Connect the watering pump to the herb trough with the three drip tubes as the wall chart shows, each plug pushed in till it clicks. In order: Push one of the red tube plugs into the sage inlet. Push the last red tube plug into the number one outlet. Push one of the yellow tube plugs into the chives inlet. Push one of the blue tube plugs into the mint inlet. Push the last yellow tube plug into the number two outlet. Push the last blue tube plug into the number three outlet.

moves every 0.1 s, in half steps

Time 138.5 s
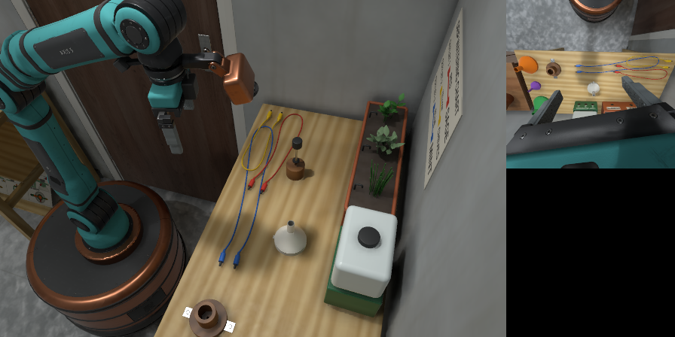C551 R457631383500600500508500600110

R499498502500500500460
R501504506498504499460
R507514510495508496460
R514530518492516494460
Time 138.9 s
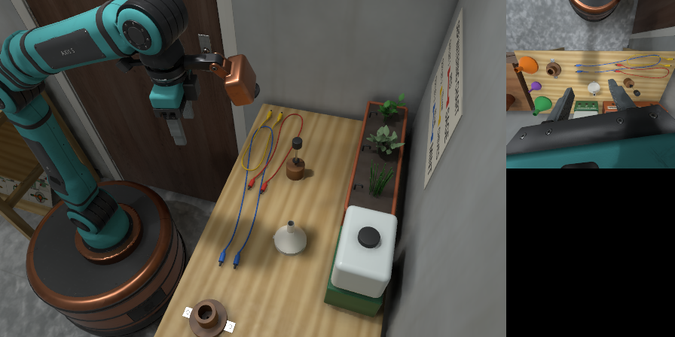C551 R458632384501600499510501599053

R524546525486526492460
R533564532481534488480
R540576540478540486500
R542584544476544485500
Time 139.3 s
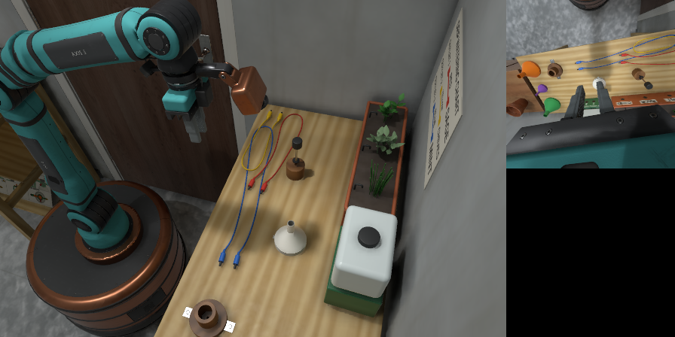C551 R463642388505599488529510595023

R542588547475546484500
R542590547475546484500
R542590547476544482500
R542588547476544482500
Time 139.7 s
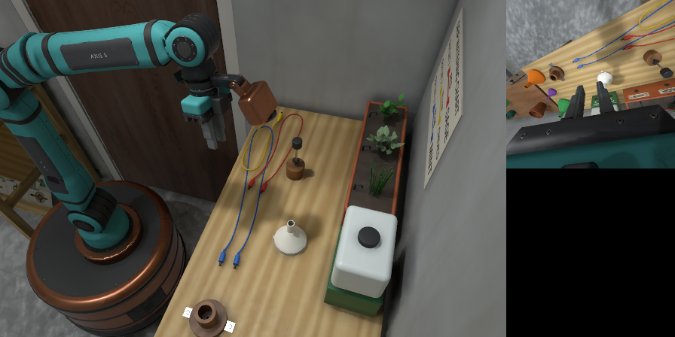C551 R470657395508596473553519583023

R542588547477542480500
R544588548477542480500
R542588547477542480500
R542586547477540480500
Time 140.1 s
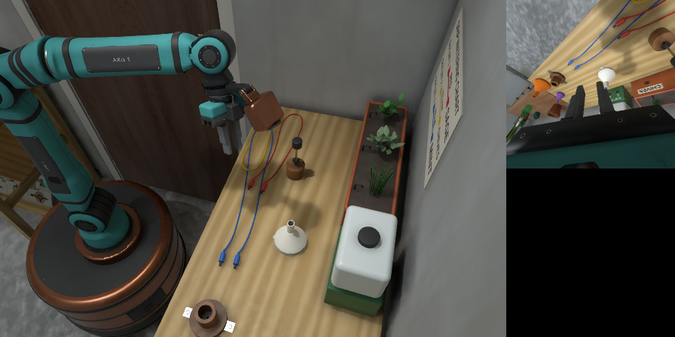C551 R478671403509591459573522565023

R542586547478540479500
R540584547478540479500
R540584547477540478500
R541584546477540478500
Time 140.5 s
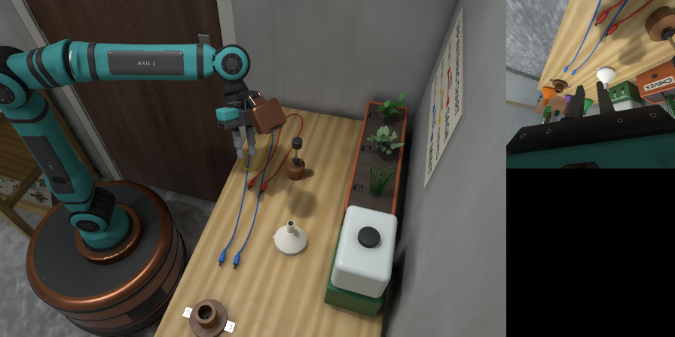C551 R484683409509585447586521547023

R540584543477538478500
R539584542477538478500
R537584540475540476500
R537586538475540476500
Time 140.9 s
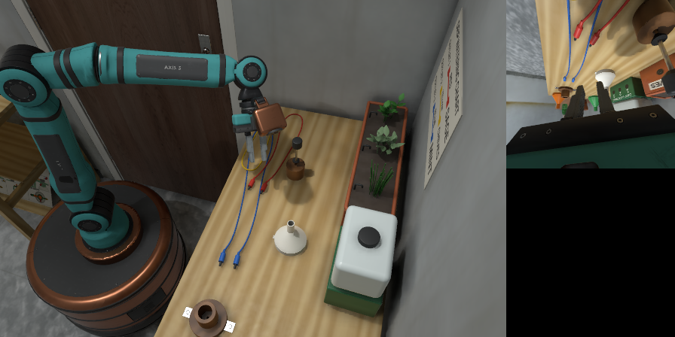C551 R491699416505574433597513521023

R535586534474540478500
R531584528477538480500
R526578522479534484500
R519566514482528487500
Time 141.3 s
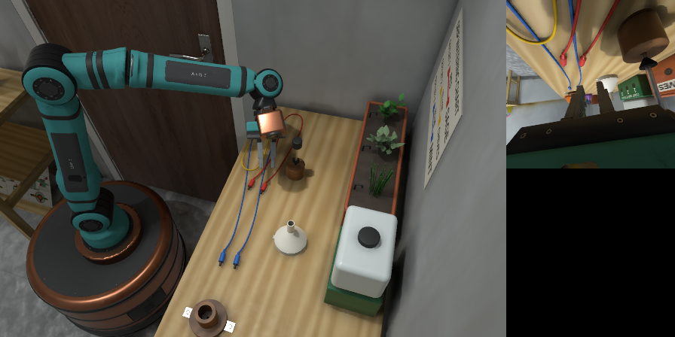C551 R497712421497565424600504500023

R511552508487522490500
R506534505493514492500
hold
R500506500
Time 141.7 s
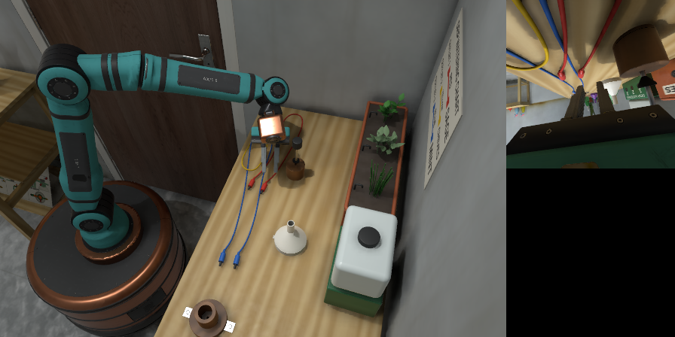C551 R498718422494562421600500492023

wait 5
R497496498
hold
hold
hold
R498514499
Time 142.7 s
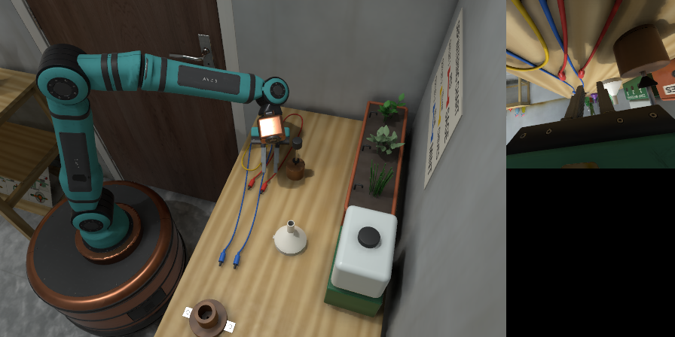C551 R498718422494562422600500492023

R498532499
R500542497499500502500
R497542498
R497532498
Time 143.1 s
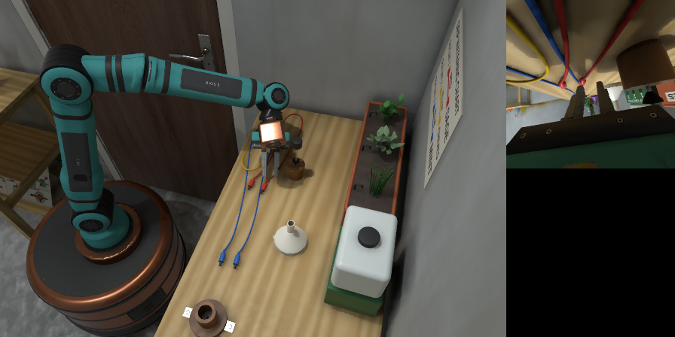C551 R498724421494561421600500492023

R494522498
R486512495
R480506490
R476500479
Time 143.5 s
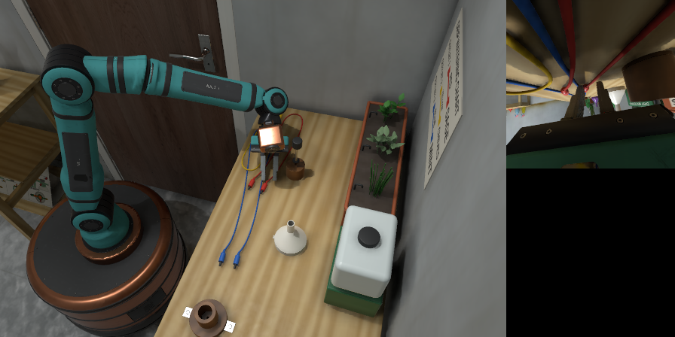C551 R497727421493561421600500492023

R476498469
R480498467
R484498471
hold
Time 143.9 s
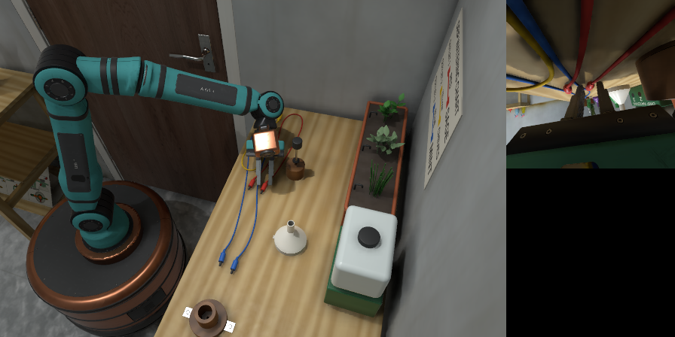C551 R494727417493561421600500492023

hold
hold
R497498498500500500477
hold
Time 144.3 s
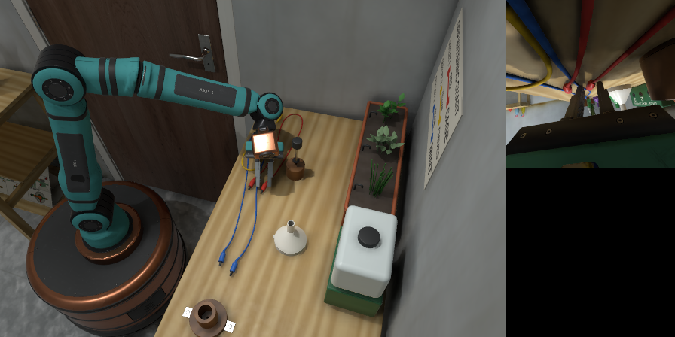C551 R493727415493561421600501492019

hold
hold
R498496499
R498486499
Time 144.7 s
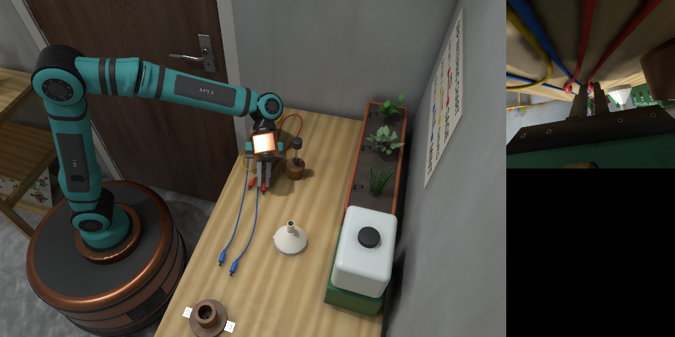C551 R493727415493561421600501492013

R498472499
R498450499
R498436499
R497446500
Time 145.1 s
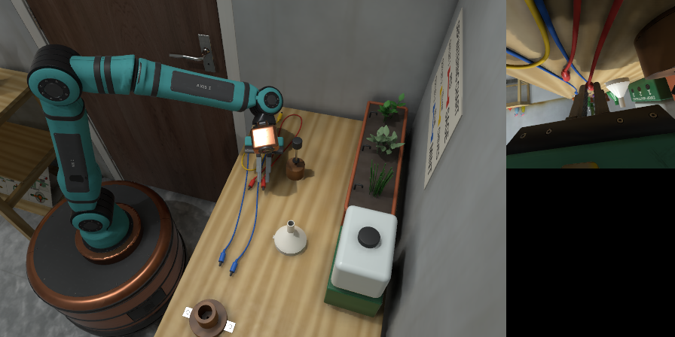C551 R493720415493561421600501492013

R497466500
hold
R498494499
R498496499
hold
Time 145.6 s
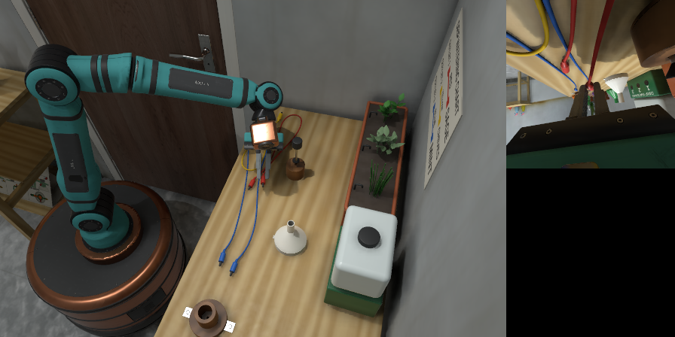C551 R493717415493561421600501492013

R498494499
R499482502497498500500
R499466504496494502500
R500442513491488506500
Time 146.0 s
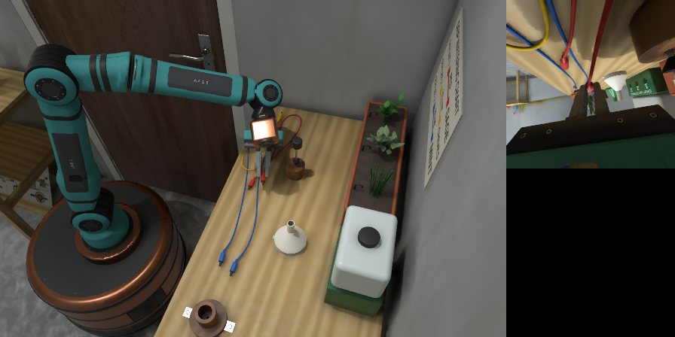C551 R493715416494560421600501493013

R504420521485482506500
R515402534480474510500
R525392546475468514500
R537390558472462517500
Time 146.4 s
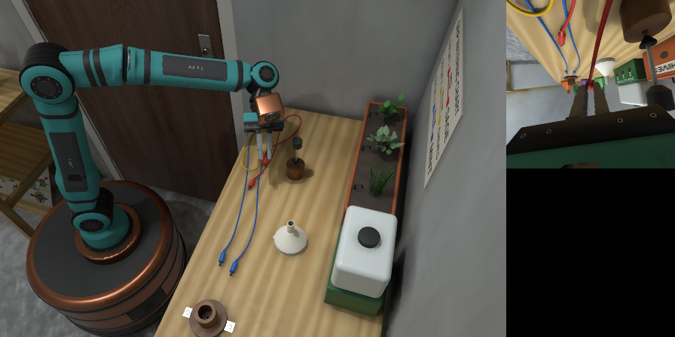C551 R495702420501553415600507505013

R549396564472458517500
R563410567472454517500
R574426568474448518500
R587448565477444520500
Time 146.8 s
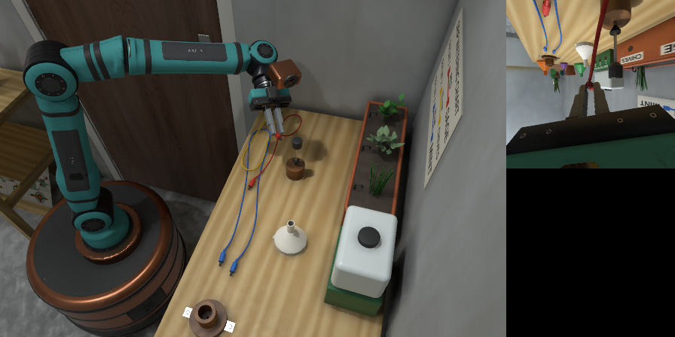C551 R506686432520540410593521530013

R596470559480442523500
R602500547484440525500
R605526533487440528500
R603548519490442530500
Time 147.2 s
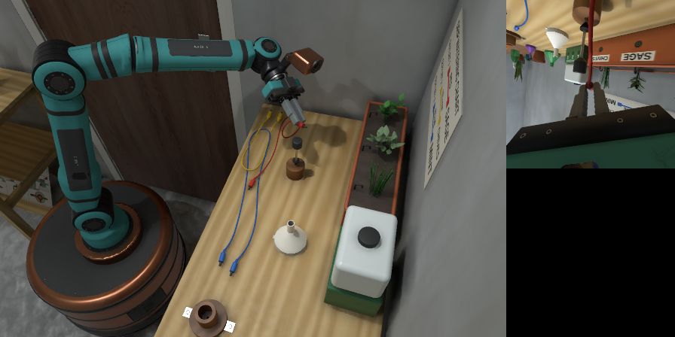C551 R520685439539536416578535551013

R600566507494446531500
R594582495494450531500
R589592484494454531500
R582600477493458530500
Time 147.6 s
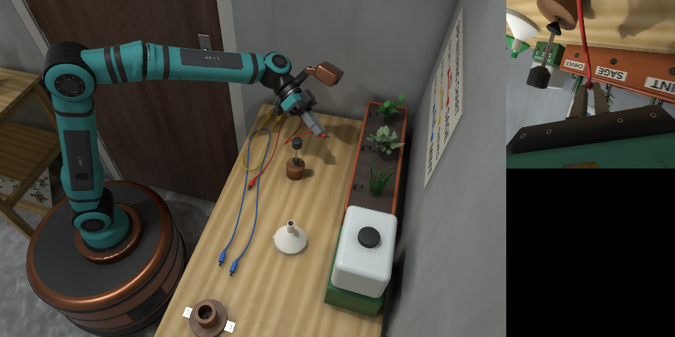C551 R538699438555542428551551569013

R579602471493462530500
R570596470492468524500
R560584470493474520500
R546566475495480514500
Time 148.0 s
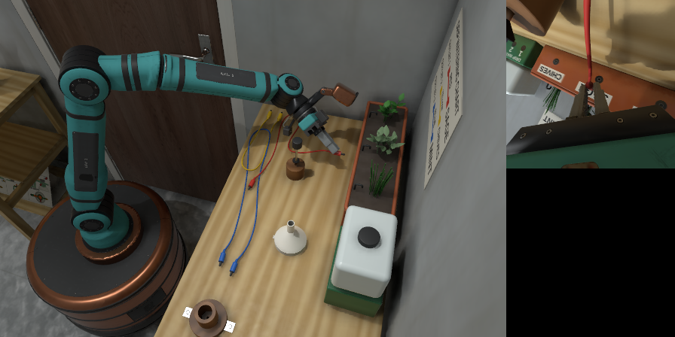C551 R549713434561547436531560574013

R533548482496486509500
R518528489498492506500
hold
hold
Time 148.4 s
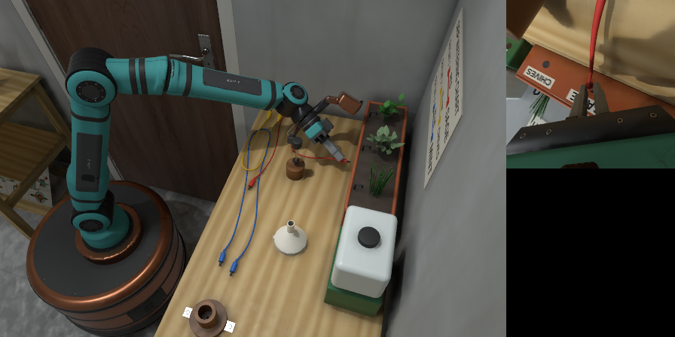C551 R552718432562549438525562574013

R500500497
hold
hold
R505498496
R514500495
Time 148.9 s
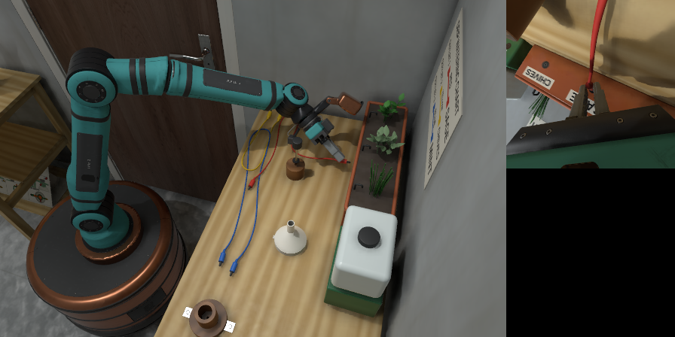C551 R552719432562549438525562574013

R518500493
R520500493
R519496492500498497500
R520496490
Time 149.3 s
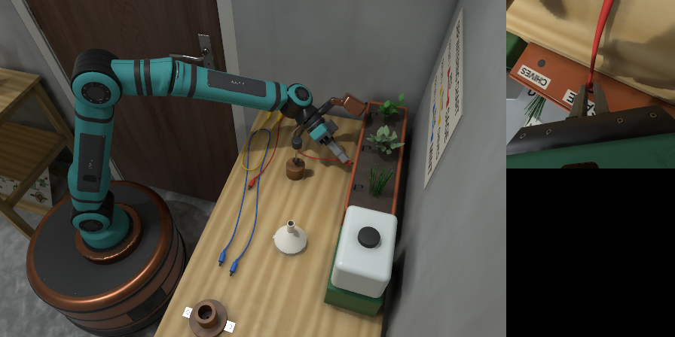C551 R556719431562549438526562574013

R523498490
R524496491
hold
R515498494
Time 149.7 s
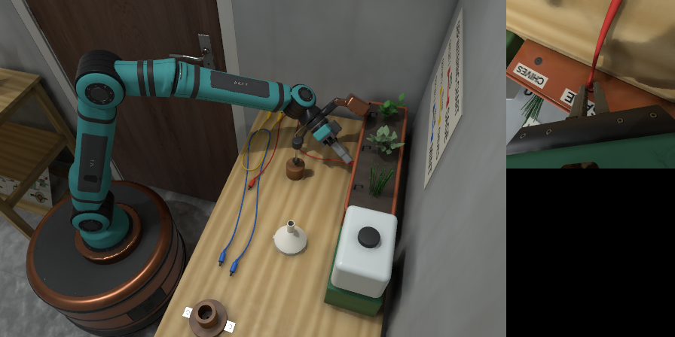C551 R558719430562549439525562575013

R512498494
R512498494500498497500
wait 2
R502498497
R496498499
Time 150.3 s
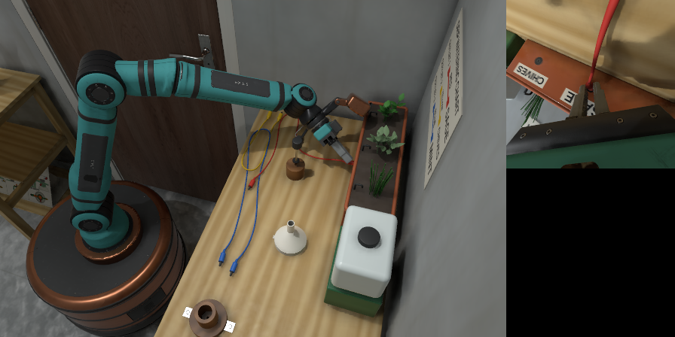C551 R558719430561549438525562574013

R494498498
hold
hold
hold
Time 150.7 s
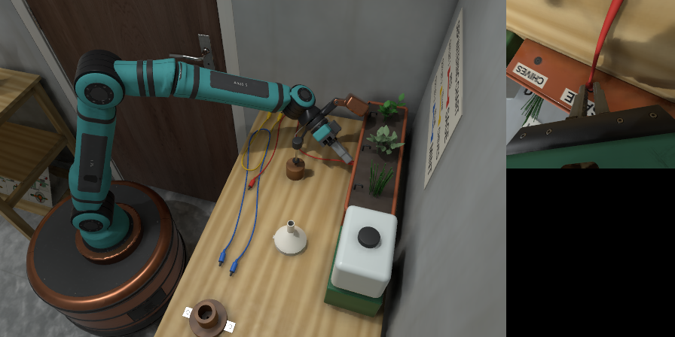C551 R558719430563548439525562575013

R497498498500500500514
hold
hold
hold
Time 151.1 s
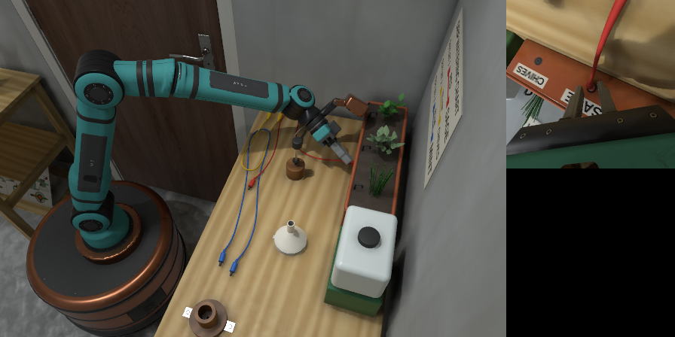C551 R558719430563548439525562575027

hold
hold
R488486506500500503500
R478474516
R464452525502498507500
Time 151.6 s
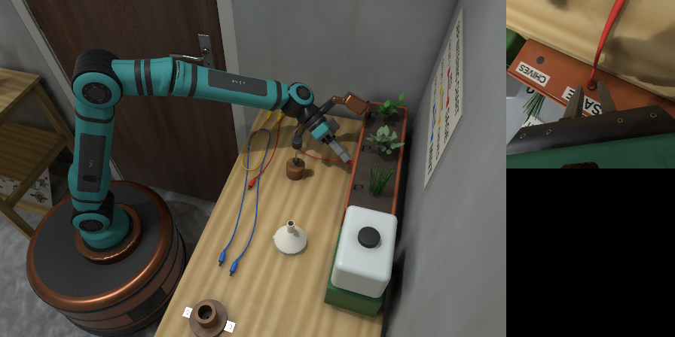C551 R556718431562549439525562575027

R450436530503496512500
R437420531504494518500
R427410531506490525491
R419404525507488530500
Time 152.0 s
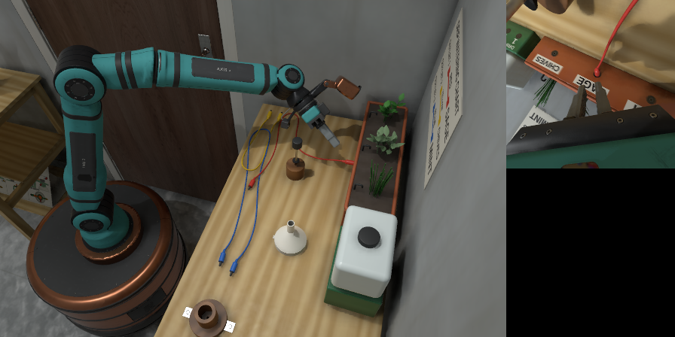C551 R548707436560555442517562576017

R415406517509486534500
R410412507508486539500
R404418501508484543500
R399430492507480548500
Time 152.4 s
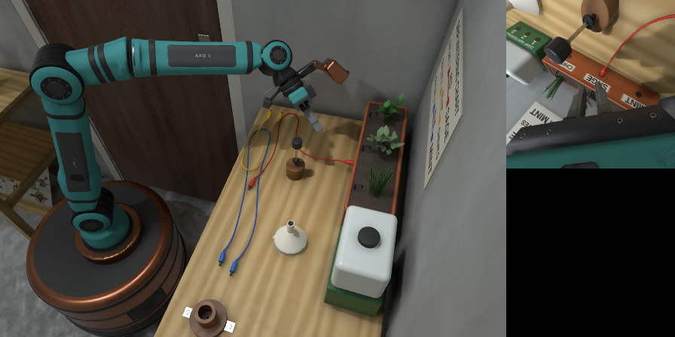C551 R532692439550570449496560580018

R395442484507476550500
R391460476507474555500
R387478468505472556500
R387500461503470560500
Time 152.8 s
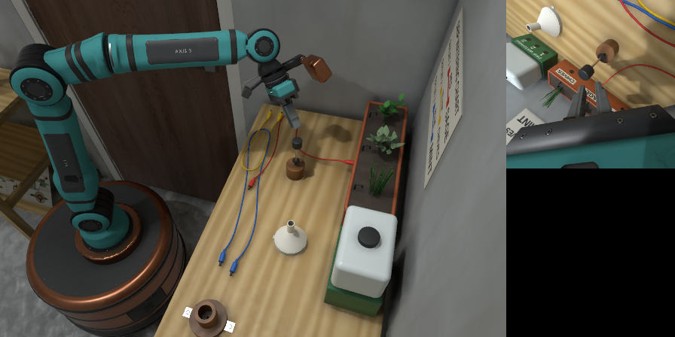C551 R515686435534584458468552579018

R391518456501466558500
R395540454500464560500
R400556450500464557500
R407572451500462557500
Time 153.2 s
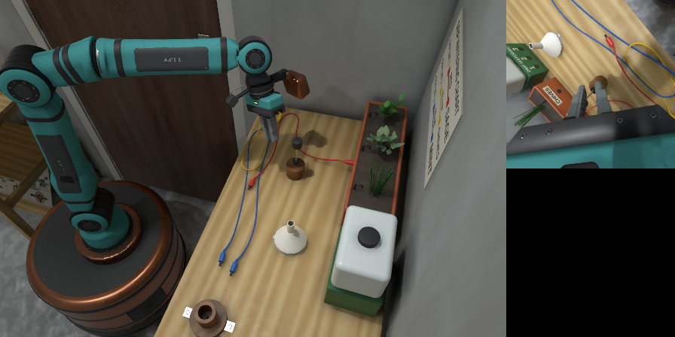C551 R499692428514592463438537569018

R414584451498462556500
R425596454498460553500
R435602457499462552500
R449600462498464546500
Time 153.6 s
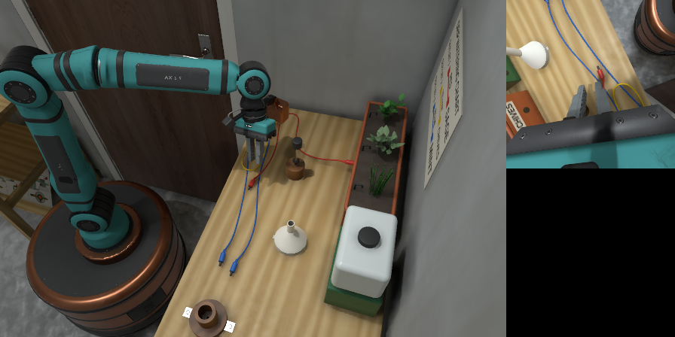C551 R487707421495593464417516553018

R462590471500470540500
R474572478500476530500
R482552487502484521500
R490530493500490513500
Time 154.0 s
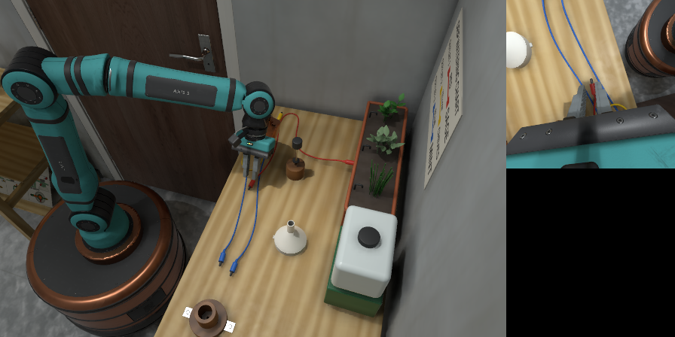C551 R483719418485591463409502541018

hold
R498506499500498503500
hold
hold
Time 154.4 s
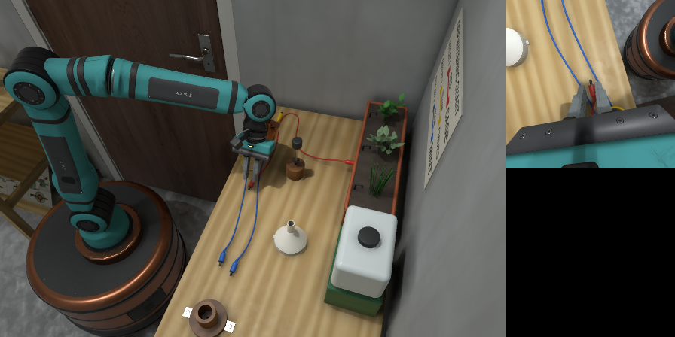C551 R483720418484591462408500540018

R497498500
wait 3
R497498500
hold
hold
R497510500
R500524500
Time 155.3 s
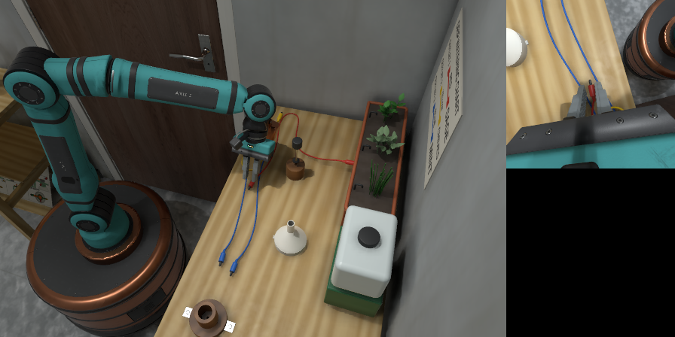C551 R483720418484591463408500540018

R500534500
R500534500
R498528499
R499522502
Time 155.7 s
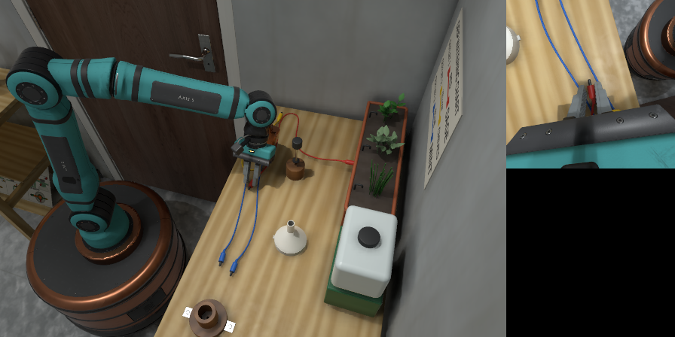C551 R483726418483591462408500540018

R501514506
R502508511
R502502511
R502500511
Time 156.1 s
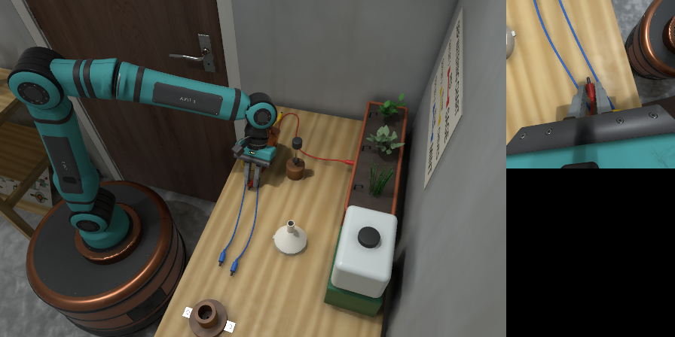C551 R484728419484591462408500540018

hold
hold
hold
R500500500500500500482
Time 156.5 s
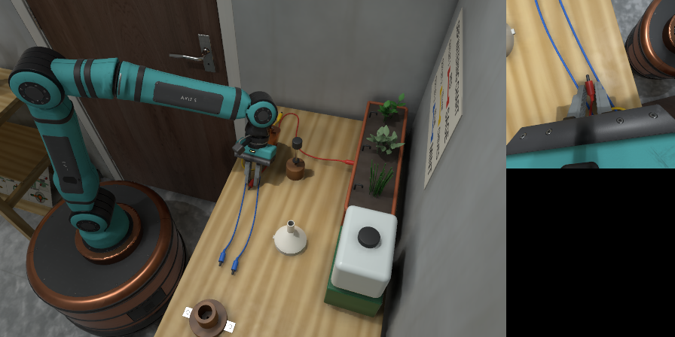C551 R484728420484591462408500540018

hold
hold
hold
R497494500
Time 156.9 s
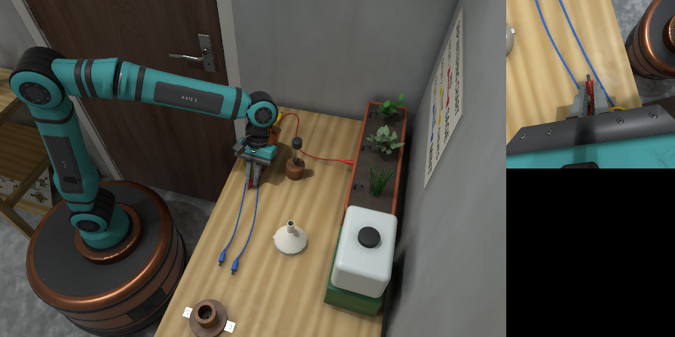C551 R484728420484591462408500540013

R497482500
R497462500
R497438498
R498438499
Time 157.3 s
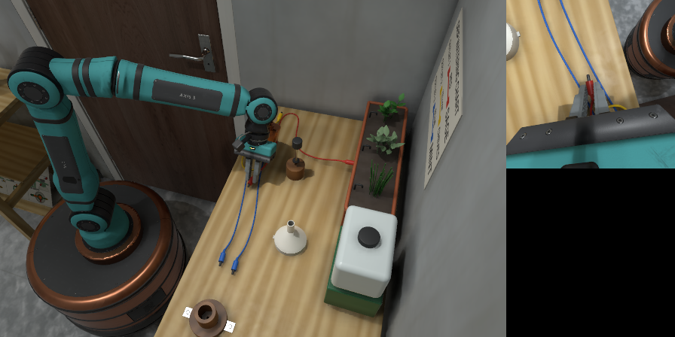C551 R484724420484591462408500540013

R498454499
hold
hold
hold
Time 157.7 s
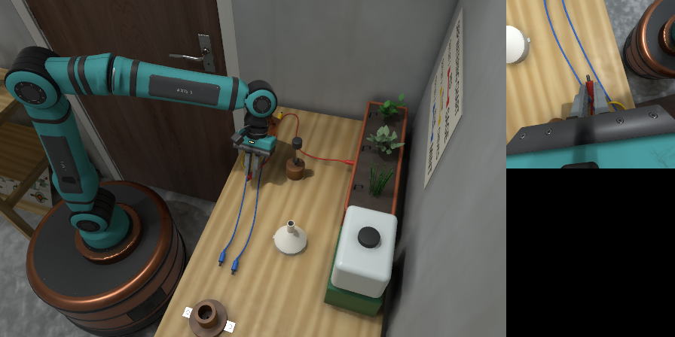C551 R484718420484591462408500540012

hold
R500484497502496501500
R502470491502488504500
R509452482502478507500
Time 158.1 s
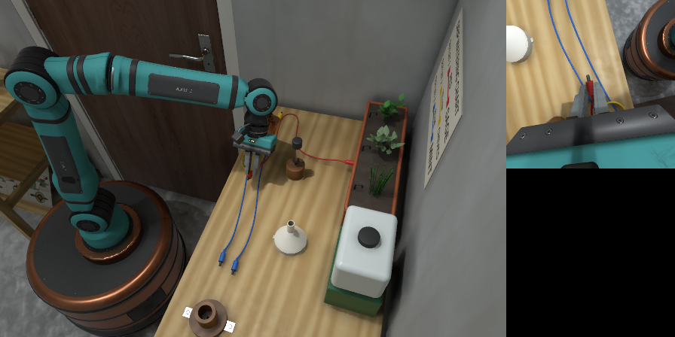C551 R484716419484591462407499537012

R519442472502470511500
R534436458499460514500
R544434448498454519500
R554438438497448520500
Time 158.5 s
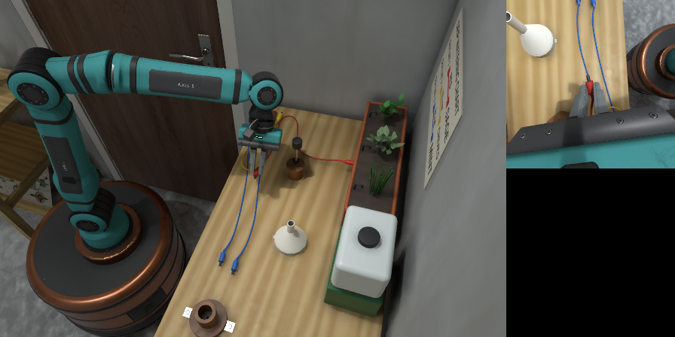C551 R489707414485590460402492519012

R560444433497446520500
R565456429496444522500
R568464429494444521500
R571476425493442522500
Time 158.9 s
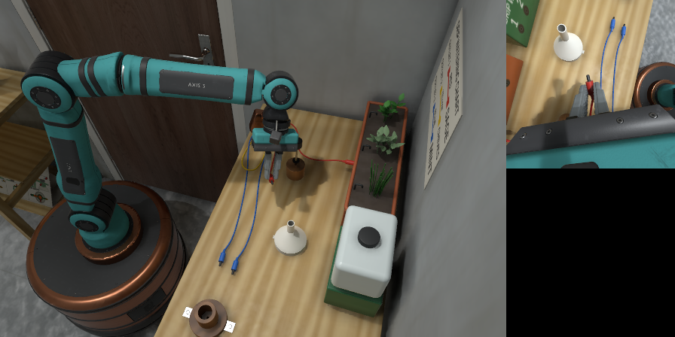C551 R499700403487588455403480489012

R572486427493442522500
R573496425492442521500
R575504423493442520500
R572516424491442518500
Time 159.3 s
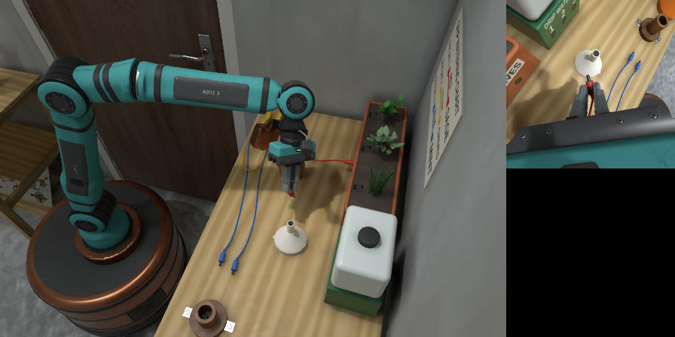C551 R512699390493585448416467457012

R569524424491442518500
R565538423490440520500
R561546425490440520500
R555556426490440520500
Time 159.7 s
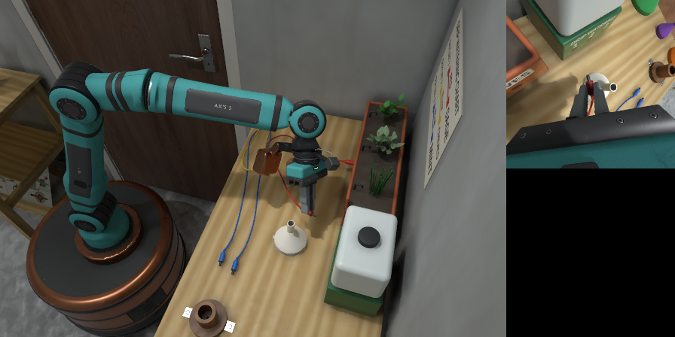C551 R521704379500583444436457437012

R547564430490442520500
R537564438490448517500
R525560446492454514500
R516548459493464510500
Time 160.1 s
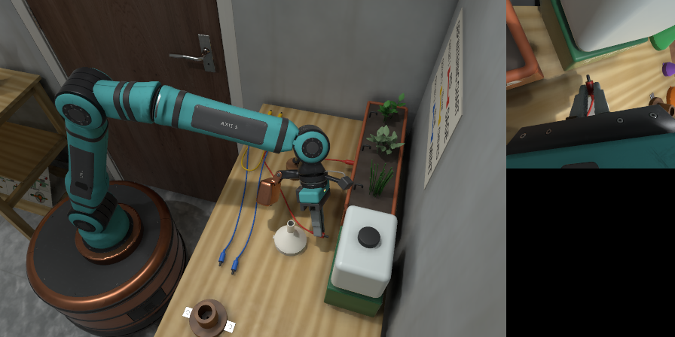C551 R528715367510580441464448423012

R509536472494474508500
R504520485496484505500
hold
R498502499
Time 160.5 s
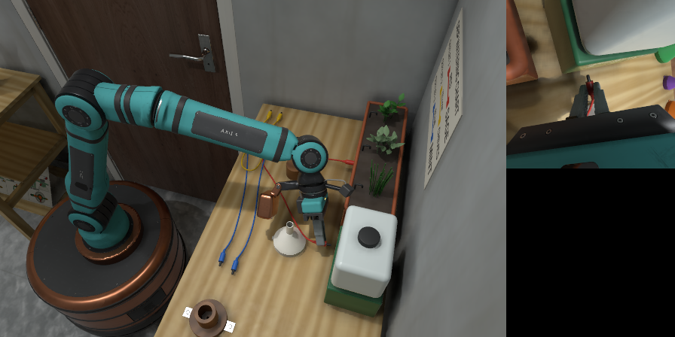C551 R529719364513580441473445421012

hold
hold
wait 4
R507498498
R515498496502502501500
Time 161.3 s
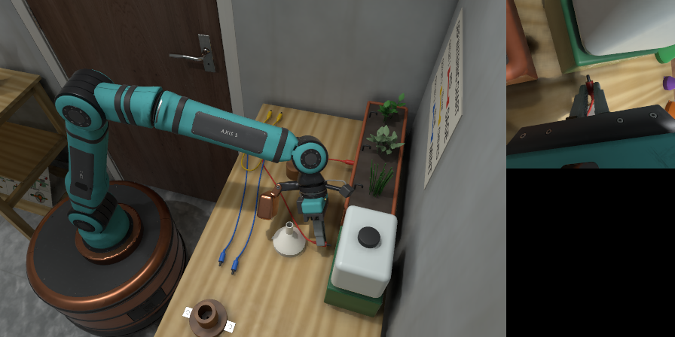C551 R530719364513580441473445421012

R521500496
R522498494
R521496496
R520498493
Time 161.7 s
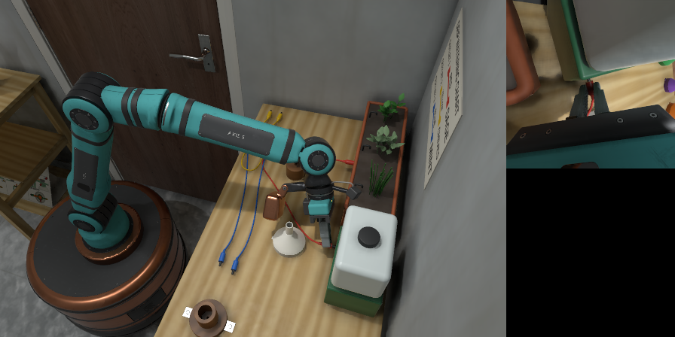C551 R533720363511580442473446420012

R523496492
R523496492
R520498493
R514498495497498498500
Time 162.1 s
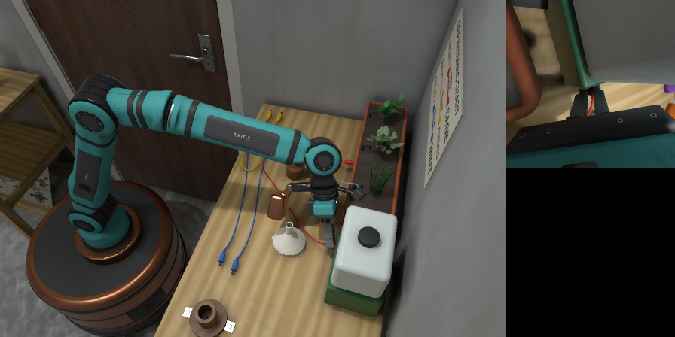C551 R535720362509581442473446420012

hold
hold
hold
hold
R502500497
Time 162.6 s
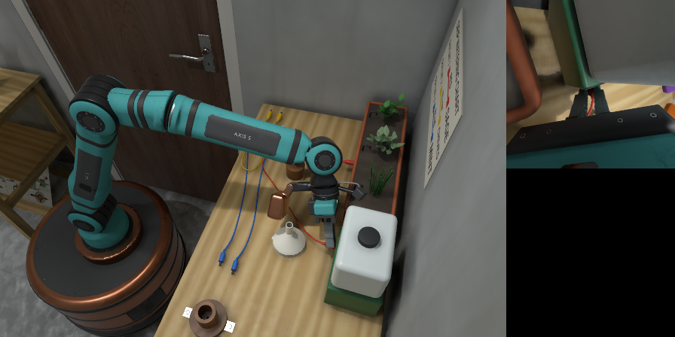C551 R535719362509580441473445421013

R494500501
R493500500
hold
R494498501
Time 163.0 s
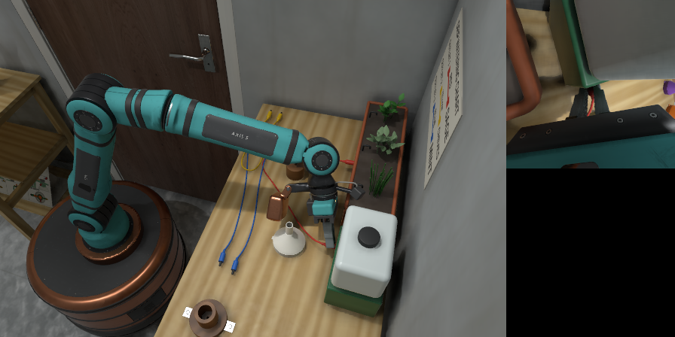C551 R535720362512580441473445421012

hold
hold
R494498501502500501514
hold
hold
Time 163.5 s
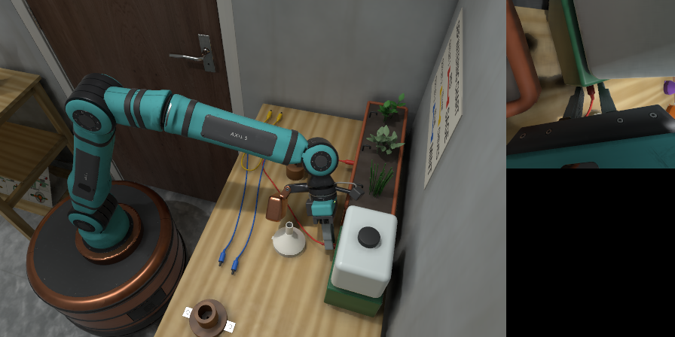C551 R535720362512580441473446420026

hold
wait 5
R500496503
hold
hold
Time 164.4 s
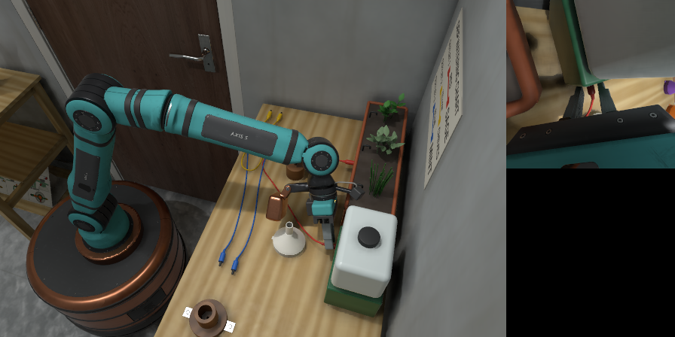C551 R535720363512580441473446420026

hold
R497498500
hold
R496496502
R496484509501502498500
R493470520504506501500
R486452535510510503500
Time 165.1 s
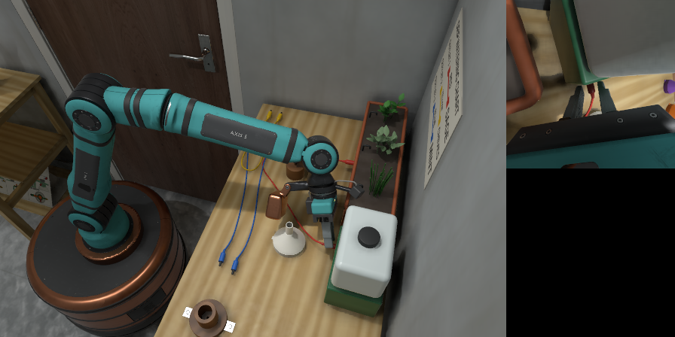C551 R534718364511581442473446420026

R480438550516516505500
R473426567525522506500
R465420581533526510506
R460420590540530513500
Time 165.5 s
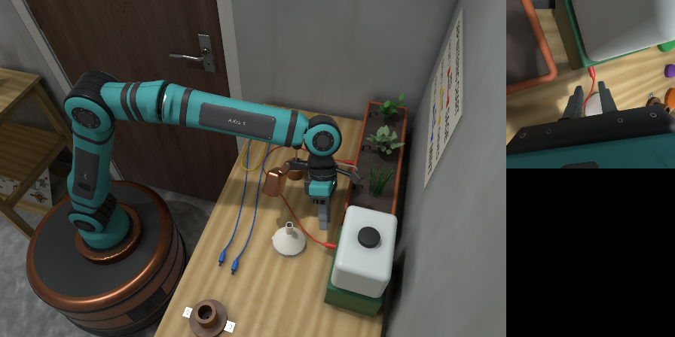C551 R531708373503587451465455418032

R457422598546532515500
R457426605551534515500
R456430609552532517500
R455436614554532515500
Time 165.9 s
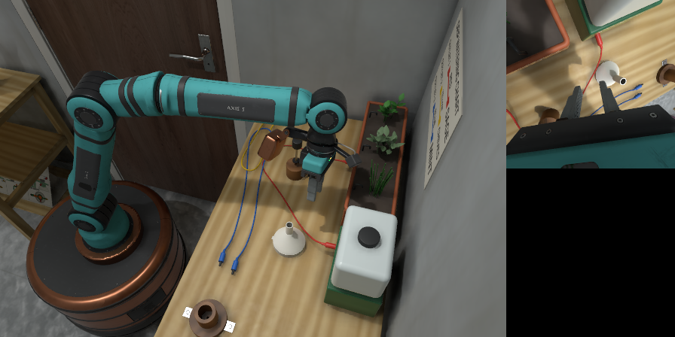C551 R525696389490596475453473416032

R455440616554532515500
R456446619555532516500
R458450623556532515500
R459458629555532513500
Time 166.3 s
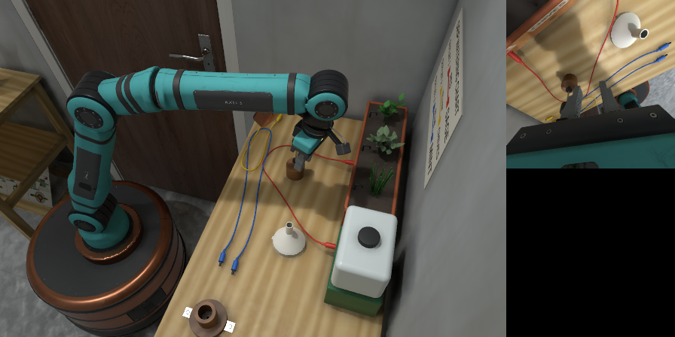C551 R518688407480598507440493421032

R459462632553534512500
R461470636552534511500
R463480637550536510500
R467492638547538508500
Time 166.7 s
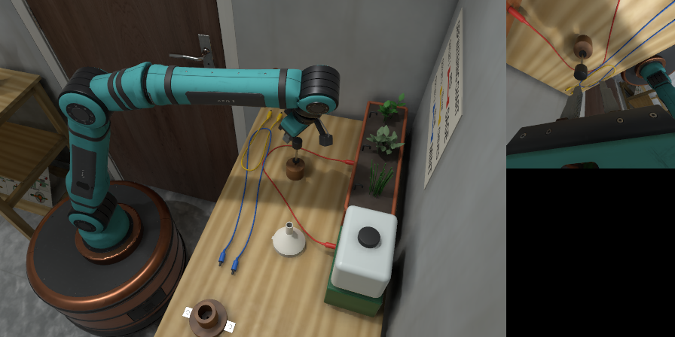C551 R513684426479592533428508431032

R469500639544540508500
R474510638540542507500
R477520638535544506500
R482532631530546507500
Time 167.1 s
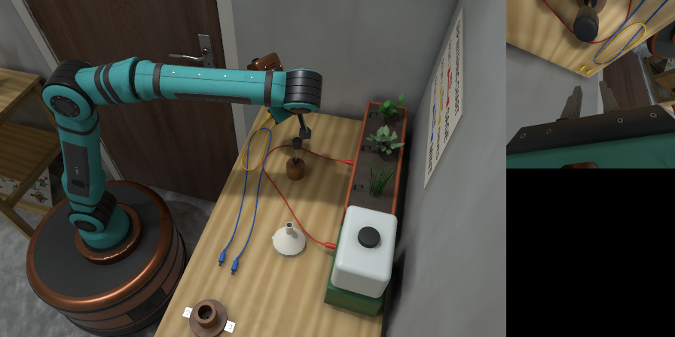C551 R509685450487580559413519454032

R484542625524548508500
R487550618521550508500
R489558612517552510500
R492566604514554511500
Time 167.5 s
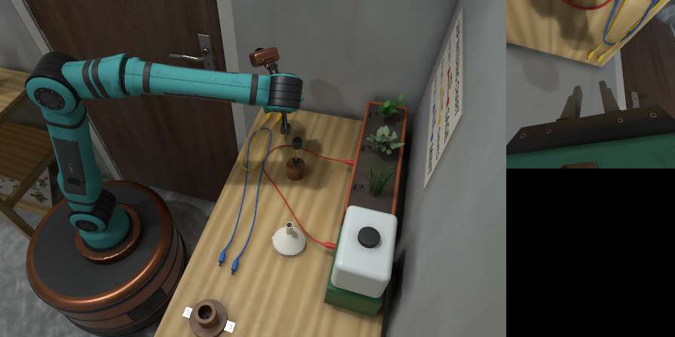C551 R507692470500572570404518481032

R495574596512556514500
R498582586510556517500
R500586577508556519500
R501584563507552518500
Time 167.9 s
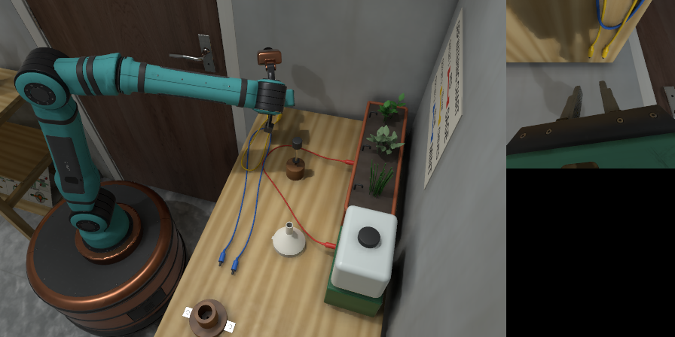C551 R508704484515568571401510511032

R500576547505548516500
R500562530503538512500
R500548517503528510500
R500528507
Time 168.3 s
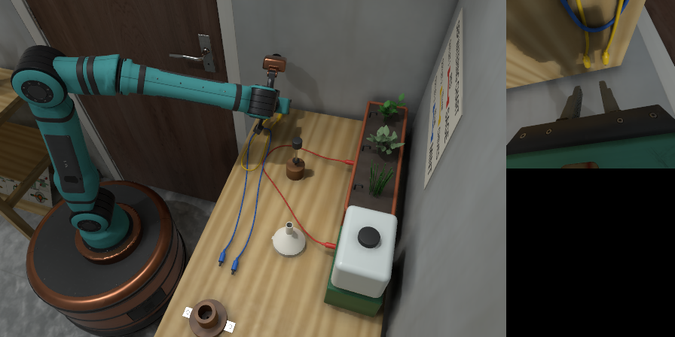C551 R508715491525568569406501533032

R498514503500510503500
R497504500500504500500
R498500499
hold
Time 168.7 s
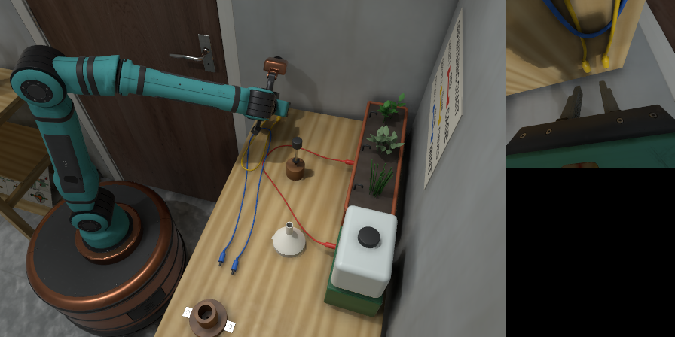C551 R508717491527568568407500537032

hold
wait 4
R498514496
R498532493502502501500
R498546493
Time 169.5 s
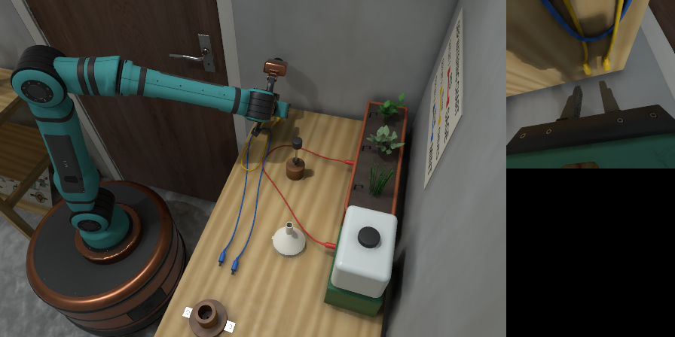C551 R508719491527568568407500537032

R496548495
R497538498
R497528500
hold
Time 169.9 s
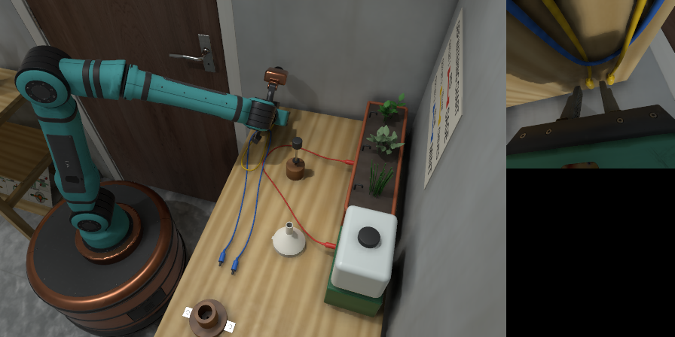C551 R508726490527568568407499538032

R497506500
R498500499
R498498499498500499468
hold
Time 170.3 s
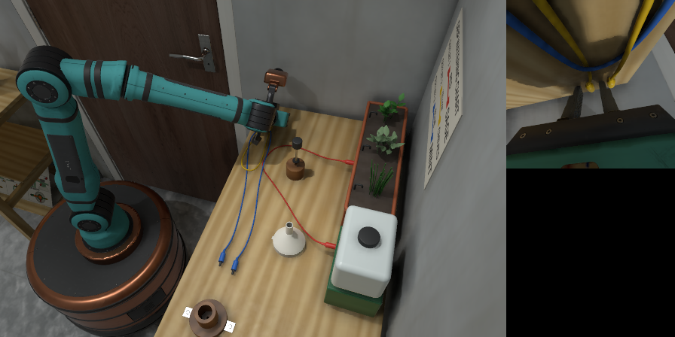C551 R508728490527568568407499538031

hold
hold
R498496499
R498486499
R498472499
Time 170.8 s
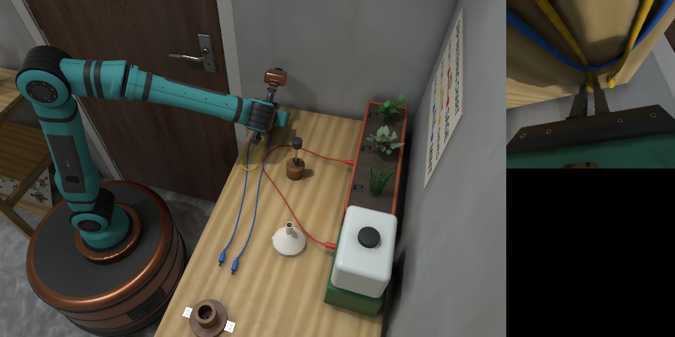C551 R508727490527569567407500538013

R498448499
R498434499
R497444500
hold
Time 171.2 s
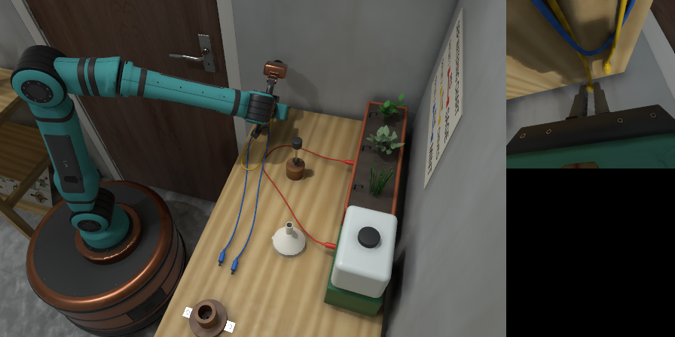C551 R508719490528569567407500538013

hold
R498494499
hold
hold
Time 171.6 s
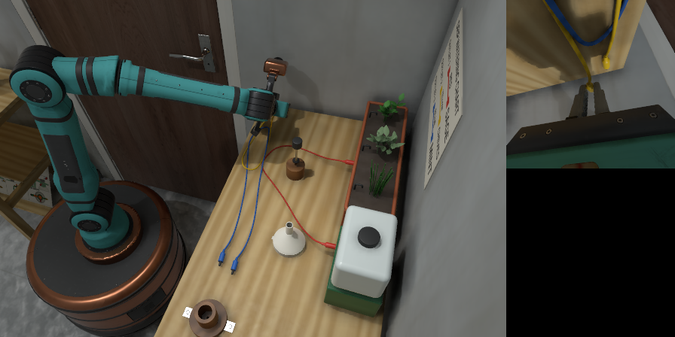C551 R508718490528568567407500538013

hold
R496488489502506501500
R494478478502512501500
R488470456500522503500
R483466432499528504500
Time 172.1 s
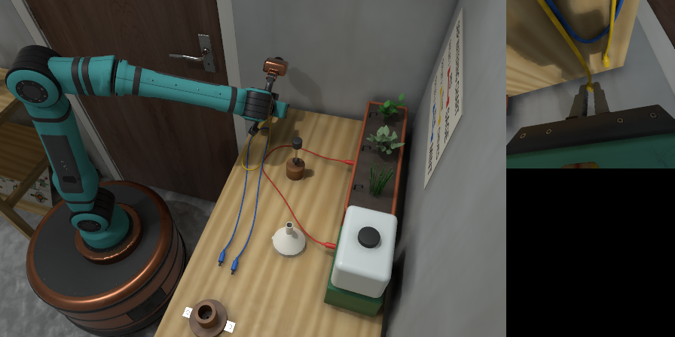C551 R507715487530568566410499543013

R478470406498538506500
R475472386497544508500
R473478375498548509500
R477482368498550509500
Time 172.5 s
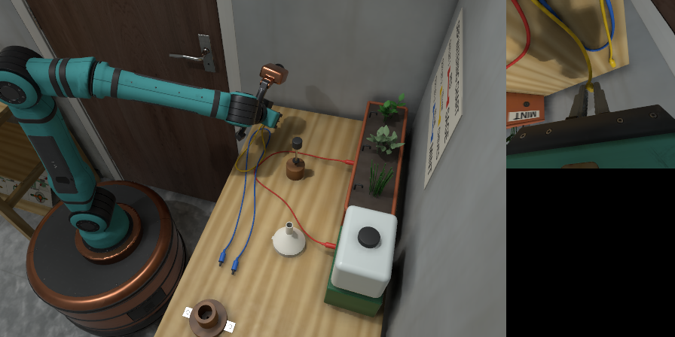C551 R503711472541570558421495561013

R480486363498552509500
R483490362501552508500
R490492363501552508500
R496494362504554508500
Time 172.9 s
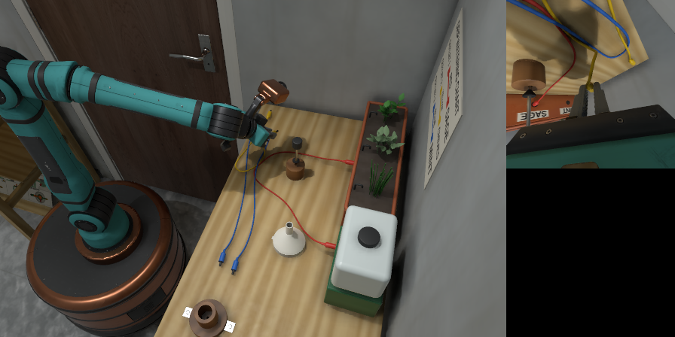C551 R501709453551572548439492579013

R507496363504556508500
R516496365507558508500
R529498367509558504500
R542498374510558503500
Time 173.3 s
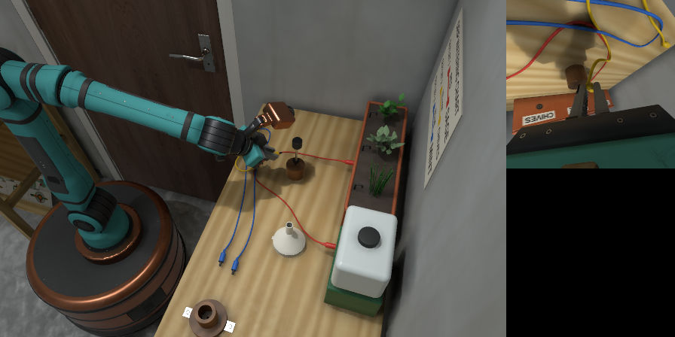C551 R502709429561573532469485594013

R560502383511558498500
R575504393512558497500
R591508408512556494500
R603512419513554492500
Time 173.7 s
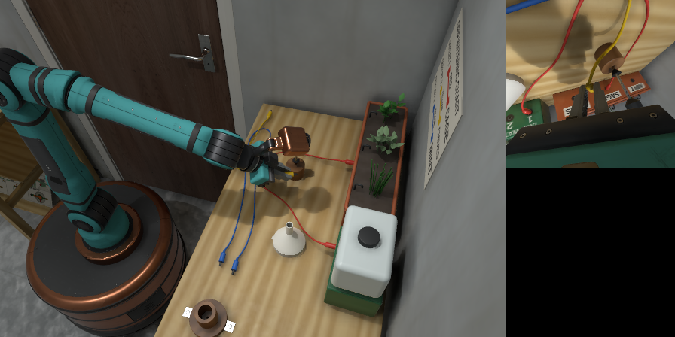C551 R513710411569571517499478598013

R612520434513550490500
R617526447511544488500
R610532460510538487500
R599534471507530488500
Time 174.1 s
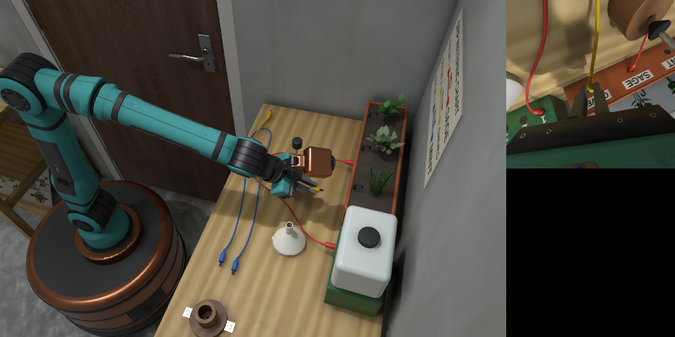C551 R528713402574567504520472594013

R574532481504522491500
R554526488503514492500
R530516493
hold
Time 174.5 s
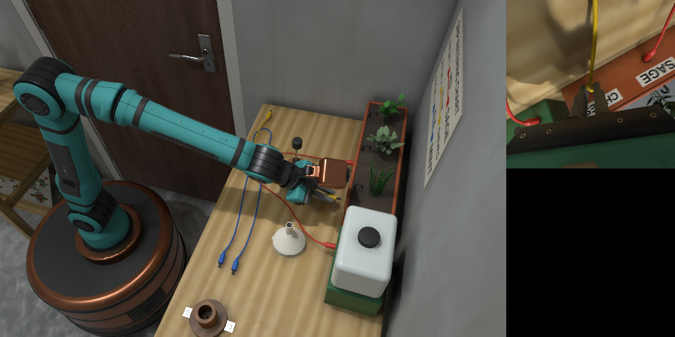C551 R541719398577563497530468590013

R506500499
hold
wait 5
R498496503
hold
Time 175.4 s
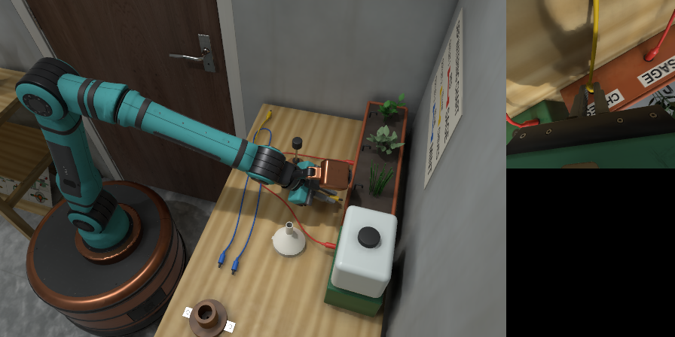C551 R542719398578563497530467590013

hold
hold
hold
R503500500500500503500
R508500496501500506500
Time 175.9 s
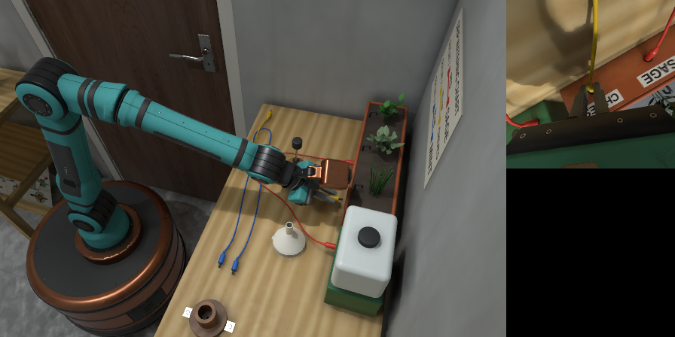C551 R542719398577563497530468590013

R514500495
R518498493
R519498494
R519498494
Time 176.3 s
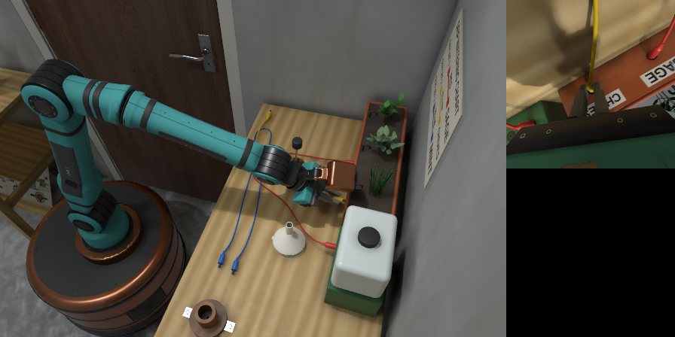C551 R545719397576565497531468590013

R522498494
R523498492
R520498493
R515498496500500497500
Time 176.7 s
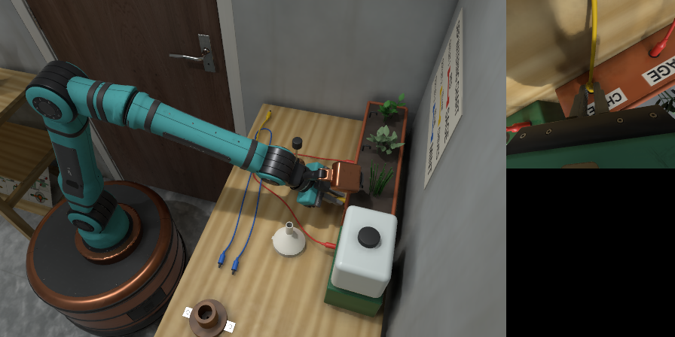C551 R547719397575566498531468590013

hold
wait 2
R503498500
R496498502
R494498501
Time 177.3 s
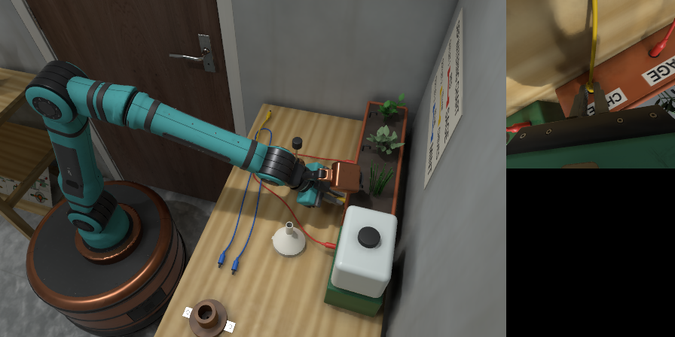C551 R547719397576565498530468590013

hold
R494496501
hold
hold
R494496501500500500514
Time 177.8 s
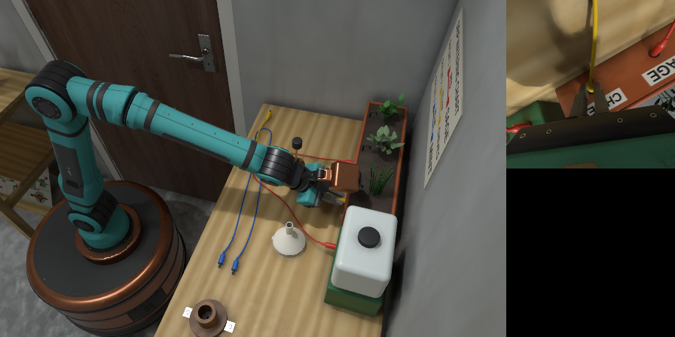C551 R547719397576564497530467590013

hold
hold
hold
hold
hold
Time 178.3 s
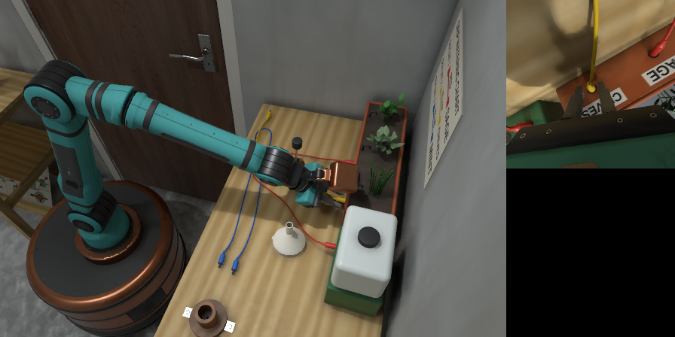C551 R546719397576565498530467590027

R490488500499502502500
R478476499499504502500
R461460496498508503500
R446448489497512508500
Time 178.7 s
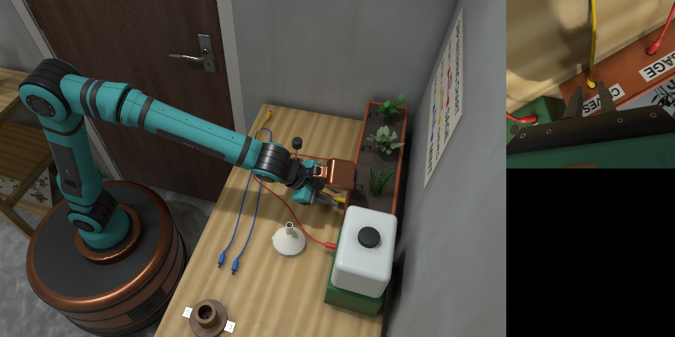C551 R542716396575565495533468589027

R432438481494518511500
R419434472495524514505
R409434462494532515500
R403438453494538518500
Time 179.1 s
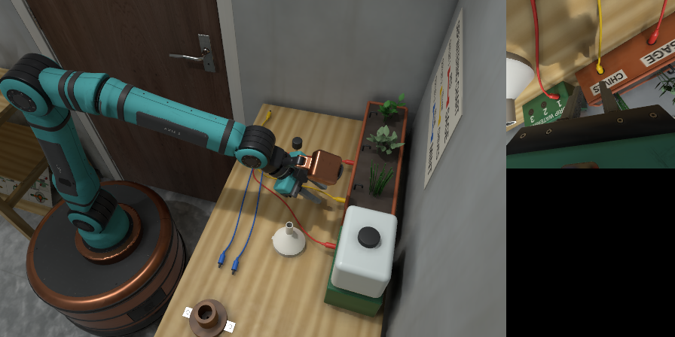C551 R532707393570570486544473585032

R399446445493544520500
R398456439493550520500
R395466434491554518500
R394476431491558518500
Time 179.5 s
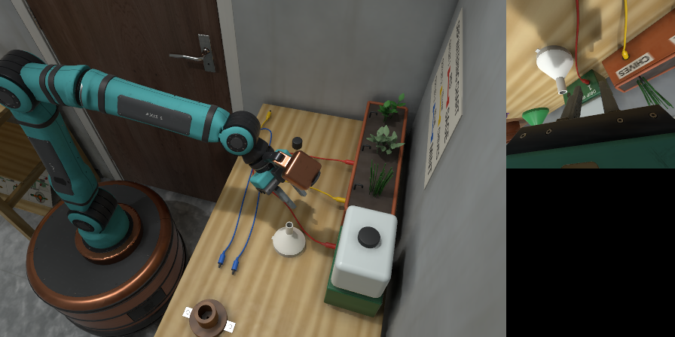C551 R514700383555576465569482570032

R394488428491562516500
R395498427489564514500
R398510426489564512500
R399518427489566512500
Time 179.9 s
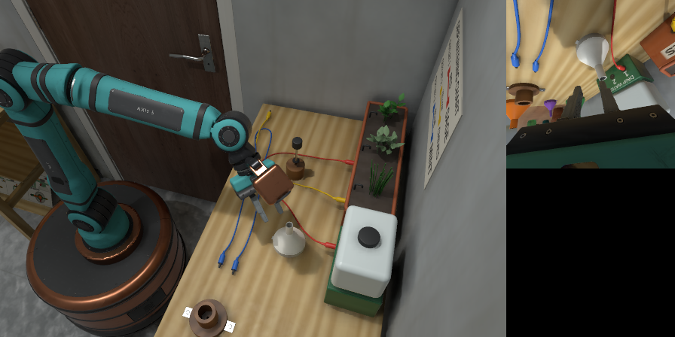C551 R497700371534577447590490543032

R404530428487566510500
R409538432487566510500
R412548437484566511500
R419556442484566511500
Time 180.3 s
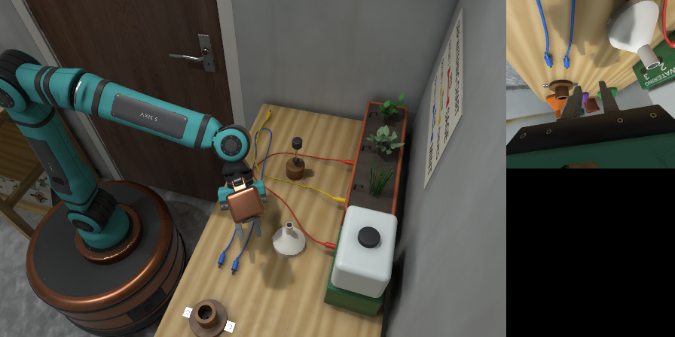C551 R485705362512575435599495513032

R429558452484560508500
R443556463485552506500
R459548474488540506500
R472538484491530506500
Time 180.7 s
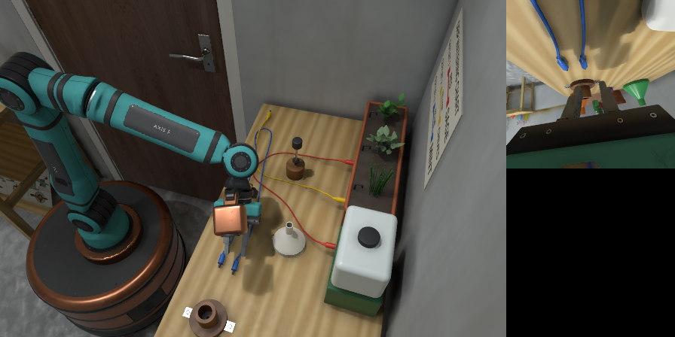C551 R474715355488569429598499482032

hold
R491512498498510503500
hold
R497500500500502500500
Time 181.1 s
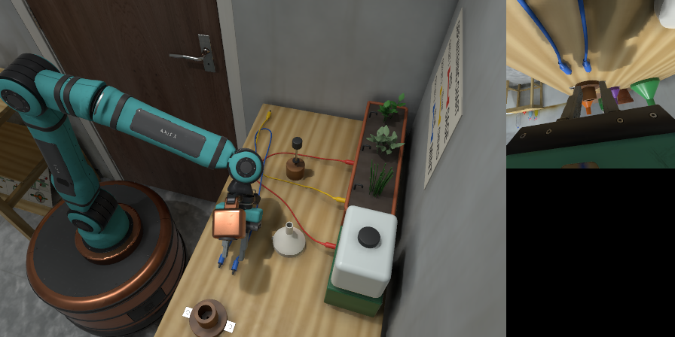C551 R473717354482568429597500476032

hold
hold
R499516502500502500500
R499534502
R499548502
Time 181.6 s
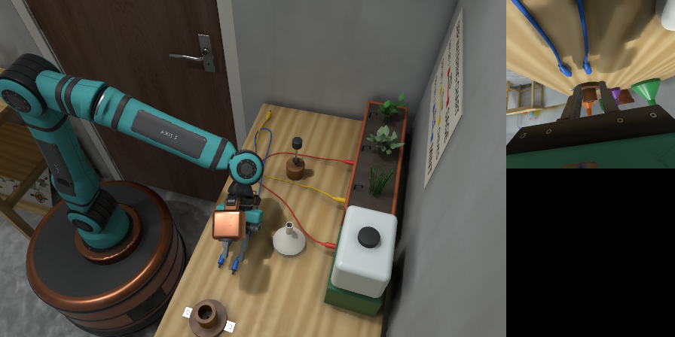C551 R473719354482568429597500475032

R499548502500502500500
R497538500
R499528502
hold
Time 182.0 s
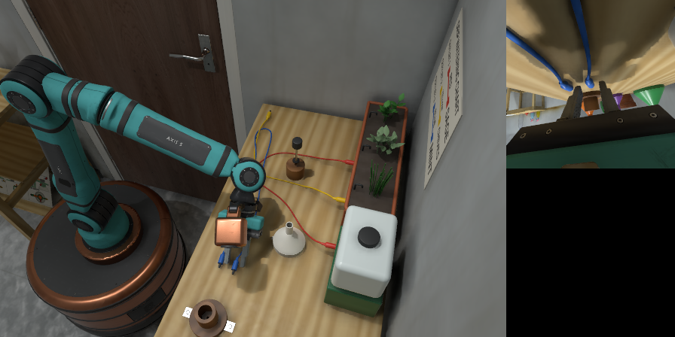C551 R473726354481568429597500474032

R499508502
hold
R497500500500500500468
R497498500
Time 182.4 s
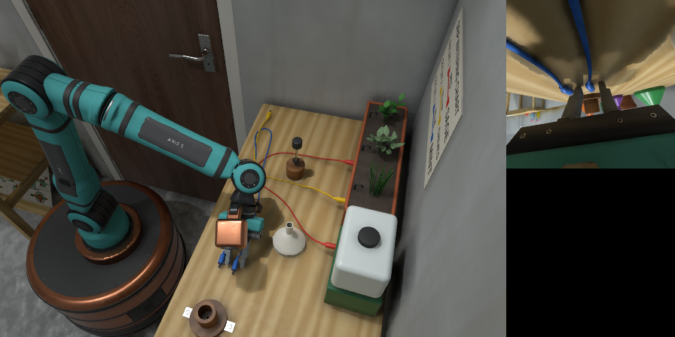C551 R473727354481568429597500474030

hold
hold
R499496502
R499486502
R499472502
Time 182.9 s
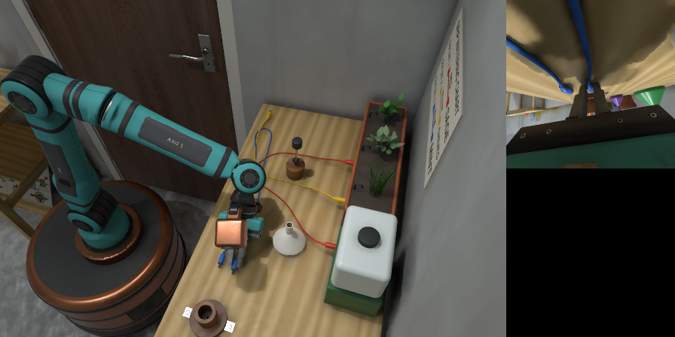C551 R473727354481568429597500474013

R499450502
R499434502
R499444502
R497464500
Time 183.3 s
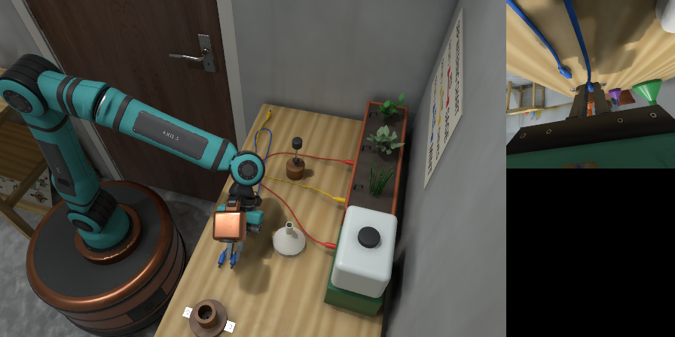C551 R473719354481568429597500474013

R497484500500500500500
hold
hold
hold
R502484507498498499500
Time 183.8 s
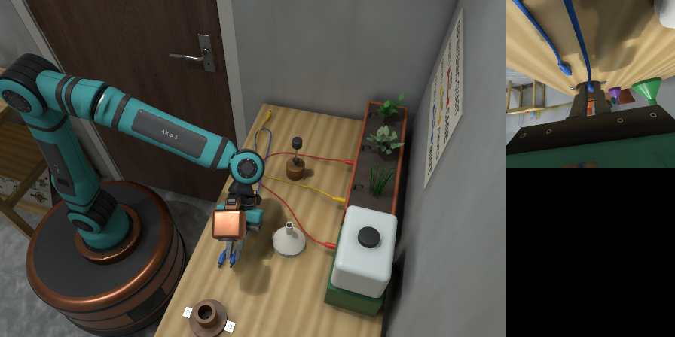C551 R473717354481568429597500474013

R505468516496494499500
R509450534493488500500
R516438552490482500500
R524430575488476499500
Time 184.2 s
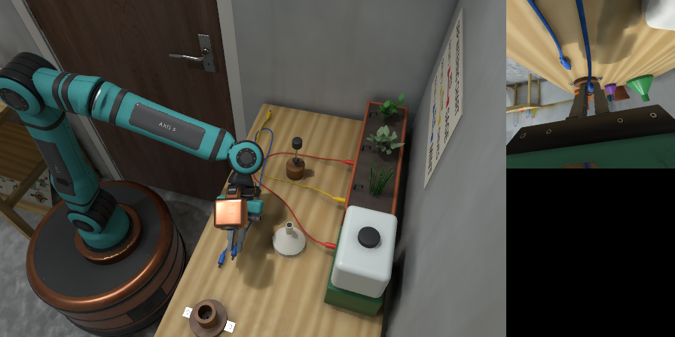C551 R475711358485566426598499479013

R531426593488472499500
R535426606487468498500
R539432612487468498500
R543436617487466498500
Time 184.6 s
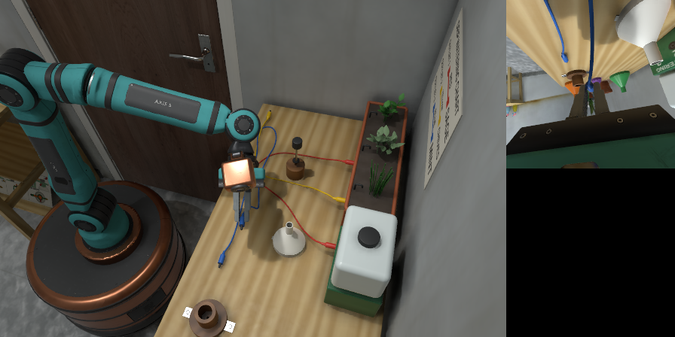C551 R481700373498560420600498496013

R546442619487464498500
R548448623490464497500
R551450625490464497500
R554454628491462496500
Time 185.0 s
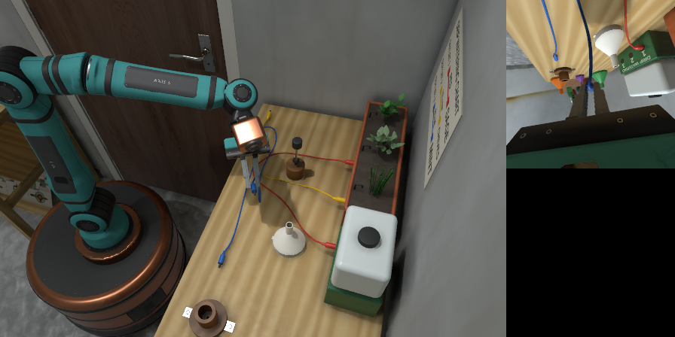C551 R489692393514555417599498515013

R559458629492460497500
R561464628492460497500
R564470628494458498500
R567476630495458496500
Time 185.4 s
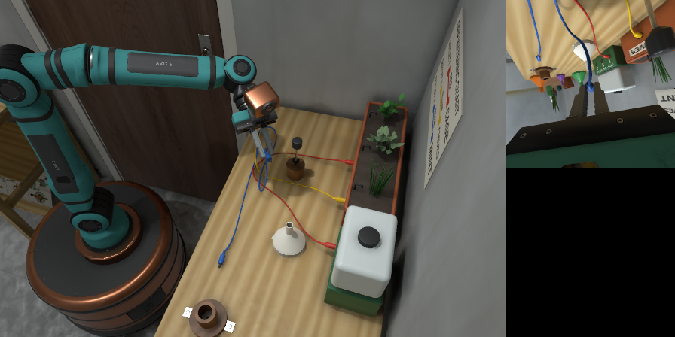C551 R497686410530551419594498533013

R572482631497456498500
R577488630500456497500
R581498628500454500500
R587506625502454501500
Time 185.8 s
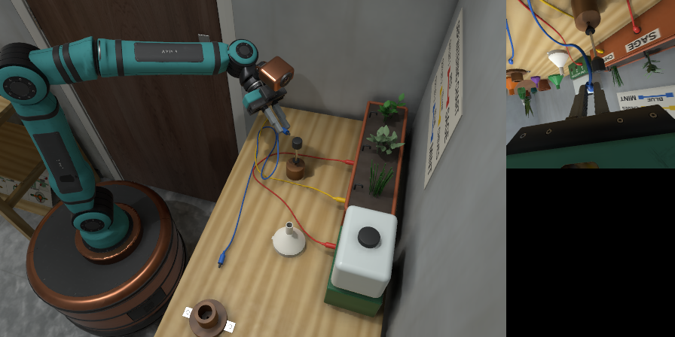C551 R511684433550549429582498557013

R590516620503452502500
R595528613505452504500
R599540604505452506500
R603552592506454509500
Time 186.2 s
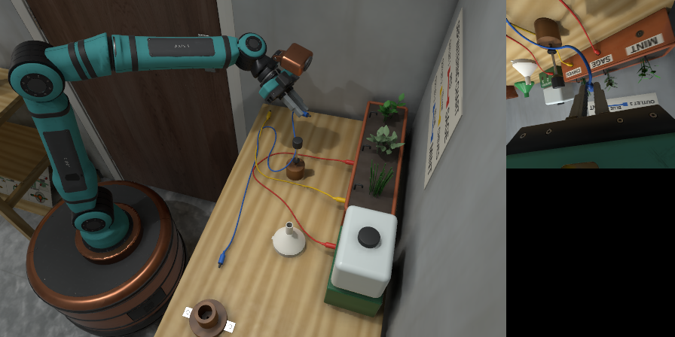C551 R524687450563551442568499573013

R605562581507456510500
R607574565509460514500
R605582551509464514500
R605590533508468516500
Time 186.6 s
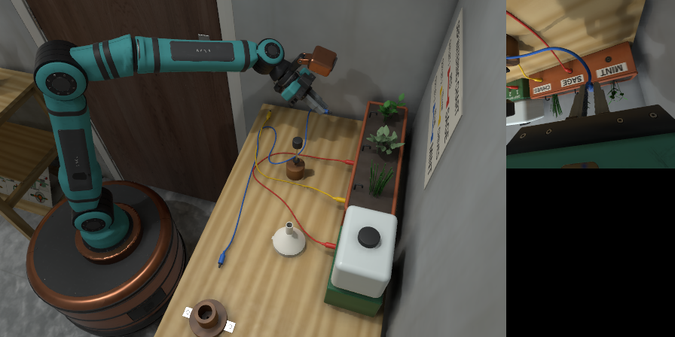C551 R543699463571558461547500588013

R600592520508472516500
R591588505506478515500
R578578499506482512500
R560562493504488508500
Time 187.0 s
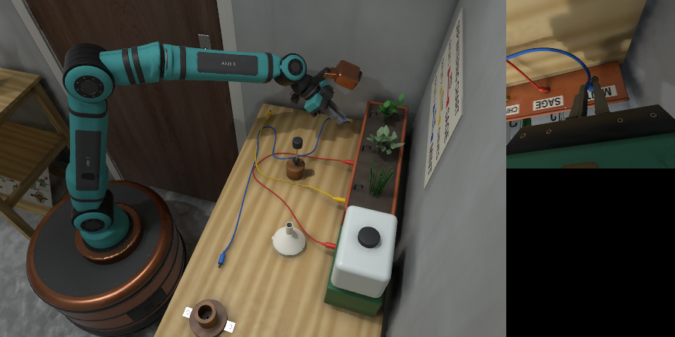C551 R557711466571565472536501593013

R543544492504492505500
R524526495
R511510496
hold
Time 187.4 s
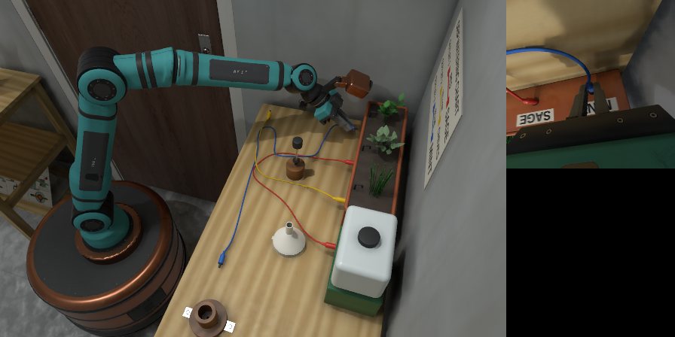C551 R564719465570568476532500595013

hold
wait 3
R498498496
hold
hold
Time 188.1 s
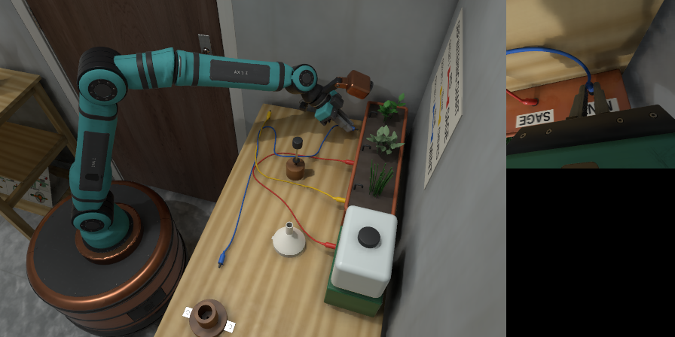C551 R564719465570568476532500595013

R498496496
hold
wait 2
R505496496
R512496494
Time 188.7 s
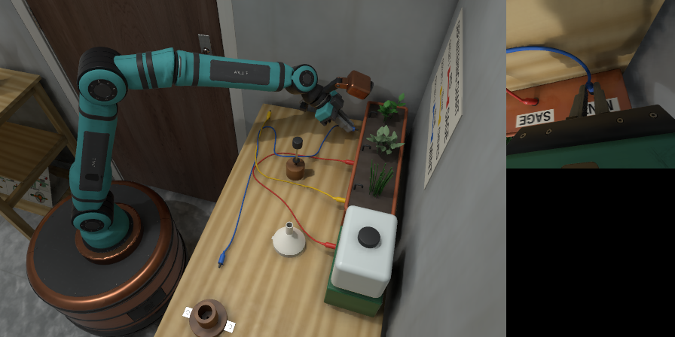C551 R564719464570568476532500595013

R518498493502500501500
R519498492
R519496492
R519496492
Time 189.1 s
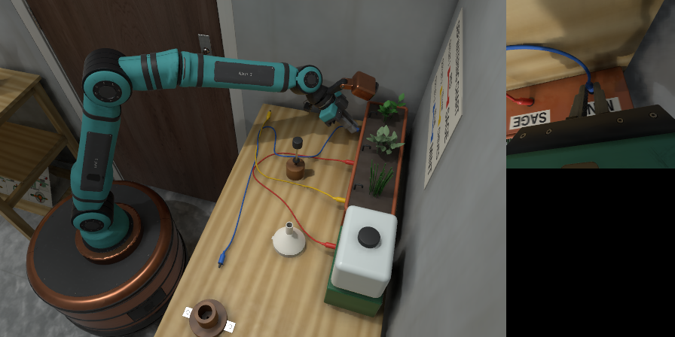C551 R567719463569569477532500595013

R522496491
R524496491
R520496493500500497500
hold
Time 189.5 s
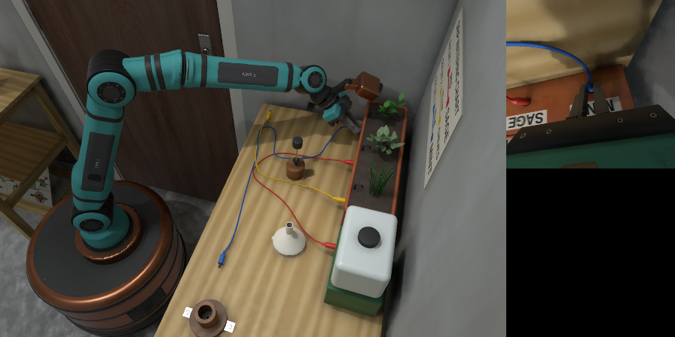C551 R569719463568569477532500595013

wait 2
R502496497
R496496499
R493496500
hold
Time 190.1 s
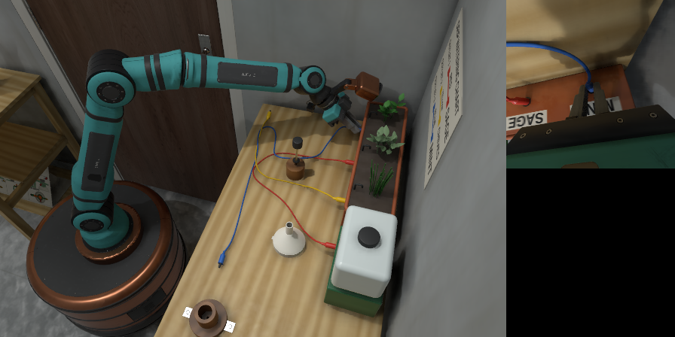C551 R569719463569569477532500595013

hold
hold
R496496499500500500514
hold
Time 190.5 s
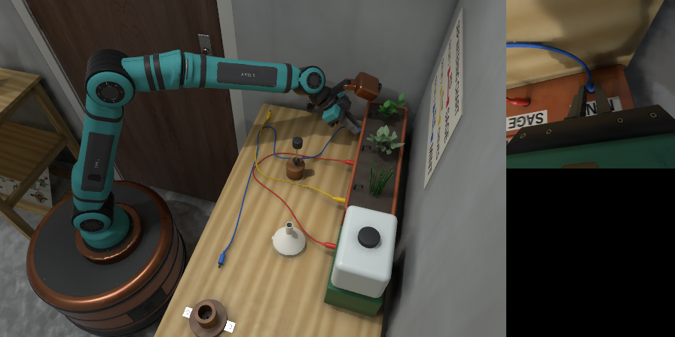C551 R569719463569568477532500595026

hold
hold
hold
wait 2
R487488500504504501500
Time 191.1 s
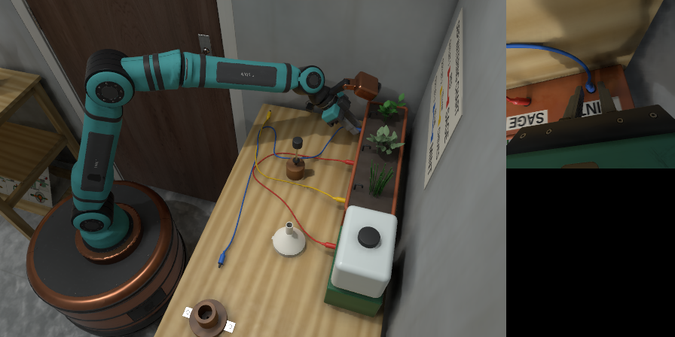C551 R569719463569568477532500595027

R476478505508508503500
R459468512517516508500
R444464518523522512500
R429464522532530517500
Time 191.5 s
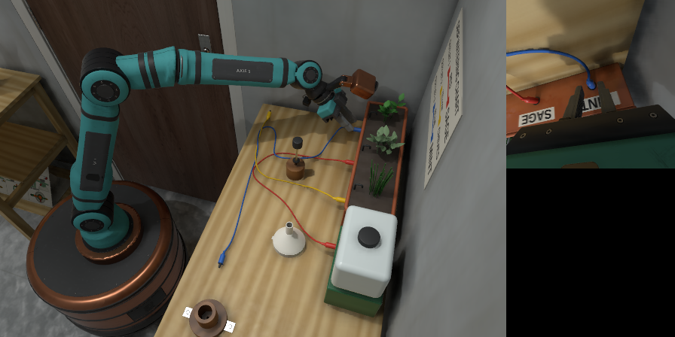C551 R564716465566572477538494592027

R416468525540536520505
R407474528545542524500
R403476530546544525500
R400480530548544526500
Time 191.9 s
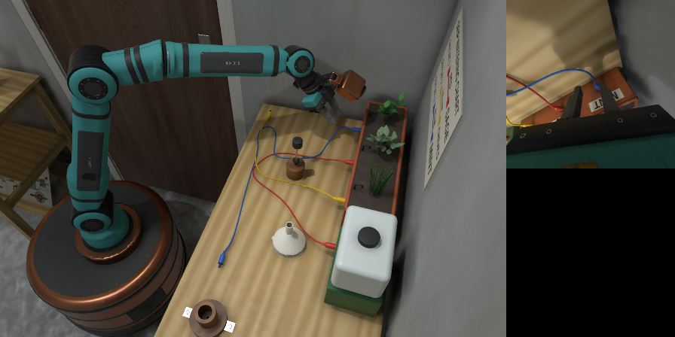C551 R551712469553583483558480579032

R400484533548544526500
R398486533548544526500
R398490533548544526500
R396492535547544528500
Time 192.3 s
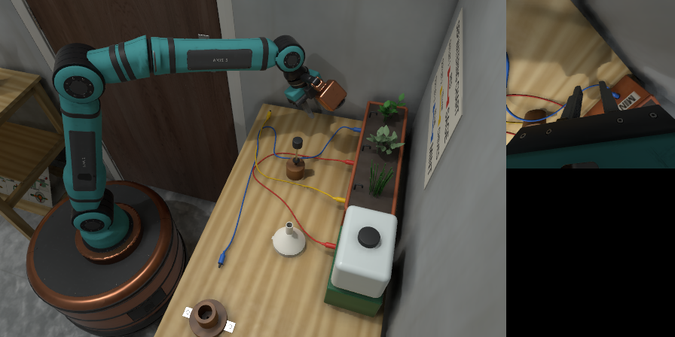C551 R537710474540591493576471559032

R398496536547544528500
R400498537547544528500
R400502537547544528500
R404504538546544529500
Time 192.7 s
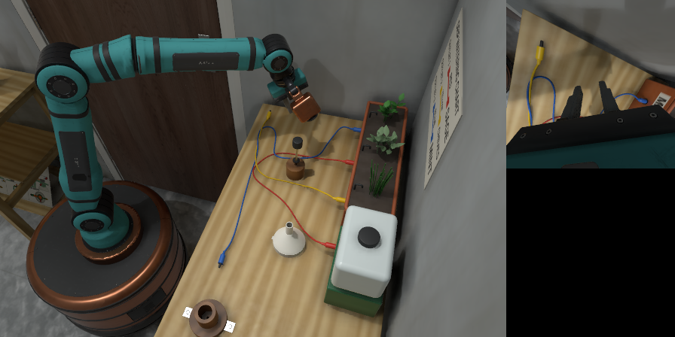C551 R521710481528596509591471530032

R408508539547544530500
R414514538547544530500
R422518537546544529500
R435524534541542528500
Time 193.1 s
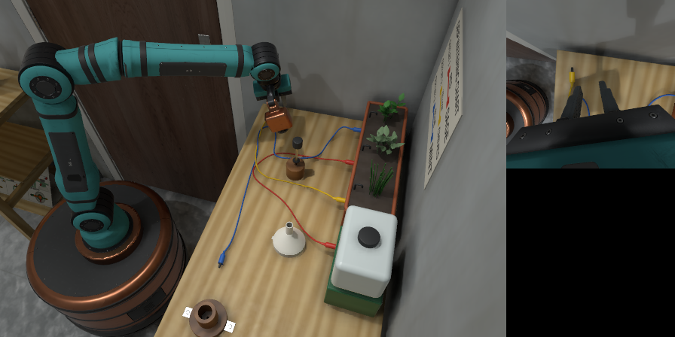C551 R507712487518594528598481501032

R448528529535536526500
R464530521526528522500
R476526515518520516500
R487516508511512508500
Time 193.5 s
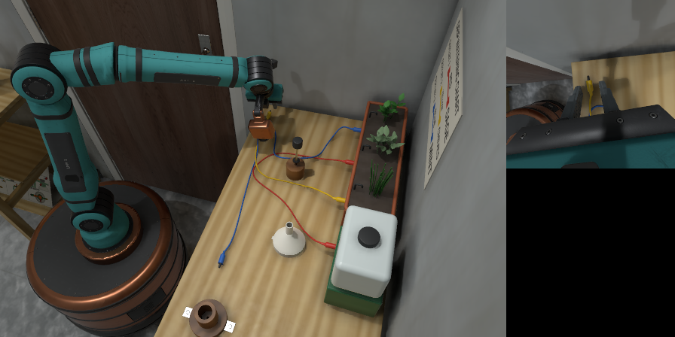C551 R499717492512589543598497478032

hold
hold
hold
hold
R497514500500502500500
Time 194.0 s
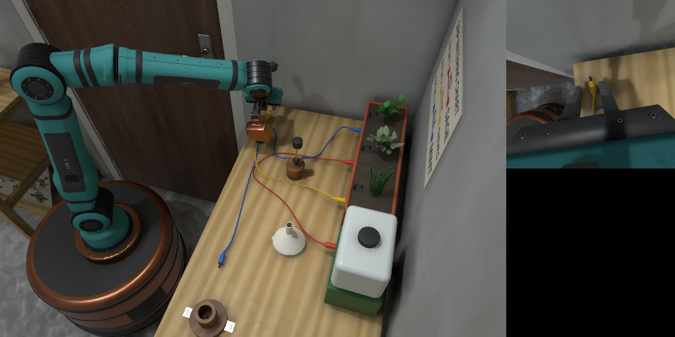C551 R499718493512588545597500475032

R497532500
R499544502
R497548500
R498538499
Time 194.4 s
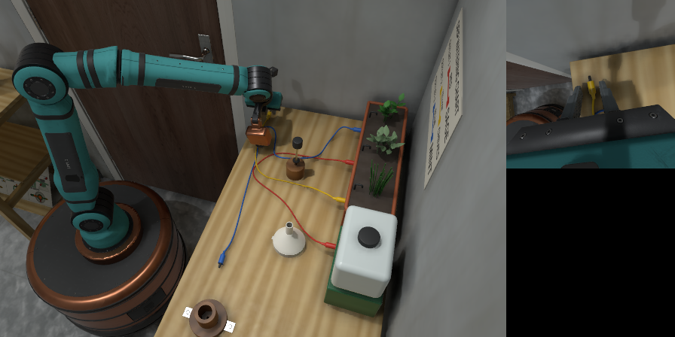C551 R499724493512588545597500475032

R498528499
hold
hold
hold
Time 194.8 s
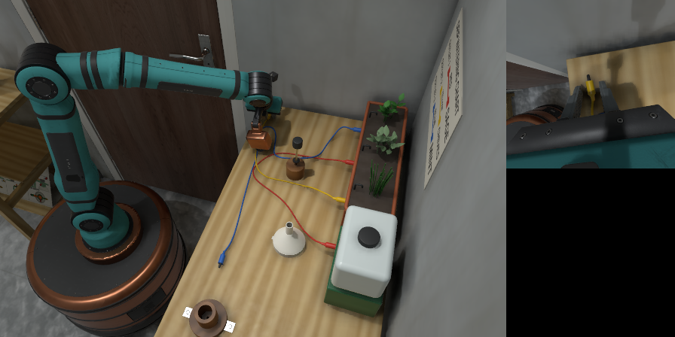C551 R499728493512588545597500475032

R498498499500500500468
hold
R498498499
hold
R498496499
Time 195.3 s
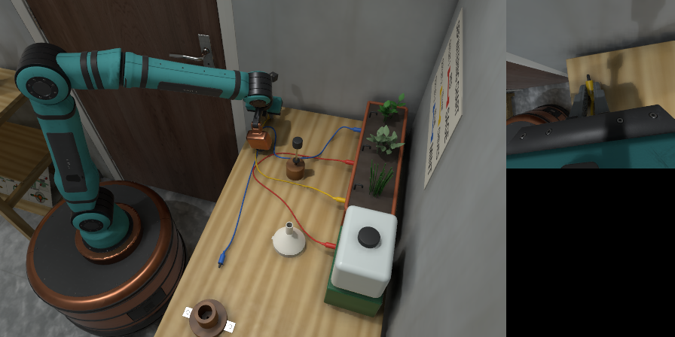C551 R499728493512588545597500475013

R498486499
R498472499
R497450498
R497436498
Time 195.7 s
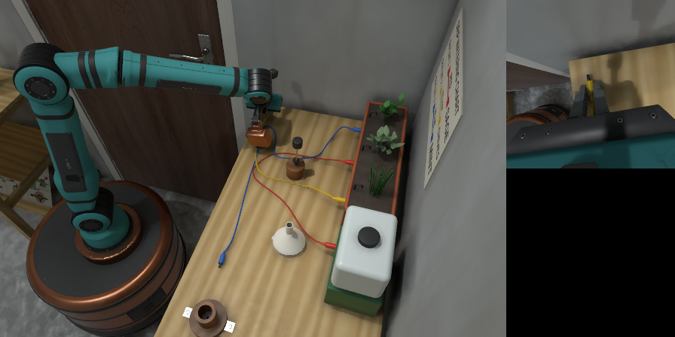C551 R499724493512588545597500474013

R498444499
R497464500
hold
hold
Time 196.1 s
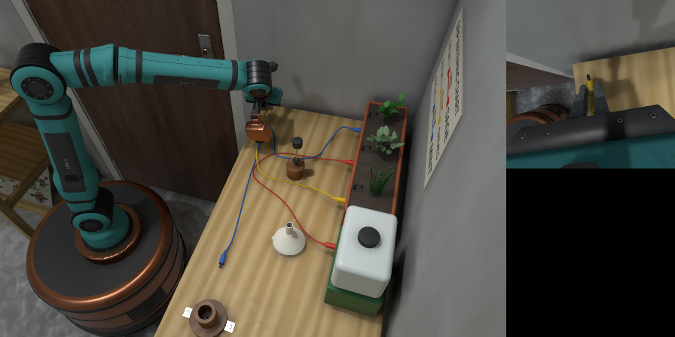C551 R498718493512588545597500475013

hold
R498496499
R498494499
R496484492502502501500
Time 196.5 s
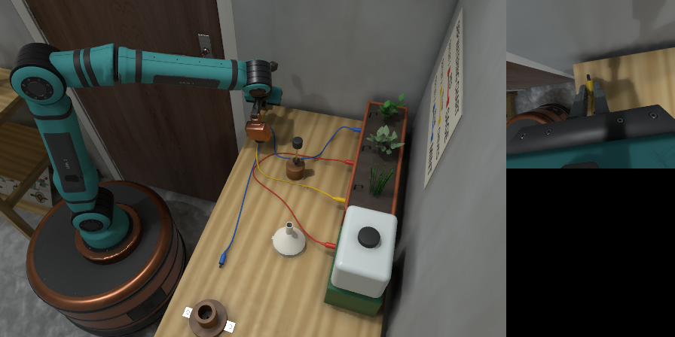C551 R498718493512588545597500475013

R494470485503506502500
R490450467508510503500
R488436449510516503500
R489428424512522504500
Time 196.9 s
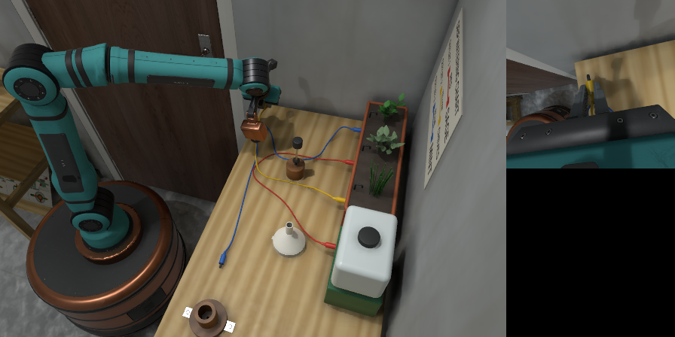C551 R497711488514587548595503469013

R491426406515526504500
R496428392516530505500
R500432383516532505500
R505436379515532504500
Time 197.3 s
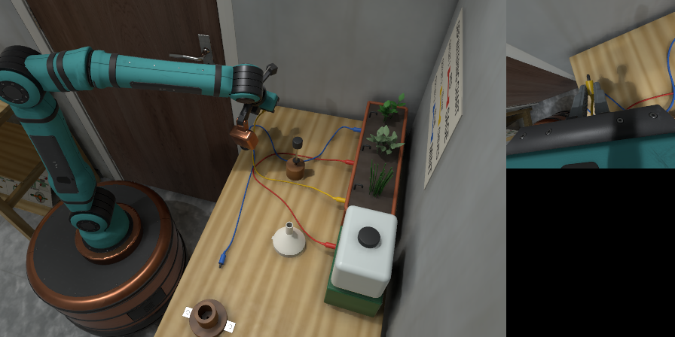C551 R497700471520583553588508454013

R511442376514534505500
R515448374512536504500
R521452371512538504500
R523458370512538504500
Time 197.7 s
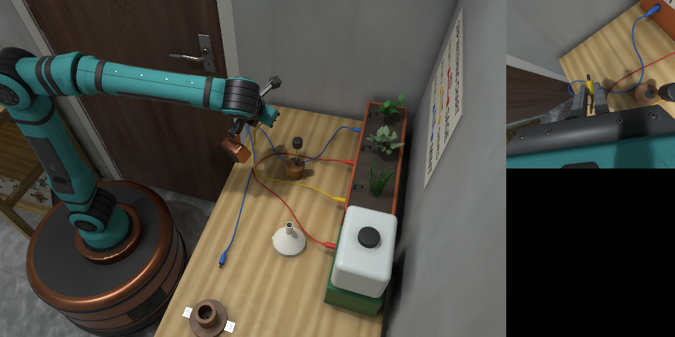C551 R499691451528579554577514438013

R527464368512538504500
R532468367512540504500
R535472366512540504500
R538480366512542504500
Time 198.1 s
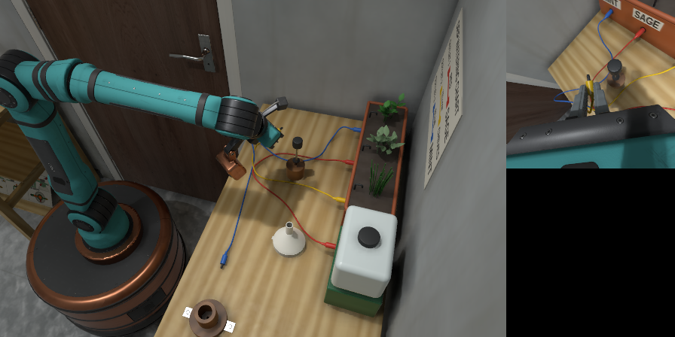C551 R504687430538576552562521425013

R541486366512542504500
R543492365512542504500
R545496366512544504500
R548504366512544504500
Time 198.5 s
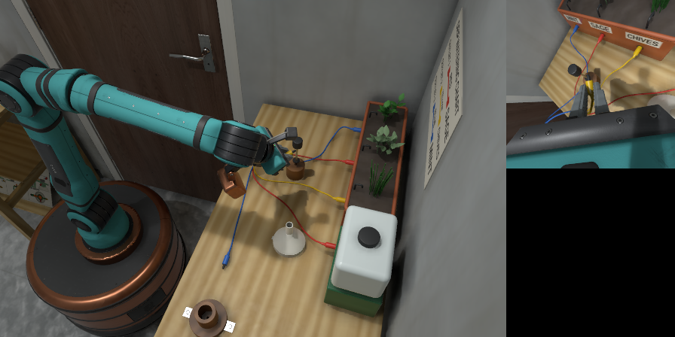C551 R510686411547574549545527415013

R548512366511546506500
R547522368512546507500
R547530370512546507500
R545538374514544508500
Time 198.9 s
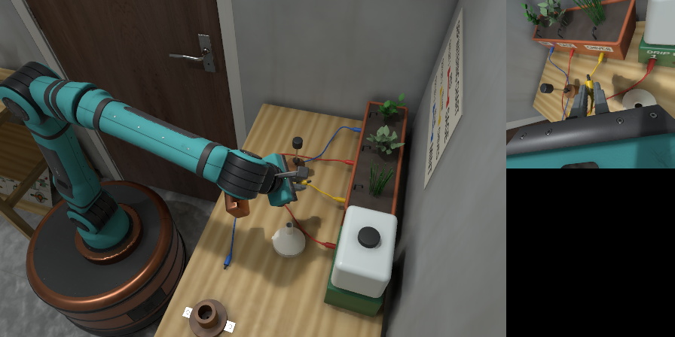C551 R518689389555573541522535409013

R541548376514544508500
R536560382516544509500
R529570387516544509500
R521582396517542510500
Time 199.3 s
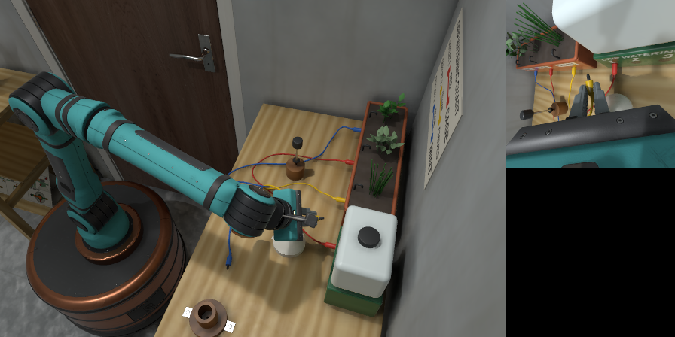C551 R524700367561572533495545411013

R513590405517540510500
R506592422517534508500
R501586438515528506500
R500570457512520504500
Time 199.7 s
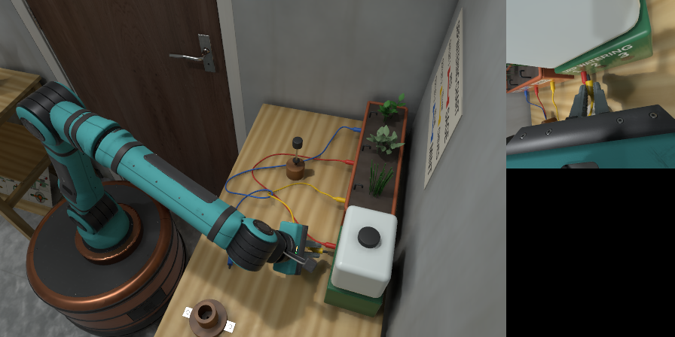C551 R525714355563572528477552418013

R498552473509514504500
R500530487
hold
hold
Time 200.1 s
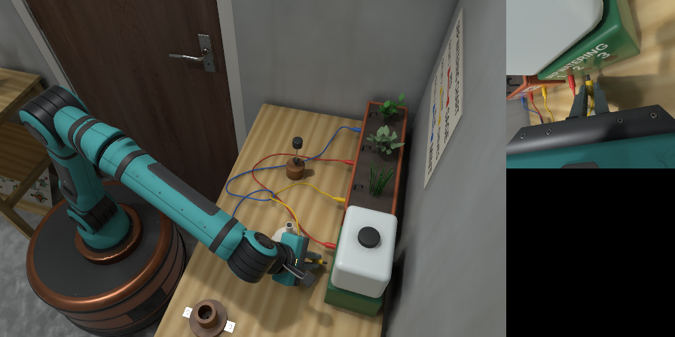C551 R525720352564572528473554421013

hold
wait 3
R498496503
R498496506
hold
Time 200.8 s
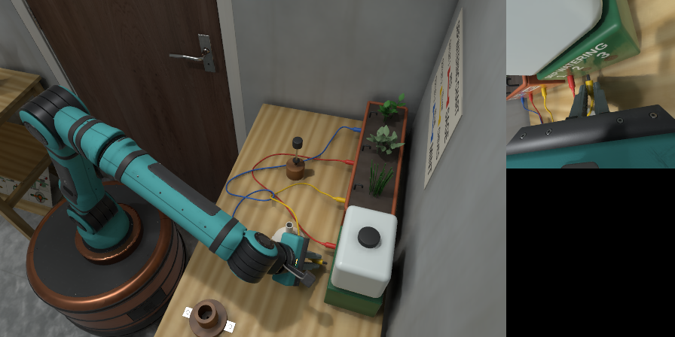C551 R525720352564572528473554421013

hold
hold
hold
R506498499
R512498497
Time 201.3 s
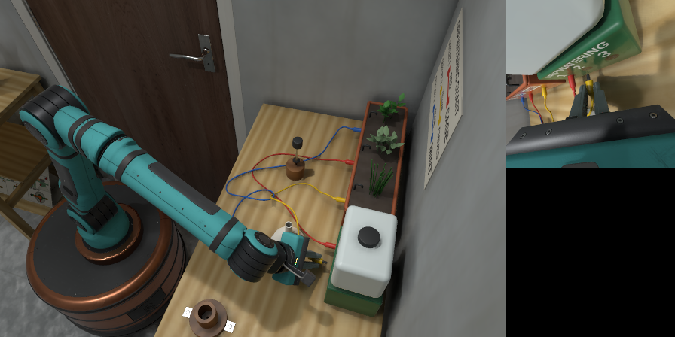C551 R526720353564572528473554421013

R518500493
R519498494
R519496494
R521496496
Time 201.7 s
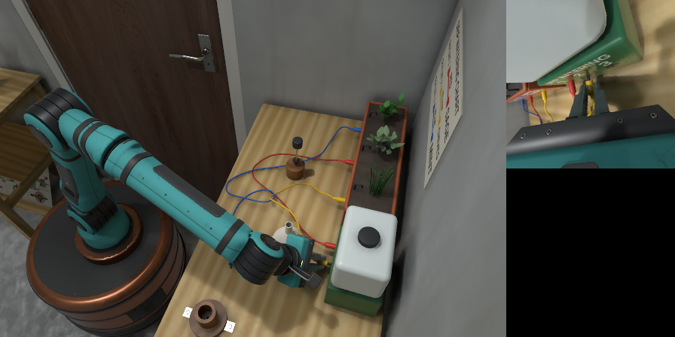C551 R529720351563572528473554421013

R522496494
R523498492500500497500
R522498494
hold
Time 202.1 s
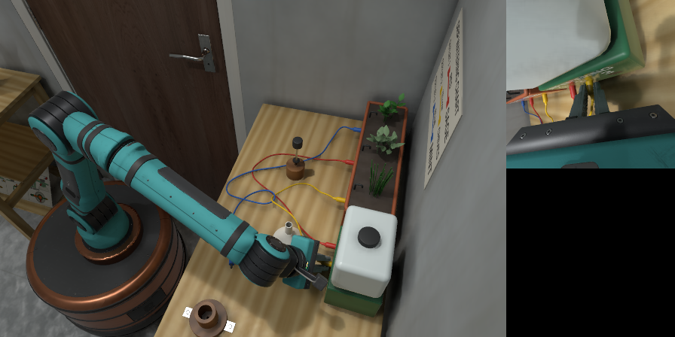C551 R531720351563572529473555421013

R512498497
hold
hold
R503498500
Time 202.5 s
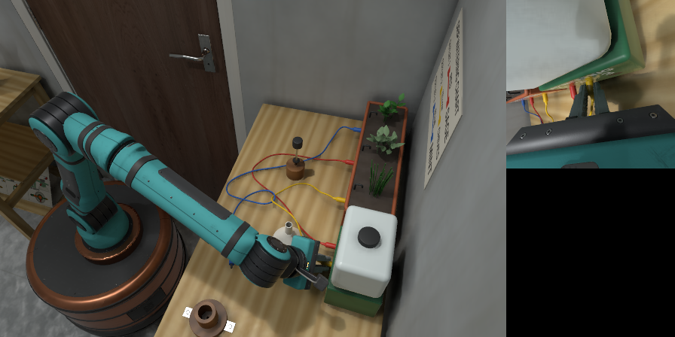C551 R531720351562573529474555420013

R495500504
hold
R495498504
hold
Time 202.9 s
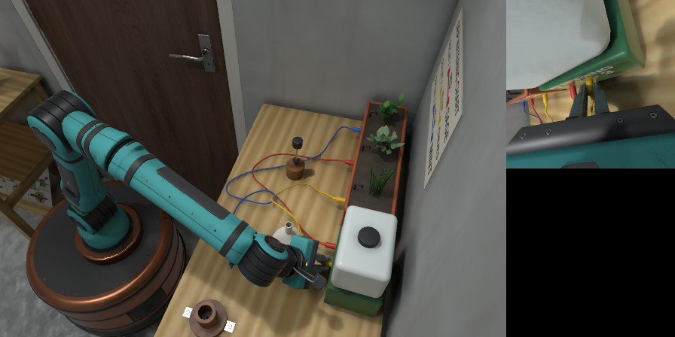C551 R531720351564571528474555420012

hold
R496498502500500500514
hold
hold
hold
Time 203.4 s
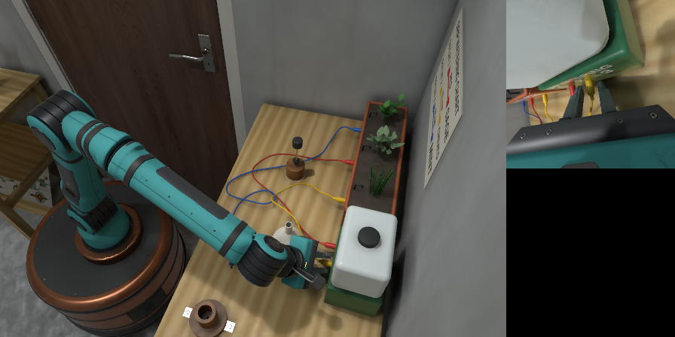C551 R531720351564571528474555421026

hold
hold
R489488502496496505500
R477478500492490507500
R463470502484480511500
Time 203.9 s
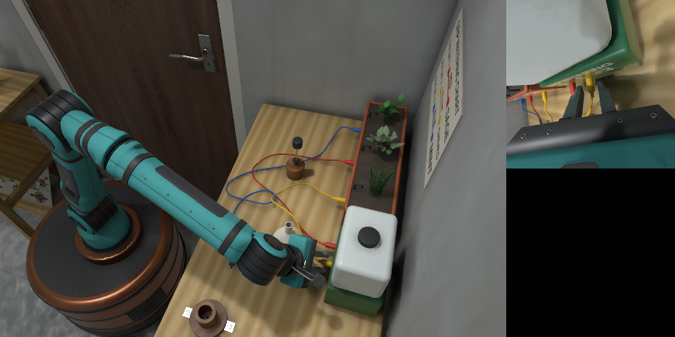C551 R529718351562574528475552419026

R450466503478470516500
R440468507470458520500
R432470511465450524506
R426472515461444526500
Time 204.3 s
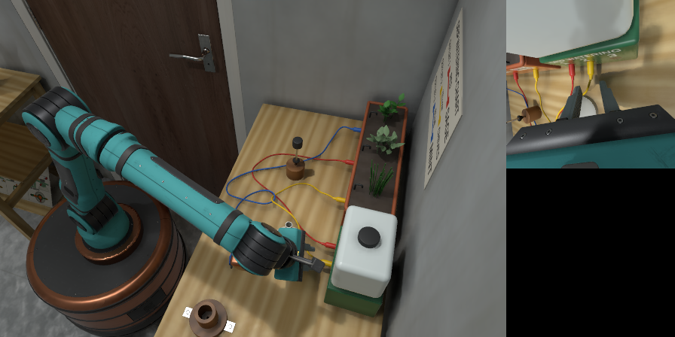C551 R520714352547584528490536407032

R424476515460442527500
R424480515458440526500
R422484514458440526500
R424486515459440524500
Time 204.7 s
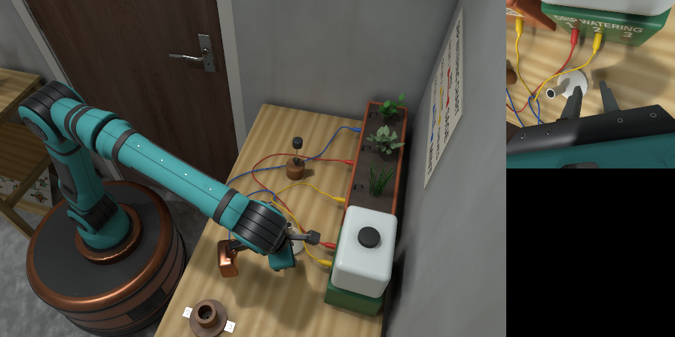C551 R508711354526594520518515403032

R424486515459440524500
R425488514459440524500
R425490514459440524500
R425490514459438524500
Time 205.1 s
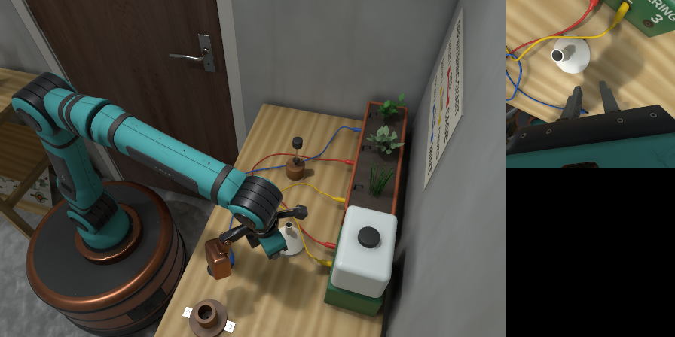C551 R496710356509599504548499412032

R427492511458438523500
R430496510458438523500
R431498509458440523500
R434498508459440524500
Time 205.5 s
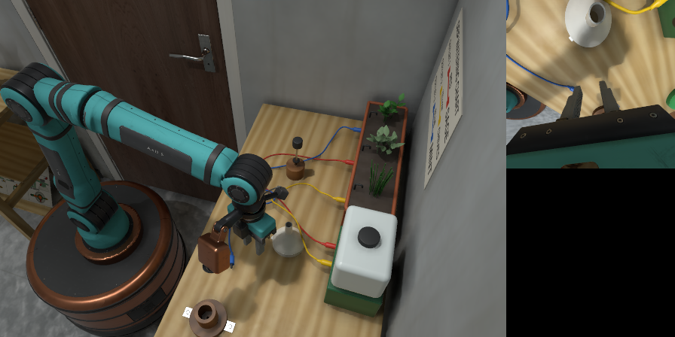C551 R485710358498598483575490435032

R438500506459440524500
R442504507460440523500
R446508505459442522500
R452514504459442522500
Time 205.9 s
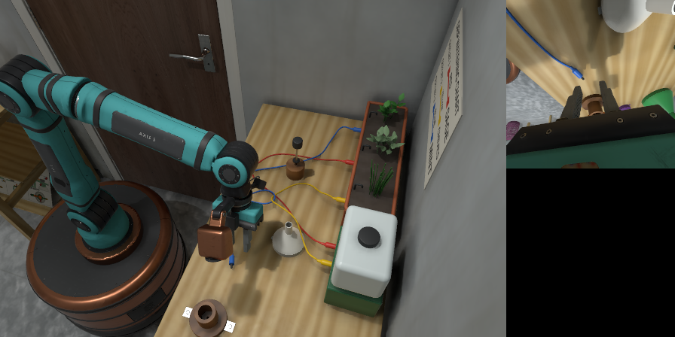C551 R478711358495593463592489461032

R459518502459442522500
R467524500463448520500
R476526499467454518500
R486526499475464514500
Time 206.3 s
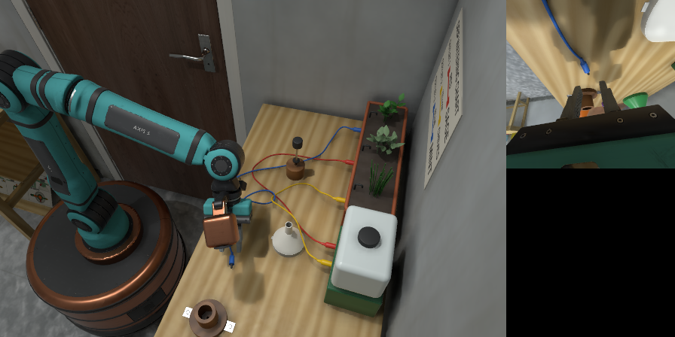C551 R472715358499582442600497494032

R492522501481474508500
R494514501489484504500
hold
hold
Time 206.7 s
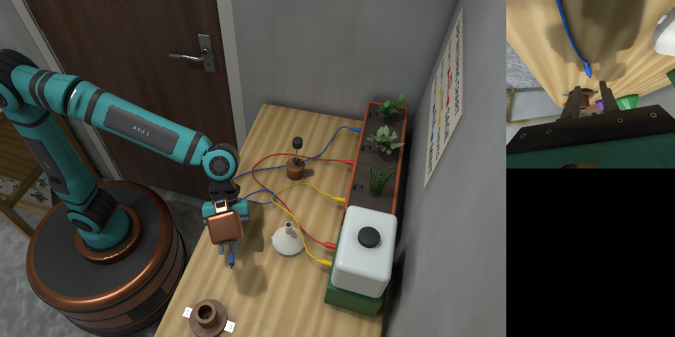C551 R471717358502578437600500504032

hold
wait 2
R498514499500504500500
R498532499500506500500
R498546499
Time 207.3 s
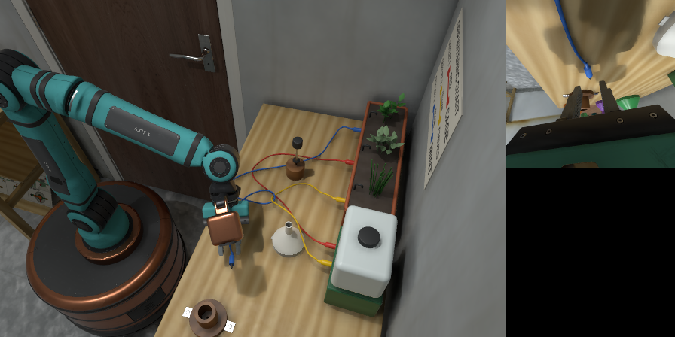C551 R471719358502578437600500503032

R498548499
R497538500
R497526500
R499516502
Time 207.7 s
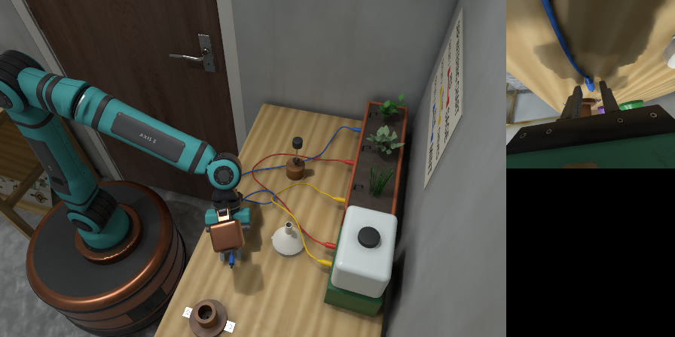C551 R471726358501578437600500501032

hold
hold
R499498502500500500468
hold
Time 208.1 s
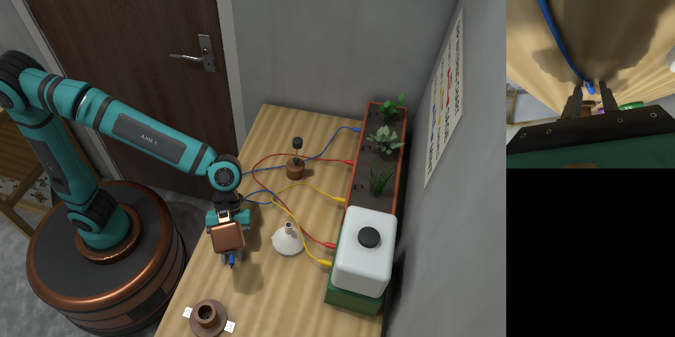C551 R471728358501578437600500501022

hold
hold
R497496500
R497486500
R497472500
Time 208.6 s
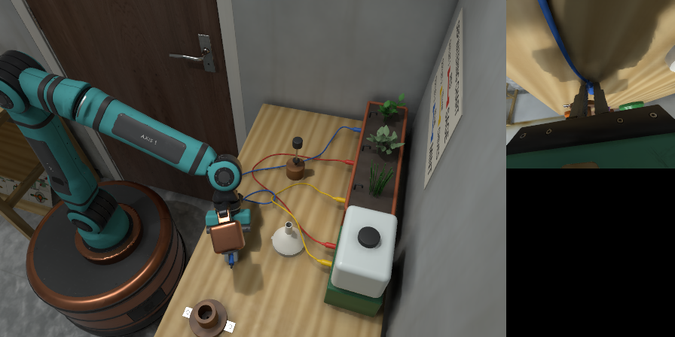C551 R471727358501578437600500501012

R499450502
R499436502
R499444502
hold
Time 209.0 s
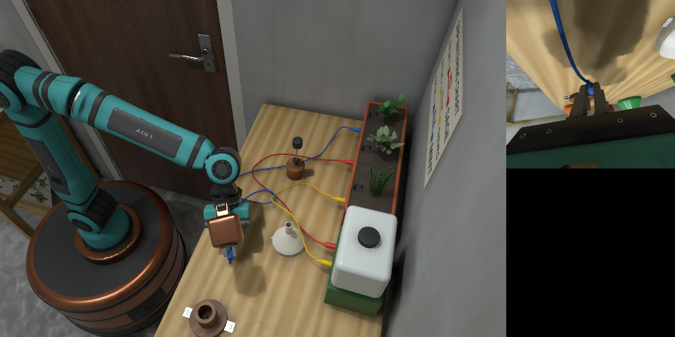C551 R471720358501578437600500501012

hold
hold
hold
hold
R500488497501494498500
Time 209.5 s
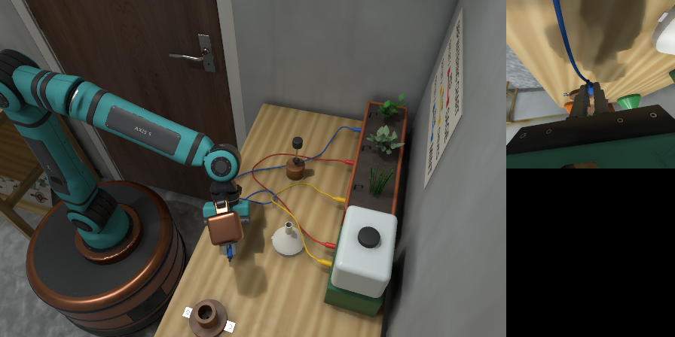C551 R471718358501578437600500501012

R503480490506488499500
R509470474510480497500
R516468459515474496500
R524468441518466493500
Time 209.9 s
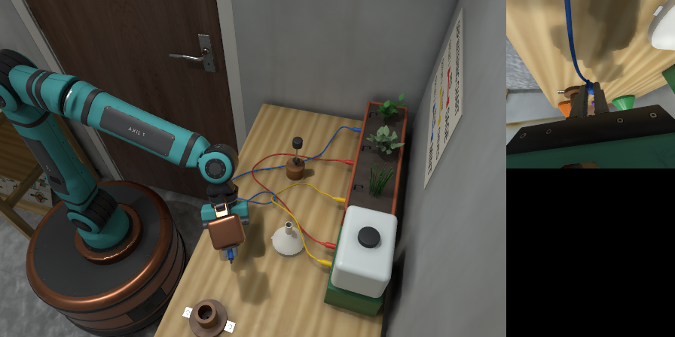C551 R472714354507581441599499510012

R534470428520460490500
R545472424520458487500
R552478424519456484500
R558482429519456482500
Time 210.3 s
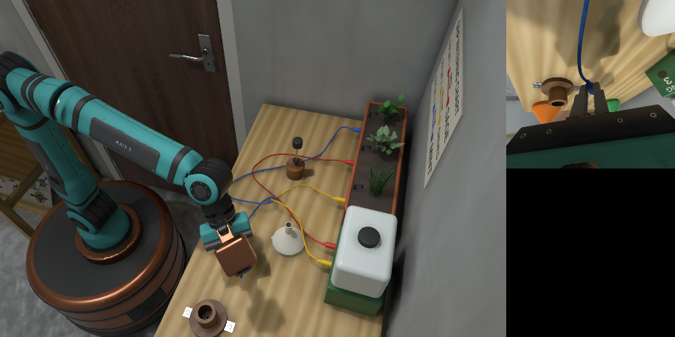C551 R479711343523586454595492531012

R564484438517454480500
R570490450517454478500
R576494462518452476500
R580498477519452474500
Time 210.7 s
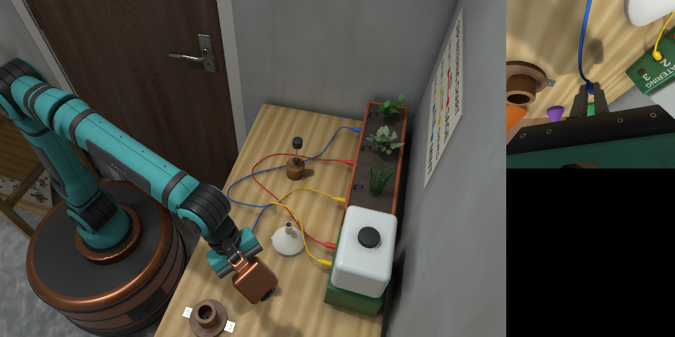C551 R488709335539587469584480550012

R584504491519452472500
R588508506520452470500
R590514520521452468500
R590520533523450470500
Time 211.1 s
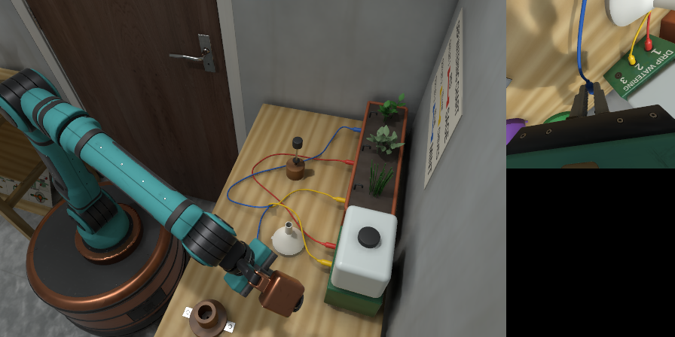C551 R503711333558581493562461568012

R589528541526450469500
R583532542524454471500
R571532538524460475500
R553530529519470482500
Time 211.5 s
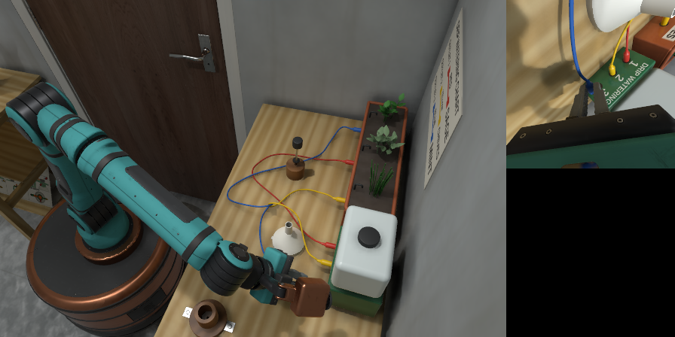C551 R517716338568571519536445575012

R537524520514478488500
R520514513509486492500
hold
hold
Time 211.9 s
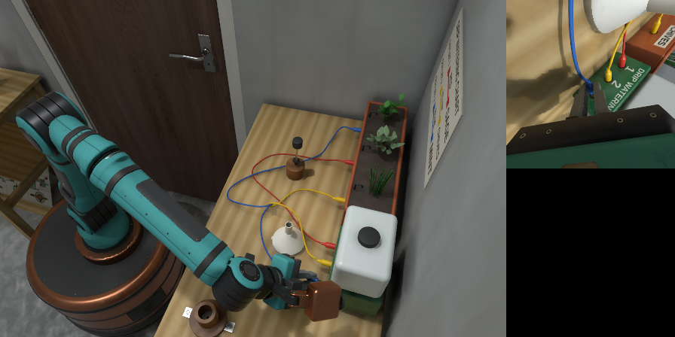C551 R522719340570566529526439575012

hold
hold
R506500499500498503500
R514500498501498506500
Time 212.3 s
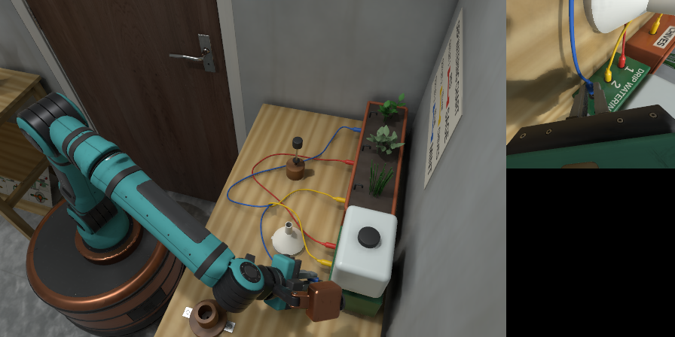C551 R522720340569565530525438575012

R518500496
R521500496500498503500
R519498494
R521496496
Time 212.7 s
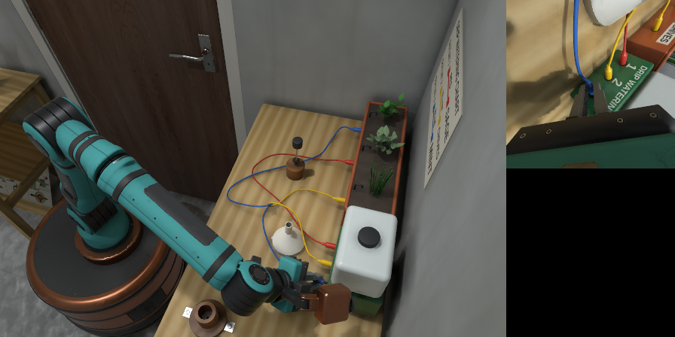C551 R525720339568566532525438575012

R522496494
R525498494
hold
R515498496
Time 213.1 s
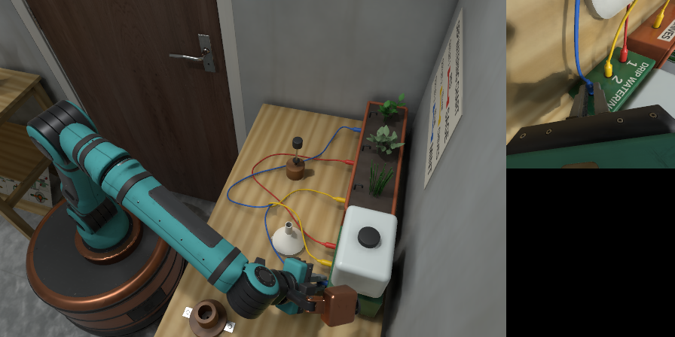C551 R527720339567567533525438575012

hold
hold
hold
R503498502
R495498504
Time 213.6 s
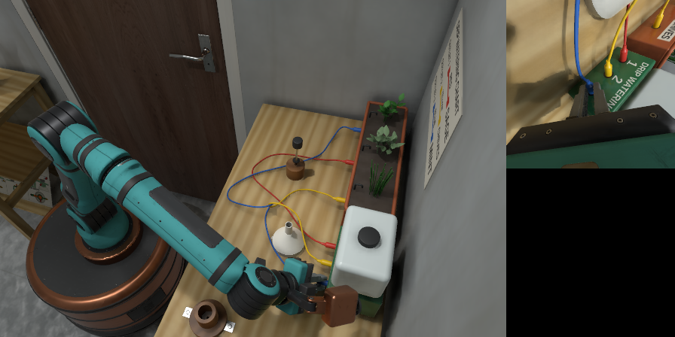C551 R527720339566567533525438575012

hold
hold
R495498504
hold
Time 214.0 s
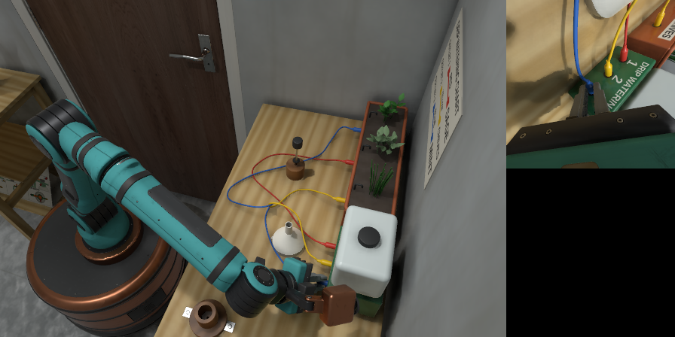C551 R527720339568566531525438575012

hold
R495498504500500500514
hold
hold
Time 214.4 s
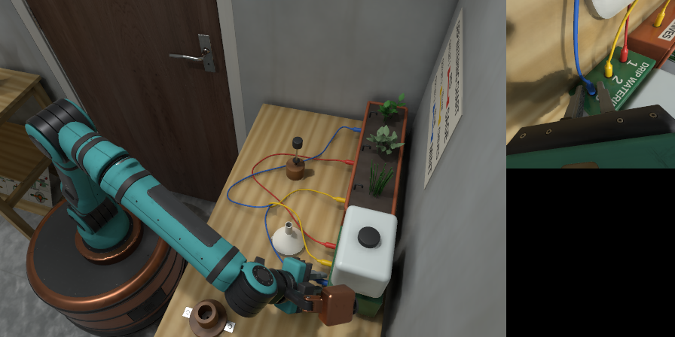C551 R527720339568566531525438575026

hold
R494492501
R486480499497500500500
R471460498493502502500
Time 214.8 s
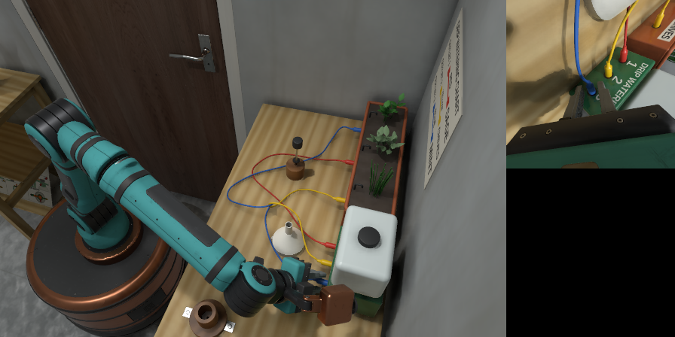C551 R526719339568566531526439575026

R456442502490502503500
R442422511486502505500
R430410520482500507500
R424400528481498508500
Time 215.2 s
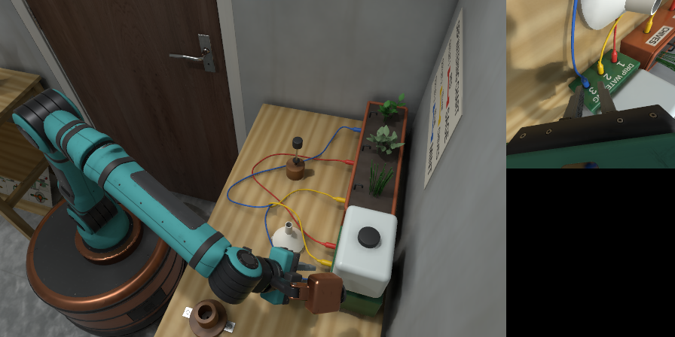C551 R518709340567570526527444578026

R419396532480496510500
R422400531480496513500
R428408526480496513500
R439424522483496512500
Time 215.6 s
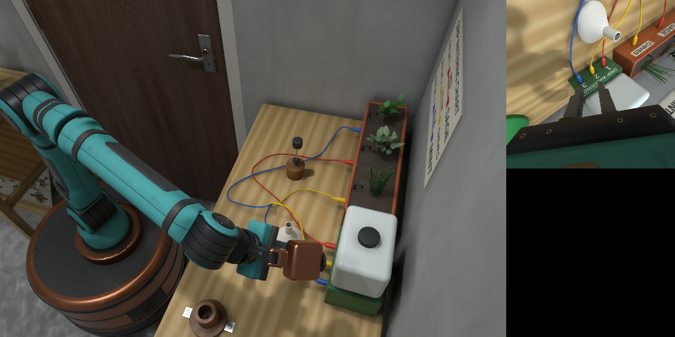C551 R506694345562576520529455584026

R452442517487496510500
R467462510491498508500
hold
R491488506
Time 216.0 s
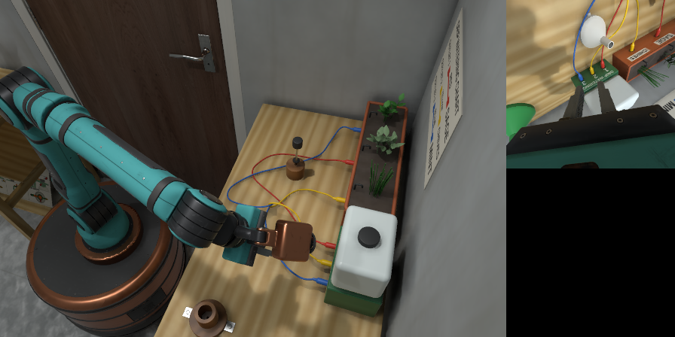C551 R500686346558580516530461587026

hold
R498496503
hold
hold
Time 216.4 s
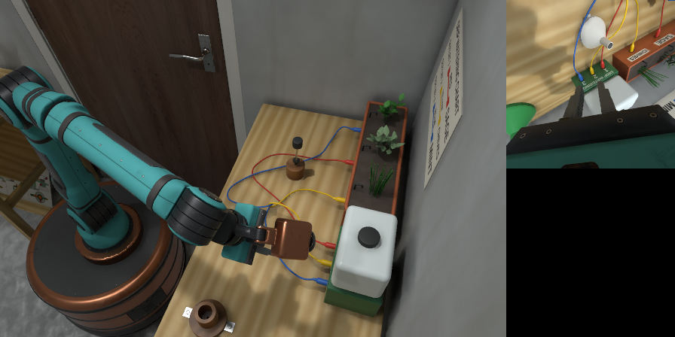C551 R500686347557580516530461587026

hold
hold
hold
hold
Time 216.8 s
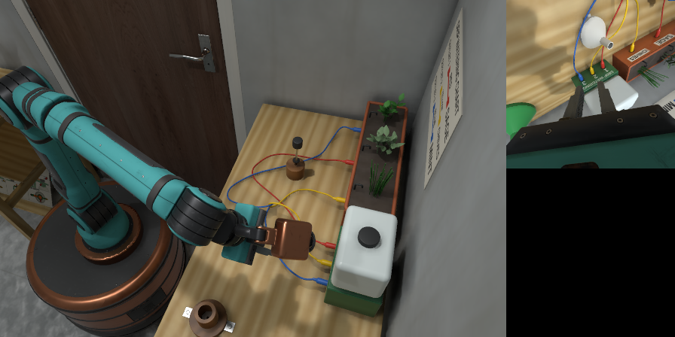C551 R500686347557580516530461587026

hold
hold
hold
hold
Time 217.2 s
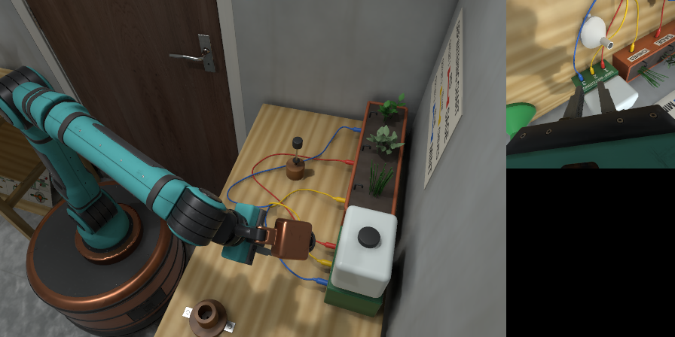C551 R500686347557580516530461587026

done
